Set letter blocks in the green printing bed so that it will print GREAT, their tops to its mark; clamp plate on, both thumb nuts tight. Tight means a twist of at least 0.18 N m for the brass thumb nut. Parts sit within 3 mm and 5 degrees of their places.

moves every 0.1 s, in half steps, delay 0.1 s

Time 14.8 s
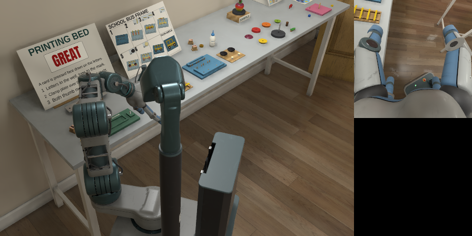C541 R481723541562566543520540410161t500407658i593500658m500593658r407500658e439667448

hold
R500494500
R500480500e500482500
R500464500e500464500
R500452500e500454500
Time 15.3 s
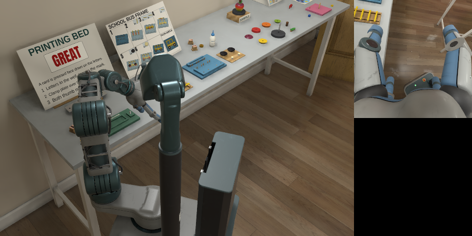C541 R481719541562566543520540410161t500407658i593500658m500593658r407500658e439663448

R500448500e500456500
R500452500e500458500
R500460500e500458500
R500470500e500458502
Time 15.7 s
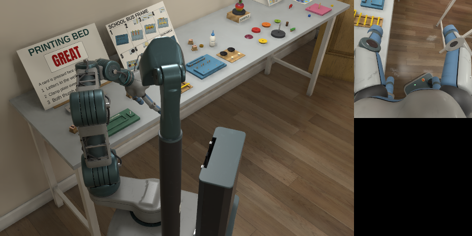C541 R481708541562566543520540410161t500407658i593500658m500593658r407500658e439654448

Re500472502
hold
hold
hold
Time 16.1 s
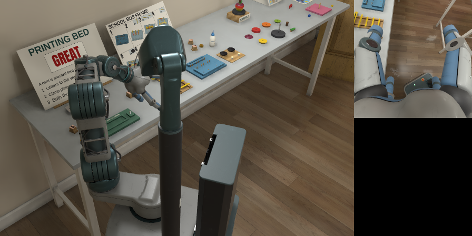C541 R481707541562566543520540410161t500407658i593500658m500593658r407500658e439650448

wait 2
Ri505500498r495500498
Ri515500493r485500493
Ri525500485r475500485
hold
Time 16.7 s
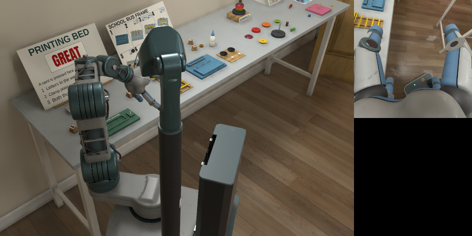C541 R481707541562566543520540410161t500407658i601500654m500593658r399500654e439650448

Ri514500490r486500490
Ri511500491r489500491
Ri507500494r493500494
hold
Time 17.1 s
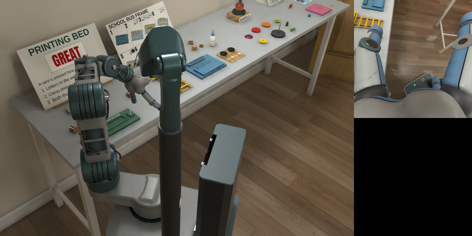C541 R481707541562566543520540410161t500407658i621500641m500593658r379500641e439650448

Rt500506500m500494500
R496500502496494500500t500512500m500488500
R490504503488484497500t500512500
R480508507480468495500t500511499m500489499
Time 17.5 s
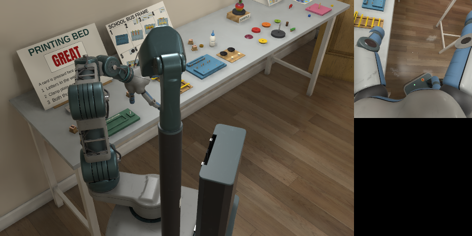C541 R481707541561566543523538410151t500415658i624500638m500585658r376500638e439650447

R471512510472454492500t500511500m500489500
R465514510469446490500t500511500m500489500
R461516511467440488500t500512500m500488500
R461516513469436486500t500511500m500489500
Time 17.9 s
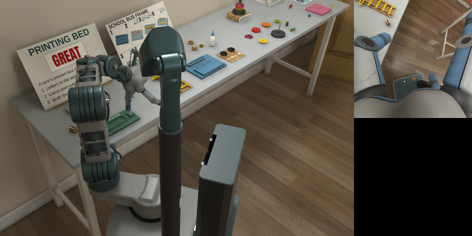C541 R474710543550572548555517418125t500429658i624500638m500573658r376500638e440651444

R461516511471434486500t500511500m500489500
R461516511473434484500t500512500m500489500
R459516511475434482500t500512500m500489500
R461518513477434478500t500512500m500489500
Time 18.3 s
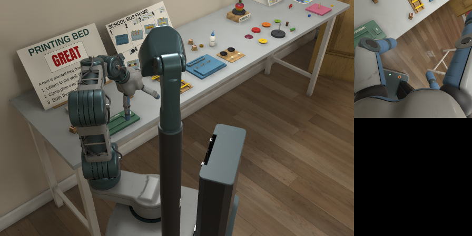C541 R465713545535577553588493453098t500443658i624500638m500560658r376500638e441652441

R461518513479434479500t500512500m500488500
R459518513482434477500t500512500m500488500
R461518513484434477500t500512500m500488500
R461516513484432475500t500512500m500487500
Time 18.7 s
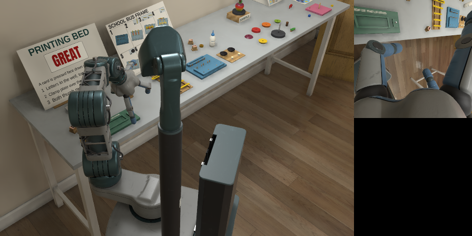C541 R456718548522580555596472502069t500458658i624500638m500547658r376500638e441652442

R461516513486432475500t500506500m500487500
R459518511488434473500t500504500m500494500
R459520511490434473500
R461518513490434471500t500505499i499500501m500494498r501500501
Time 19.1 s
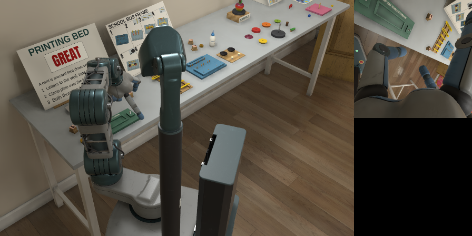C541 R447721550511583555576457549049t500467658i624500638m500535658r376500638e441652445

R461518513492434471500t500501500i501500500m500497500r499500500
R461518513492434471500m500498500
R461518513492434471500t500498500
R461518513494434470500
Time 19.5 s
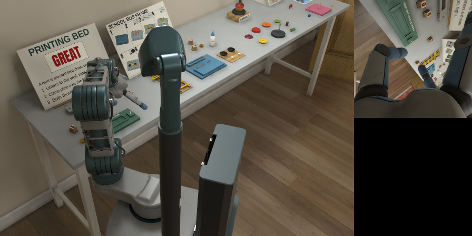C541 R439725553502585553533449580044t500469658i625500638m500532658r375500638e442651450

R461518513496432470500
R459518513496432472500
R461518513494434472500
R461518513496434470500
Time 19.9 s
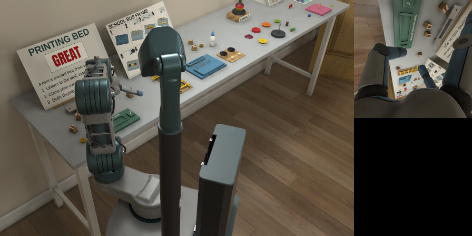C541 R430729556496587550479450584045t500468657i625500637m500532658r375500638e443650456

R461518513496434470500
R461518513496434472500
R461518513496434472500
R461520511496432472500
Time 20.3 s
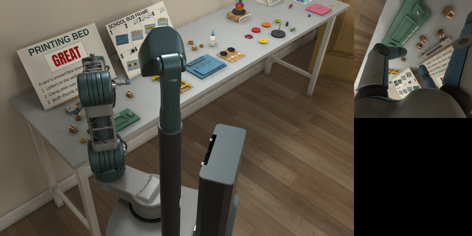C541 R421733558492589544432463563045t500468657i625500637m500532658r375500638e442650465

R461520511496432474500
R461518515496432474500
R461518513496432474500
R461518513496432476500
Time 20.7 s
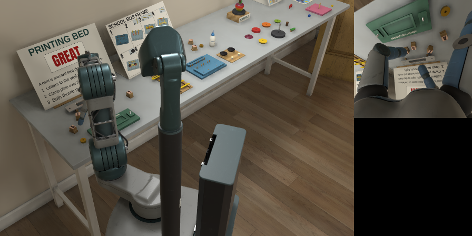C541 R413738561490592537404482521045t500468657i625500637m500532658r375500638e440651474

R461518513494432476500
R461520513494432478500
R459520513494432478500
R461518513491430479500
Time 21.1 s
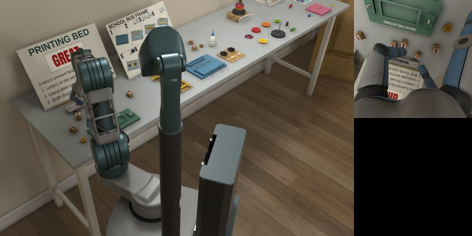C541 R404742563491596528404499471045t500468657i625500638m500532658r375500638e436653485

R461518513491430481500e475520548
R463520516489430483500
R461520513489430483500
R461520515489430485500
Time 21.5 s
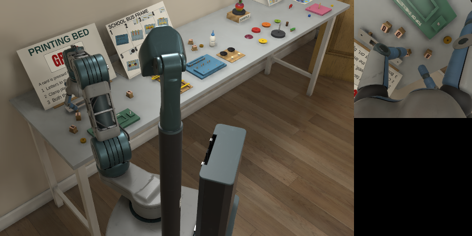C541 R396746565494598516432508427045t500468657i625500638m500532658r375500638e431658496

R461520513487432487500
R463518512487436489500
R469516512487442491500
R477512508490458495500
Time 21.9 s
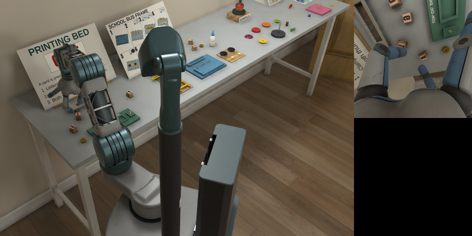C541 R388750568498600504476504403045t500468657i625500638m500532658r375500638e425666507

R486508505494474498500
R494502502498488500500
hold
hold
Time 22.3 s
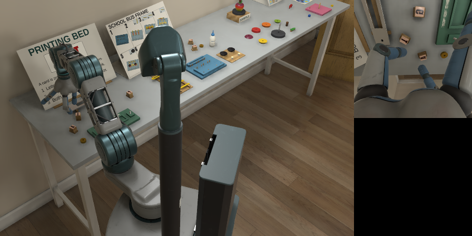C541 R385751568500600500494500400045t500468657i625500638m500532658r375500638e424668510

R502510506
R503522516
R504540530500502500500
R505556538
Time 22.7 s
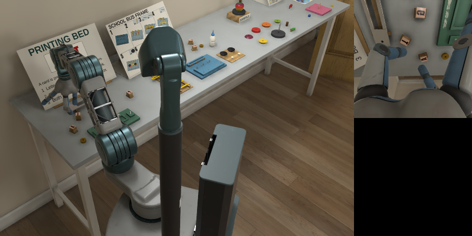C541 R386755571500600500493500400045t500468657i625500638m500532658r375500638e423671513

R507564541500502500500
R506564532
R503550518
R500534506t500505500m500494500
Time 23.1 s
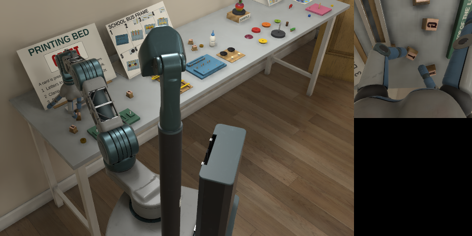C541 R387768578500600499492499400045t500468657i625500638m500532658r375500638e422679521

R500518500t500512500m500488500
R500506500m500488500
Rt500512500m500487500
Rt500502499i499500501m500496498r501500501
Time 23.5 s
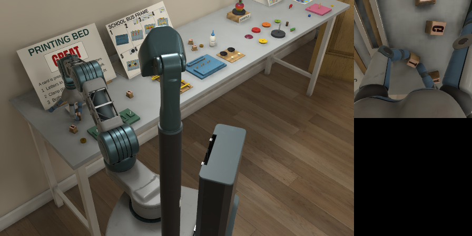C541 R387771579500600500492500400024t500479657i625500638m500522658r375500638e422680521

Rt500504498i497500503m500492496r503500503
Rt500505496i493500506m500490494r507500506
Rt500506497i493500506m500491496r507500506
Ri493500506r507500506
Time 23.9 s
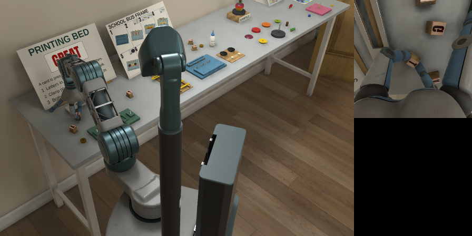C541 R387771579500600500492500400020t500480657i621500641m500519657r379500641e422680521

Ri493500505r507500505
R500498500i493500505r507500505
R500488500500502500500i493500505r507500505
R502474498502504502500i493500505r507500505
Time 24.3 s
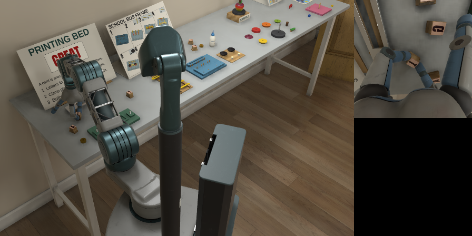C541 R387771578500600500492500400020t500480657i612500648m500519657r388500648e422679521

R508450495508512505500i493500505r507500505
R515432489515524509500
R523430484523540516500i498500501r502500501
R527440480528552524500i503500498r497500498
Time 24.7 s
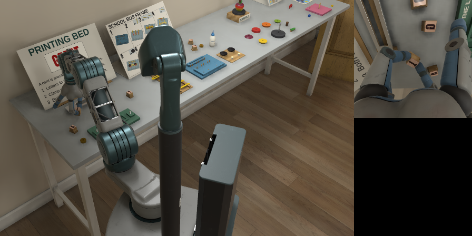C541 R389760577495600509478507403020t500480657i605500653m500519657r395500653e427667511

R532450478530556528500
R532454478528556532500t500505498i500500499r500500499
R532458478524554536500
R534460478521552538500e528468412
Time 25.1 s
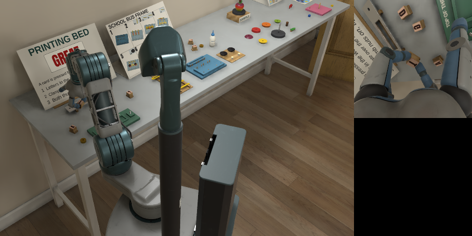C541 R395749574481592534439516423020t500480657i607500651m500519657r393500651e436655492

R534466476515552541500i494500503r506500503
R534472474509554543500i492500504r508500504
R536480478499556542500
R535488480491556541500
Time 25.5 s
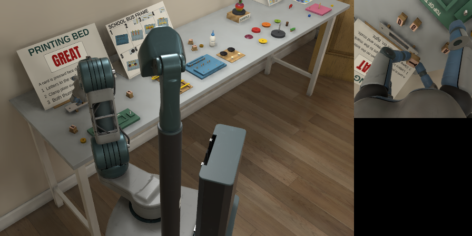C541 R402741570472581552411498454020t500480657i601500654m500519657r399500654e441651477

R536500478481554537500
R536510478474554534500
R535518482466554528500
R535526482460554521500
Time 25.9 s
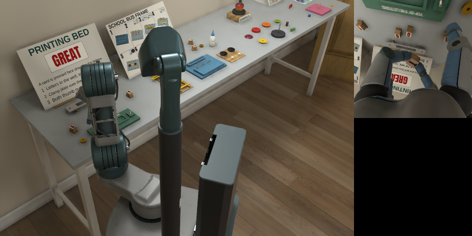C541 R410742565472581551405469496020t500480657i598500655m500519657r402500655e443650473

R531532484457554515500
R531536486455554511500
R529538486457552507500
R527536486460548503500
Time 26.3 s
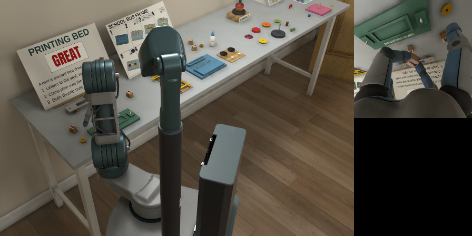C541 R417749562480592533417466543020t500480657i598500655m500519657r402500655e442652481

R521530487468540500500
R517528491476534498500
R515534493480528499500
R512538495484524499500
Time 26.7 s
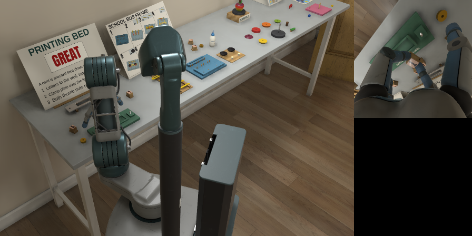C541 R421756559487598517434479572020t500480657i598500655m500519657r402500655e442654489

R508536497490514499500
R504528498496506500500
R502516498
hold
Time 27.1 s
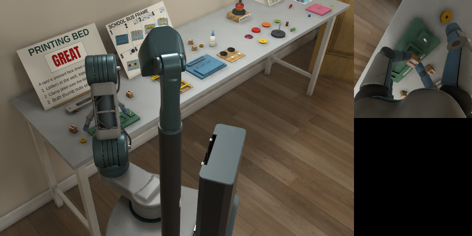C541 R423763558489599511441485579020t500480657i598500655m500519657r402500655e441656494

hold
hold
R498500500500504500500t500509497i501500500m500486494r499500500
R494502500500510500500t500512495m500481491
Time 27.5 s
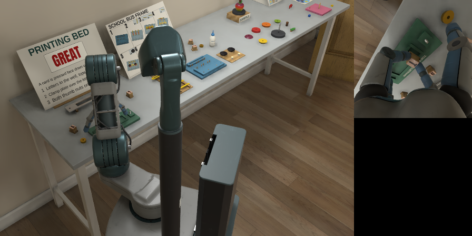C541 R423763558489599512441484580020t500480657i598500655m500519657r402500655e441656494

R494504500498510502500m500481490
R498508500t500512494i499500500r501500500
R500510500
R500510498m500481490
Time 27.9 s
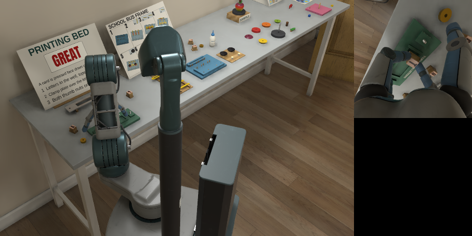C541 R422765558489599511445485582019t500481657i598500655m500519657r402500655e441656495

R500510498500500498500
R502508498
R500504500494500496500
R498504502487500489500
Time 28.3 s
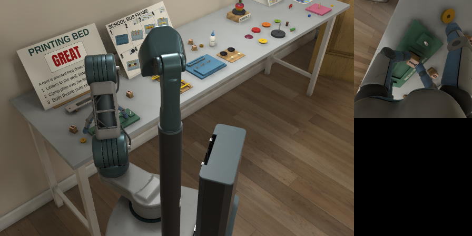C541 R423766557491599510445487582019t500481657i598500655m500519657r402500655e440657496

R496504504485500485500
R496506504487500487500
R496504502491500491500
R498504502
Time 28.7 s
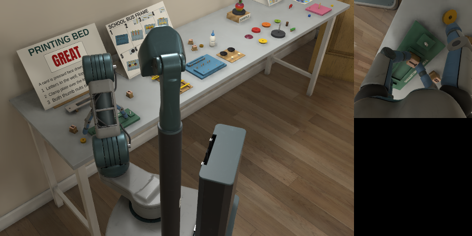C541 R422767558500600500444500583019t500481657i598500655m500519657r402500655e437660501

R498502500
hold
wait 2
Rt500506497m500490495
R500500500t500501500m500501500
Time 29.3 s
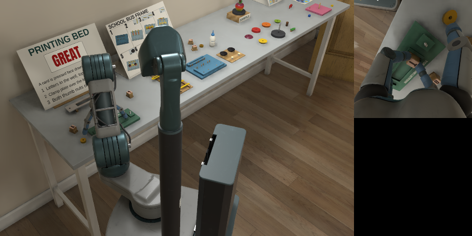C541 R422768558500600500444500583019t500481657i598500655m500519657r402500655e436660501

Rt500498500m500502500
Rt500496500m500504500
Rt500492500i508500496m500508500r492500496
Rt500491500i514500492r486500492
Rt500495501i519500488r481500488
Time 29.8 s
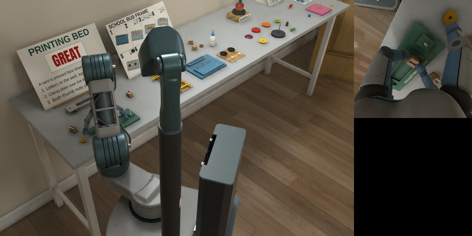C541 R422768558500600500444500583031t500475657i601500654m500525657r399500654e436660501

Ri517500489m500502500r483500489
Ri513500491r487500491
hold
R500494500i504500496r496500496
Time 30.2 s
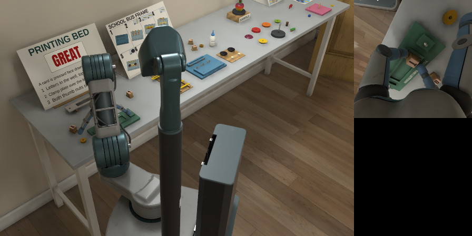C541 R422768558500600500444500583038t500472658i620500641m500528658r379500641e436660502

R500484500
R494468500508498505500t500496500i502500498m500504500r498500498
R482452499519494511500
R468452494533488516500m500503500
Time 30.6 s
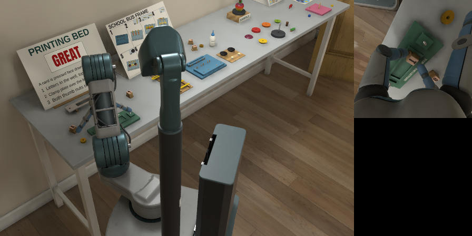C541 R421763558498600504444495582041t500470658i623500639m500530658r377500639e438657495

R454470493547482521500
R438488492551478519500
R420496493543474511500
R410502496520472493500
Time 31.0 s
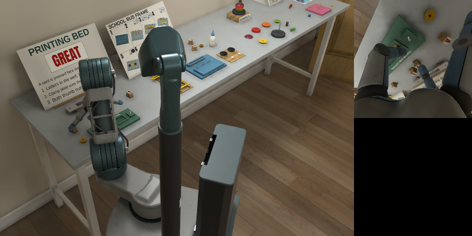C541 R409757557482592533436463567045t500468658i624500638m500532658r376500638e437653480

R406508500492472473500
R412510502472476464500
R426510503464480463500
R450508503468486470500
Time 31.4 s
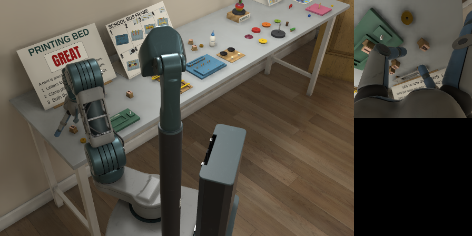C541 R391759556493597524419481555046t500468658i624500638m500532658r376500638e424659490

R470506500477492480500
R484502499487496491500
hold
hold
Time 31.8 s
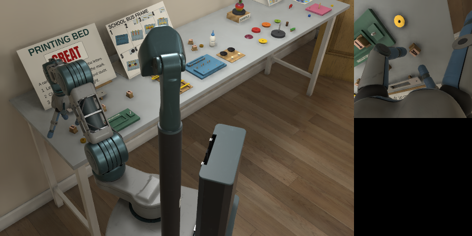C541 R385760556505599509414500551046t500468658i624500638m500532658r376500638e418664496

hold
R500510500
R500522500
R502538500
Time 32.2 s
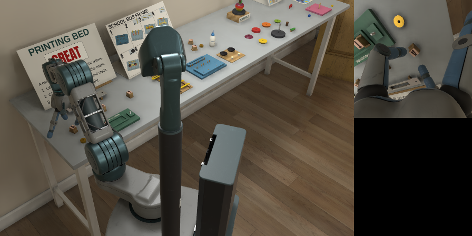C541 R385761556505599509414500551046t500468658i624500638m500532658r376500638e418665497

R502550498t500507500m500494500
R500544498t500513500m500488500
R500530498t500513500m500488500
R500512500t500512500m500487500
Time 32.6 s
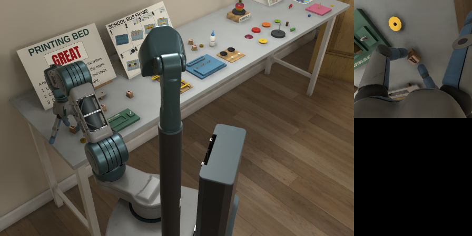C541 R385770556505599509414500552030t500476658i624500638m500525658r376500638e416667499

R500504500t500504498m500495498
Rt500506496i497500503m500491495r503500503
R500498500t500506496i493500506m500490494r507500506
R500488500t500507497i493500506m500490495r507500506
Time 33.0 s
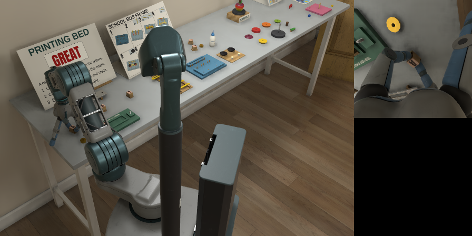C541 R385771556505599509414500552020t500482657i623500639m500520657r377500639e416668499

R504474500504500500500t500506498i493500506r507500506
R516454501515502509500i493500505r507500505
R534442500529504520500i493500505r507500505
R554454500542506531500i493500505r507500505
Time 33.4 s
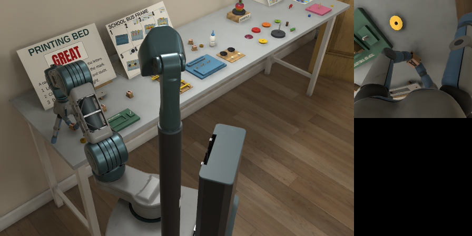C541 R387764556500599516415492552019t500482657i614500647m500520657r386500647e422660491

R566474502551508540500i493500505r507500505
R580484503549512541500i493500504r507500504
R592486504538514537500i497500502r503500502e557480454
R599488511507518517500e539492481
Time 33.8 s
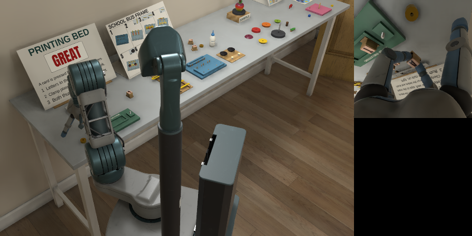C541 R402758558477584549427452548019t500482657i606500652m500520657r394500652e437652477

R595494513476518496500i498500501r502500501e526498508
R581498516457516483500i499500501r501500501
R565504514453514479500
R545512511459512479500
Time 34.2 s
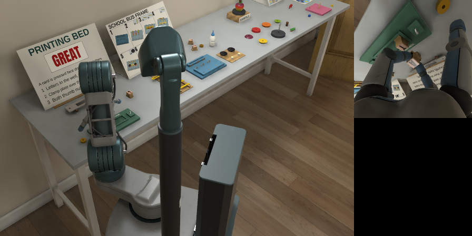C541 R420757561485592537432463564019t500482657i605500653m500520657r395500653e440653483

R534522506469508482500i503500498r497500498
R520528503481506489500i504500497r496500497
R508526503
R502516500498500498500
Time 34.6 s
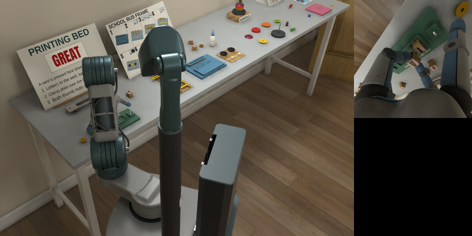C541 R427762562496598519433483572019t500482657i608500651m500520657r392500651e439656492

hold
R500500500
hold
Rt500508497i501500499m500488495r499500499
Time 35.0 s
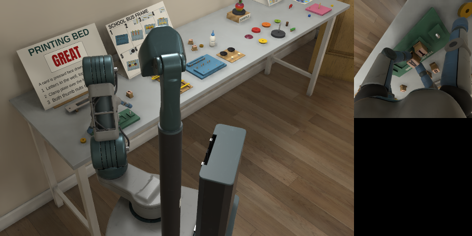C541 R427763562497598519433484572019t500482657i609500650m500520657r391500650e439656492

R498502498498500500500t500512494m500482491
R496506498t500513493m500480490
R496508498i497500502r501500500
R498510500t500512494i495500503m500479489r501500501
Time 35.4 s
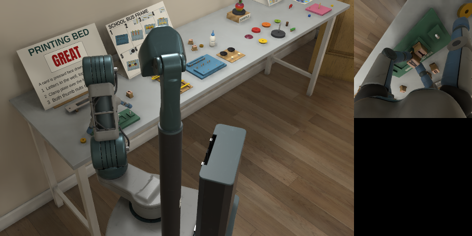C541 R427764561497598518433485572018t500483657i610500650m500520657r390500650e439656493

R500510500i495500503r503500502
R500510500r505500503
R502508498498500498500i497500501r502500501
R502506496496500496500
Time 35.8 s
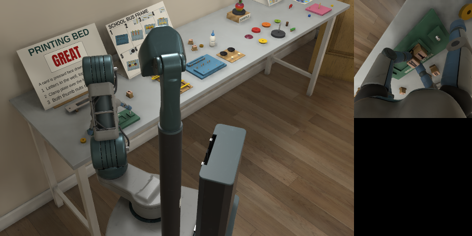C541 R427766561497598518433485572017t500483657i605500653m500519657r394500652e438657494

R500504500491500491500i497500502m500481490r501500501
R496504504485500487500i495500502r503500502
R496506504485502487500
R496506504489500489500i498500501r498500499
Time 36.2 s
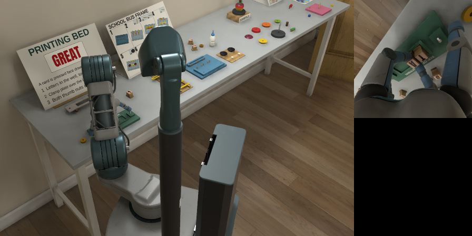C541 R426767561504599510432495573018t500483657i600500655m500520657r395500653e436659499

R496504502494500494500i498500501m500480489r498500498
hold
R498500500
Rr504500502
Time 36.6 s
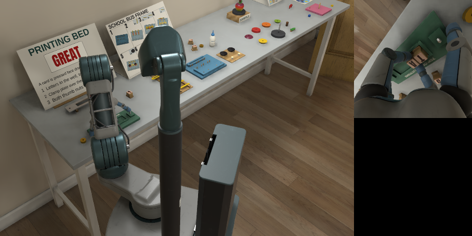C541 R426768562508599506432501574018t500483657i598500656m500520657r394500652e434661501

Rr506500503
hold
Rt500509496m500484492
Rt500503499m500495498r498500499
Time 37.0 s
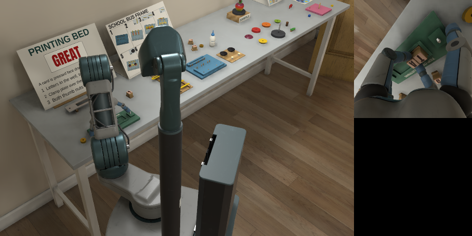C541 R426768562508599507432501574018t500483657i598500656m500520657r399500654e434661501

Rt500499500m500501500r496500498
Rt500497500m500503500
Rt500495500m500505500r498500499
Rt500490500i513500493m500509500r490500493
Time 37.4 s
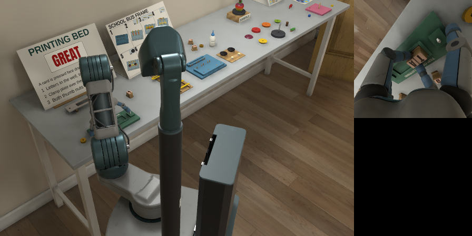C541 R426768562508599507432501574023t500480657i598500656m500522658r396500653e434661501

Rt500492500i515500491r486500490
Rt500495500i518500488m500504500r484500489
Rt500499500i514500490r488500491
Ri511500492r492500494
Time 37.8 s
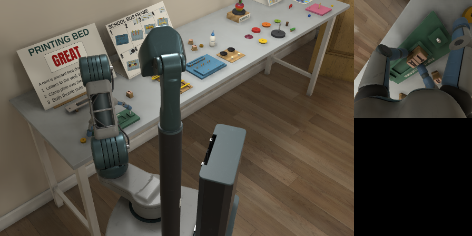C541 R426768562508599507432501574039t500471657i613500646m500529658r382500643e434661501

hold
Ri505500496
Rr499500499
R500490500i502500498
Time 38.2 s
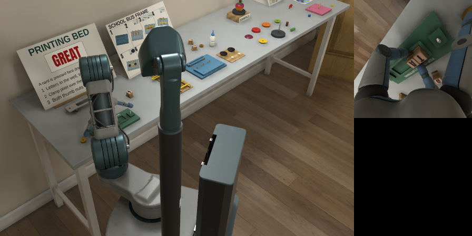C541 R426768562508599507432501574039t500471657i622500640m500529658r376500639e434661501

R500476498t500497500m500503500
R502454494504494502500
R503434490510488505500t500497500
R509420479524476508500
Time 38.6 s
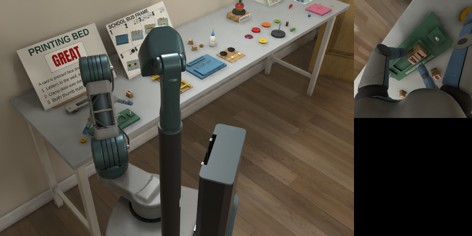C541 R426761561507599509430498572044t500469658i624500638m500531658r376500638e436657494

R514418469537464511500
R517426463545458511500
R517436461548458507500
R512448465544462503500
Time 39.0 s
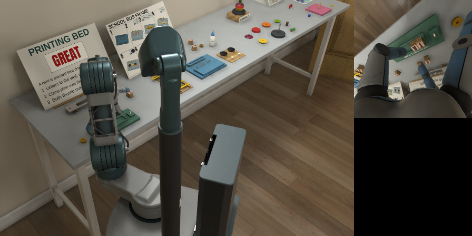C541 R429745555493593536415475547045t500468658i624500638m500532658r376500638e443650465

R510458471540468501500e489508399
R509472481530478500500e479508432
R507484488518488499500e482508463
R504492496508494501500
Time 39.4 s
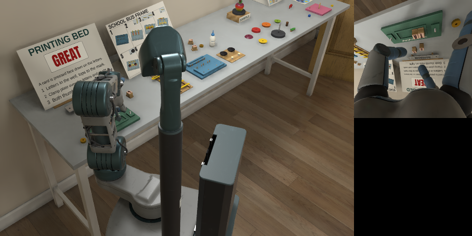C541 R431736550482580557408465520045t500468658i624500638m500532658r376500638e441652449

hold
hold
hold
B500500499
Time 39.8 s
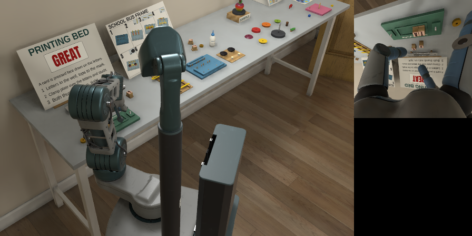C541 R431736550481579558408465518045t500468658i624500638m500532658r376500638e440652448

B500500495
B500500488
B500500481
B500500475
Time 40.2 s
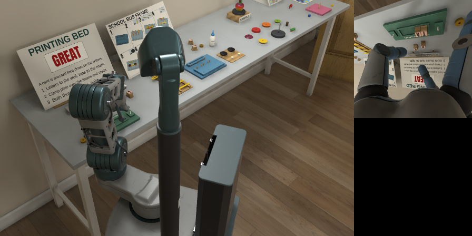C541 R434736552483579559409465521045t500468658i624500638m500532658r376500638e441652450

B500500470
R502500500 B500500465
B500500459
B500500454
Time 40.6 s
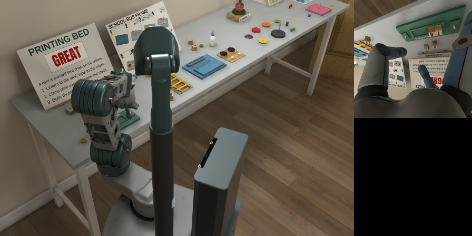C541 R447736558489579560412465530045t500468658i624500638m500532658r376500638e442652455

B500500449
B500500445
B500500440
B500500436
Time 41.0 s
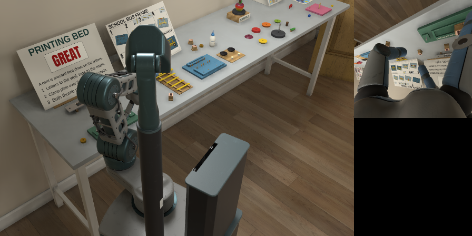C541 R467736564499579561418465545045t500468658i624500638m500532658r376500638e446652464

R502500500 B500500432
B500500428
B500500425
B500500423
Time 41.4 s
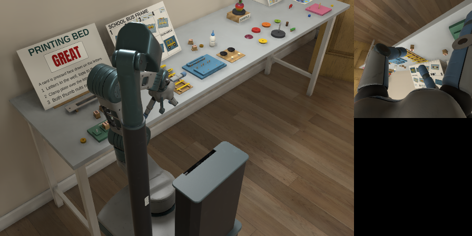C541 R495736566513579560430465562045t500468658i624500638m500532658r376500638e452652474

B500500421
B500500418
B500500416
B500500416
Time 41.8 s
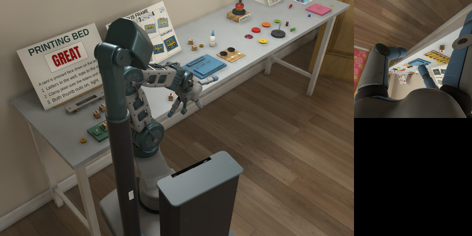C541 R526736562527579555447465577045t500468658i624500638m500532658r376500638e462652483

B500500416
B500500415
B500500415
B500500416
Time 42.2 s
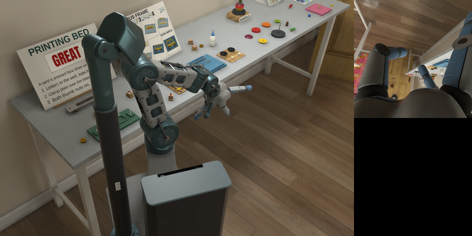C541 R557736549540579546468465588045t500468658i624500638m500532658r376500638e474652489

B500500417
B500500419
B500500421
B500500423
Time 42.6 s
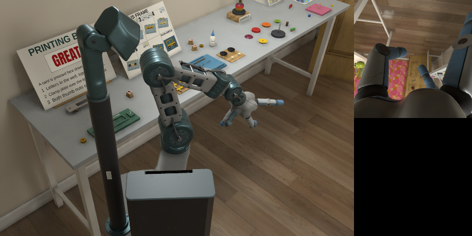C541 R582736530550579535491465593045t500468658i624500638m500532658r376500638e487652492

B500500426
B500500430
B500500434
B500500437
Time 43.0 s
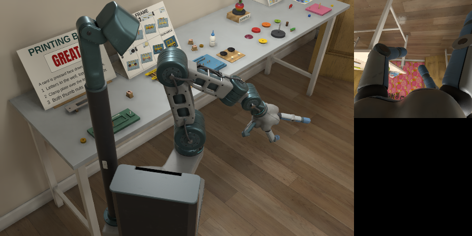C541 R599736509557579523511465593045t500468658i624500638m500532658r376500638e498652493

B500500442
B500500447
R500500502 B500500452
B500500456
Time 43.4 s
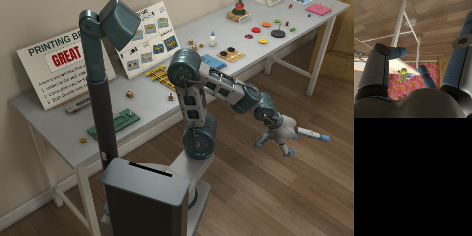C541 R610736491560579513527465590045t500468658i624500638m500532658r376500638e507652491

B500500462
B500500468
B500500473
B500500479
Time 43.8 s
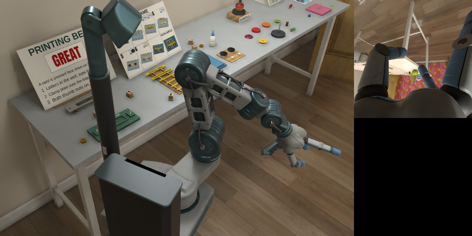C541 R614736478561579507536465586045t500468658i624500638m500532658r376500638e513652489

B500500485
R498500502 B500500491
hold
hold
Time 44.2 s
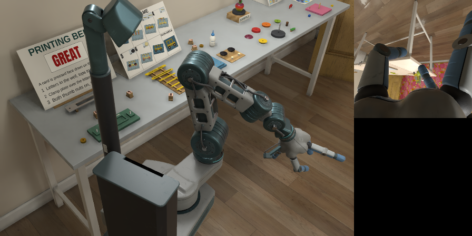C541 R615736475561579505539465585045t500468658i624500638m500532658r376500638e514652489

B500500500
B502500500
B507500500
B515500500
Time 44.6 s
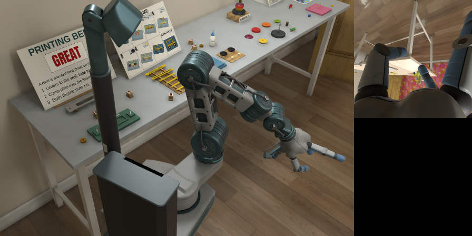C541 R616736475561579505539464585045t500468658i624500638m500532658r376500638e515652490

B523500500
B530500499
B536500499
B542500499
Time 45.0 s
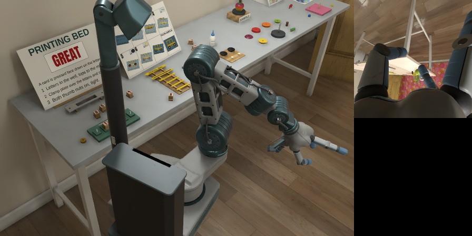C541 R622736486561579505539464585045t500468658i624500638m500532658r376500638e521652501

B548500499
B554500498
B559500498
B562500498
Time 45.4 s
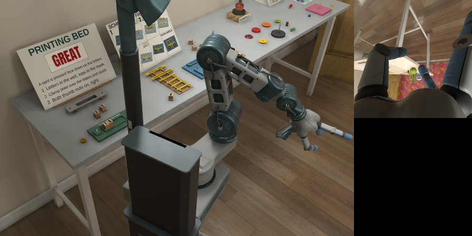C541 R635736506561579505539465585045t500468658i624500638m500532658r376500638e533652520

B565500498
B568500498
B570500498
B571500498
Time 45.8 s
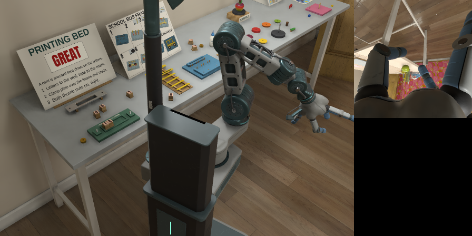C541 R650736530561579505540465585045t500468658i624500638m500532658r376500638e549652546

B571500498
B570500498
B569500498
B567500498
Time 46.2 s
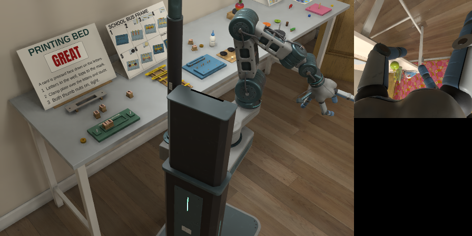C541 R667736556561579504540465585045t500468658i624500638m500532658r376500638e566652572

B563500498
B559500498
B555499498
B550499498
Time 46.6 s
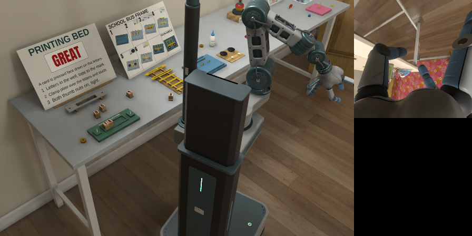C541 R681736578561579504541465584045t500468658i624500638m500532658r376500638e580652594

B544500500
B538500502
B532500500
B525500499
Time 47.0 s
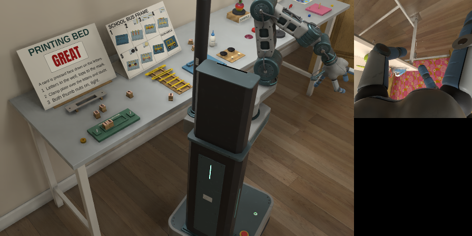C541 R691736592561579503541465584045t500468658i624500638m500532658r376500638e590652609

B517500500
B510500500
B503500501
B500500505
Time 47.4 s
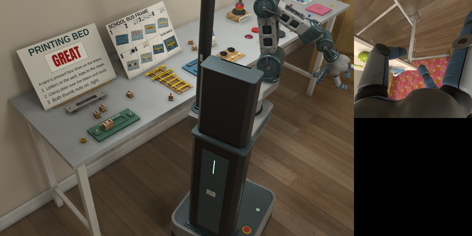C541 R693736597561579504541465584045t500468658i624500638m500532658r376500638e592652613

B499500513
B500500522
R500500502 B500500531
B500500538
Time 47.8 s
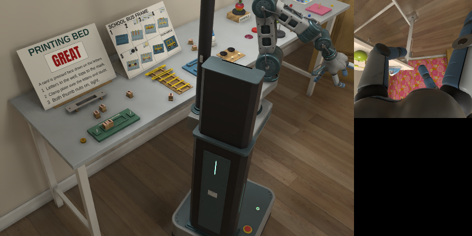C541 R691736604561579507536465586045t500468658i624500638m500532658r376500638e589652614

B500500544
B500500550
R500500502 B500500557
B500500562
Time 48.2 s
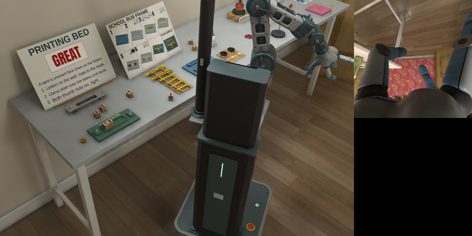C541 R684736622559579516522465591045t500468658i624500638m500532658r376500638e581652616

B500500567
B500500571
R498500500 B500500575
B500500578
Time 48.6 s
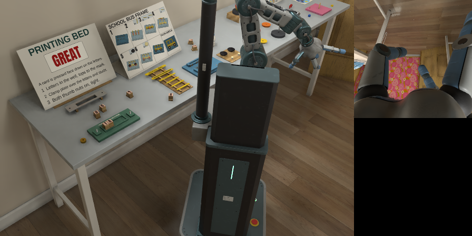C541 R669736645554579529502465594045t500468658i624500638m500532658r376500638e570652618

B500500581
B500500583
B500500583
B500500582
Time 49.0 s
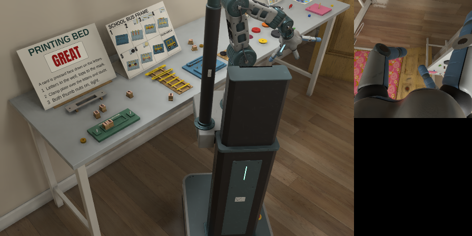C541 R645736667545579541479465591045t500468658i624500638m500532658r376500638e556652616

B500500582
B500500580
B500500578
B500500574
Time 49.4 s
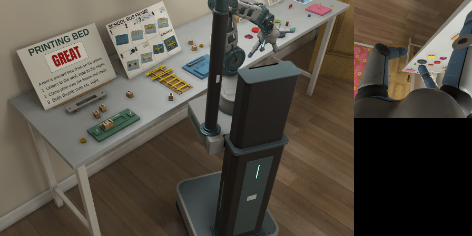C541 R618736682534579551457465583045t500468658i624500638m500532658r376500638e544652611

B500500571
B500500566
B500500560
B500500554
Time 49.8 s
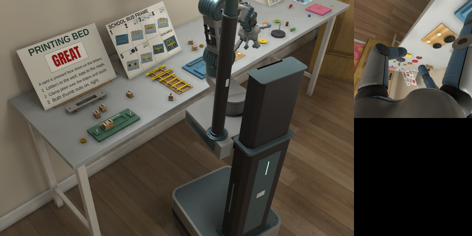C541 R593736689523579557441465573045t500468658i624500638m500532658r376500638e535652604

R502500500 B500500548
B500500541
B500500534
B500500527
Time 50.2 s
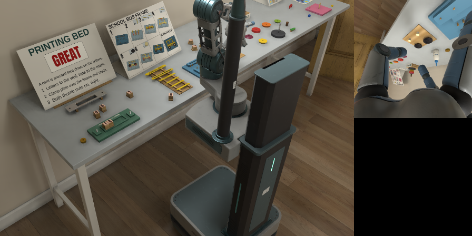C541 R577736691515579559432465565045t500468658i624500638m500532658r376500638e530652600

B500500519
R502500500 B500500511
hold
hold
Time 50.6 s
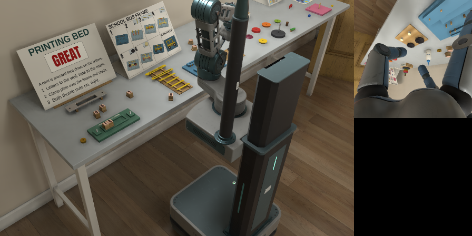C541 R572736691513579560430465562045t500468658i624500638m500532658r376500638e529652598

hold
R491500509502492496500 B500500500
R480502523503482492500e503494512
R463506542503468484500e508488525
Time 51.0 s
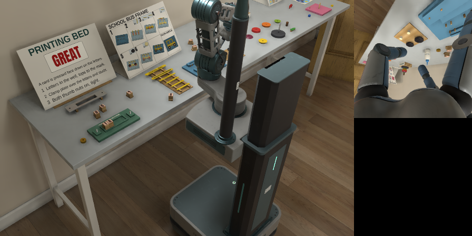C541 R570736693511578561425466557045t500468658i624500638m500532658r376500638e530652599

R446510558502456476500e514490535
R435518570498448470500e519494545
R431524577490444467500
R428528581482442467500
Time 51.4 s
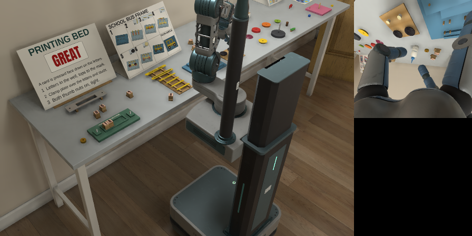C541 R557739707504578562405484526045t500468658i624500638m500532658r376500638e534650609

R428534581474442468500
R431538577468442472500
R435542576462444473500
R441544572455446479500
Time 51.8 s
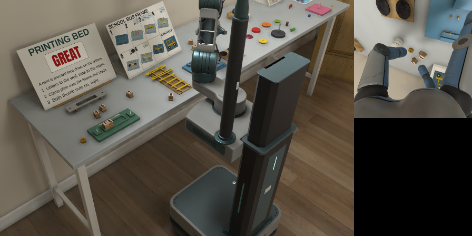C541 R542748723500590543401507484045t500468658i624500638m500532658r376500638e536655631

R443546568453448485500
R450544561455452489500
R456538553456458493500
R469528536468470498500
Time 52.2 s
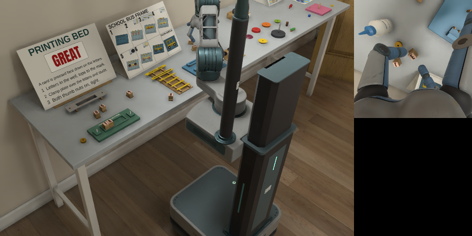C541 R531757735500600509414505448045t500468658i624500638m500532658r376500638e536672660

R482518523480482501500
R493506510
R498502504
hold
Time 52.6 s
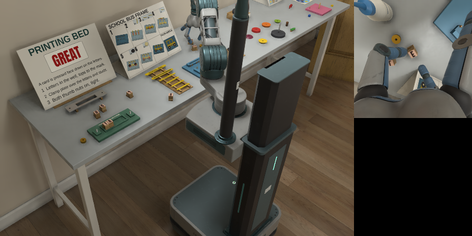C541 R528760737500600500419500441045t500468658i624500638m500532658r376500638e536679667

hold
R502498502500500500500
R500500500
R500510500
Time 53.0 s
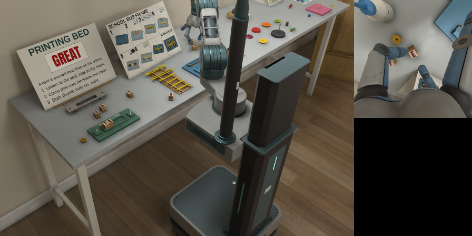C541 R529760737500600500419500441045t500468658i624500638m500532658r376500638e536679667

R500522500
R502538500
R502548500500502500500
R500542500
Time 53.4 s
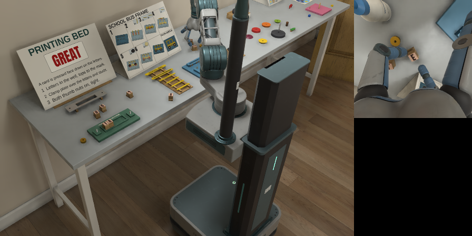C541 R529767737500600500419500442045t500468658i624500638m500532658r376500638e536682668

R498528500
R500514500
hold
hold
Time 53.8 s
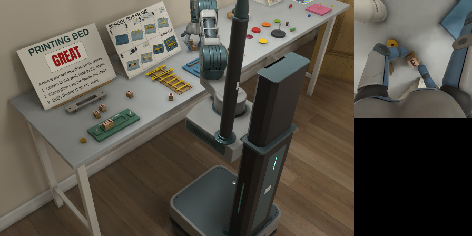C541 R529771738500600500418500442045t500468658i624500638m500532658r376500638e536683669

Rt500506500m500494500
Rt500512500m500488500
Rt500512500m500488500
Rt500512500m500487500
Rt500503499m500495498
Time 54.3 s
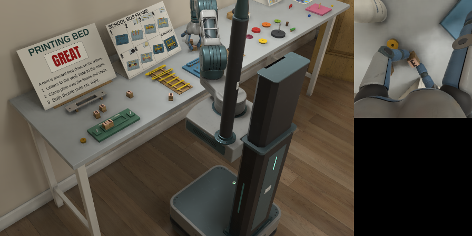C541 R529771737500600500418500442024t500479658i624500638m500522658r376500638e536683669

Rt500505497i497500503m500492496r503500503
Rt500505496i493500506m500490494r507500506
Rt500507497i493500506m500490495r507500506
Ri493500506r507500506
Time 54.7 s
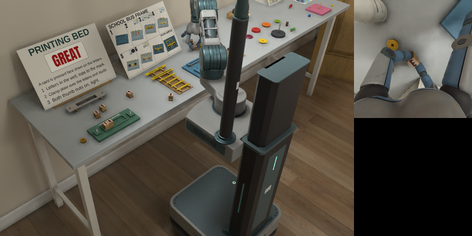C541 R529771737500600500418500442020t500481657i620500642m500520657r380500642e536683669

Ri493500505m500491496r507500505
R500498500i493500505r507500505
R500488500i493500505r507500505
R502472498i493500505r507500505
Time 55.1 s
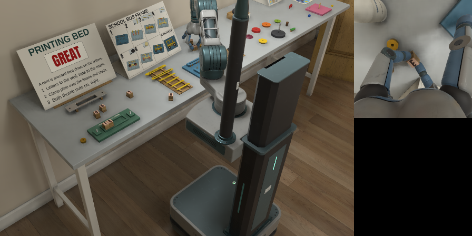C541 R529771737500600500418500442020t500481657i612500648m500520657r388500648e536683669

R513450485502500502500i493500505r507500504
R528438470504500506500i496500502r503500502
R548442447507500511500i501500500
R559458428509500513500i504500498r502500501
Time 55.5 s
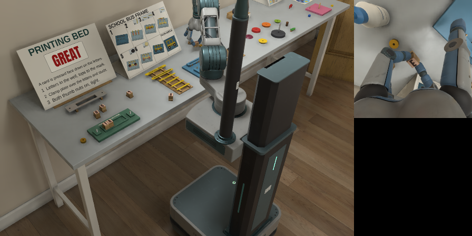C541 R533760733497600503418499442020t500481657i606500652m500520657r394500652e540672661

R546468409511504517500r501500501
R521474399511510519500e511438399
R483484399509516519500
R452492405507518519500r497500498
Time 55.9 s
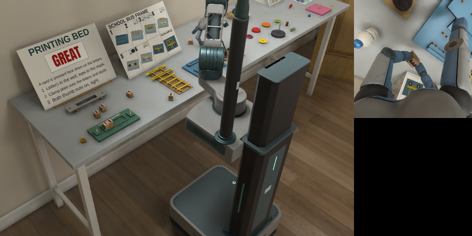C541 R541754714485598512416494446020t500481657i609500650m500520657r395500653e543658640

R438496410505520518500r496500497
R436498411505522518500
R434498411505520518500
R434498411503520518500
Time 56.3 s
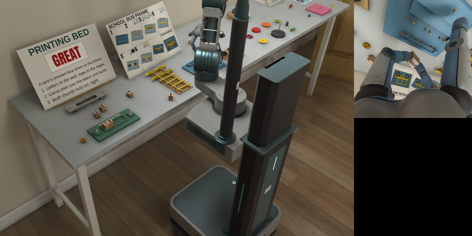C541 R528753695475595520410485459020t500481657i609500650m500520657r392500651e537652620

R434498411503520518500
R434498411503520518500e452494413
R434498411501518518500e446498416
R432498411499518518500e448500416
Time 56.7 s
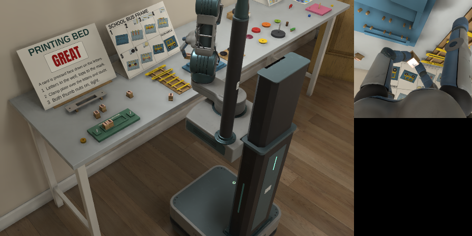C541 R514752676466590528408473472020t500481657i609500650m500520657r391500650e527650601

R434500413497518516500
R434500413497518514500
R434500413495518512500
R434500411493518512500
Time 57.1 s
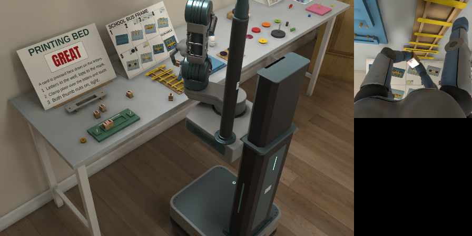C541 R499752657459586532409462485020t500481657i609500650m500520657r391500650e519650581

R434498413493518510500
R434498413491518507500
R432500411490518503500
R432502413490518503500
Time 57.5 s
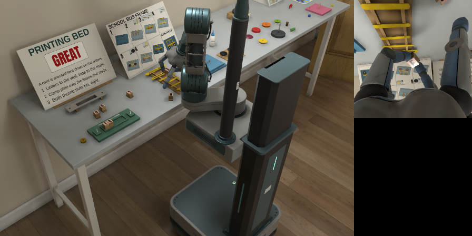C541 R486752638458585533410456501020t500481657i609500650m500520657r391500650e520650562

R432500413488518503500
R432500413486518501500
R432500415486520497500
R432500413484520497500
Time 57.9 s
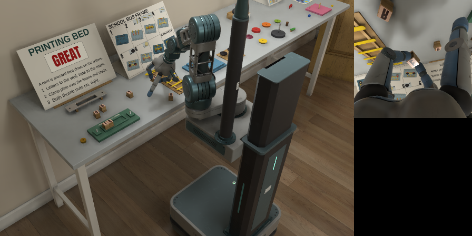C541 R472752619462587530412456517020t500481657i609500650m500520657r391500650e527650551

R432500413484520495500e501502488
R430502415484520493500
R432504411482520493500
R430502415482520493500
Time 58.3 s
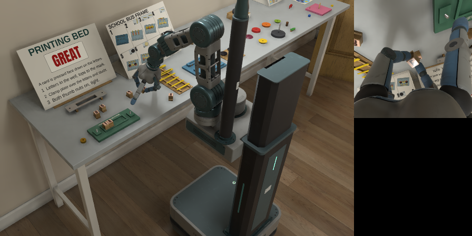C541 R458752600470592525414463535020t500481657i609500650m500520657r391500650e524651550

R430502415485520491500
R432502413485520491500
R432504415485520491500
R433506417485520491500
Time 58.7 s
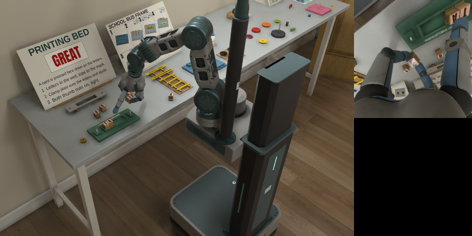C541 R444753581481596518419474552020t500481657i609500650m500520657r391500650e513654549

R439514424487518491500
R448524438488516493500
R468530464492510495500
R489528485
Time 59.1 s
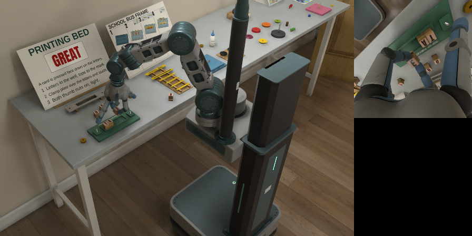C541 R432757566489599512425484564020t500481657i609500650m500520657r391500650e501659548

R500516498
hold
hold
hold
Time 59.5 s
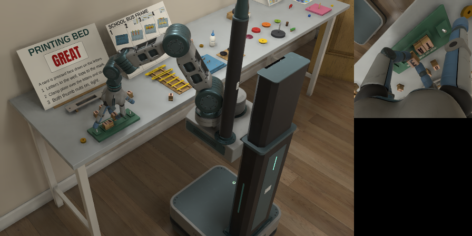C541 R432760565489599511425485565020t500481657i609500650m500520657r391500650e500659548

R500502500t500510495i501500499m500486493r499500499
R498508500500498500500t500513493m500481490
R496512500500496500500m500480490
R496512500500496500500t500512494
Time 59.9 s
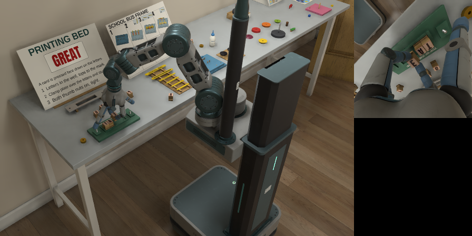C541 R431761565489599511424485563019t500482656i610500650m500520657r390500650e499660548

R498510500500496498500
R498510500
R498510500500498500500
R498510500
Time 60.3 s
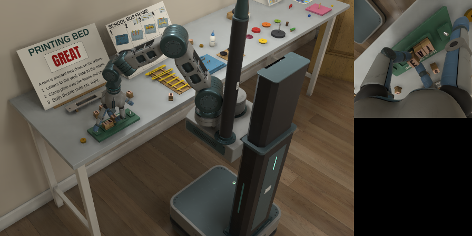C541 R431764565490599511423485562019t500482656i610500650m500520657r390500650e497660548

R500510500
R500510502
R502510500
R502506498498500498500
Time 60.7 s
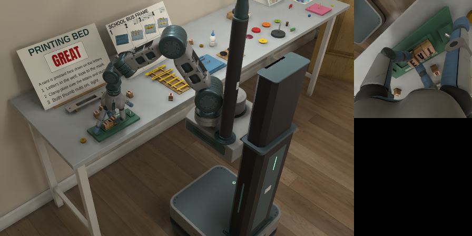C541 R431766565490599511423485562019t500482656i610500650m500520657r390500650e496661549

R502504498496500496500
R498504504491500491500
R498506504485498487500
R496506504485498487500
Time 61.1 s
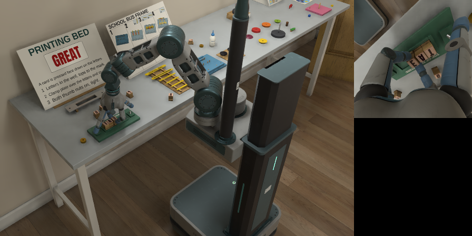C541 R431767565496600505422494562019t500482656i610500650m500520657r390500650e493662552

R496504504489500491500
R496504502494500496500
hold
R498502500
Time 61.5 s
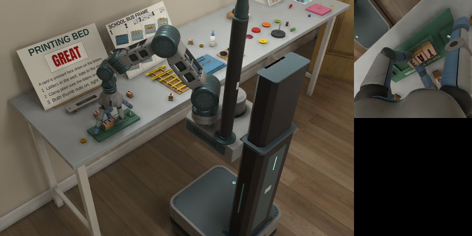C541 R430768565500600500421500562019t500482656i610500650m500520657r390500650e490664555

hold
hold
Rt500508497i499500500m500486494
Rt500502500i499500500m500497499
Rt500499500i501500500m500502500
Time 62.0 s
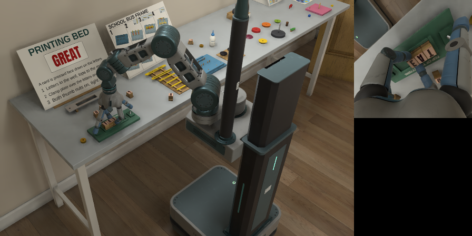C541 R430768565500600500421500562019t500481657i609500650m500520657r390500650e490664555

Rt500497499i499500501m500504500
Rt500494499i501500500m500507499r498500499
R500500500t500491500i508500494m500508500r492500494
Rt500493501i511500491m500505500r490500492
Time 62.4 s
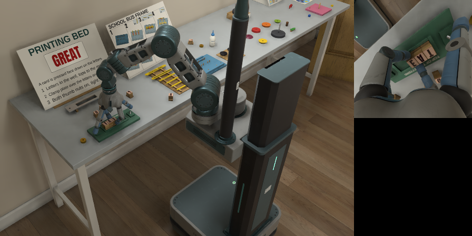C541 R430768565500600500421500562029t500477656i610500650m500525657r389500649e490664555

Rr490500492
Ri506500495r494500495
Ri505500495r495500495
R500496500
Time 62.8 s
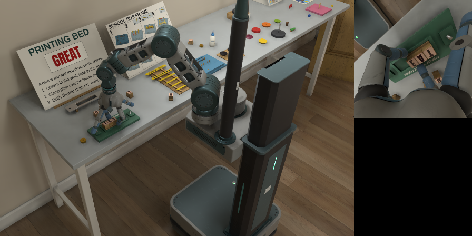C541 R430768565500600500421500562038t500471657i620500642m500528657r379500641e490664555

R500486500
R504472502500502500500t500497500m500504500
R517456513500508500500i501500499
R534450526500514500500
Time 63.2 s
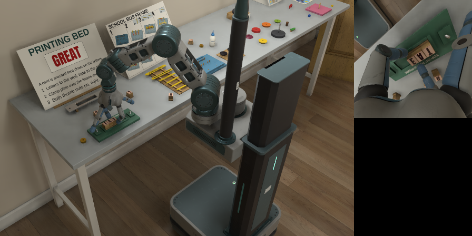C541 R430764566500600500422500563041t500470657i623500639m500530657r377500638e493662555

R557464544500524502500r499500500
R576484555500532504500
R584494562500534504500
R584496562500534502500
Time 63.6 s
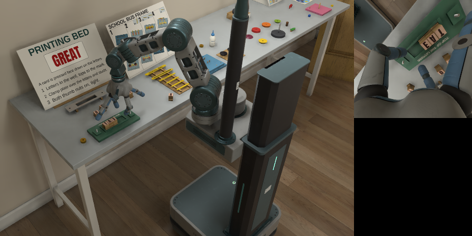C541 R443757576497600500435498576045t500468657i624500638m500532657r376500638e506655556

R582498562500534502500
R582500562500534502500
R584502564498536502500
R582504564498536502500
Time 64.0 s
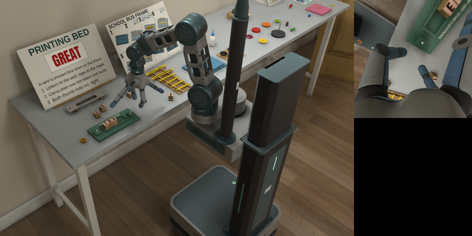C541 R460757589495600500457497590045t500468657i624500638m500532657r376500638e516652558

R582506562498534502500
R582506562500534504500
R584506562498534504500
R580506560498534502500
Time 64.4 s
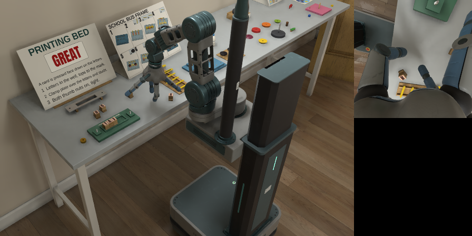C541 R478758603491600500481498598045t500468657i624500638m500532657r376500638e521651559

R574508555498530502500
R563506546498526502500
R544504533500518500500
R525502520500510500500
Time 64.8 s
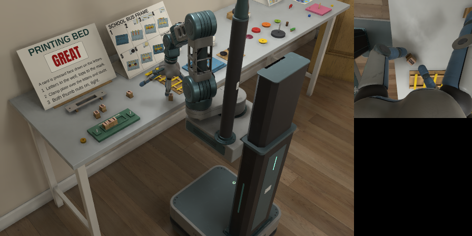C541 R492760614489599500503500600045t500468657i624500638m500532657r376500638e521650562

R511502509e506504504
R504500502500502498500
hold
hold
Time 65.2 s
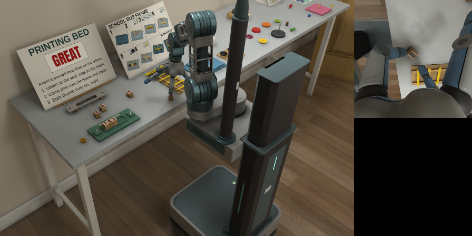C541 R494760616489599501506500600045t500468657i624500638m500532657r376500638e522651562

hold
R500510500
R498522500
R498538502
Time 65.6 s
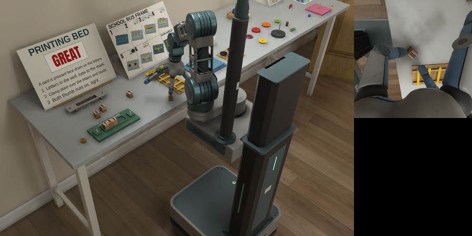C541 R494761616490599501506500600045t500468657i624500638m500532657r376500638e521651564

R498548502t500506500m500494500
R500542500t500512500m500488500
R500528500t500512500m500488500
R500514498t500512500m500488500
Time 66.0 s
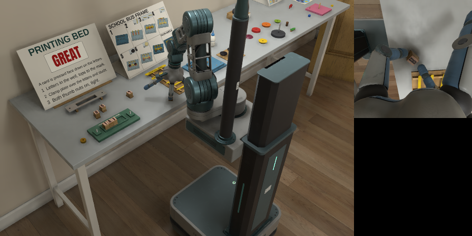C541 R494770616490599501506500600030t500476658i624500638m500525658r376500638e519653570

Rt500502499m500496499
Rt500504497i497500502m500493496r503500503
R500498500t500505496i493500506m500490494r507500506
R500486500t500506497r507500506e509502487
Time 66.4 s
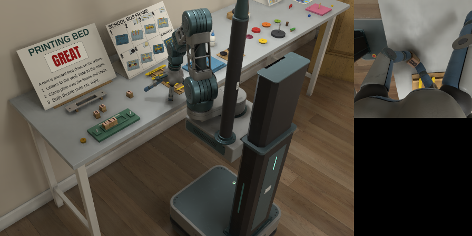C541 R494771616490599501506500600020t500481657i622500640m500520657r377500639e519653571

R496472498500498502500t500506498i493500505m500491496r507500506e514498473
R483454485504492506500i493500505m500492497r507500505
R464444473509486513500i493500505r507500505
R441456454515478521500i493500505r507500505
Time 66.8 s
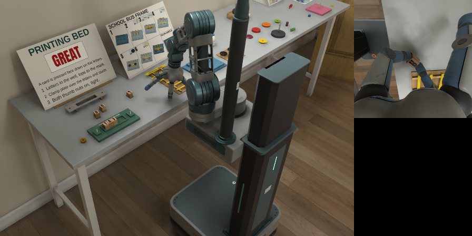C541 R491764614487599502502498600020t500481657i614500646m500520657r386500646e523651561

R426474437518470525500i493500505m500491496r507500505
R416486432522466526500t500505498i493500504r507500505e538500446
R415490430523466522500i493500504r505500503e535502460
R415490428519468513500i494500504r501500500e518502473
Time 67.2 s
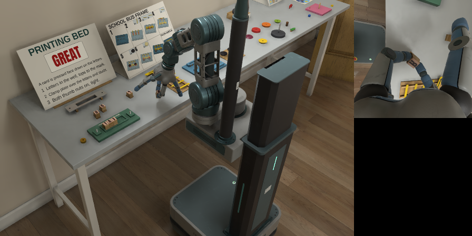C541 R475758601468594511482483597020t500482657i606500652m500520657r394500652e530651550

R410492434516468505500i493500503r498500499
R408496434512468495500i496500502r501500500
R500500500500500500500i499500500r503500502
Ri498500501r502500501
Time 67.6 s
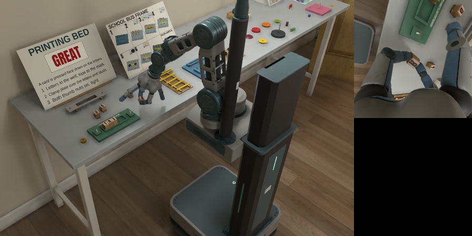C541 R457757587464593513461473588020t500482657i599500655m500520657r394500652e529651548

Rr502500501
hold
hold
Rr502500501
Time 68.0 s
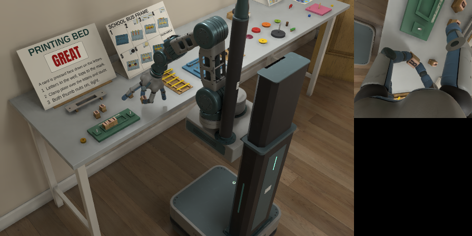C541 R463757591463592513469475591020t500482657i598500656m500520657r397500654e530651548

hold
R496500498
R490500495500498498500
R484500493498496498500
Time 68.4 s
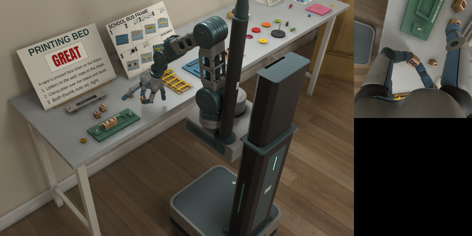C541 R463757591463592513468475591020t500482657i598500656m500520657r398500654e529651548

R479502491498496498500
R473502488498494498500
R469502486500494496500
R500500500500500500500
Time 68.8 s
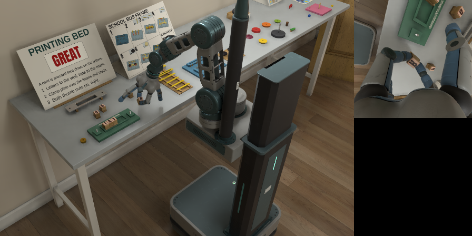C541 R458758589465593511464476590020t500482657i598500656m500520657r398500654e526652550

hold
hold
hold
hold
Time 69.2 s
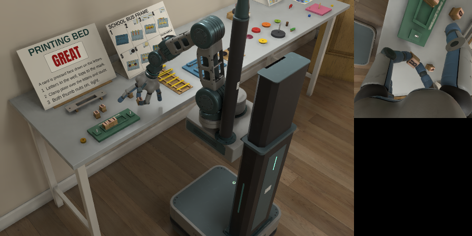C541 R458758589464593511465476591020t500482657i597500656m500520657r399500654e527651549

hold
hold
hold
hold
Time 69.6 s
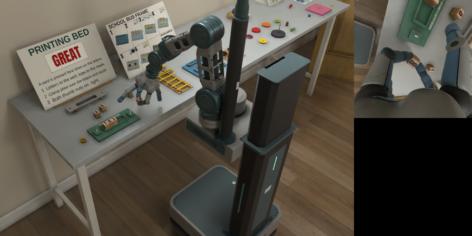C541 R459758589465593511465476591020t500482657i597500656m500520657r399500654e527651549

hold
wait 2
B501500504
B503500515
B507500533
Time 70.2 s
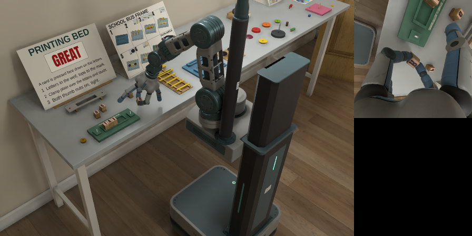C541 R458758588464593510463476590020t500482657i597500656m500520657r399500654e527651549

R500500498 B511500549
B514501560
B515501564
B514501562
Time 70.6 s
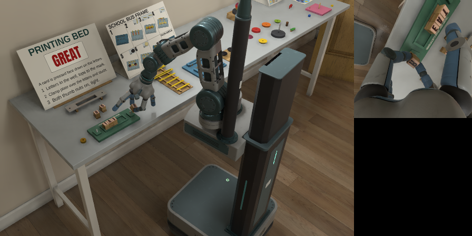C541 R451758572463593504449476583020t500482657i597500656m500520657r399500654e526651546

B512501555
B510501543
B506500526
hold
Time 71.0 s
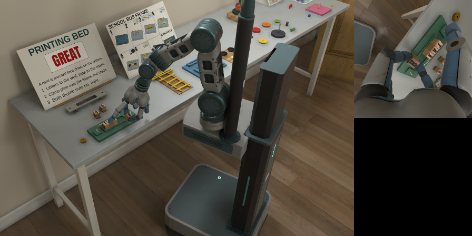C541 R448758559463593499438476575020t500482657i597500656m500520657r399500654e526651543

R500498502
hold
R500500502
hold
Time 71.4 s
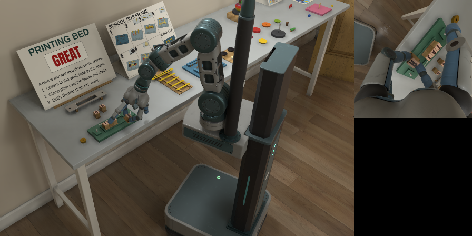C541 R448758559463593499438476575020t500482657i597500656m500520657r399500654e526651543

hold
hold
R492498505500500496500
R481494515503500492500
R464494530505498484500
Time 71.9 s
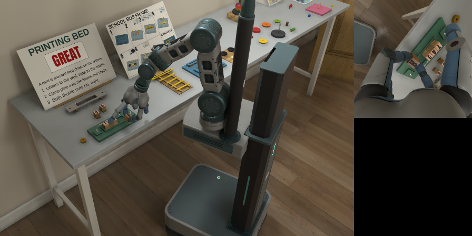C541 R447757560465594500438477575020t500482657i597500656m500520657r399500654e523652543

R451498539505496478500
R447514541505496478500
R454530535505498482500
R472532522505500488500
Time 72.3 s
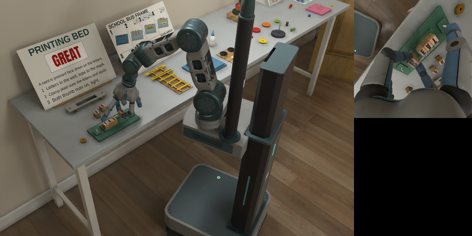C541 R438759568479598503433483573020t500482657i597500656m500520657r399500654e507655549

R489526509502500496500m500490495r502500501
hold
R502504500
hold
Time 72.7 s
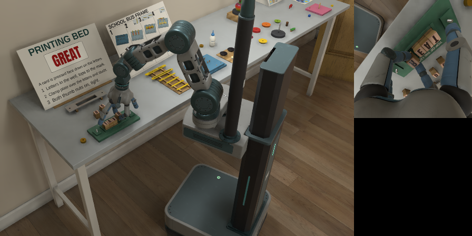C541 R435763569482598504433484572019t500481657i597500656m500520657r400500655e503657550

hold
Rt500506497i501500499m500489495
R498502498t500510495i502500499m500482491r500500499
R494504496498500498500t500512494i501500499m500481490
R496506498m500480490r501500500
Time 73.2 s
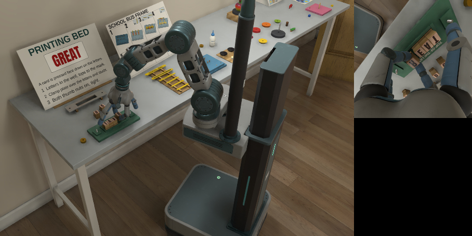C541 R435764569482598504432485572019t500482657i599500655m500519657r401500655e502657550

R498508500i499500500r502500501
R500510500
R500512498
R502510498498500498500
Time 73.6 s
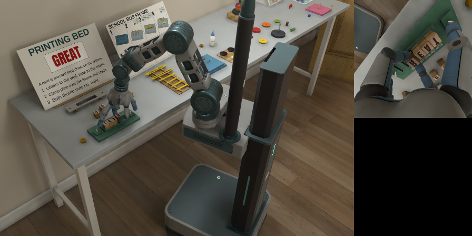C541 R435766569483598504432486572018t500482657i598500655m500519657r402500656e501658550

R502506498496500498500
R500504502490500493500
R498504504487500487500
R496506504485500485500
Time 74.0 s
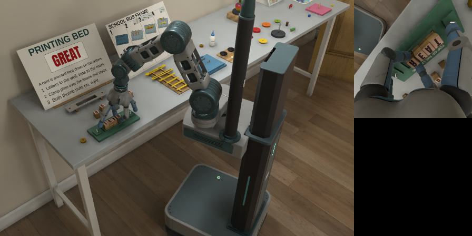C541 R435767569488599498432493573018t500482657i597500655m500519657r402500656e497659553

R498504504487500489500
R498504502
R496504498
R496502498500500500500
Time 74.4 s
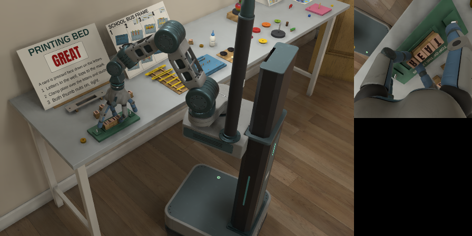C541 R434768569493599492432501573018t500482657i597500655m500519657r402500656e493660556

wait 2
Rt500506497m500490495
Rt500501500m500501500
Rt500498500m500502500
Rt500496500m500504500
Rt500491500i508500496m500507500r492500496
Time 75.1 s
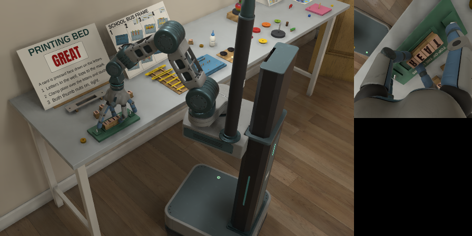C541 R434768569493599492432501573022t500480657i597500655m500521657r402500656e493660556

Rt500492500i517500491m500508500r485500492
Ri516500491r485500491
Ri514500490m500503500r486500490
Ri511500491r487500490
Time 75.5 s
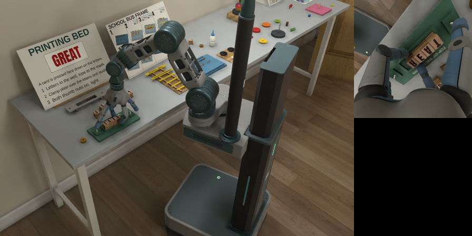C541 R434768569493599492432501573038t500472657i612500648m500529657r389500648e493660556

Ri510500492m500499500r490500492
R500494500i506500495
R500480500i504500497r496500497
R492462505501502510500t500496500m500503500
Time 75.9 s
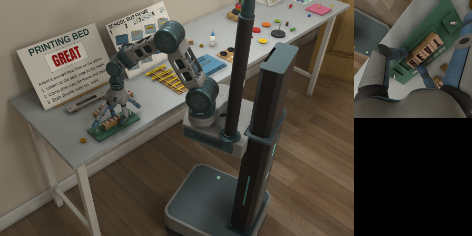C541 R434767569493599492432501573038t500472657i623500639m500528657r378500640e494659556

R477446514506504526500
R456452525508508537500
R431474535505510540500
R415498544499510522500e466522526
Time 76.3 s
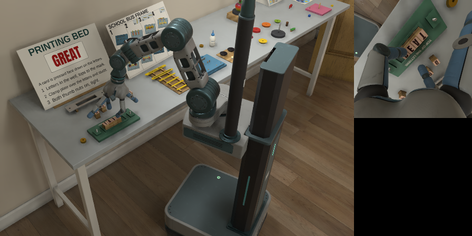C541 R426758572473596496436485576045t500468657i624500638m500531657r376500638e500657555

R411510546489508491500e414542552
R427512539486506473500
R448512531488504473500
R475506514491500483500
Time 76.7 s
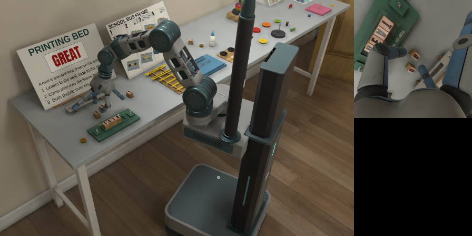C541 R410759581480598492440495580045t500468657i624500638m500532657r376500638e482665565

R492500503
hold
R500500500
hold
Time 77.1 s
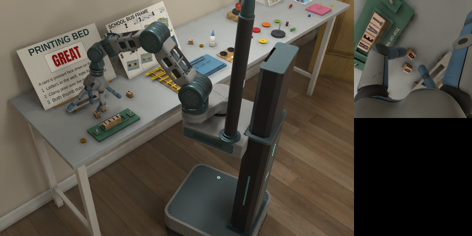C541 R408760582485598489440500580045t500468657i624500638m500532657r376500638e479666567

R500506500
R500514500
R500530500
R500544500
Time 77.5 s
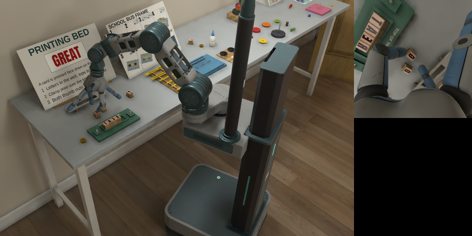C541 R408762582485598489440500580045t500468657i624500638m500532657r376500638e478667568

R500546498t500511500m500489500
R500536500
R500522500t500511500m500488500
Rt500508500m500492500
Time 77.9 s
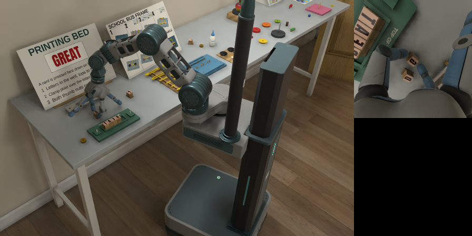C541 R408771582485598489440500580027t500477657i624500638m500523657r376500638e476670569

Rt500503499i499500501m500495498r501500501
Rt500505497i495500504m500491495r504500504
R500492500i493500506r507500506
R500480500t500506498i493500506m500491496r507500506
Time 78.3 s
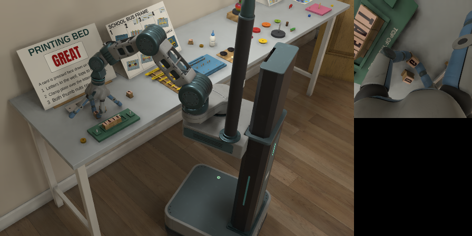C541 R408771581485598489440500580020t500480657i621500640m500519657r378500640e476670568

R512462497503500508500i493500505r507500506
R533442492510500525500i493500505r507500505
R557440482517498539500i493500505r507500505
R584458474523496550500i493500505
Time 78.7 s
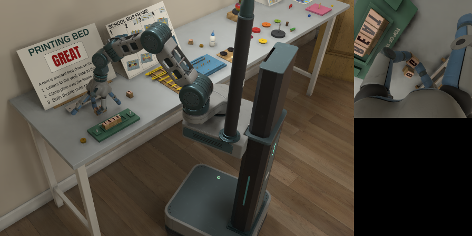C541 R411762581473596493440489579020t500481657i613500647m500519657r387500647e491661561

R598478471520494533500i493500505r507500504
R604488471512492499500i493500504r506500504
R586502476502492472500
R563518482496492464500i496500502r505500503
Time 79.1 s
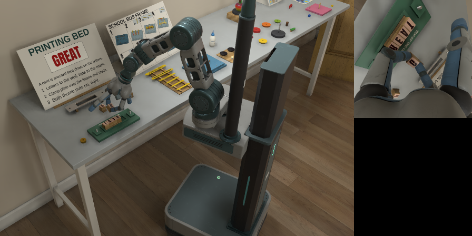C541 R432757575459591502439471574020t500481657i605500652m500519657r394500652e511654551

R539528489496494470500i496500502r502500501
R518530495497498482500i495500502
R506526498r501500500
Ri496500502r502500501
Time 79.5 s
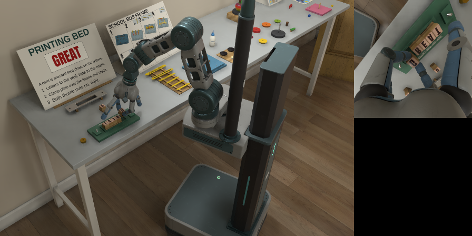C541 R439762573475597499433483572020t500481657i600500655m500519657r397500653e508655552

hold
Rr503500501
hold
R498500500498500498500t500509496i502500499m500486494r501500500
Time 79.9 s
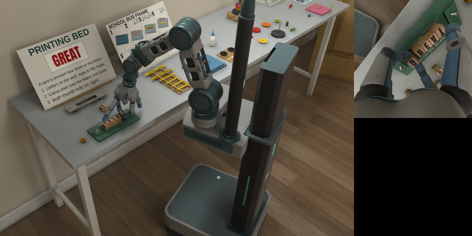C541 R439763573475597499433484572020t500481657i597500656m500519657r400500655e507655552

R494502498498498498500t500512494m500481491r501500500
R492504495498498498500i501500499m500481490r501500501
R494506496t500512494r502500501e496512498
R498508498i499500500m500481490e496508502
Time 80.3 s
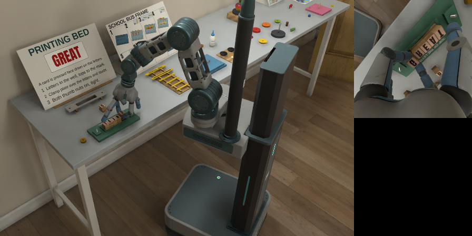C541 R438764572477597497432486572018t500481657i598500655m500519657r401500655e506656553

R502510500e496504502
R500510502
R502508498498500498500
R502504496496500496500
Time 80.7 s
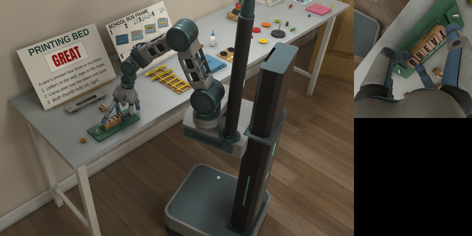C541 R439766572477597497432486572018t500481657i598500655m500519657r402500656e505657553

R498504502491500491500
R498506504485500487500
R498506504485500487500
R498506504489500491500
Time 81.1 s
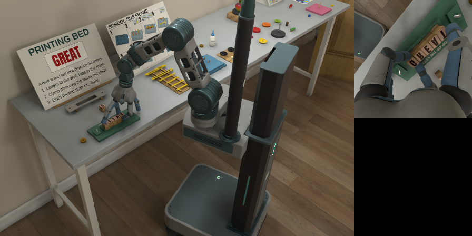C541 R438767573485598489432498573018t500482657i598500655m500519657r402500656e499658557

R498504502492500495500
R500504502
hold
hold
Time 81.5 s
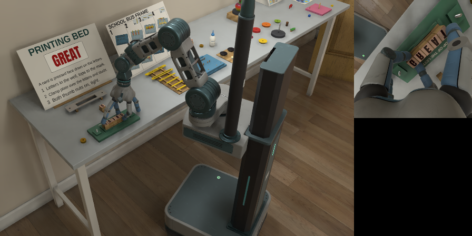C541 R438768573487598486432502573018t500482657i598500655m500519657r402500656e497659559

Rt500508496m500486493
Rt500502499m500496498
R500500500t500499500m500501500
Rt500497500m500503500
Rt500495500i502500499m500506500r498500499
Rt500491500i512500493m500509500r487500493
Rt500493500i515500492m500507500r482500489
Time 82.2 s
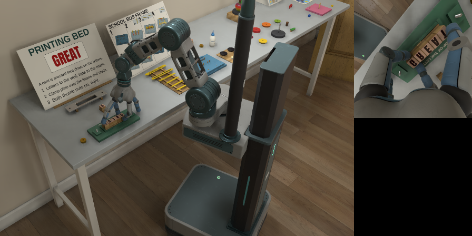C541 R438768573487598486432502573027t500477657i598500655m500523657r402500655e497659559

Ri519500488m500504500r483500489
Rr485500489
Rt500500501i511500492
R500498500i508500494r493500494
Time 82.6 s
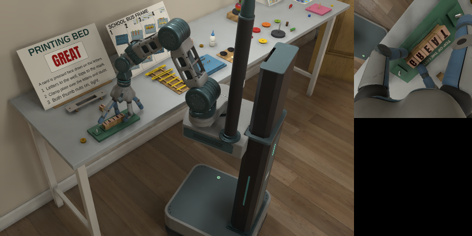C541 R438768573487598486432502573038t500471657i617500644m500529657r382500643e497659559

R500486500
R500470500r497500498
R500448500i501500499
R500434500
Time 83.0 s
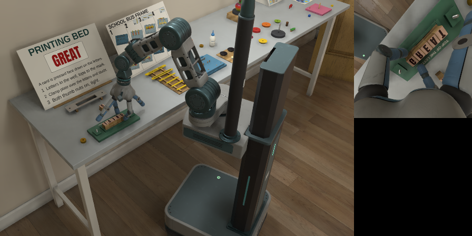C541 R438763573487598486432502573038t500471658i624500639m500529657r376500638e500657558

R500444502
R500464502
R500484500
R500494500
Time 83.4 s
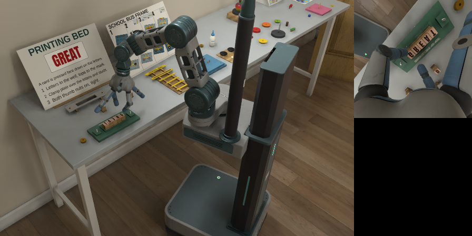C541 R438753573487598486432501573038t500471658i624500638m500529657r376500638e504655556

hold
hold
Rt500499500
Rt500489503i495500504m500511504r505500504
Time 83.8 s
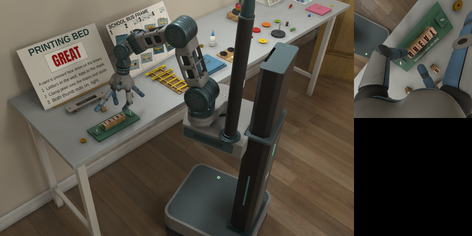C541 R438753573487598486432502573038t500471658i624500638m500529657r376500638e504655556

Rt500467506i486500511m500533506r515500511
Rt500448502i476500516m500552503r524500516
Rt500448496i475500515m500554496r525500515
Rt500466494i481500510m500538494r519500510
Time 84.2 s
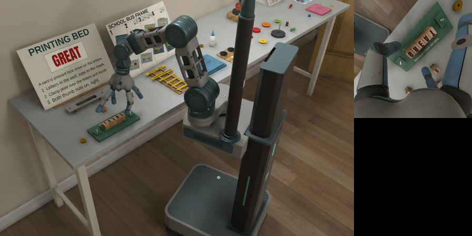C541 R438753573487598486432502573115t500431663i608500650m500565664r392500650e504655556

hold
hold
hold
hold
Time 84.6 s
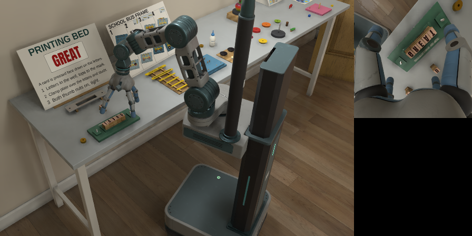C541 R438753573487598486432502573161t500407658i594500657m500593658r406500657e504655556

R498500500
R494500500502498500500
R486498499504498502500
R480498499506498504500
R476498500506496506500e492494501
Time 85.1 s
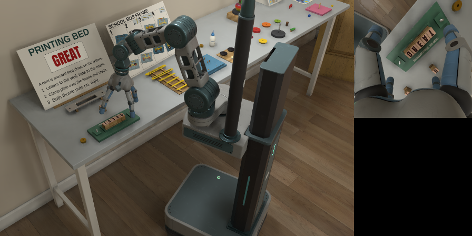C541 R436753573486598487431500572161t500407658i594500657m500593658r407500657e503655556

R470498502506494506500e487490507
R466496506507494509500e487492509
R464494506509494511500e491492507
R463494508511492511500e493492510
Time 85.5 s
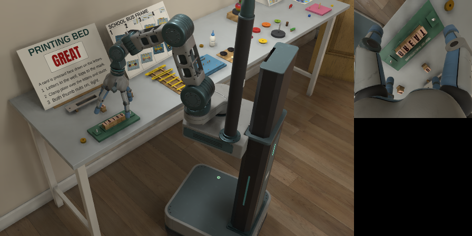C541 R429752573481598492428492569161t500407658i594500657m500593658r407500657e500653557

R463494512511490511500e493492516
R463492516511490513500e497492520
R465490518513490515500e501492522
R469490518513490515500e504494524
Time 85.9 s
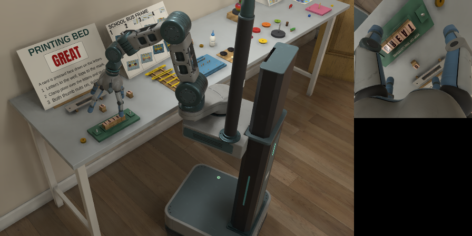C541 R421751576473596498425480563161t500407658i594500657m500593658r407500657e499652561

R472490522513490515500e506494528
R476488524513488515500e510494533
R482486527515488515500e514494537
R486486527515488513500e518496537
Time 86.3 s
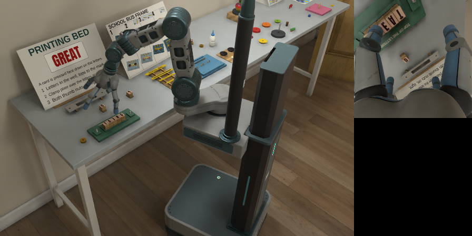C541 R415748581462592505423466554161t500407658i594500657m500593658r407500657e501651568

R488486525513488513500e518498537
R492488526511490513500e520498537
R496488526511490513500e522498536
R498488524509490511500e522500534
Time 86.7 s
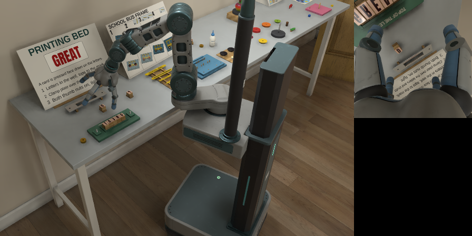C541 R412745586453588511423453544161t500407658i594500657m500593658r407500657e505650576

R501488520509492511500e520500529
R501490516507494509500e518500525
R503492514506494506500e513500521
R501494510504496504500e511500517
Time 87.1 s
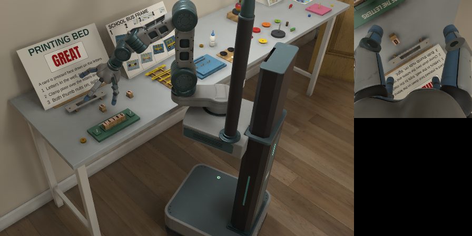C541 R412743590446583513424445536161t500407658i594500657m500593658r407500657e508650582

R502496506504498504500e507500511
R500498504
hold
hold
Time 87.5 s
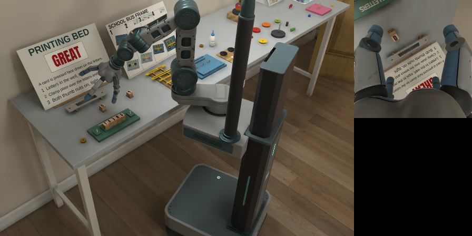C541 R412742592444582514425443534161t500407658i594500657m500593658r407500657e509650583

hold
R496504502500498498500t500505500i494500500m500494500r507500500
R491508507500496496500t500511500i488500500m500488500r513500500
R487510511500494496500t500511500i488500500r512500500
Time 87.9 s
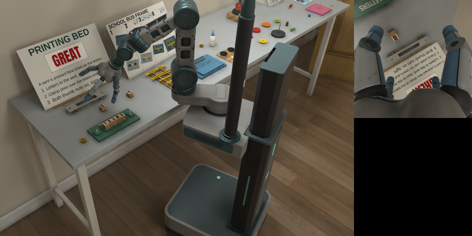C541 R411743592445582513424444532157t500412658i588500658m500588658r413500658e508650583

R483512513502492496500t500510500i489500500m500489500r512500500
R477516516503490490500t500510500i489500500m500489500r512500500
R470522522501488486500t500510500i489500500m500489500r512500500
R466528528501486482500t500510500i489500500m500490500r512500500
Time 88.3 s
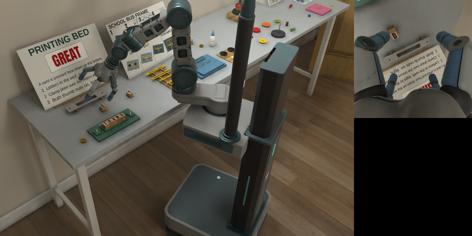C541 R406747596450586511418449526130t500426658i575500658m500574658r427500658e499651586

R466530528501484478500t500510500i489500500m500490500r512500500
R464532526500484472500t500510500i489500500m500489500r512500500
R462532525498484468500t500510500i489500500m500489500r512500500
R464532526496486468500t500510500i489500500m500489500r505500500
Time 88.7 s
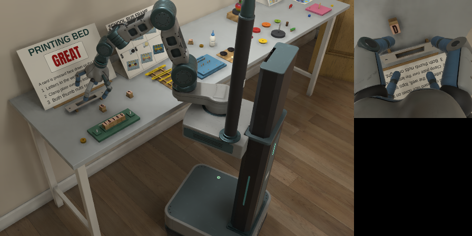C541 R399754601467594506407467515105t500438658i562500658m500562658r441500658e482656591

R468530524496488470500t500504500i496500500m500496500r505500500
R472528522496488472500t500504500i495500500m500496500r503500500
R475526518496488472500t500502499m500498499
R479520515498492478500t500506499i490500499m500490499r509500499
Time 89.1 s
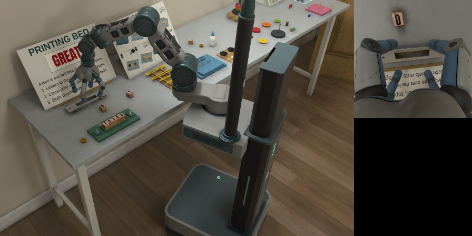C541 R394760605489599502401489507093t500444658i555500658m500556658r445500658e466666595

R485514509497494484500t500503499i496500499m500496499r505500499
R489510507499496488500t500508499i488500498m500488498r512500498
R492508505499498492500t500499500i503500500m500502500r496500500
R494504502498498496500r495500501
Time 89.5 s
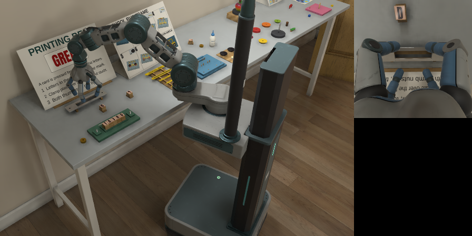C541 R391762607500600500400500504078t500450657i547500657m500548656r454500656e459674596

hold
hold
hold
R500510500
R500520502
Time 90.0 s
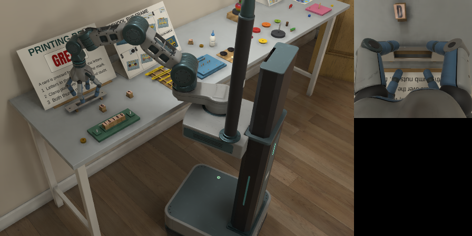C541 R391763607500600500400500503087t500447657i553500657m500553657r447500658e458675597

R500534502
R500542502
R500538500
R500526500t500506500i494500500m500494500r506500500
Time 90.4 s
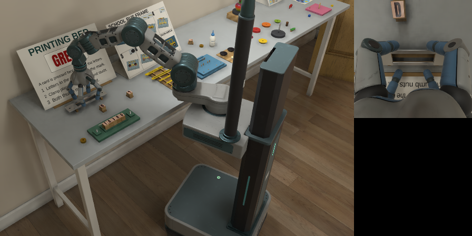C541 R391770607500600500400500503087t500447657i553500657m500553657r447500658e456677597

R502512500t500512500i488500500m500488500r512500500
Rt500512500i488500500r512500500
R500500500t500512500i488500500m500488500r513500500
Rt500504499i493500498m500492498r509500498
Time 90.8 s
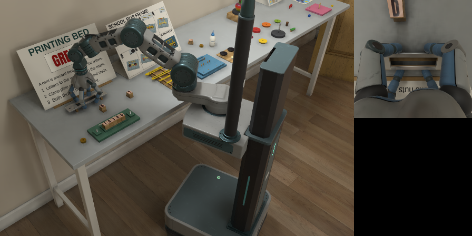C541 R391773607500600500400500503069t500457657i544500658m500545658r456500658e456678597

Rt500517494i474500490m500473490r528500489
Rt500528487i457500478m500456478r545500477
Rt500532485i453500474m500452474r549500473
Rt500531486i454500475
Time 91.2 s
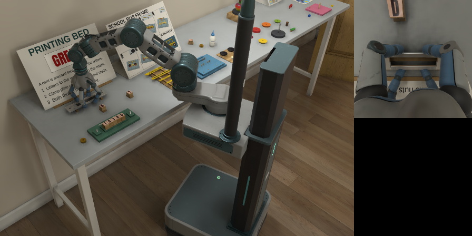C541 R391773607500600500400500503063t500460656i540500656m500541657r459500657e456678597

Rt500530487
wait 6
R500496500
R500484500
R504470496502500504500
R517450485503500520500
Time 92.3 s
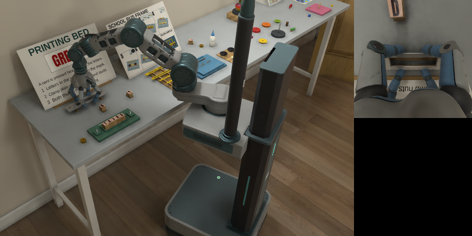C541 R391770607499600500400499503063t500460656i540500656m500541657r459500657e457676597

R532436470501500538500
R545442459502502552500
R549460453502500558500
R554472446502500558500
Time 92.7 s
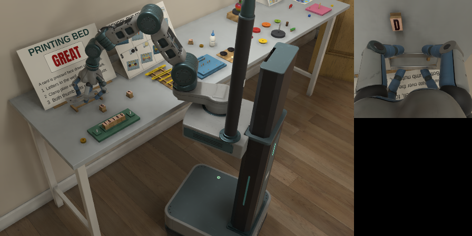C541 R398759599464593501407464503062t500460656i540500656m500541657r459500657e480657593

R564472436502500560500
R567476432501500546500
R556486442
R541496453500500498500e539494487
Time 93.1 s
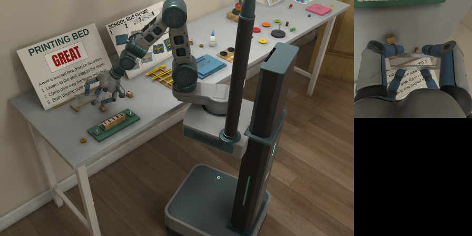C541 R410754586436577501423436503062t500460656i540500656m500541657r459500657e500651587

R539500455499500488500e527498510
R546504445498500466500e511500511
R550508439498500442500
R546512437497498432500
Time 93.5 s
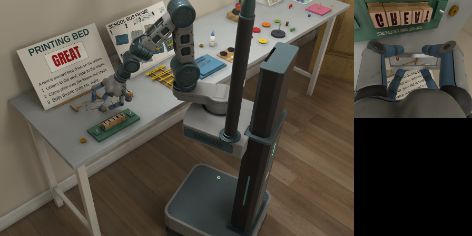C541 R421756576456590501410456504062t500460656i540500656m500541657r459500657e503650587

R540514447496498436500
R531516462498500448500
R522520471499500460500
R515522479498500474500
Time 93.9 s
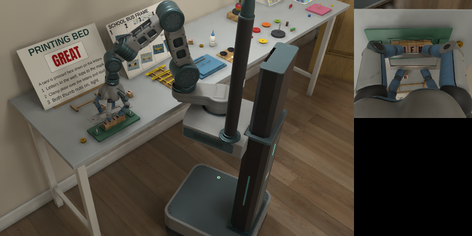C541 R429760566493600500400493503062t500460656i540500656m500541657r459500657e490653581

R509522491499500486500
R504514496
R502504498500500498500
hold
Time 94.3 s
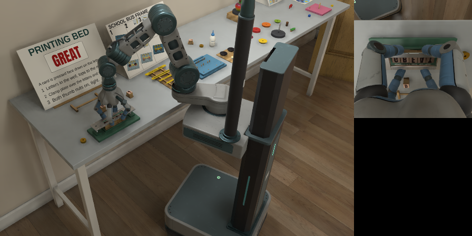C541 R430763565500600500400500504062t500460656i540500656m500541657r459500657e486654579

hold
hold
R500502502500498502500
R500506504
R500508504500500502500
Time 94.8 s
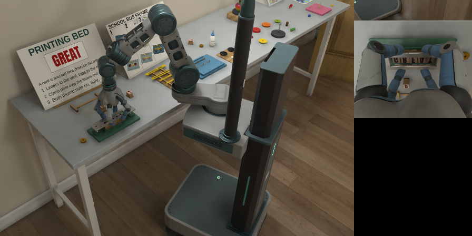C541 R430764565499600500400499503062t500460656i540500656m500541657r459500657e486654580

R500510502502500502500
R500510500
R500508498
R500510500
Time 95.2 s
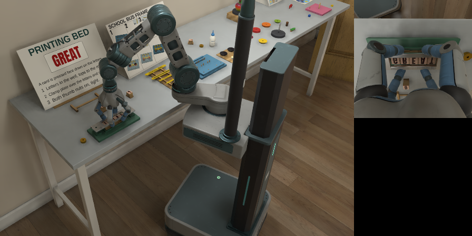C541 R430766565498600501400498503062t500460656i540500656m500541657r459500657e485655579

R500498500
hold
hold
hold
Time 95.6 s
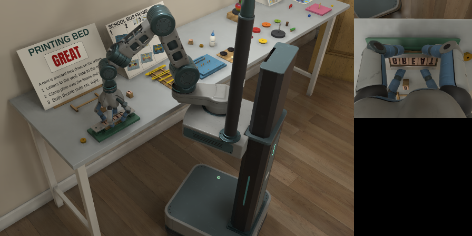C541 R430766565499600501400499503062t500460656i540500656m500541657r459500657e485655579

hold
hold
R502494502t500529488i455500476m499453474r548500472
R502490502m499453474
R500490500m499453474
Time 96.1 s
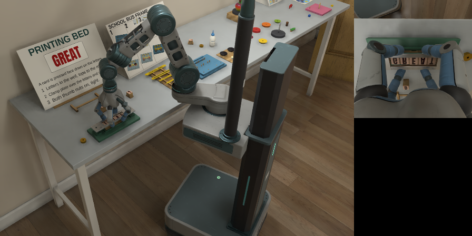C541 R430765566498600501400498503062t500460656i540500656m500541657r459500657e486655579

Rm499453474r548500473
Rm499453474
Rm499453474
Rm499453474
R502498500498500502500m499453474
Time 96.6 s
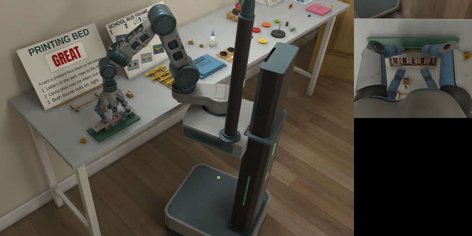C541 R430765565498600501400498503062t500460656i540500656m500541657r459500657e486655579

R502500500m499453474
R502504500500500502500m499453474
R500506500m498453474
R500508500m498453474
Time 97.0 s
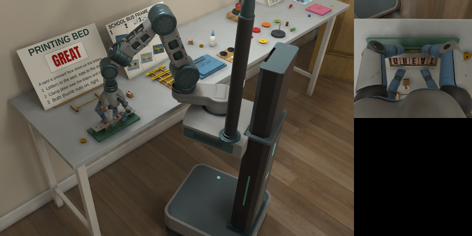C541 R430766565497600501400497503062t500460656i540500656m500541657r459500657e486654579

R500510502m498453474
R500510500m498453474
R500508500m498453474
R500508500m498453474
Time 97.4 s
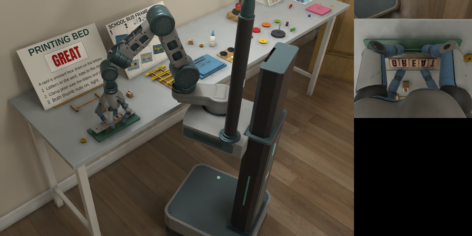C541 R430768565497600501400497503062t500460656i540500656m500541657r459500657e484655579

R502510500m498453474
R500510500m498453474
R500506500m498453474
R500498500m498453474
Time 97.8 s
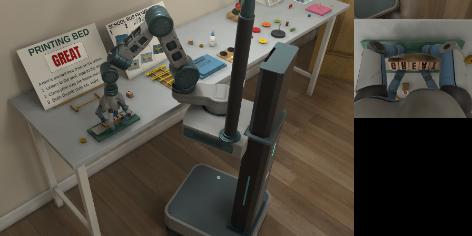C541 R430770565497600501400497503062t500460656i540500656m500541657r459500657e483656579

Rm498453474
Rm498453474
Rm498453474
Rm498453474
Rt500528489m498453474
R500500502t500526490i459500479m498457477r544500476
Rt500512497i480500494m499479493r522500493
Rt500499500i501500500m500501500r499500500
Rt500498500i502500500m500503500r497500500
Rt500496500i504500500m500504500r496500500
Rt500492501i508500500m500507500r492500500
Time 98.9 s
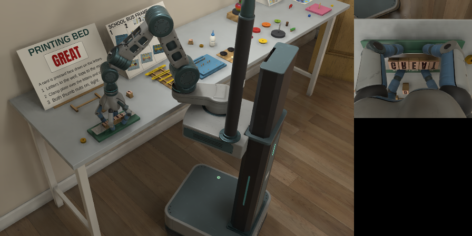C541 R430770565497600501400497503069t500457656i543500657m500545657r456500658e483656579

Rt500490501i509500500m500508500r491500500
Rt500490501m500506500r493500500
Rt500492501i503500501m500502501r498500500
Rt500494501
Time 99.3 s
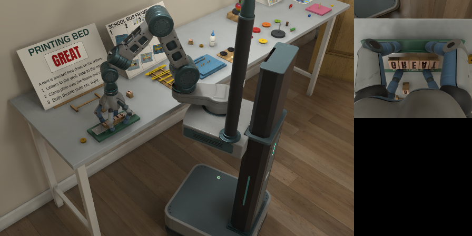C541 R430770566497600501400497503085t500448657i551500657m500552657r448500657e483656579

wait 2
Rt500498501
R502494498t500499501
R502484498t500500501i497500500m500497500r502500500
R496464496499492508500t500511500i488500500m500487500r512500500
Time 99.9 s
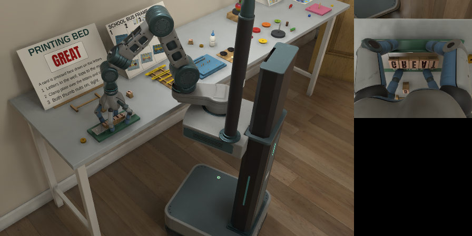C541 R430768566497600500400497503088t500444658i551500658m500551658r448500658e484655579

R489446489497480520500t500512499i488500500r512500500
R481448483496470532500t500513499i487500500m500487500r512500500
R475462478497460542500t500514499i487500499m500488499r513500499
R470474476501454548500t500513500i494500500m500494500r510500500
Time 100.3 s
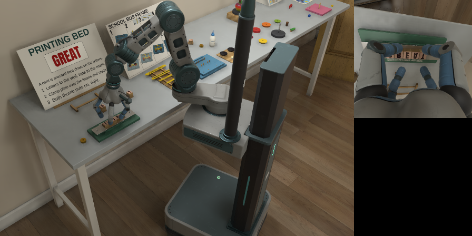C541 R426758562476597495405476483058t500459658i537500658m500536658r462500658e496652583

R468480474505454550500t500507500i494500500m500494500r505500500
R466488472511452543500t500505500m500497500r503500500
R460494467520446533500t500504499i493500498m500492498r506500498
R454502463527442518500t500502500i498500500m500499500r501500500
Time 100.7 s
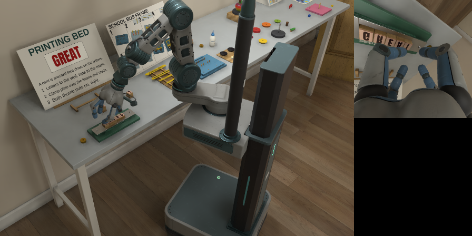C541 R418755555451586488429452448042t500469657i531500657m500530658r469500657e500651584

R450508463532444502500r501500500
R452514463533444486500r499500501
R454516465532446476500i501500500
R456518467528448468500m500501500
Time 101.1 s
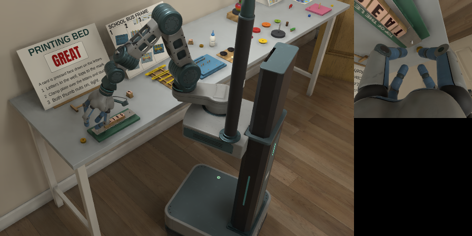C541 R408758547462592490456472415042t500469658i530500658m500530658r470500657e486655577

R458522469525450464500
R462522471521454461500
R466520476517460463500
R473514482510470473500
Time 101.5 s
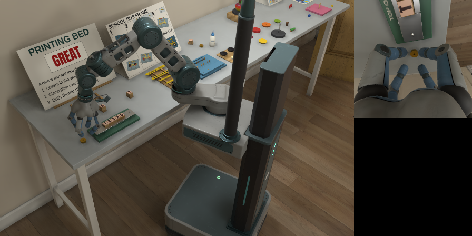C541 R401762541491600498484496401042t500469658i530500657m500531658r470500657e468667567

R483510489505482482500
R492504495503492492500
hold
R500500500500500500500
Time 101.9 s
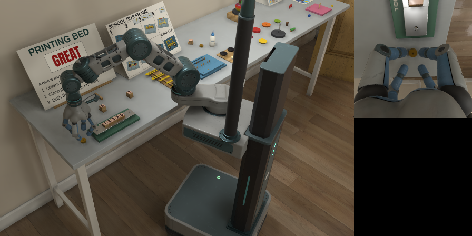C541 R399764540500600500493500400042t500469658i530500657m500531658r470500657e462672564

hold
hold
R500506500
R502514500
R502528502
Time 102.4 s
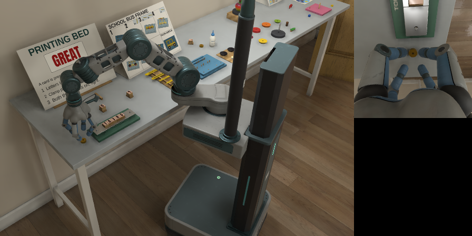C541 R399765540500600500492500400042t500469658i530500657m500531658r470500657e462673564

R500540502
R500540502
R502530500t500503500i498500500m500497500r502500500
R502516500t500512500i488500500m500488500r512500500
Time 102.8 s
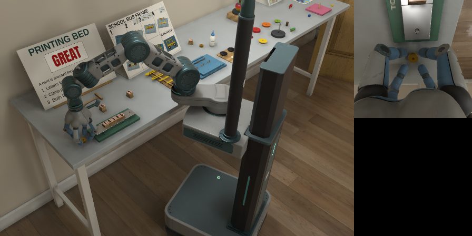C541 R399773540500600500492500400042t500469658i530500657m500531658r470500657e459675563

Rt500512500m500488500r512500500
Rt500512500i488500500m500488500r512500500
Rt500503498i496500498m500495498r504500498
Rt500504497i494500496m500492496r507500496
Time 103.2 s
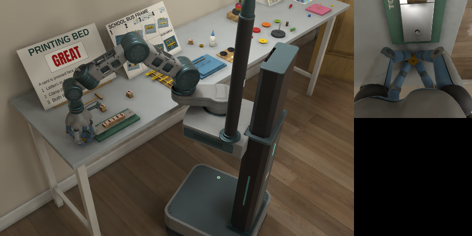C541 R399773540500600500492500400021t500481658i520500658m500520658r480500658e459675563

Rt500507495i489500494m500488493r512500493
Ri490500495r511500494
Rr510500495
hold
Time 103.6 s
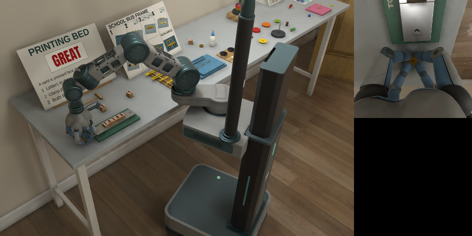C541 R399774540500600500492500400019t500481656i519500656m500519657r481500657e459675563

hold
R500494500
R500482500500498500500
R504460502500486502500
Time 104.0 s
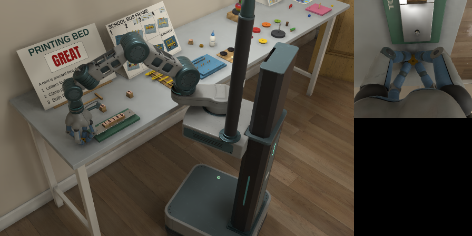C541 R399772540500600500493500400019t500481656i519500656m500519657r481500657e460675563

R510442507500470504500
R517440513499448508500
R525452518501428512500
R529466518501418512500
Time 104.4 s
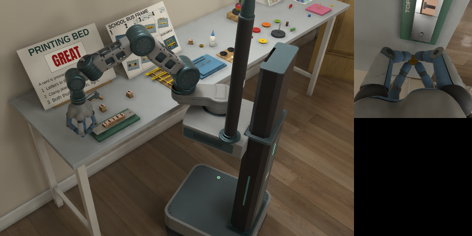C541 R402761542494600499529500404019t500481656i519500656m500519657r481500657e468667568

R531476518503414508500
R529482518506412502500
R527486518508414497500
R521490515508428495500
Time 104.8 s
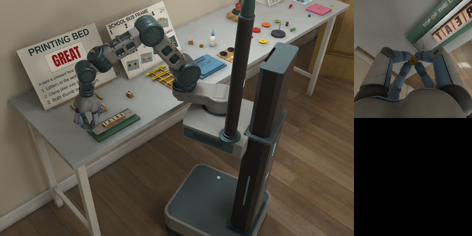C541 R408757546492600498580505440019t500481656i519500656m500519657r481500657e474662574

R515496511507448492500
R512498507503460492500
R512500507502466494500
R511502509502470496500
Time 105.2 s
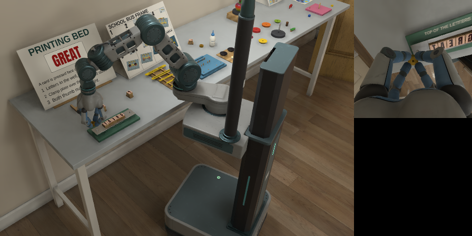C541 R411756548497600499595502470019t500481656i519500656m500519657r481500657e474663575

R510504507502472496500
R506510504500478496500
R504512502500488498500
R502508502500494498500
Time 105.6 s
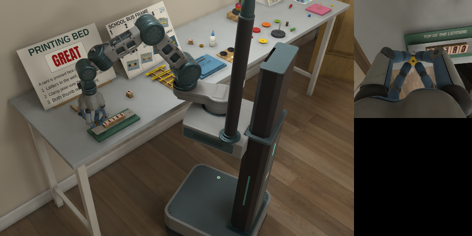C541 R413758549500600500599500486019t500481656i519500656m500519657r481500657e474663576

hold
R500500500500500500500
R500500500
hold
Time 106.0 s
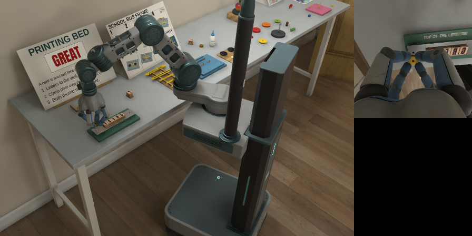C541 R413758549500600500599500487019t500481656i519500656m500519657r481500657e473663575

R500502500
R500506500
R500510500
R500512502
R500512502
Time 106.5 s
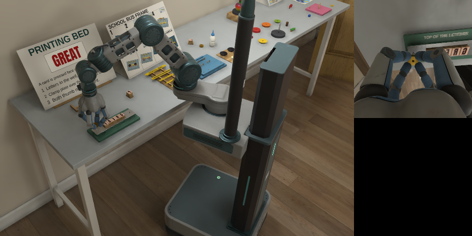C541 R413760549500600500599500487019t500481656i519500656m500519657r481500657e473664575

R502510500t500506498
R500510500
R500510500
R500512500
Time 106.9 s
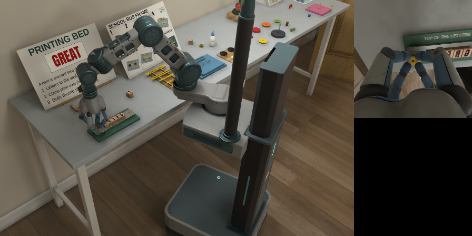C541 R413762550500600500599500487019t500481657i519500656m500519657r481500657e472665575

R502512500
R500512500
R500510500
R500510500
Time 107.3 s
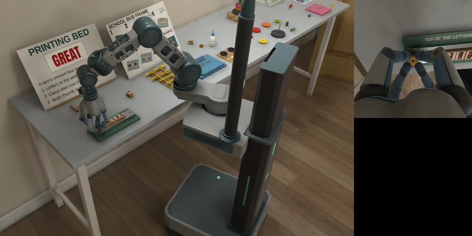C541 R413765550500600500599500487019t500481657i519500656m500519657r481500657e471665575

hold
R500498500
hold
R500500500
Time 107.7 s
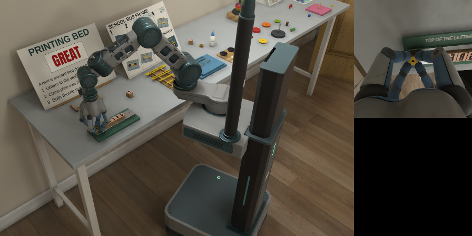C541 R413766550500600500599500487019t500481657i519500656m500519657r481500657e471666575

hold
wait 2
R500500500500544500500
R500500500500588500500
R500500500500606500500
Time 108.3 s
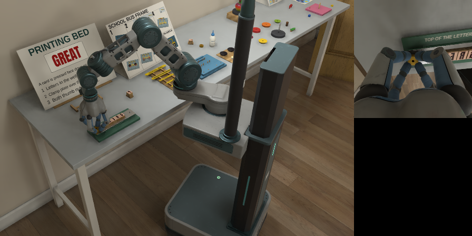C541 R413766550500600500594500466019t500481657i519500656m500519657r481500657e471665574

R500500500500606500500
R500500500500606500500
R500500500500606500500
R500500500500606500500
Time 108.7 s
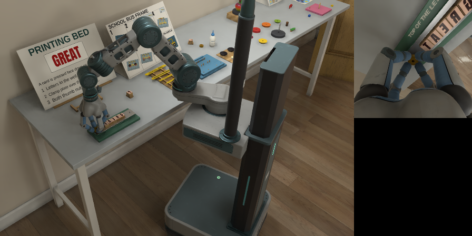C541 R413766550500600500543500410019t500481657i519500656m500519657r481500656e471664573

R500500500500606500500
R500500500500606500500
R500500500500606498500
R500500500500606498500
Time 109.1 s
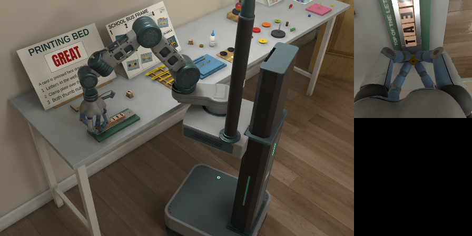C541 R413766550500600500467500406019t500481657i519500656m500519657r481500657e471663571

R500500500500606500500
R500500500500606500500
R500500500500606500500
R500500500500606500500
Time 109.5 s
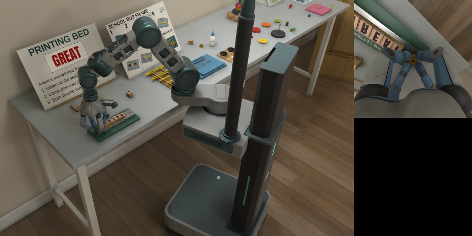C541 R413766550500600500410500457019t500481657i519500656m500519657r481500657e471662568

R500500500500608500500
R500500500500608500500
R500500500500606500500
R500500500500606500500
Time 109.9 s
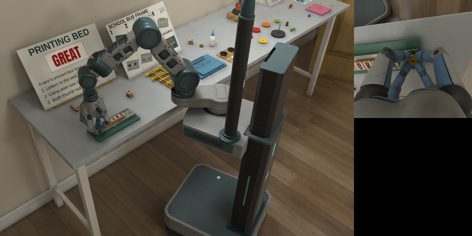C541 R413766550500600500406500534019t500481657i519500656m500519657r481500657e472662566

R500500500500606500500
R500500500500606500500
R500500500500606502500
R500500500500606500500i491499496r509499496
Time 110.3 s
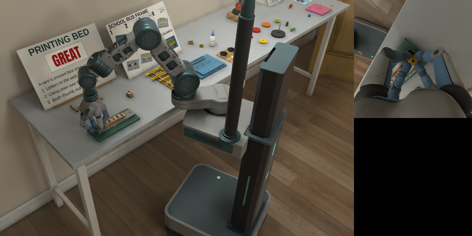C541 R413766550500600500457500590019t500481657i519500656m500519657r481500657e472661564

R500500500500606500500i491499496r509499496
R500502500500606500500i491499496r509499496
R500500500500606500500i491499496r510499496
R500500500500606500500i491499496r510499496
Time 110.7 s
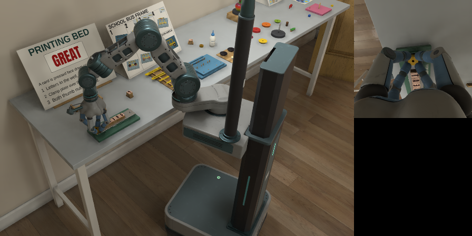C541 R413766550500600500533500594019t500481657i519500656m500519657r481500657e473661561

R500502500500600500500t500505498i493499497m500492497r507499497
R500502500500564500500t500502499i498500499m500497499r502500499
R500502500502524500500t500499500i501500500m500501500r499500500
Rt500497500i503500500m500503500r497500500
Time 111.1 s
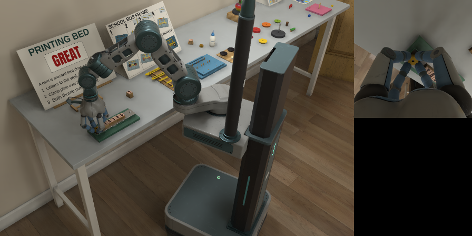C541 R413766550500600500580500560020t500481657i520500657m500520657r480500657e473662559

Rt500496500i503500500m500503500r497500500
Rt500497500i503500500
Rt500498500i501500500
R500498500t500498500i501500500m500501500r498500500
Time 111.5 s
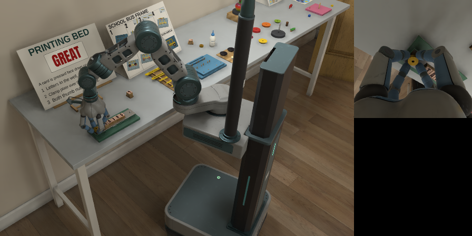C541 R413766550500600500580500560027t500477657i523500657m500523657r477500657e473662559

R500498500500492500500i501500500m500502500
R500498500500456500500
R500500500500416500500i502500500
R500500502500396500500i501500500
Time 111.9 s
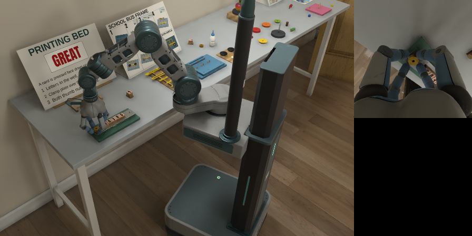C541 R413766549500600500557500582031t500475657i524500657m500525657r476500657e473662560

R500500500500392500500i501500500
R500500500500392500500i500500501
R500500500500392498500
R500500502500392498500
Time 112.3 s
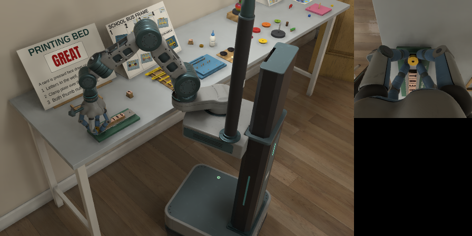C541 R413766549500600500481500598031t500475657i525500657m500525657r476500657e472662563

R500500500500392500500
R502500500498392500500
R502500500500392500500
R500500502500392500500
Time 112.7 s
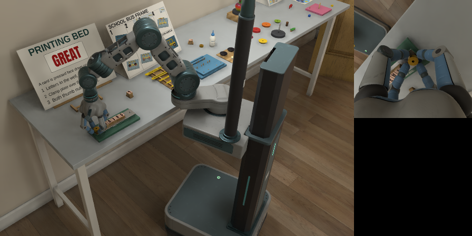C541 R413766550500600500416500555031t500475657i525500658m500525657r476500657e472662565

R500500500500392500500
R500500500500392500500
R500500500500392500500
R500500500500392498500
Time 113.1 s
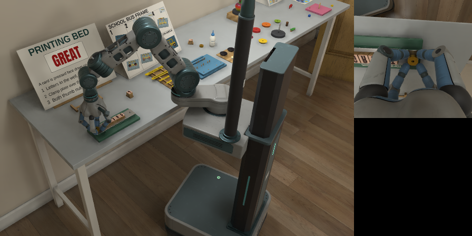C541 R413766549499600500402499478031t500475657i525500658m500525657r476500657e472662568

R500500500500392500500
R500500500500392500500
R500498500500392500500
R500500500500392500500
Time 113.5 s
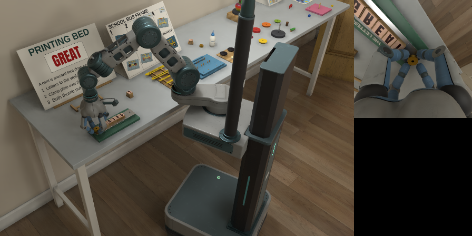C541 R413766549500600500448500415031t500475657i525500658m500525657r476500657e471663570

R500500500500392500500
R500500502500392500500
R500500502500392500500
R500500500500392500500
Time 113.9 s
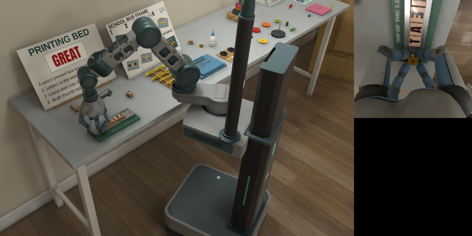C541 R413766550500600500525500403031t500475657i525500658m500525657r476500657e471664572

R500500498500392500500
R500498500500392502500
R500500500500392502500
R502500500500392500500
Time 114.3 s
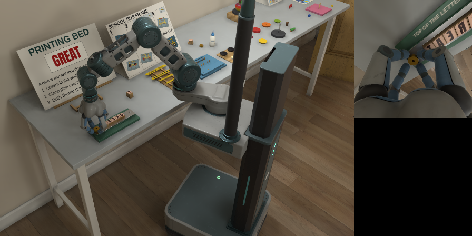C541 R413766549500600500587500450031t500475657i525500658m500525657r476500657e471665574

R500500500500400500500
R500498500500436500500
R500500502500476500500
hold
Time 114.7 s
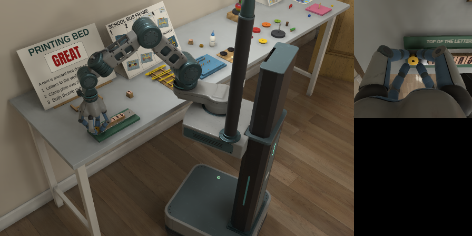C541 R413766550500600500600500497031t500475657i525500658m500525657r476500657e471666575

R500500500
Rt500505500i495500500m500495500r504500500
Rt500509500m500491500
Rt500504500i495500499m500496500r504500500
Rt500502500i494500500m500495500r504500500
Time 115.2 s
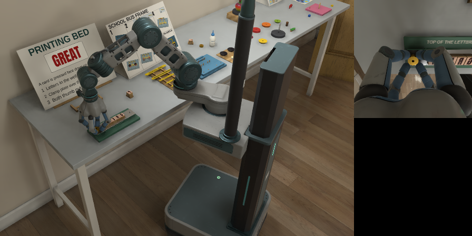C541 R413766549500600500600500496021t500480657i521500658m500520658r479500657e471666575

Rt500498500i499500500m500501500r504500501
Rt500501500m500499499r499500500
Rt500504498i494500497m500494497r504500498
Rt500507497i489500495m500489495r509500495
R500500500500506500500i490500495m500490496r509500496
R500500500500544500500r508500496
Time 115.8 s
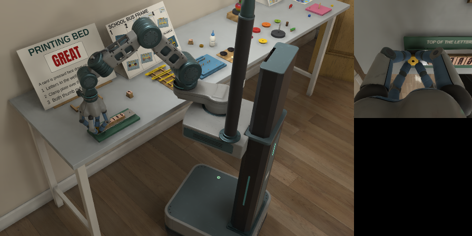C541 R413766550500600500600500496020t500481657i520500658m500520657r481500657e471666575

R500500500500584500500
R500500500500604500500
R500498500500608500500t500506497i490500495m500489495r509500496
R500498500500610500500t500507497i489500495m500488495r510500496
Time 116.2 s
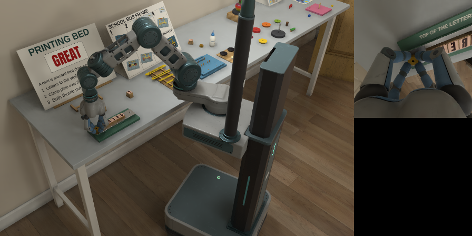C541 R413766550500600500580500440020t500481657i519500657m500519657r481500657e471665574

R500500500500610500500i488500494m500488494r511500495
R500498500500608500500
R500498500500608500500
R500498500500608500500
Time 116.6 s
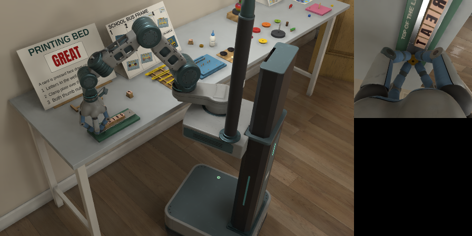C541 R413766550500600500512500401019t500481657i519500657m500519657r481500657e471664572

R500498500500608500500
R500498500500608500500
R500498500500608500500
R500498500500608500500
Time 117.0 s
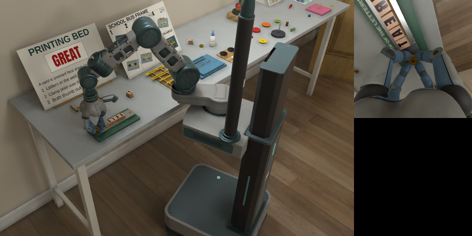C541 R413766550500600500437500422019t500481657i519500657m500519657r481500657e471663570

R500498500500608500500
R500498500500610500500
R500498500500610500500
R500498500500608500500
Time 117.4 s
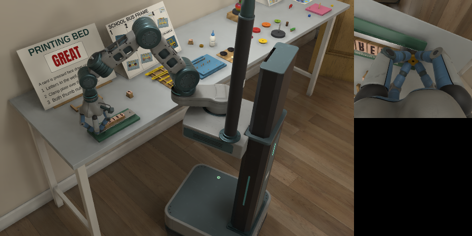C541 R413766550500600500400500491019t500481657i519500657m500519657r481500657e471662567

R500498500500608500500
R500498500500608500500
R500498500500608502500
R500498500500608502500
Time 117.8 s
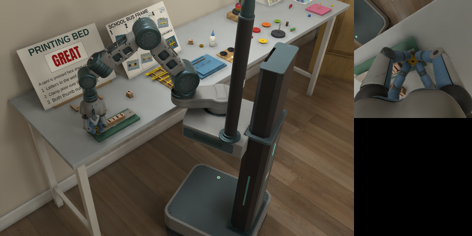C541 R413766550500600500424500565019t500481657i519500657m500519657r481500657e472662565

R500498500500608500500
R500498500500608500500
R500498500500608500500
R500498500500608500500
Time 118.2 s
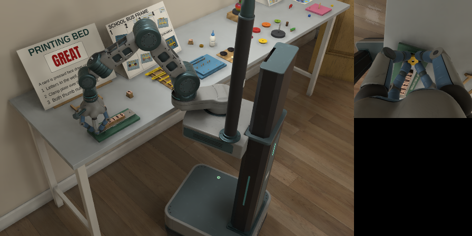C541 R413766550500600500494500600019t500481657i519500657m500519657r481500657e472662562

R500498500500608500500
R500498500500608502500
R500498500500602502500t500506497i491500496m499490495r508500496
R500498500500564500500t500502499i497500499m500497499r503500499
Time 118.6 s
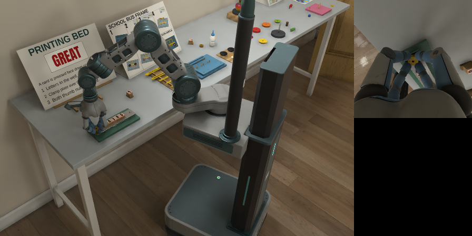C541 R413766550500600500567500575019t500481657i519500657m500519657r481500657e473662560

R500498500500524500500t500499500i501500500m500501500r499500500
Rt500497500i503500500m500503500r497500500
Rt500496500i504500500m500504500r496500500
hold
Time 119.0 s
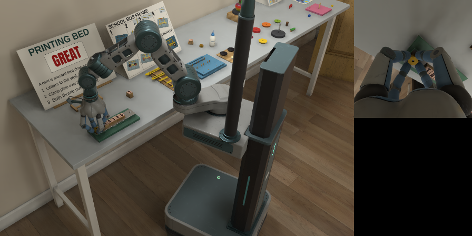C541 R413766550500600500580501560024t500479657i521500658m500522658r479500657e473662560

hold
Rt500499500r498500500
R500500500500492500500t500499500i501500500m500501500
R500500500500456500500
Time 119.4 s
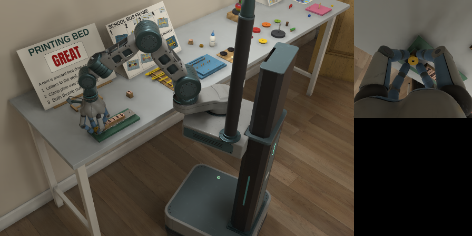C541 R413766549500600500579501562029t500476657i524500658m500524658r476500657e473662560

R500500500500416500500
R500500502500396500500
R500500502500392500500
R502500500500392500500
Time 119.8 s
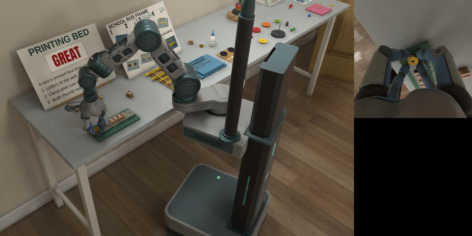C541 R413766550500600500521500598030t500476657i525500658m500525658r475500657e472662562

R502500500500392500500
R500498500500392500500
R500500500500392500500
R500500500500392500500
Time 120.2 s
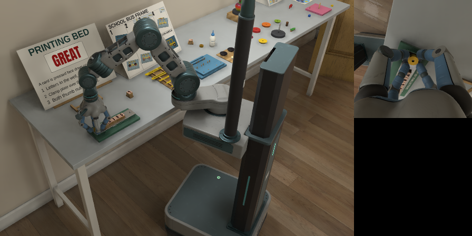C541 R413766550500600500444500583030t500476657i525500658m500525658r475500657e472662564

R500500500500392500500
R500498500500392500500
R500500500500392500500
R500500500500392500500
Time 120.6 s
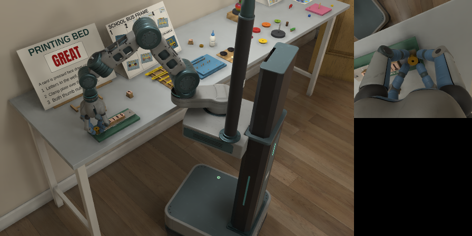C541 R413766549500600500402500518030t500476657i525500658m500525658r475500657e472662567

R500500502500392500500
R500500502500392500500
R500500500500392500500
R500500500500392500500
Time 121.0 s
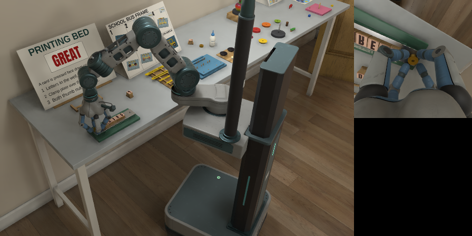C541 R413766550500600500419500442030t500476657i525500658m500525658r475500657e471663569

R500500500500392500500
R500500500500392500500
R500500500500392500500
R502500500500392500500
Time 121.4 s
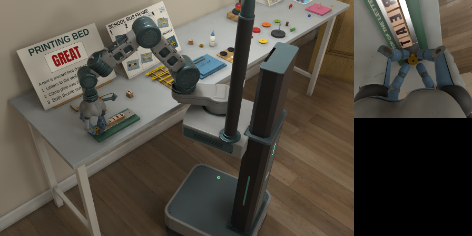C541 R413766550500600500485500401030t500476657i525500658m500525658r475500657e471664572

R500500500500392500500
R500498500500392500500
R500500500500392502500
R500500500500392502500
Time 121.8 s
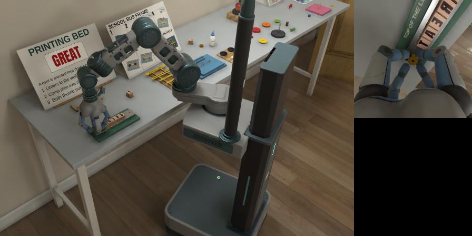C541 R413766549500600500560500420030t500476657i525500658m500525658r475500657e471665573

R500500500500392500500
R500500500500392500500
R500500500500398500500
R500498502500436500500
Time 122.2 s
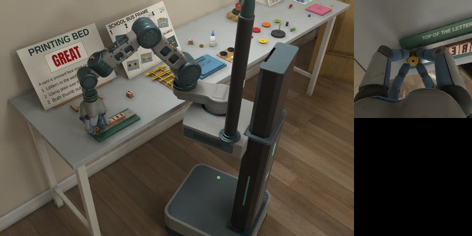C541 R413766549500600500599500486030t500476657i525500658m500525658r475500657e471666575

R500500500500476500500
R500500500
hold
Rt500504500i495500500m500495500r505500500
hold
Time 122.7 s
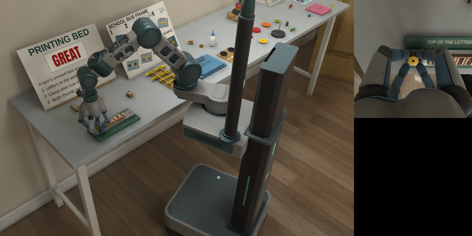C541 R413766550500600500600500497030t500476657i525500658m500525658r475500657e471666575

Rt500504500i494500500m500495500
Rt500504500i494500500m500494500r505500500
Rt500504500i499500499m500499499r505500500
Rt500501499i496500498m500496498r503500499
Rt500503497i491500495m500491495r507500496
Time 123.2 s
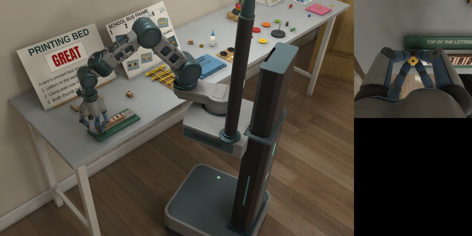C541 R413766550500600500600500497022t500480658i521500658m500521658r480500658e471666575

Rt500504497i489500495m500489495r508500495
R500500500500508500500m500490496
R500498500500544500500m500491496
R500498500500584500500
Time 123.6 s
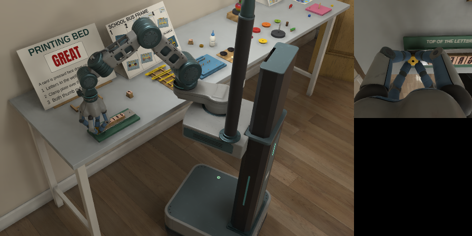C541 R413766550500600500599500483020t500480656i519500657m500519657r481500657e471666575

R500498500500604500500r508500496
R500498500500608500500t500505498i489500495m500490495r510500495
R500498500500608500500t500506498i488500495m500488495r511500495
R500498500500608500500i487500494
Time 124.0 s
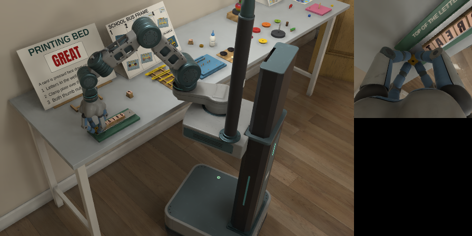C541 R413766550500600500559500419020t500481656i519500657m500519657r481500657e471665573

R500498500500610500500
R500500500500610500500t500506497m500488494r511500495
R500500500500608500500
R500498500500608500500
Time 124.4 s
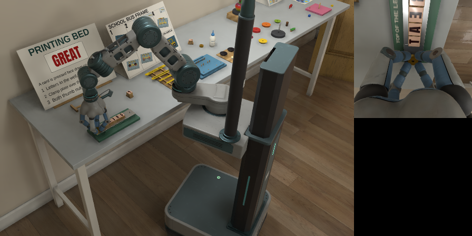C541 R413766550500600500482500402019t500481656i519500658m500519657r481500657e471663572

R500498500500608500500
R500498500500608500500
R500498500500608500500
R500498500500608500500
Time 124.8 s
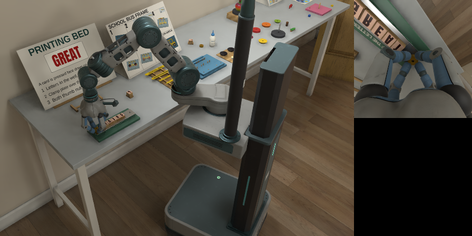C541 R413766550499600500417500444019t500481656i519500657m500519657r481500657e471663569

R500498500500608500500
R500498500500608500500
R500498500498608500500
R500498500498608500500
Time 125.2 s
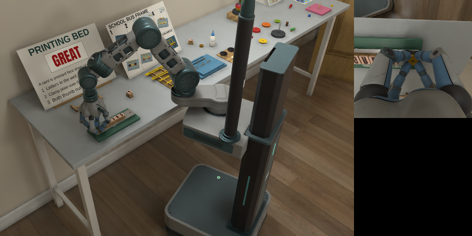C541 R413766550500600500402500520019t500481656i519500657m500519657r481500657e472662567

R500498500500608500500
R500498500500610500500
R500498500500610500500
R500498500500608500500
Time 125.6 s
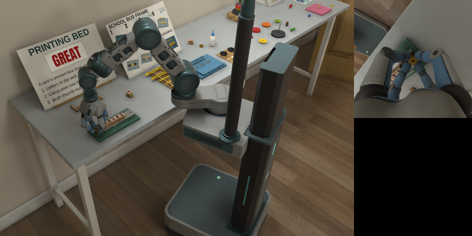C541 R413766550500600500447500585019t500481656i519500657m500519657r481500657e472662565

R500498500500608500500
R500498500500608500500
R500498500500608500500
R500498500500608500500
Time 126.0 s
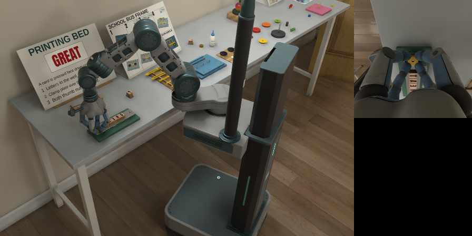C541 R413766550500600500524500597019t500481656i519500657m500519657r481500657e472662562

R500498500500608500500
R500498500502600500500t500504499i491500496m500491496r509500496
R500498500502564500500t500501500i497500499m500497499r503500499
Rt500499500i501500500m500501500r499500500
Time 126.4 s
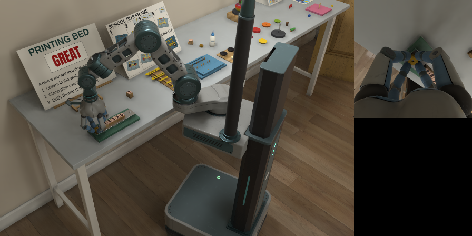C541 R413766550500600500579500562020t500481657i519500658m500520658r480500657e473662560

R500498500500504502500t500497500i503500500m500503500r497500500
Rt500496500i503500500m500503500r496500500
R502500500500500500500t500497500
Rt500499500i503500500m500503500
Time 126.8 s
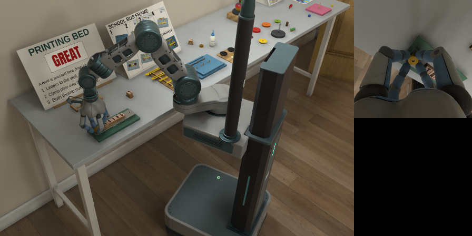C541 R413766549499600500580500560027t500477657i522500658m500523658r477500657e473662559

Rt500499500
R500500500500492500500r499500500
R500500500500456500500
R500500500500416500500t500499501
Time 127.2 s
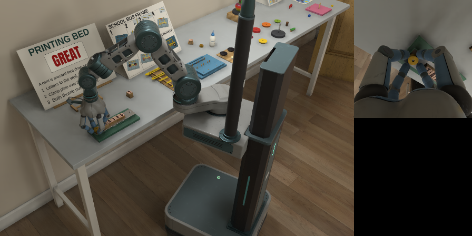C541 R413766549500600500571500570030t500476657i524500658m500525658r476500657e473662560

R500498500500396500500
R500498502500392500500
R500500500500390500500
R500500500500390500500
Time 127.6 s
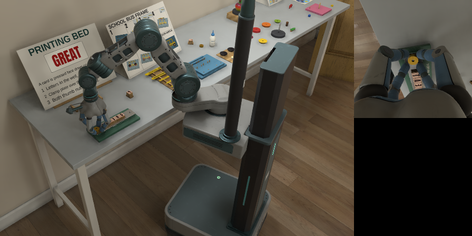C541 R413766550500600500501500600031t500475658i525500658m500525658r475500657e472661562

R500500500500392500500
R500500500500392500500
R500500500500392498500
R500500500500392498500
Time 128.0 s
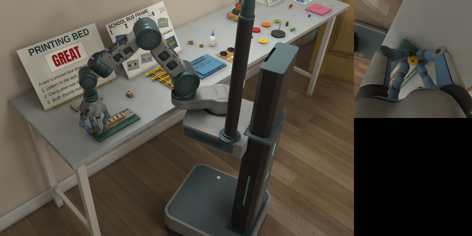C541 R413766549500600500429500570031t500475658i525500658m500525658r475500657e472662565

R500500502500392500500
R502500502500392500500
R502500500500392500500
R500500500500392500500
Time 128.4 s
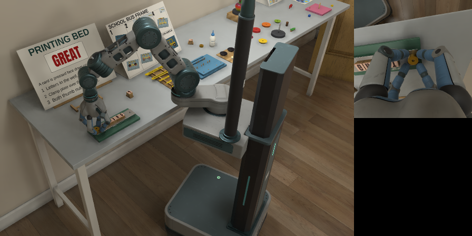C541 R413766550500600500400500498031t500475658i525500658m500525658r475500657e472662568

R500500500500392500500
R500500500500392500500
R500500500500392500500
R500500500500392500500
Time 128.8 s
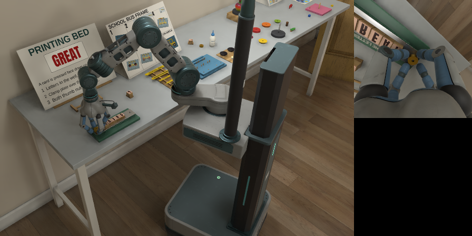C541 R413766550500600500432500427031t500475658i525500658m500525658r475500657e471663570

R500498500500392500500
R500498500500392500500
R500500500500392500500
R500500500500392500500
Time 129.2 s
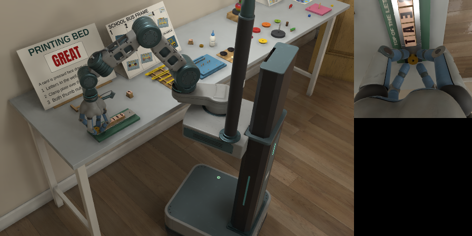C541 R413766550500600500505500400031t500475658i525500658m500525658r475500657e471664572

R500500500500392500500
R500500500500392500500
R500500500500392500500
R500500500500392502500
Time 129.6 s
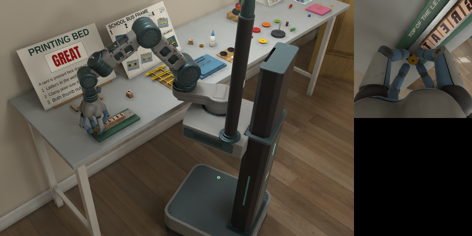C541 R413766550500600500575500434031t500475658i525500658m500525658r475500657e471665574

R502500500500392502500
R500500500500400500500
R500500502500436500500
R500500500
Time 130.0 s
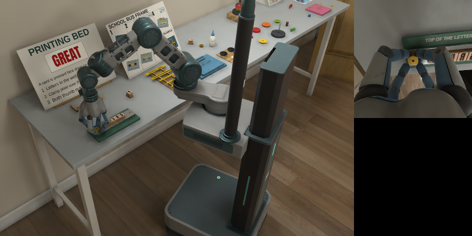C541 R413766550500600500600500495031t500475658i525500658m500525658r475500657e471666575

hold
hold
Rt500506500i494500500m500494500r505500500
hold
Rt500506500i494500500m500494500r505500500
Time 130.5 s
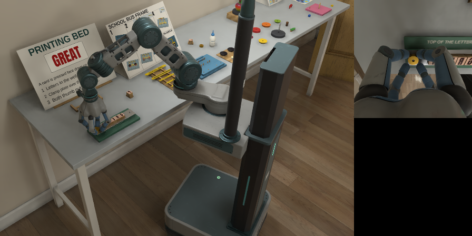C541 R413766549500600500600500496026t500478658i522500658m500523658r477500658e471666575

Rt500501499i499500499m500494499r505500500
Rt500502499i497500499m500497499r501500500
Rt500505497i492500496m500493496r505500497
Rt500508497i488500495m500490495r508500496
hold
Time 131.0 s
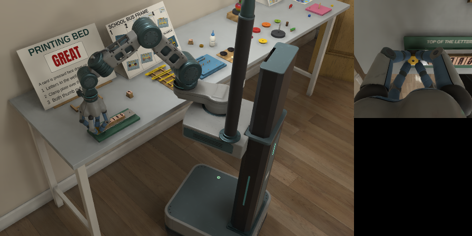C541 R413766550500600500600500496020t500480657i520500658m500520658r481500657e471666575

R500498500500506500500
R500498500500544500500
R500500500500584500500r508500496
R500500500500604500500
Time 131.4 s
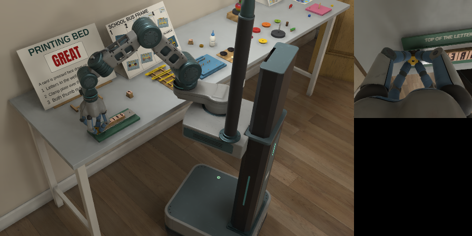C541 R413766550500600500594500466020t500481658i520500658m500520658r481500657e471665575

R500500500500608500500t500508497i488500495m500488495r510500496
R500500500500608500500t500508496i487500494m500487494r511500495
R500500500500608500500t500509496i486500494
R500500500500608500500
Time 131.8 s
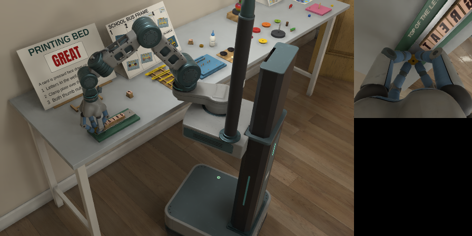C541 R413766550499600500541500409019t500481657i519500658m500519658r481500657e471664573

R500500500500608500500
R500500500500608498500
R500500500500608498500
R500500500500608500500
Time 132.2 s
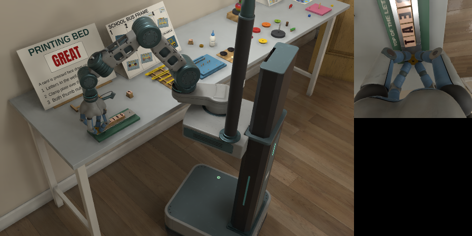C541 R413766550500600500464500407019t500481657i519500658m500519658r481500657e471664571

R500500500500610500500
R500500500500610500500
R500500500500608500500
R500500500500608500500
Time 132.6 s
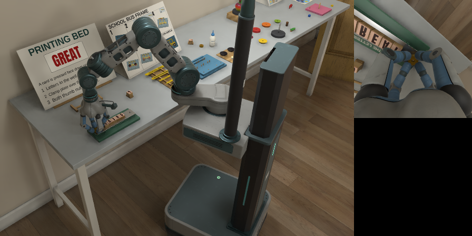C541 R413766550500600500408500462019t500481657i519500658m500519658r481500657e471663569

R500500500500608500500
R500500500500608500500
R500500500500608500500
R500500500500608500500
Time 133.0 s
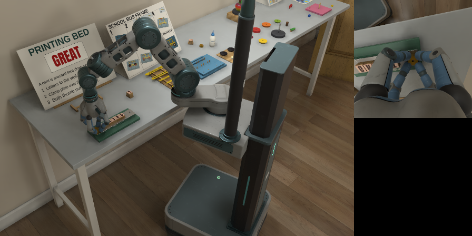C541 R413766550500600500408500539019t500481657i519500658m500519658r481500657e471662566

R500500500500608500500
R500500500500608502500
R500500500500608502500
R500500500500608500500
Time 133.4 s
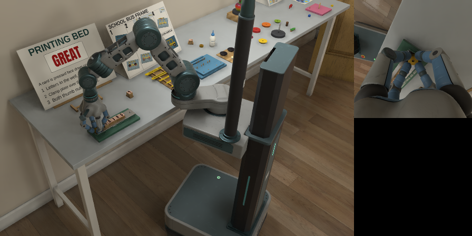C541 R413766550500600500464500593019t500481657i519500658m500519658r481500657e472662564

R500500500500608500500
R500500500500608500500
R500500500500608500500
R500500500500608500500
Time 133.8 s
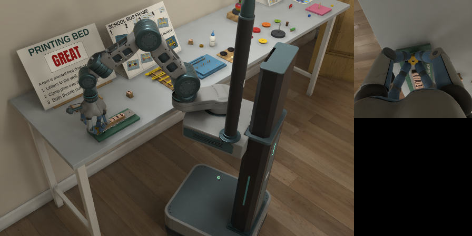C541 R413766550500600500542500591019t500481657i519500658m500519658r481500657e472662561

R500500500500602500500t500506497i490500495m500490495r509500496
R500500500500564500500t500502499i497500498m500497498r503500498
R500500500500524500500t500499500i501500500m500501500r499500500
Rt500497500i503500500m500503500r497500500
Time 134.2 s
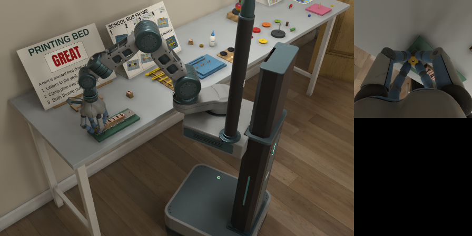C541 R413766549500600500580500561021t500480658i520500658m500521658r480500657e473662560

Rt500495500i505500500m500505500r495500500
Rt500495500i506500500m500505500r494500500
Ri504500500m500503500r497500500
Ri501500500
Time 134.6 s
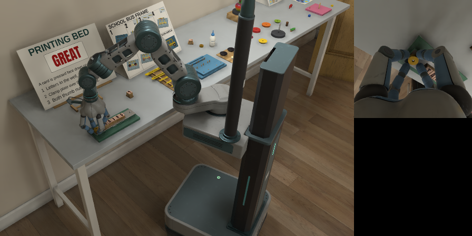C541 R413766549500600500580500561031t500475658i526500658m500525658r475500657e473662560

R500500500500492500500
R500500500500456500500
R500500502500416500500
R500500502500396500500
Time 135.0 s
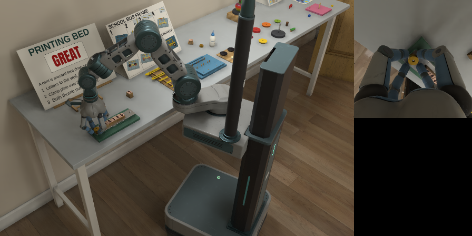C541 R413766549500600500557500582032t500475658i525500658m500525658r475500657e473662561

R500500500500392500500
R500500500500390500500
R500500500500392500500
R500500500500392500500
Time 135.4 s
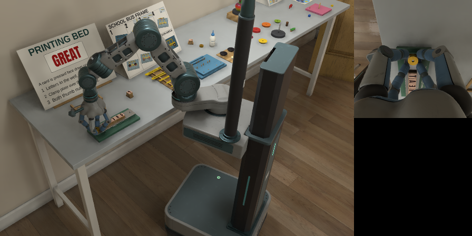C541 R413766550500600500481500598032t500475658i525500658m500525658r475500657e472662563

R500500500500392500500
R500500500500392500500
R500500500500392500500
R500500500500392500500
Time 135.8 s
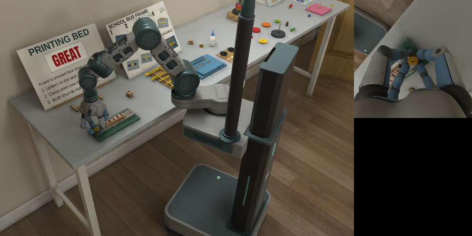C541 R413766549500600500416500554032t500475658i525500658m500525658r475500657e472662566

R500500500500392500500
R502500502500392500500t500501500
R502500502500392498500
R500500500500392500500
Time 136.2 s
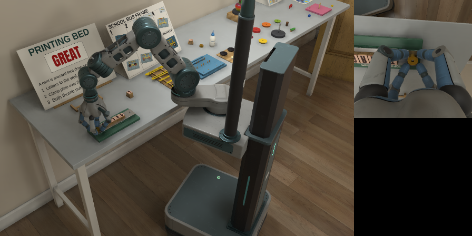C541 R413766550500600500403500478032t500475658i525500658m500525658r475500657e471662568

R500500500500392500500
R500500500500392500500
R500500500500392500500
R500500500500392500500
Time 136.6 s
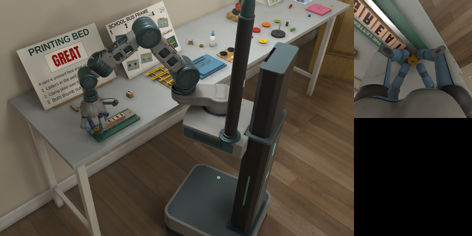C541 R413766550500600500448500414031t500475658i525500658m500525658r475500657e471663571

R500500500500392500500
R500500500500392500500
R500500500500392500500
R500500500500392500500
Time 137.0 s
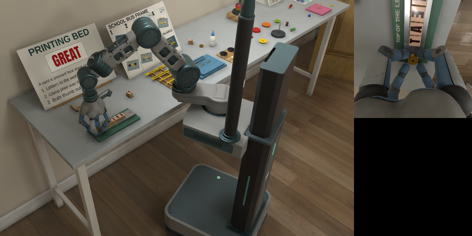C541 R413766550500600500525500403031t500475658i525500658m500525658r475500657e471664572

R500500500500392502500
R500500500500392502500
R500500502500392500500
R500500500500392500500
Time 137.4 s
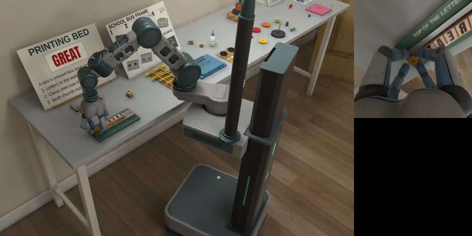C541 R413766550500600500587500451031t500475658i525500658m500525658r475500657e471665574

R500500500500398500500
R500500500500436500500
R500500500500476500500
hold
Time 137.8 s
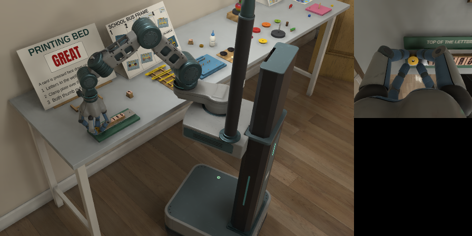C541 R413766549500600500600500498031t500475658i525500658m500525658r475500657e471666575

hold
Rt500506500i494500500m500494500r505500500
Rr510500500
Rt500506500i494500500m500494500r504500501
Ri499500499r505500500
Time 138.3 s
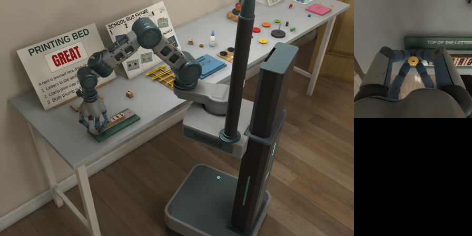C541 R413766550500600500600500497023t500480658i521500658m500521658r480500658e471666575

Rt500507496i490500495m500490495r508500495
Rt500513493i480500490m500481490r518500490
R502502500500508500500t500517490i473500485m500473484r525500485
R502500500500544500500m500475485r524500486
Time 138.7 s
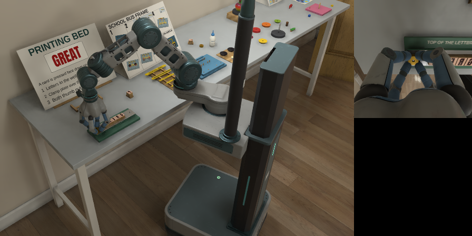C541 R413766550500600500600500495019t500482657i519500657m500519657r482500657e471666575

R502500500500584500500r523500486
R502500500500606500500
R500500500500610500500t500515492i476500486
R500500500500610500500
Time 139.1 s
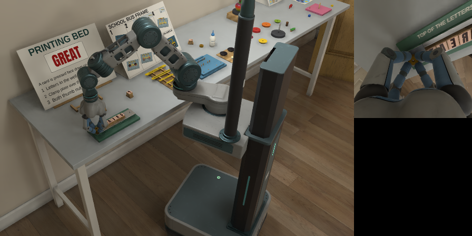C541 R413766550500600500573500432018t500482656i519500657m500519657r482500657e471665574

R500502500500608500500
R500502500500608500500
R500500500500608500500
R500502498500610500500
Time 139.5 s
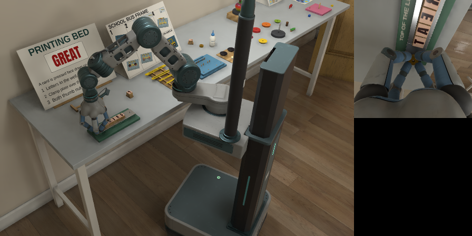C541 R413766550500600500502500400018t500482656i519500657m500519657r482500657e471664572

R500502498500610500500
R500502498498608500500
R500502500498608500500
R500502498500608500500
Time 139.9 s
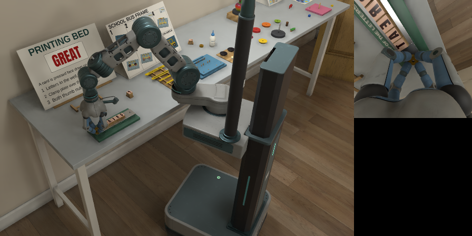C541 R413766550500600500429500429018t500482656i519500657m500519657r482500657e471663570

R500502498500610500500
R498502500500610500500
R498502500498608500500
R498502500498608500500
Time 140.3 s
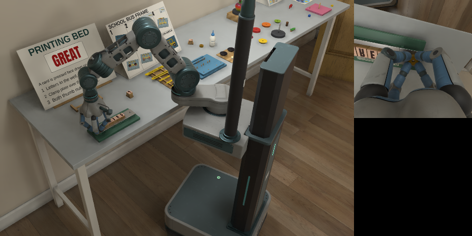C541 R413767550500600500400500502018t500482656i519500657m500519657r482500657e471662568

R498502500500610500500
R498502500500610500500
R500502500500604500500
R500502500500582500500
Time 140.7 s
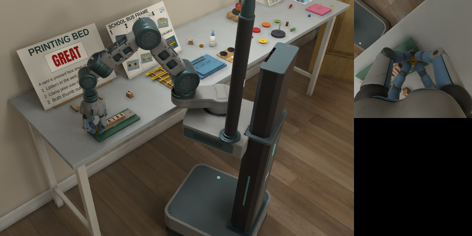C541 R413766550500600500431500572018t500482656i519500657m500519657r482500656e471662565

R500502500500556500500
R500504500500544500500
R500506500500538500500t500511495i479500488m500478487r521500488
R500510500500524500500t500508496i485500491m500485491r515500491
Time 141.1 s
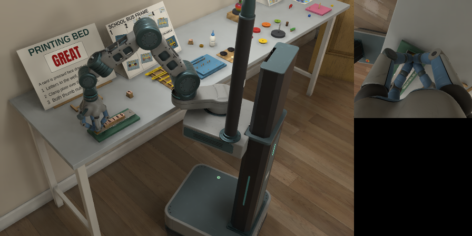C541 R413766550500600500461500592006t500488654i512500654m500513654r487500654e472661564

Rt500509495i484500490m500484490r516500490
Ri483500490m500483490r517500490
hold
R500510500500504498500
R500510500500524498500
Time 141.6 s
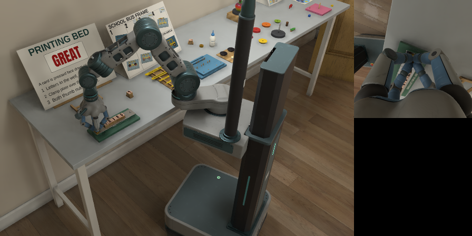C541 R413766550499600500465500594007t500487654i512500654m500513654r487500654e472661564

R500510500500540500500
R500510500500530500500
hold
R500510500500504498500
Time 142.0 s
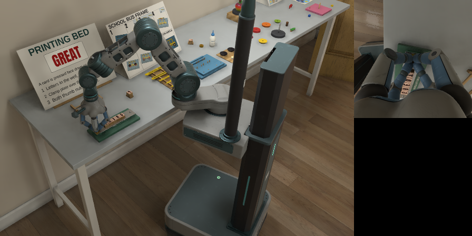C541 R413766550499600500483500599007t500487654i512500654m500513654r487500654e472661563

hold
hold
R498500500500500500500
hold
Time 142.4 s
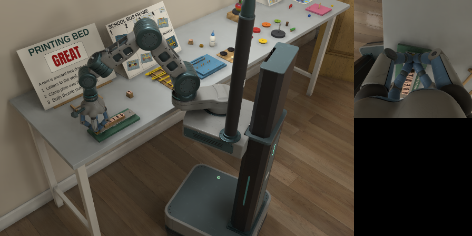C541 R413766550500600500483500599007t500487654i512500654m500513654r487500654e472661563

hold
hold
R500500500500500500500
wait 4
Rt500507496i486500492m500486492r514500492
Rt500499500i497500498m500497498r503500498
Rt500490503i509500502m500508502r492500502
Rt500488503i513500503m500512503r488500503
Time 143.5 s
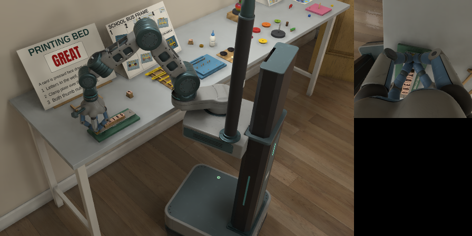C541 R413765550499600500483500598009t500486654i513500654m500513654r487500654e473661563

Rt500487504i514500504m500513504r487500504
Rt500494502i508500503
Rt500498501i503500501m500503501r497500501
Rt500501500
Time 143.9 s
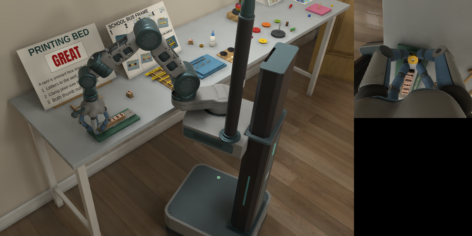C541 R413766549500600500483500599032t500475658i525500658m500525658r475500658e472661563

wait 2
R500496500500502500500
R500488500t500499500m500501500r499500500
R505468512t500495500i504500500m500504500r496500500
R512446529504498502500
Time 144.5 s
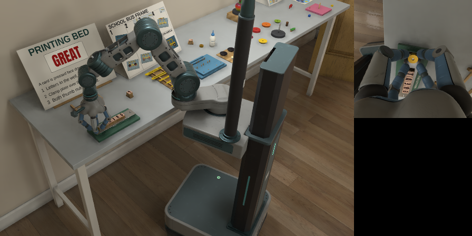C541 R413762550500600500484500599034t500474658i526500658m500526658r474500658e474660564

R524444556508496505500
R535460579512492507500
R540472595515492509500
R541476599515492509500
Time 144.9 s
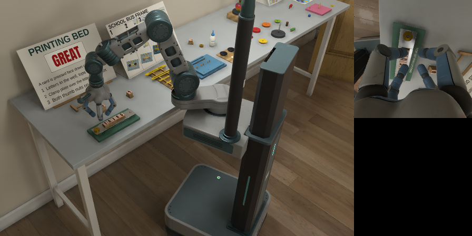C541 R419753566494600507480491598040t500470658i529500658m500529658r471500658e486654570

R542478597515490509500
R541478599518490507500
R541478599518492507500
R541478599518492507500
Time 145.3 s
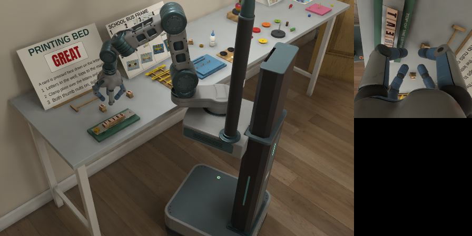C541 R427748587486597518474479594040t500470658i529500658m500529658r471500658e500651578

R541478599518492507500
R541478599516492507500
R542478597516492507500
R543478597518492507500
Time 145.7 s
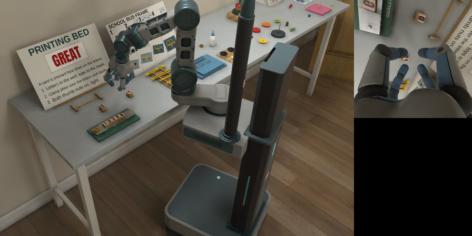C541 R435743609478594527470467590040t500470658i529500658m500529658r471500658e513650584

R543480597516492505500
R545482597514492505500
R547484597514492503500
R549484598514492503500
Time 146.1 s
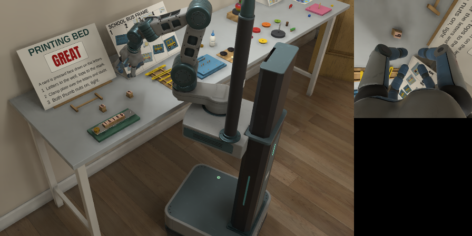C541 R444739630473589535466457583040t500470658i529500658m500529658r471500658e524652588

R550486596512492501500
R552488596510492501500
R556490594508494501500
R558492592506494498500
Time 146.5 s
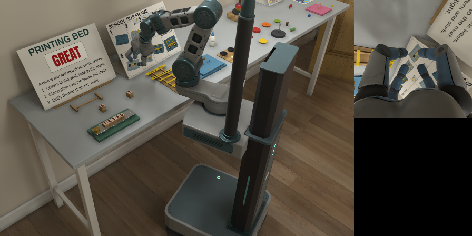C541 R455737651469586540462450578040t500470658i529500658m500529658r471500658e532653591

R558494592504492496500
R560498592504492496500
R562500590502492496500
R564502589500492496500
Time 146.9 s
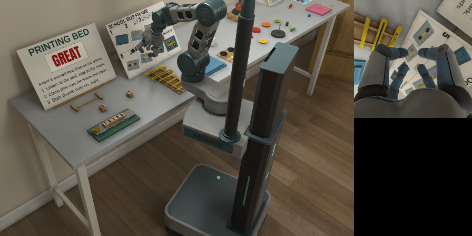C541 R467736671470586541456449574040t500470658i529500658m500529658r471500658e534652597

R566504587498492494500
R570506585499492492500
R571508583497490490500
R571510583495490490500
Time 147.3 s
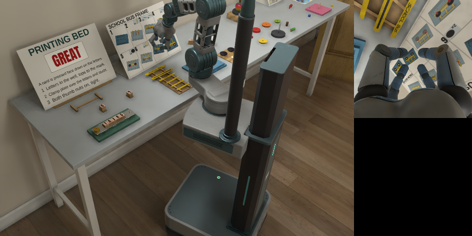C541 R482737689472589537448454571040t500470658i529500658m500529658r471500658e534651609

R573512581491492489500
R577516577491492489500
R577518575489492487500
R577520575487490487500
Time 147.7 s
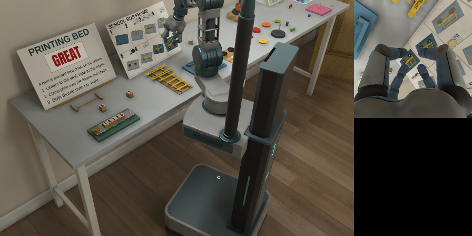C541 R497741706478593529439464571040t500470658i529500658m500529658r471500658e535651626

R577520575487490487500
R579520576487492487500
R577520573487492485500
R577522573487492485500
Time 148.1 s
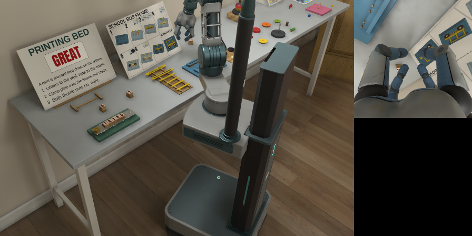C541 R514745722486598517431478569040t500470658i529500658m500529658r471500658e537656645

R577522573487490487500
R579522574487490487500
R579522576487490487500
R575524575487492489500
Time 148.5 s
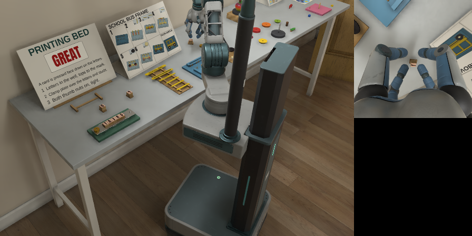C541 R531750738495600506424493565040t500470658i529500658m500529658r471500658e541668665

R560534560491494491500
R539552539494496494500
R517552519498496496500
R503540508
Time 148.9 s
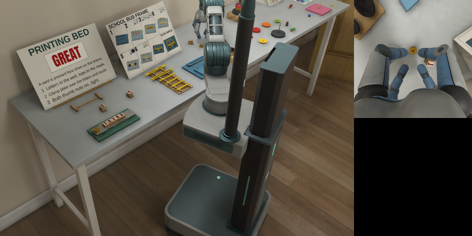C541 R540760747499600499422500562040t500470658i529500658m500529658r471500658e544683676

R498522502
R498508500
hold
hold
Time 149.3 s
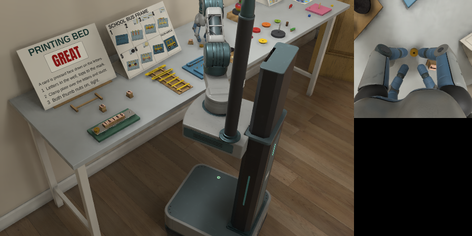C541 R540763747500600500422500562040t500470658i529500658m500529658r471500658e544683677

R498502500
R498510500
R498520500
R496536500
R496548500
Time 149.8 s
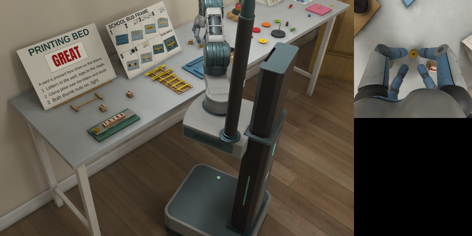C541 R540767747500600500422500562040t500470658i529500658m500529658r471500658e543685677

R498544500
R500530500t500507500i494500500m500493500r506500500
R500514500t500513500i487500500m500487500r512500500
Rt500513500m500487500r512500500
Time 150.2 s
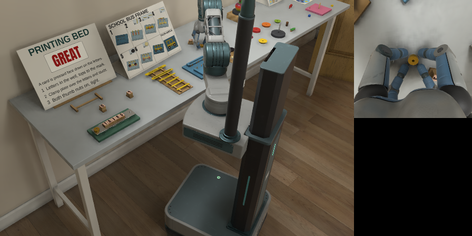C541 R540773747500600500422500562029t500476658i525500658m500524658r475500658e543687679

Rt500503499i496500499m500496499r504500499
Rt500504497i494500496m500493496r506500496
Rt500507495i489500493m500488493r510500494
Rr511500495
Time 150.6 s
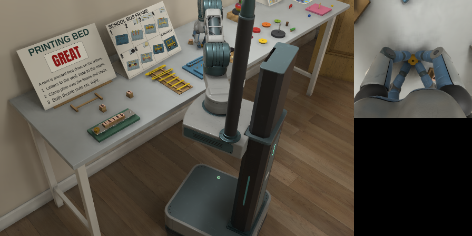C541 R539774748500600500422500562020t500481657i520500657m500519657r481500656e543687679

R500502498i490500495
hold
Ri490500496r509500496
R500500498
R500490498
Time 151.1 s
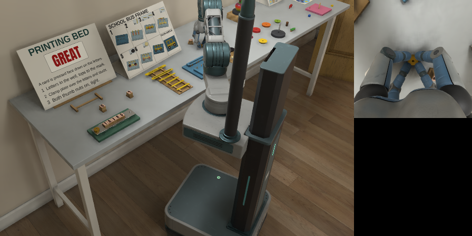C541 R539774747500600500422500562019t500481656i519500657m500519657r481500657e543687678

R500474500
R498446500
R494424496
R473420480
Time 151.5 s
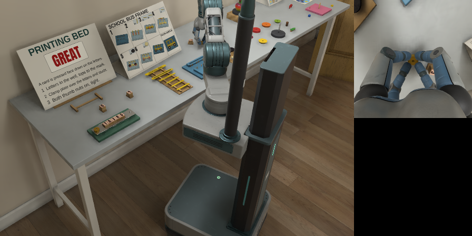C541 R539763747500600500422500562019t500481656i519500657m500519657r481500657e543683676

R450430463500498500500
R432448445504488502500
R424464435508474505500e482430435
R425470429514454507500e493430423
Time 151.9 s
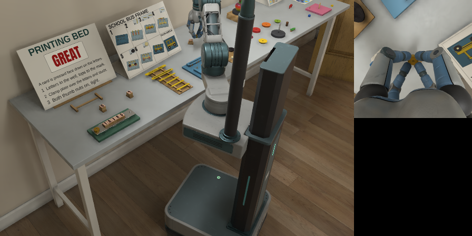C541 R526752736498600504416496554019t500481656i519500657m500519657r481500657e538669665

R429470429519438509500e500434414
R427470427523430510500e502440410
R427470425526430508500
R429470425528430506500
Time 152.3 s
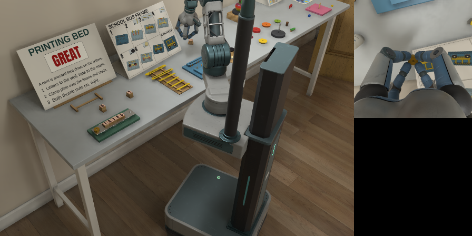C541 R510746721487598517401485507019t500481656i519500657m500519657r481500657e539656645

R429472425530430502500
R429474423530430498500
R429476421530432494500
R431480419531434490500
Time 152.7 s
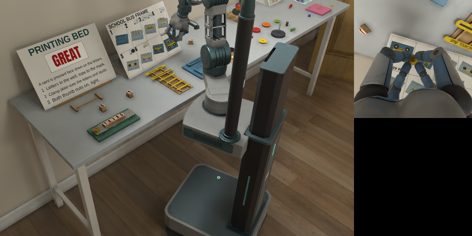C541 R495740705475592530411491455019t500481656i519500657m500519657r481500657e542651627

R435484417531436488500
R438488414527438486500
R442492412523440482500
R444496410522442477500
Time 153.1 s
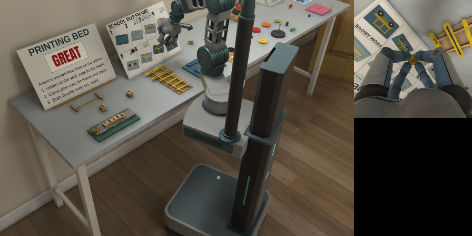C541 R482737686469588536441512420019t500481656i519500657m500519657r481500657e546651613

R446500408520444477500
R448504404518444475500
R452506405516446475500
R455510403512446475500
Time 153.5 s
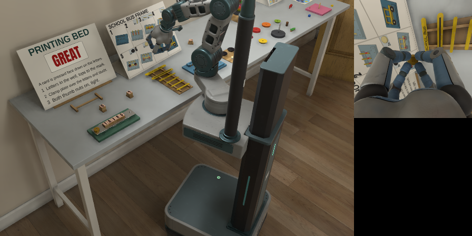C541 R472738666469588536482532407019t500481656i519500657m500519657r481500657e549653608

R458512403508448472500e494500524
R462516403506448472500e483494541
R464518403504450474500e467490540
R465518401500450474500e454488529
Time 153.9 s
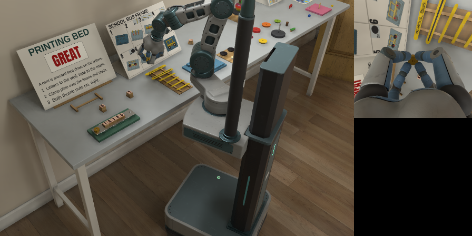C541 R464741645474592531525537410019t500481656i519500657m500519657r481500657e545652614

R467520400498450474500e445492514
R469524402496450476500
R469524402494450476500
R469522402494450478500
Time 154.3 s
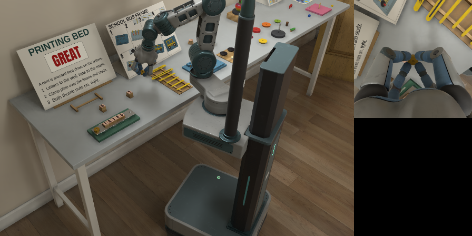C541 R458746623482596521562527426019t500481656i519500657m500519657r481500657e533650615

R469524402491450479500
R471524400489450481500
R469524402489448481500
R469522402489448483500
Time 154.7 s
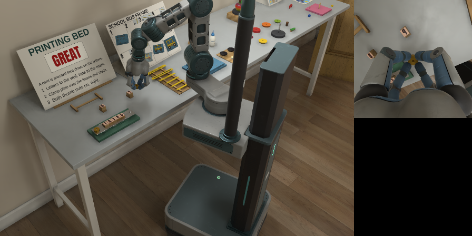C541 R452751602491599510588512454019t500481656i519500657m500519657r481500657e518650609

R468522404487450485500t500505498i490500495m501489495
R476522418489458489500
R480522437491466491500
R489522461492478495500
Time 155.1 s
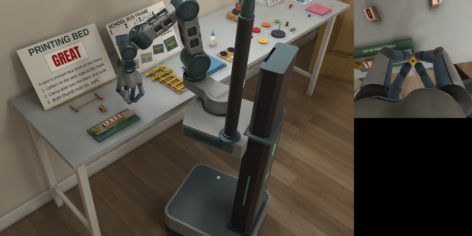C541 R447756584499600502599501484019t500481657i519500657m500519657r481500657e506652603

R493522481494490498500
R498514494
hold
R500498500500500502500
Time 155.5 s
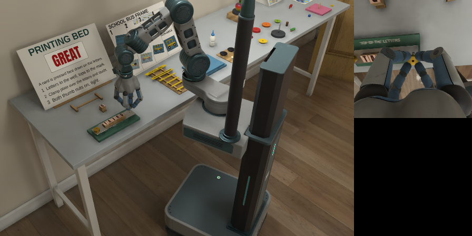C541 R447759581501600500599499488019t500481657i519500657m500519657r481500657e502653602

hold
R500500500
R500506500
R500510502
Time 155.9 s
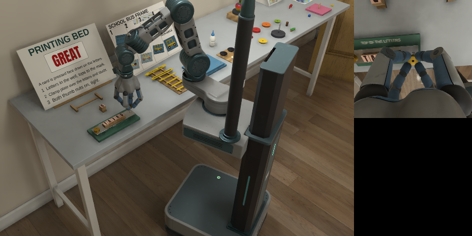C541 R446759581500600500599500488019t500481657i519500657m500519657r481500657e502653602

R502512502
R502512500
R500510500
R500510500
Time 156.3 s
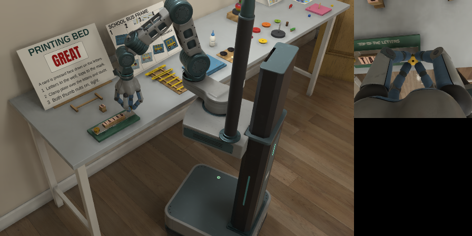C541 R447762581500600500599500488019t500481657i519500657m500519657r481500657e501654601

R500510500
R500512500
R500512500
R500510500
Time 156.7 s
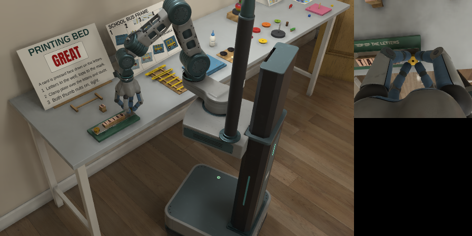C541 R447764581500600500599500488019t500481657i519500657m500519657r481500657e500654601

R500510500
R500508500
R500504500
R500500500
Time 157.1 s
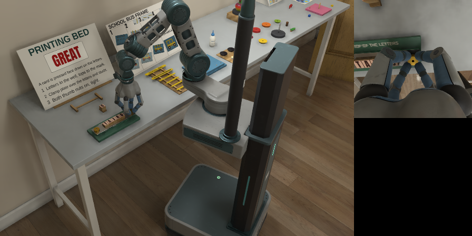C541 R447766581500600500599500488019t500481657i519500657m500519657r481500657e499654600

hold
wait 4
R500500500500544500500
R500500500500588500500
R500500500500606500500
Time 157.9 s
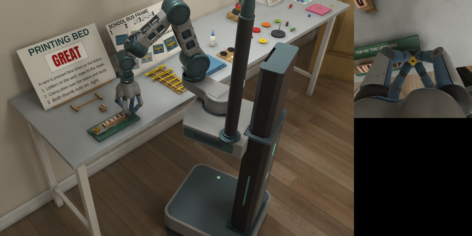C541 R447766581500600500591500458019t500481657i519500657m500519657r481500657e499654600

R500500500500608500500
R500500500500608500500i490499496m501489495r509499496
R500500500500608500500i490499496m501489495r509499496
R500500500500608498500i490499495m501489494r509499495
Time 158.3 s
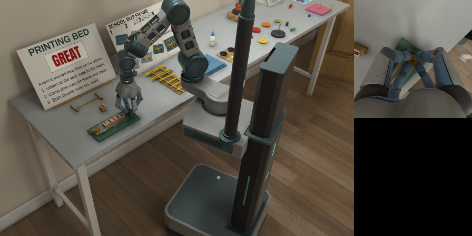C541 R447766581499600500534500406019t500481657i519500657m500519657r481500657e499653599

R500500500500608498500i490499495m501489495r509499496
R500500500500608500500i490499495m501489495r509499496
R500500500500608500500i490499495m501489495r509499496
R500500500500606500500i490499495m501489495r509499496
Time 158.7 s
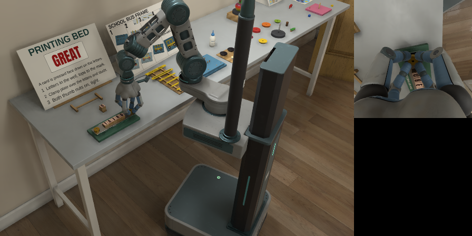C541 R447766581500600500456500410019t500481657i519500657m500519657r481500656e499653598

R500500500500606500500i490499495m501489495r509499496
R500500500500608500500i490499495m501489495r509499496
R500500500500608500500i490499495m501489495r509499496
R500500500500608500500i490499495m501489495r509499496
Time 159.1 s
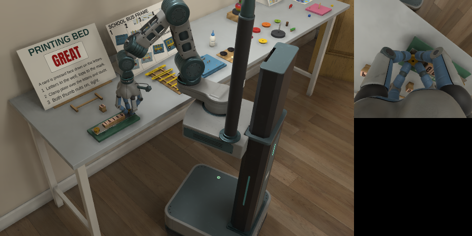C541 R447766581500600500405500468019t500481657i519500657m500519657r481500656e499652596

R500500500500608500500i490499495m501489495r509499496
R500502500500608500500i490498495m501489495r509498496
R500500500500608500500i490498495m501489495r509498496
R500500500500608500500i490498495m501489495r509498496
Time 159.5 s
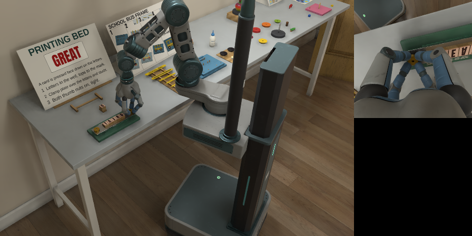C541 R447766581500600500411500545019t500481657i519500657m500519657r481500656e498652593

R500502500500608500500i490498496m501489495r509498496e498500496
R500500500500608500500i490498496m501489495r509498496
R500500500500606500500i490498496m501489495r509498496
R500502500500608500500i489498495m501489495r509498496
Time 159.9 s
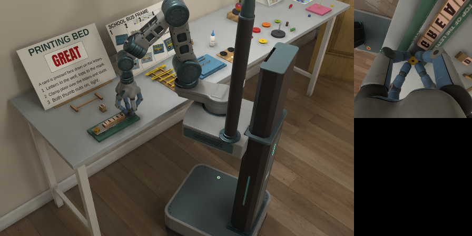C541 R447766581500600500470500595019t500481657i519500657m500519657r481500656e498652591

R500500500500608502500i490498495m501489495r509498496
R500500500500608502500i490498495m501489495r509498496
R500502500500608500500i490498495m501489495r509498496
R500502500500608500500i490498495m501489495r509498496
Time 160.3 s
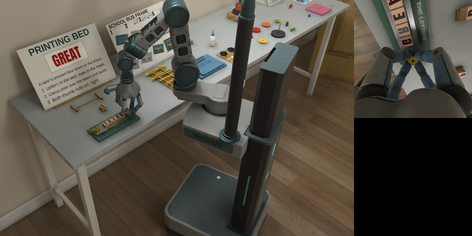C541 R447766581500600500547500588019t500481657i519500657m500519657r481500656e499651588

R500502500500600500500t500504498i492499496m501492496r507499497
R500500500500564500500t500502499i497500499m500497499r502500499
Rt500499500i501500500m500501500r499500500
Rt500497500i503500500m500503500r497500500
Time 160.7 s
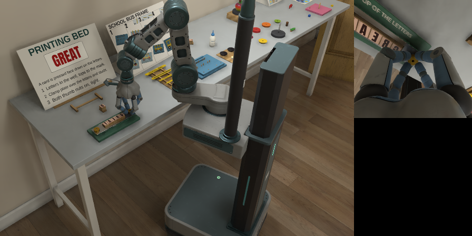C541 R447766581500600500583500556021t500480657i520500657m500520657r480500657e499651585

R500502500t500497500i503500500m500503500r497500500
hold
Ri502500500m500502500
Rt500498500i502500500m500502500r498500500
R500500500500494500500
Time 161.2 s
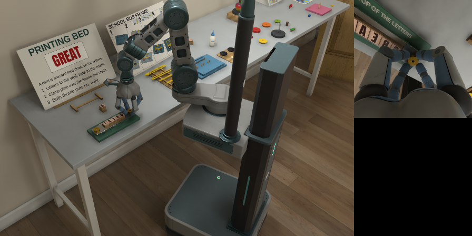C541 R447766581500600500583500556027t500477657i523500657m500523657r477500657e499651585

R500500500500456500500t500498501r498500501
R500500502500416500500
R500498502500396500500
R500498500500392500500i501500500m500501500
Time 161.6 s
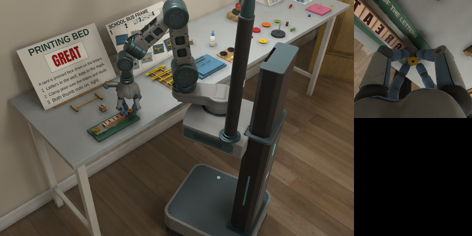C541 R447766581500600500553500585031t500475658i524500657m500524657r475500657e499651588

R500500500500392500500
R500500500500392500500
R500500500500392500500
R500500500500392500500
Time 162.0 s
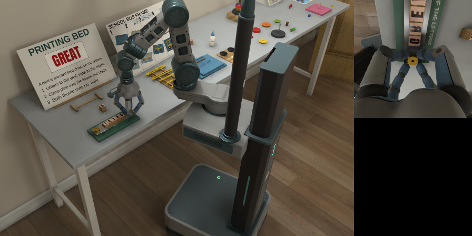C541 R447766581500600500476500597031t500475658i525500657m500525657r475500658e499651591

R500500500500392500500
R500500500500392500500
R500500500500392500500
R500500500500392500500
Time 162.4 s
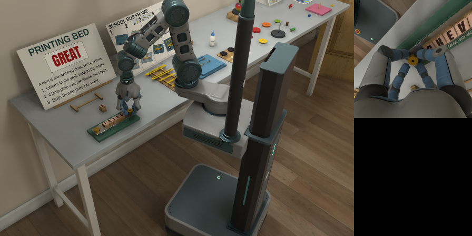C541 R447766581500600500414499551031t500475658i525500657m500525657r475500658e498652593

R500500500500392498500
R500500500500392498500
R500500500500392500500
R500500500500392500500
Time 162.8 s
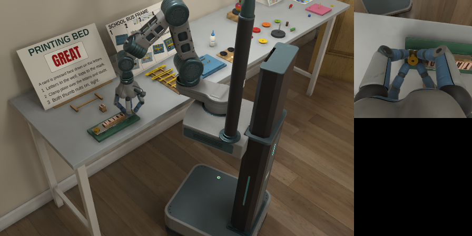C541 R447766581500600500404500473031t500475658i525500657m500525657r475500658e498652595

R500500500500392500500
R500500500500392500500
R500500500500392500500
R500498500500392500500
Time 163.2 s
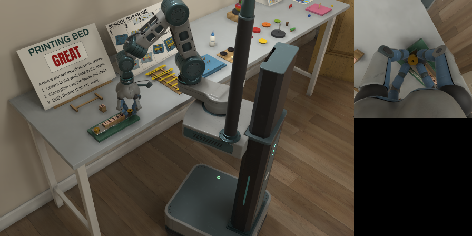C541 R447766581500600500452500412031t500475658i525500657m500525657r475500658e498653597

R500500500500392500500
R500500500500392500500
R500500500500392500500
R500500500500392500500
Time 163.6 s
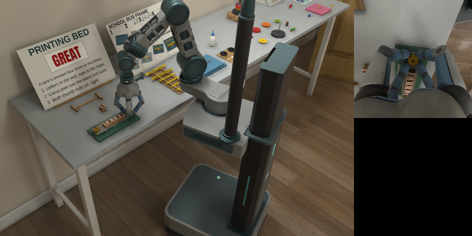C541 R446766581500600500529500404031t500475658i525500657m500525657r475500658e498654598

R500500502500392500500
R500500500500392500500
R500500500500392500500
R500500500500400500500
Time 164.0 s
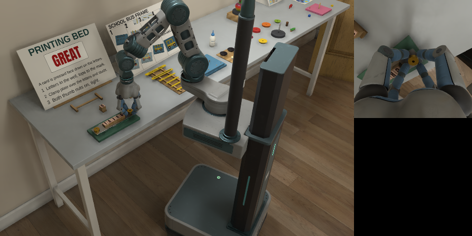C541 R447766581500600500589500455031t500475658i525500657m500525657r475500658e498654599

R500498500500436500500
R500498500500476500500
hold
hold
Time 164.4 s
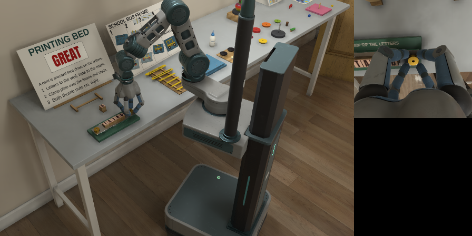C541 R446766581500600500600500492031t500475658i525500657m500525657r475500658e498654600

Rt500506500i495500501m500495501r505500500
Ri490500501m500490501
Rt500506500i496500500m500495500r506500500
Rt500506500i494500500m500499500r506500500
R500502500t500502499i497500498m500496498r502500499
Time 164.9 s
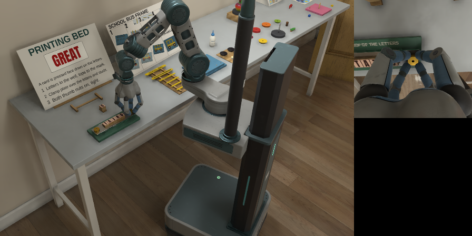C541 R446766581500600500600500491022t500481659i520500659m500522659r480500658e498654600

Rt500504497i491500496m500490496r506500497
Rt500506496i487500494m500485494r510500495
Rt500509496i485500493m500484493r513500494
R500500500500506500500
R500500500500544500500r512500494
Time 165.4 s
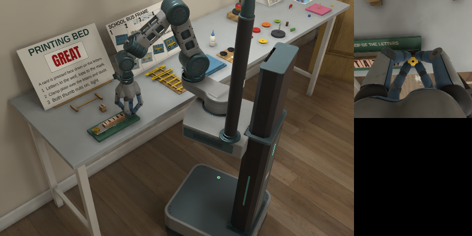C541 R447766581500600500599500489019t500481657i519500658m500519658r481500658e498654600

R500500500500584502500
R500500500500604502500t500508496
R500500500500608500500
R500500500500610500500
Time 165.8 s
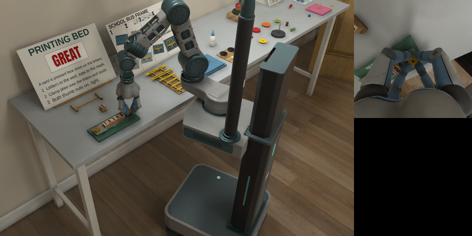C541 R447766581500600500570500428019t500481657i519500658m500519658r481500657e498654599

R500500500500610500500
R500500500500608500500
R498500500500608500500e498500500
R498500500500610500500
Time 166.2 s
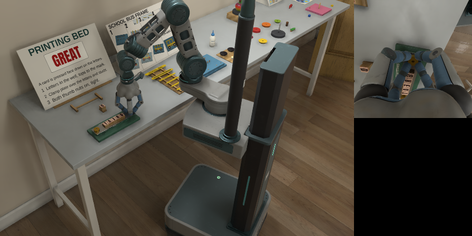C541 R447766581500600500497500400019t500481657i519500658m500519658r481500657e498653598

R498498500500610500500
R498500500500608500500
R498500500500608500500
R498498500500608500500
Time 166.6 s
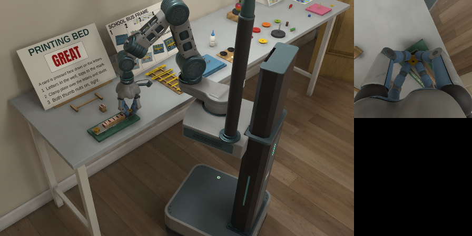C541 R447766581500600500426500433019t500481657i519500658m500519658r481500657e498653597

R498498500500608500500
R498500500500610500500
R500500500500610500500
R500498502500608500500
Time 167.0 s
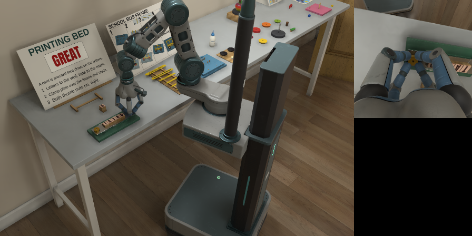C541 R447766581500600500400500507019t500481657i519500658m500519658r481500657e498652595

R500498502500608500500
R500498500500610500500
R500498500502610500500
R500498500502608500500
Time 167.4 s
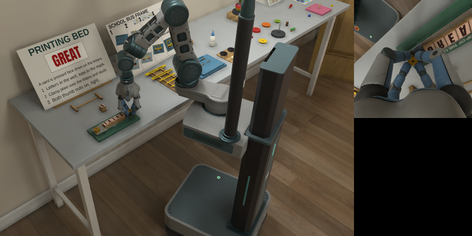C541 R447766581500600500436500577019t500481657i519500658m500519658r481500657e498652592

R500498502500608500500
R500498502500608502500e502500494
R500498500500608500500
R500498500500608500500
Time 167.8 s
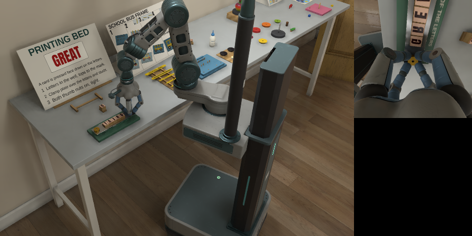C541 R447766581500600500510500599019t500481657i519500658m500519658r481500657e498651590

R500498500500608500500
R500498500500608500500
R500498500500602500500t500506497i490500495m501489495r510500495
R500498500502564500500t500502499i497500498m500496498r503500498
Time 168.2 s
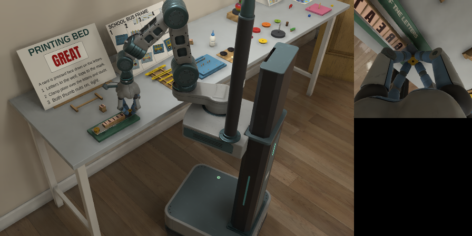C541 R447766581500600500577500563019t500481657i519500658m500519658r480500657e498651586

R500498500502524500500t500499500i501500500m500501500r499500500
Rt500497500i503500500m500503500r497500500
Rt500495500i505500500m500505500r495500500
Rt500494500i506500500m500505499r495500500
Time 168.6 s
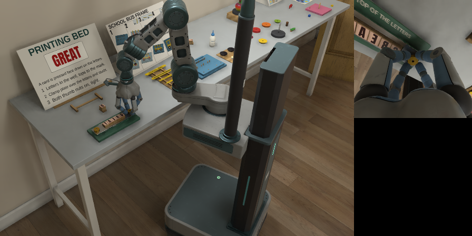C541 R446766581500600501584500555026t500478657i522500658m500523658r477500658e498651585

Rt500497500i504500500m500503499r497500500
Ri501500500r499500500
R500500500500492500500
R500500500500456500500
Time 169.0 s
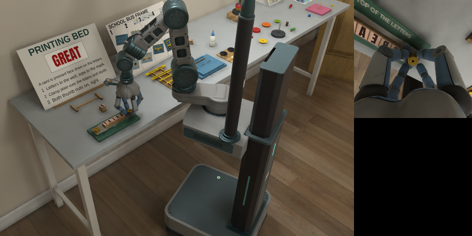C541 R447766581500600501582500557032t500475657i525500658m500525657r474500658e498651585

R500500500498416500500
R502500500498396500500
R502500502500392500500
R500500500500392500500
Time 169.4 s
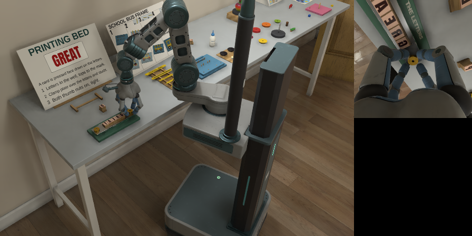C541 R447766581500600500527500596032t500475657i525500658m500525657r474500658e499651589

R500500500500392500500
R500500500500392500500
R500500500500392500500
R500500500500392500500
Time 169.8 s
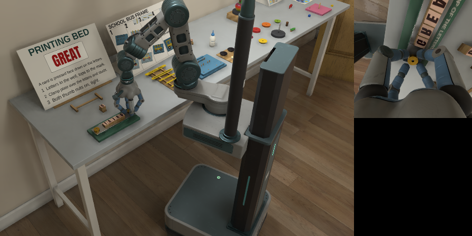C541 R447766581500600500450499587032t500475657i525500658m500525657r474500658e498651591

R500500502500392500500
R500500502500392500500
R500500500500392498500
R500500500500392498500
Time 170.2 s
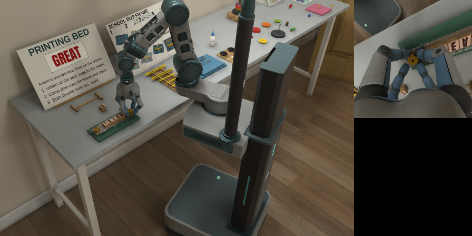C541 R447766581500600500403500524032t500475657i525500658m500525657r474500658e498652594

R500500500500392500500
R500500500500392500500
R500500500500392500500
R500498500500392500500
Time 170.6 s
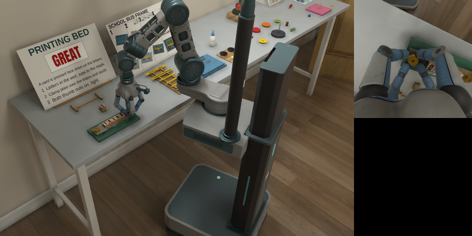C541 R447766581500600500415500447032t500475657i525500658m500525657r474500658e498652596

R500498500500392500500
R500500500500392500500
R500500500500392500500
R500500500500392500500
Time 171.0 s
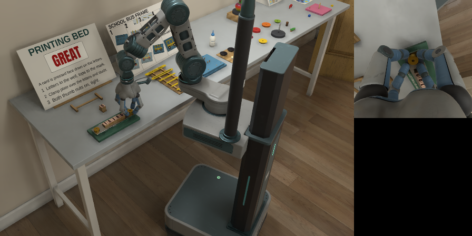C541 R446766581500600500478500402032t500475657i525500658m500525657r474500658e498653598

R500500500500392500500
R500500500500392500500
R500500500500392500500
R500500500500392500500
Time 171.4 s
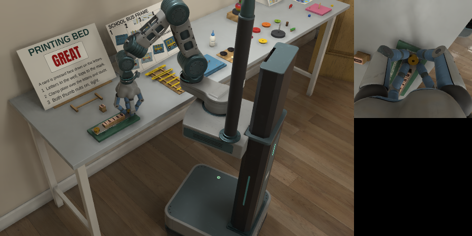C541 R447766581500600500555500417032t500475657i525500658m500525657r474500658e498654599

R500500500500392500500
R500500500500392500500
R500500502500400500500
R500500500500436500500
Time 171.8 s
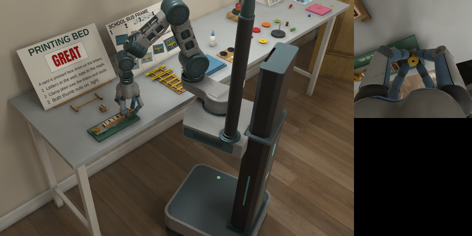C541 R446766581500600500598500479032t500475657i525500658m500525657r474500658e498654600

R502500500500476502500
hold
R500498500500500500500
hold
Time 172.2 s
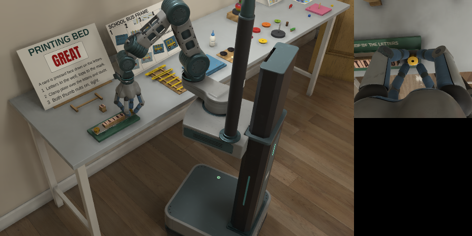C541 R447766581500600500600500490032t500475657i525500658m500525657r474500658e499654600

hold
Rt500505500i494500500m500494500r505500500
Rm500490500
Rt500505500i494500500m500495500r505500500
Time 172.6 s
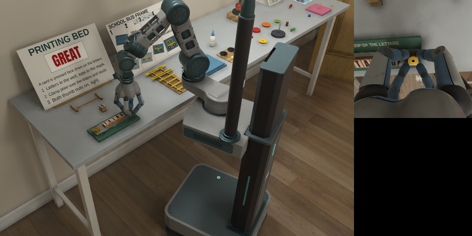C541 R447766581500600500600500490024t500478657i522500658m500522658r478500658e498654600

Rt500505500i499500499m500499500r505500500
Rt500500499i499500499r506500500
Rt500502499i494500498m500494498r504500499
Rt500505497i489500495m500488495r507500495
Ri488500495m500488495r508500495
R500500502500508500500
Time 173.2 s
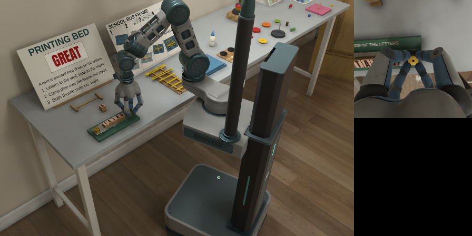C541 R447766581500600500599500490021t500480657i520500658m500520658r480500658e498654600

R500500500500544500500
R500500500500584500500i490500496
R500500500500604500500t500505498r509500496
R500500500500608500500t500506497i488500495m500488494r510500495
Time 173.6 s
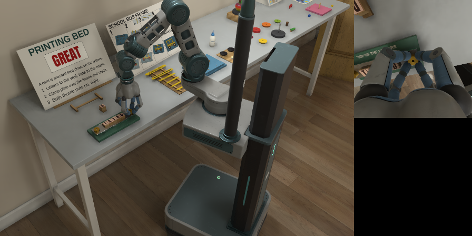C541 R447766581500600500587500451020t500481657i520500658m500520658r480500657e498654599

R500500500500610500500t500507497i487500494m500487494r511500495
R500500500500610500500i487500494m500486494r512500494
R500500500500608500500e500502500
R500500500500608500500
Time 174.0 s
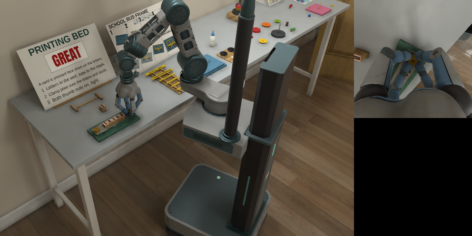C541 R447766581500600500525500403019t500481657i519500658m500519658r481500657e499653599

R500500500500608500500
R498500500500608500500
R500500500500608500500
R500500500500608500500
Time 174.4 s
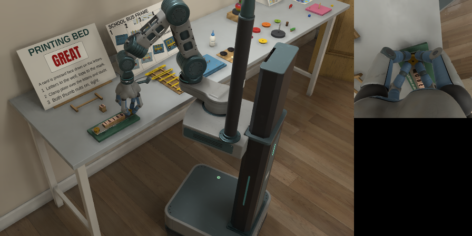C541 R447766581500600500448500414019t500481657i519500658m500519658r481500657e498653597

R500500500500608500500
R500500500500608500500
R500500500500608500500
R498500500500608500500
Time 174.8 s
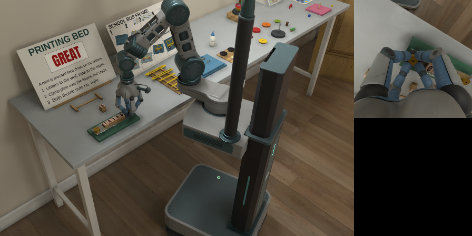C541 R447766581500600500403500477019t500481657i519500658m500519658r481500657e498652595

R500502500500608500500
R500502500500610500500
R500500500500610500500
R500500500500608500500
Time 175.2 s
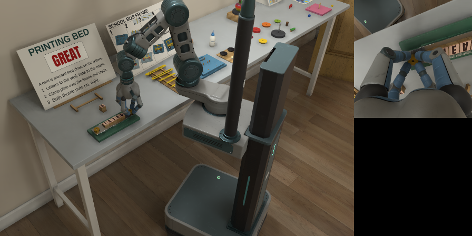C541 R447766581500600500416500555019t500481657i519500658m500519658r481500657e498652593

R500502500500608502500e500498494
R500502500500608502500
R500500502500608500500
R500500500500608500500
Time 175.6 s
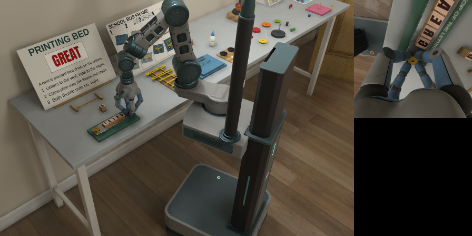C541 R447766581500600500480500598019t500481657i519500658m500519658r481500657e498651591

R500502500500608500500
R500502500500608500500
R500500500500608500500
R500500500500600500500t500505498i490500496m500490495r509500496
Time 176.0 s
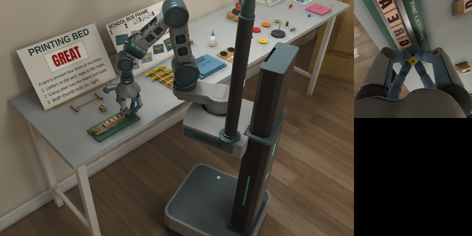C541 R447766581500600500557500582019t500481657i519500658m500519658r481500657e499651587

R500502500500564500500t500502500i497500499m500496499r503500499
Rt500499500i501500500m500501500r499500500
Rt500497500i503500500m500503500r497500500
Rt500496500i504500500m500504500r496500500
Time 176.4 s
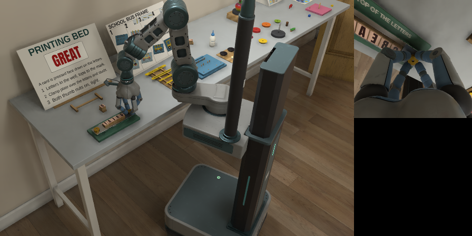C541 R447766581500600500584500555022t500480657i520500658m500521658r479500658e499651585

hold
R500500500500500500500m500502500
Ri503500500
R500500500500492500500i503500500
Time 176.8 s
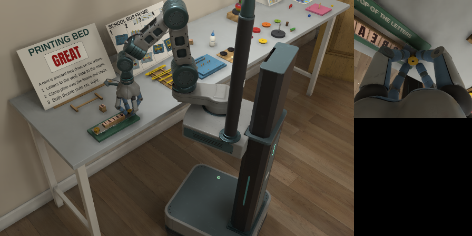C541 R447766581500600500584500555029t500476657i523500658m500524658r476500657e498651585

R500500500500456500500i503500500
R500500502500416500500
R500500502500396500500i501500500m500502500
R500500500500392500500
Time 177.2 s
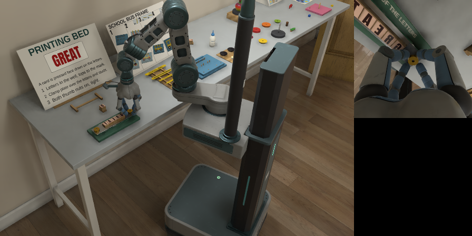C541 R447766581500600500554500584029t500476657i526500658m500524658r476500658e498651588

R500500500500392500500
R500500500500392500500t500499500
R500500500500392500500m500500499
R500500500500392500500e499504522
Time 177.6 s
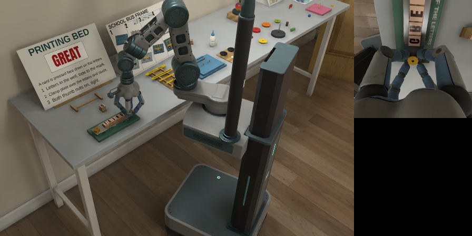C541 R447766581500600500478500597032t500476657i526500658m500527659r476500657e498651591

R500500500500392500500m500498499
R500500502500392498500m500499500
R500500500500392498500
R500500500498392500500r499500500
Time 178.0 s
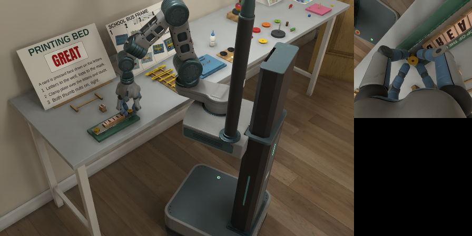C541 R447766581500600501414500552031t500475657i525500657m500525658r476500657e498652594

R500500500498392500500
R500500500500392500500
R500500498500392500500
R500500500500392500500
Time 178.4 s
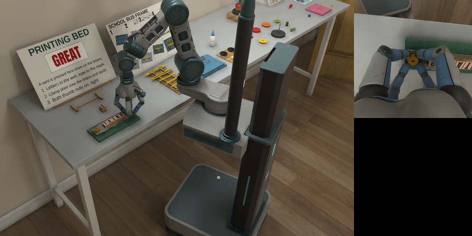C541 R447766581500600500403500475031t500475657i525500657m500525658r475500658e498653596

R500500502500392500500
R500500500500392500500
R500500500500392500500
R500500500500392500500
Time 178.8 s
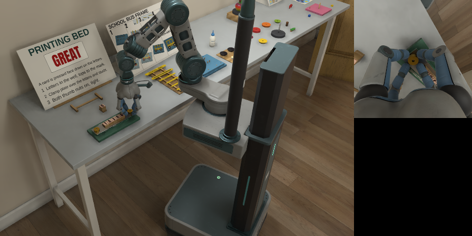C541 R447766581500600500451500413031t500475657i525500657m500525658r475500658e498653598

R500500500500392500500
R500500500500392500500
R500500500500392500500
R500500500500392500500
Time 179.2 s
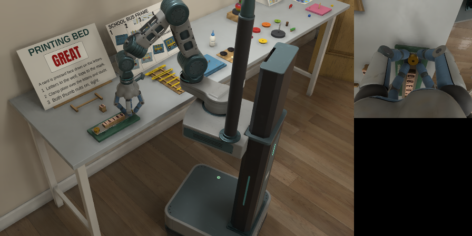C541 R447766581500600500528500404031t500475657i525500657m500525658r475500657e498654599

R500500500500392502500
R500500500500392502500
R500500500500392500500
R500500500500398500500
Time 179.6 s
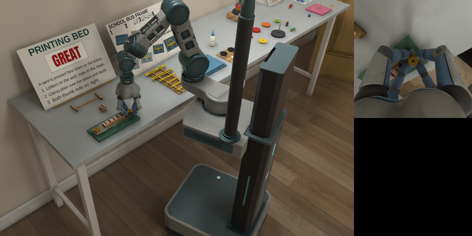C541 R447766581500600500588500453031t500475657i525500657m500525658r475500657e498654600

R500500502500436500500
R502500502500476500500
hold
hold
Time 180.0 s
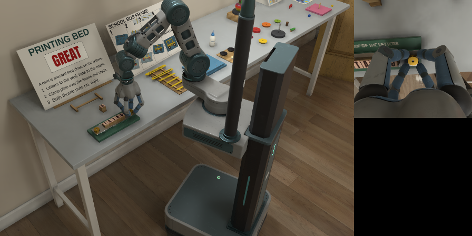C541 R447766581500600500600500491031t500475657i525500657m500525658r475500657e498655600

R500500500t500505500i495500500m500494500r505500500
hold
Rt500505500i495500500r505500500
Rt500505500i495500500m500499500r505500500
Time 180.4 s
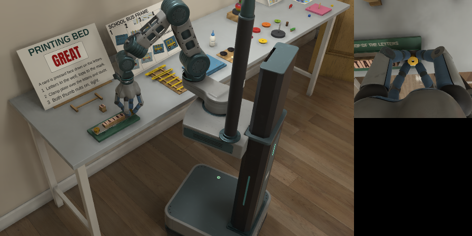C541 R447766581500600500600500490023t500480658i521500658m500521658r479500658e498655600

Rt500500499i495500500r500500499
Rt500503498i497500498m500495497r504500498
Rt500505497i492500496m500489495r509500496
Rt500508497i490500495m500487494r512500495
R500500500500508500500t500506498i492500496m500490496r509500496
R500500500500544500500
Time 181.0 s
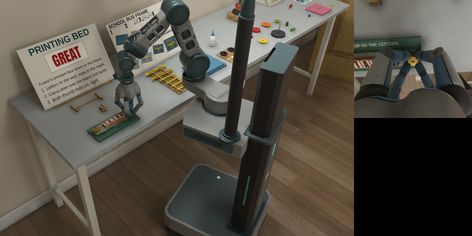C541 R447766581500600500599500489020t500481657i520500657m500520657r480500657e498655600

R500500500500584500500i492500496m500490496r509500496
R500500500500604500500i491500496r510500496
R500500500500608500500t500507497i490500495m500488495r511500495
R500500500500608500500t500508496i489500494m500487494r512500494
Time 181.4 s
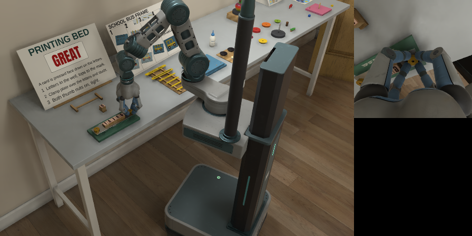C541 R447766581500600500576500435020t500481657i519500657m500520657r480500657e498654599

R498500500500608500500
R498500500500610500500i489500495
R498500500500610500500t500507497
R498500500500608500500
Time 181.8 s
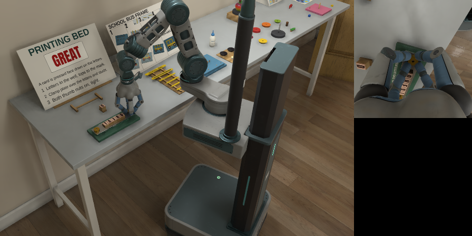C541 R447766581500600500506500400020t500481657i519500657m500520657r480500657e498653598

R498500500500608500500
R500500500500608500500e498500498
R498498500500608500500
R498498500500608500500
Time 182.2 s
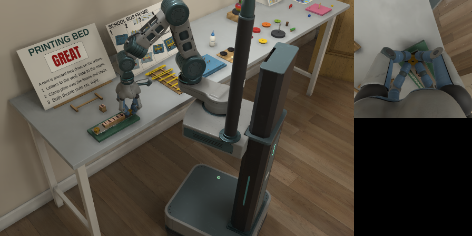C541 R447766581500600500433500426020t500481657i519500657m500519657r480500657e498653597

R498500500500610500500
R500500500500610500500
R500498502500608500500
R500498502500608500500
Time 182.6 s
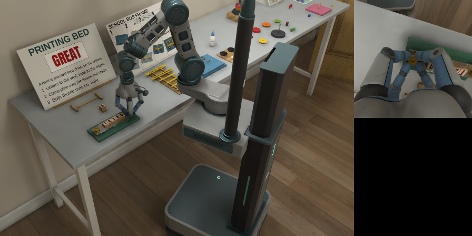C541 R447766581500600500400500497020t500481657i519500657m500519657r480500657e498652595

R500500500500608500500
R500500500500608500500
R500498500500608500500
R500498500500608500500
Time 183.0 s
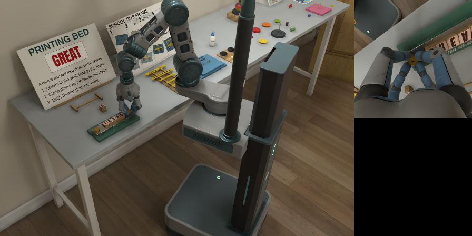C541 R447766581500600500428500570020t500481657i519500657m500519657r480500657e498652593

R500500500500608500500
R500500500500608500500e500500494
R500498500500608500500
R500498500500608500500
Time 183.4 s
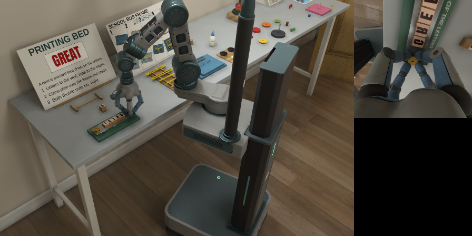C541 R447766581500600500500500600020t500481657i519500657m500519657r480500657e498651590

R500500500500610500500
R500500500500608500500
R500498500500600500500t500506498i492500496m500491496r509500496
R500498500500564500500t500502499i497500499m500497499r503500499
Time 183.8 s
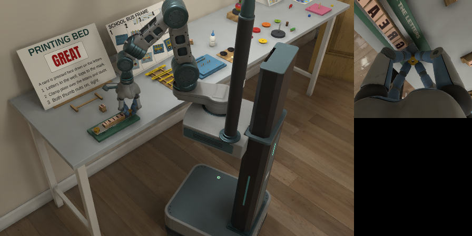C541 R447767581500600500571500570020t500481657i519500657m500519657r480500657e498651587

Rt500499500i501500500m500501500r499500500
R500500500502504500500t500497500i503500500m500503500r497500500
R500500500t500496500i504500500m500504500r496500500
hold
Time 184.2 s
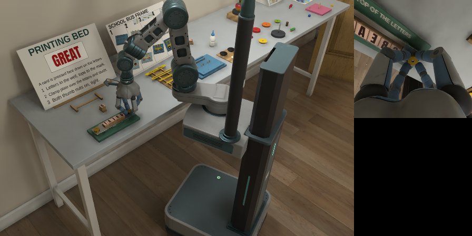C541 R447766581500600500584500555024t500479657i521500657m500522658r478500657e498651586

hold
hold
R500500500500492500500
R500500500500456500500
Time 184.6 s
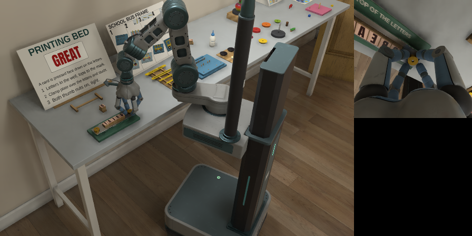C541 R447766581500600501583500556029t500476657i524500657m500524658r476500657e498651586

R500500500500416500500
R500500500498396500500
R500500500498394500500
R502500502500394500500
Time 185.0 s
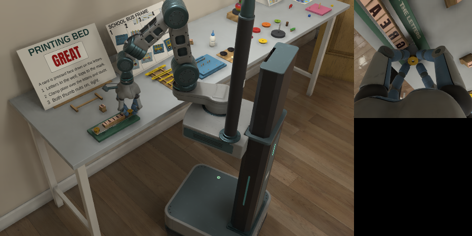C541 R446766581500600500537500593029t500476657i524500657m500524658r476500657e498651589

R500500500500392500500
R500500500500392500500m500500499
R498500500500392500500
R500500500500394500500
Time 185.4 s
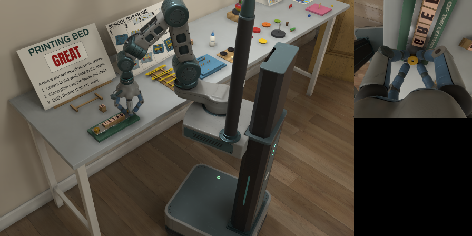C541 R447766581500600500460500591031t500476657i524500657m500526658r476500657e498652592

R500500500500394500500t500499500i501500500
R500500500500394500500
R500500500500392500500
R500500500500392500500
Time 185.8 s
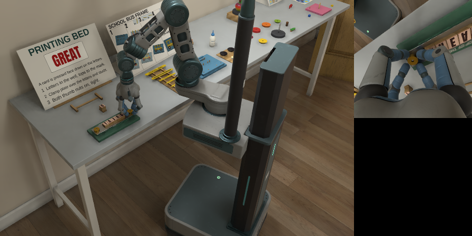C541 R447766581500600500407500536031t500475657i524500657m500525657r476500657e498652594

R500500500500394498500
R500500500500394498500
R500500500500394500500
R500500500500392500500
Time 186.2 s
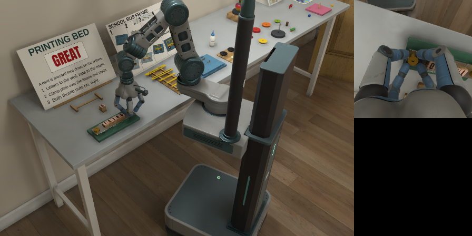C541 R446766581500600500409500459031t500475657i525500657m500525657r476500657e498653596

R500500500500392500500
R500500500500394500500
R500498500500394500500r499500500
R502500500500392500500
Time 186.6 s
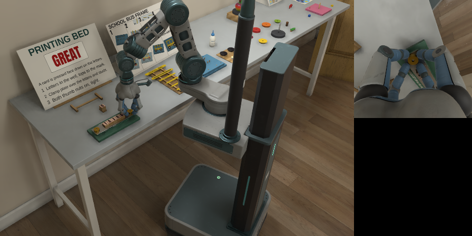C541 R447766581500600500465500406031t500475657i525500657m500525657r475500657e498653598

R500500500500392500500
R500500500500394500500
R500500500500394500500
R500500500500394500500
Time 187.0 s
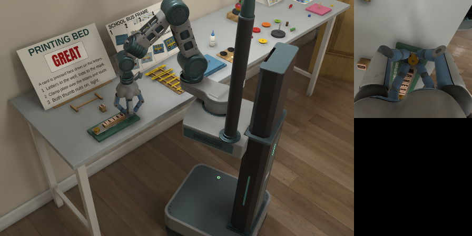C541 R447766581500600500542500409031t500475657i525500657m500525657r475500657e498654599

R500500502500394500500
R500500500500392500500
R500500500500400500500
R500500500500436500500
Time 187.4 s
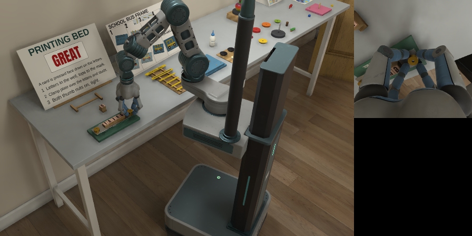C541 R447766581500600500594500466031t500475657i525500657m500525657r475500657e498654600

hold
hold
hold
Rt500505500i495500500m500491500r505500500
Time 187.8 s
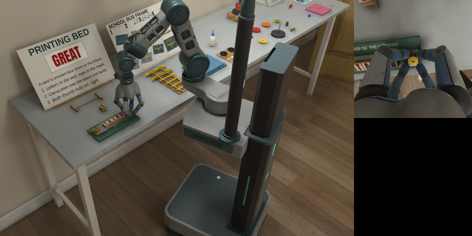C541 R447766581500600500599500484031t500475657i525500657m500525657r475500657e498654600

hold
Rt500505500m500496500
Rt500505500i495500500m500501500r505500500
Rt500500499i495500500r501500500
Rt500506497i491500496m500488495r509500496
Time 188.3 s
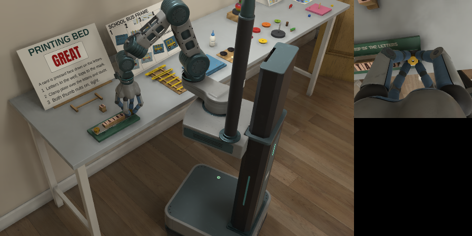C541 R447766581500600500599500484023t500480658i520500658m500522658r479500658e498654600

Rt500511494i482500490m500478489r518500490
Rt500514493i479500487m500475487r522500487
R500500500500522500500
R500500500500564500500r521500488
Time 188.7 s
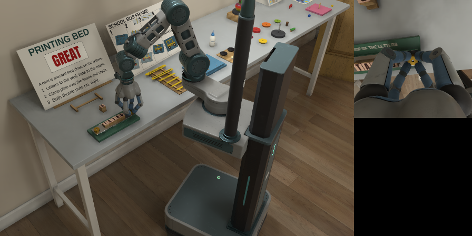C541 R447766581500600500598500478018t500482656i518500657m500519657r481500657e498654600

R498500500500596500500t500514493i479500487m500476486r522500487
R498500500500606500500t500515492i477500486m500474485r524500486
R498500500500606502500
R498500500500608502500t500514493
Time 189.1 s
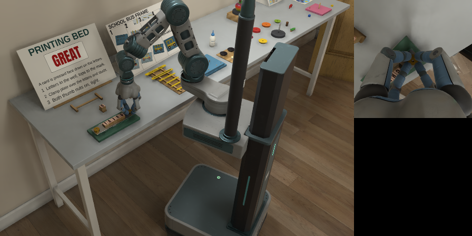C541 R447766581500600500558500418018t500482656i518500657m500519657r481500657e498654599

R498500500500608500500
R498500500500606500500e498502500
R498502500500606500500
R498502500500608500500
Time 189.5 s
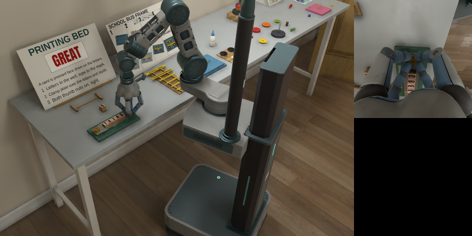C541 R447766581500600500483500402018t500482656i518500656m500518657r481500657e498654598

R498502500500608500500
R498502502500606500500
R498502502500606500500
R498502502500608500500
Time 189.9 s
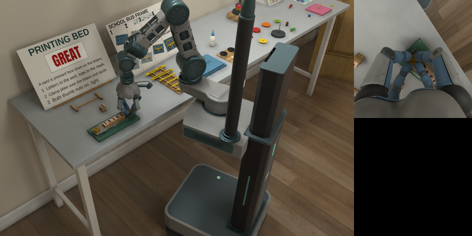C541 R447766581500600500418500443018t500482656i518500656m500518657r481500657e498653597

R500502502500608500500
R500502502500606500500
R500502502500606500500
R500502502500606500500i478501487r523501486
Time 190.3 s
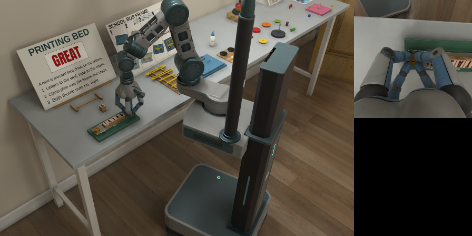C541 R447766581500600500402500518017t500482656i518500656m500518657r481500657e498652595

R500502502500608500500i478501487r523501486
R500504500500608500500t500512494i482501490m500478488r520501489
R502508500500592500500m500486492r514500493
R502508500500566500500t500508496m500484491r515500492
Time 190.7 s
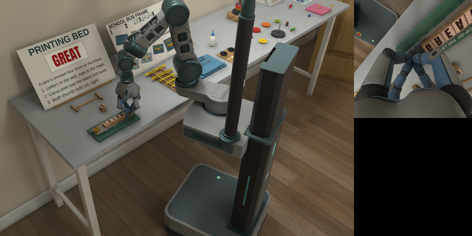C541 R446766581499600500440500580006t500487654i512500654m500511654r487500654e499652593

R500508500500548498500t500509495i484500491m500483490r516500491
R500508500500540498500
R500508500500530500500
R500508500500516500500
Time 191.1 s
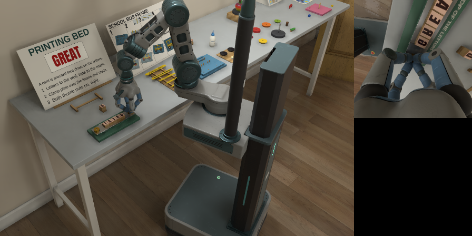C541 R447766581500600500467500594006t500486654i512500654m500512654r487500654e498651592

hold
hold
R500508498500518500500e496502506
R500508498500534500500e496502502
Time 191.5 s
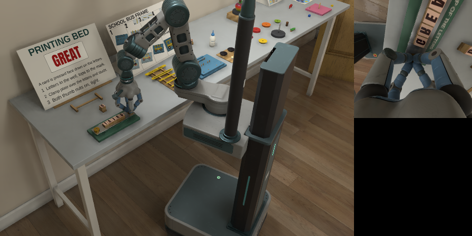C541 R447766581500600501474499596006t500486654i512500654m500512654r487500654e498652592

R500508500500540500500e494500496
R500508498500540500500
R500508498498526500500
hold
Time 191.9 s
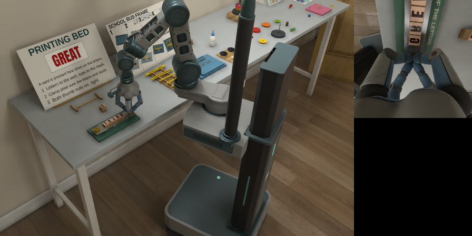C541 R447766581500600500498500600006t500486654i512500654m500512654r487500654e499651591

hold
R498500500500500500500
hold
hold
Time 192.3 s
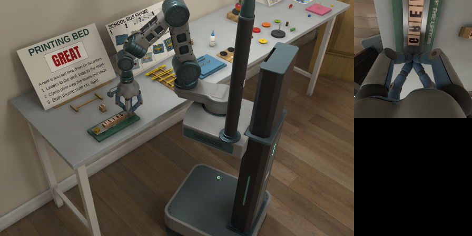C541 R447765581500600500498500600006t500486654i512500654m500512654r487500654e499651591

hold
Ri484500490m500482489r517500490
Rt500506497i488500493m500487492r512500493
Rt500498500i500500499m500500498r500500499
Rt500490503i511500503m500511503r490500503
Rt500488504i513500504m500514504r488500504
Rt500488504m500512504r486500504
R502502500t500495502r488500504
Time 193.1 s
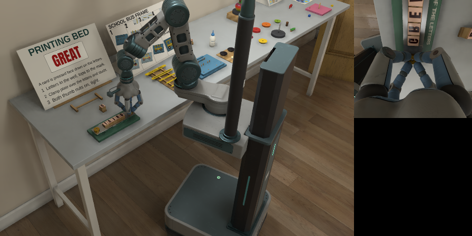C541 R446765581500600500498500600025t500477657i521500657m500521657r480500656e499651591

Rt500499500r496500501
Ri501500500m500501500r501500500
Rt500501499
hold
R500494500
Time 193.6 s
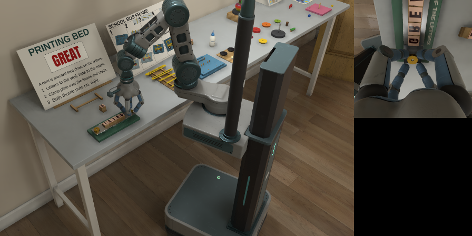C541 R446766581500600500498500600031t500475657i525500658m500525658r474500658e499651591

R502486500t500497500i504500500m500504500r497500500
R500464498500502504500t500485500i515500500m500516500r485500500
R496440498499502508500t500473500i527500500m500527500r473500500
R490418497499500518500t500465500i535500500m500535500r465500500
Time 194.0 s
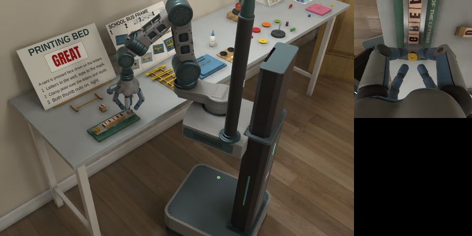C541 R446758581497600500499500600057t500461658i537500658m500538658r463500658e506650593

R484408495498500530500t500463500i539500500m500539500r461500500
R480404493499500538500t500465500i540500499m500540499r460500499
R476406492499500544500t500469500i534500499m500534499r466500499
R474414492497500546500t500480499
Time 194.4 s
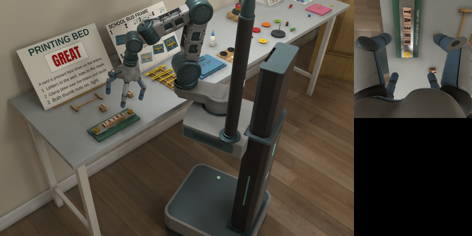C541 R441738579470595498499502600148t500416658i583500658m500583659r417500659e527652598

R476424492497500544500
R482444495498498532500
R488466495501500520500
R494484500499500510500
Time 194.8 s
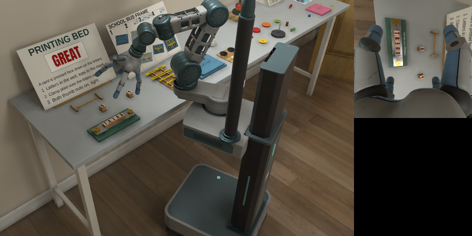C541 R437725578448585496498504600161t500407657i594500657m500594658r406500658e538657602

R498494498500500504500
hold
hold
R500500500
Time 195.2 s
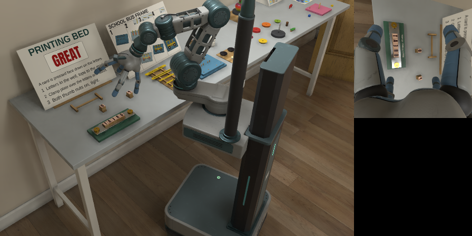C541 R437724578447584496498504600161t500406657i594500657m500594658r406500658e539658602

hold
hold
hold
hold
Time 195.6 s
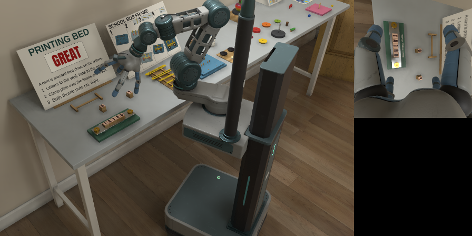C541 R437724578447584496498504600161t500406657i594500657m500594658r406500658e539658602

hold
hold
hold
hold
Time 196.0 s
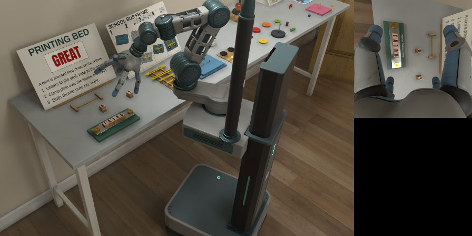C541 R437724578447584496498504600161t500406657i594500657m500594658r406500658e539658602

done
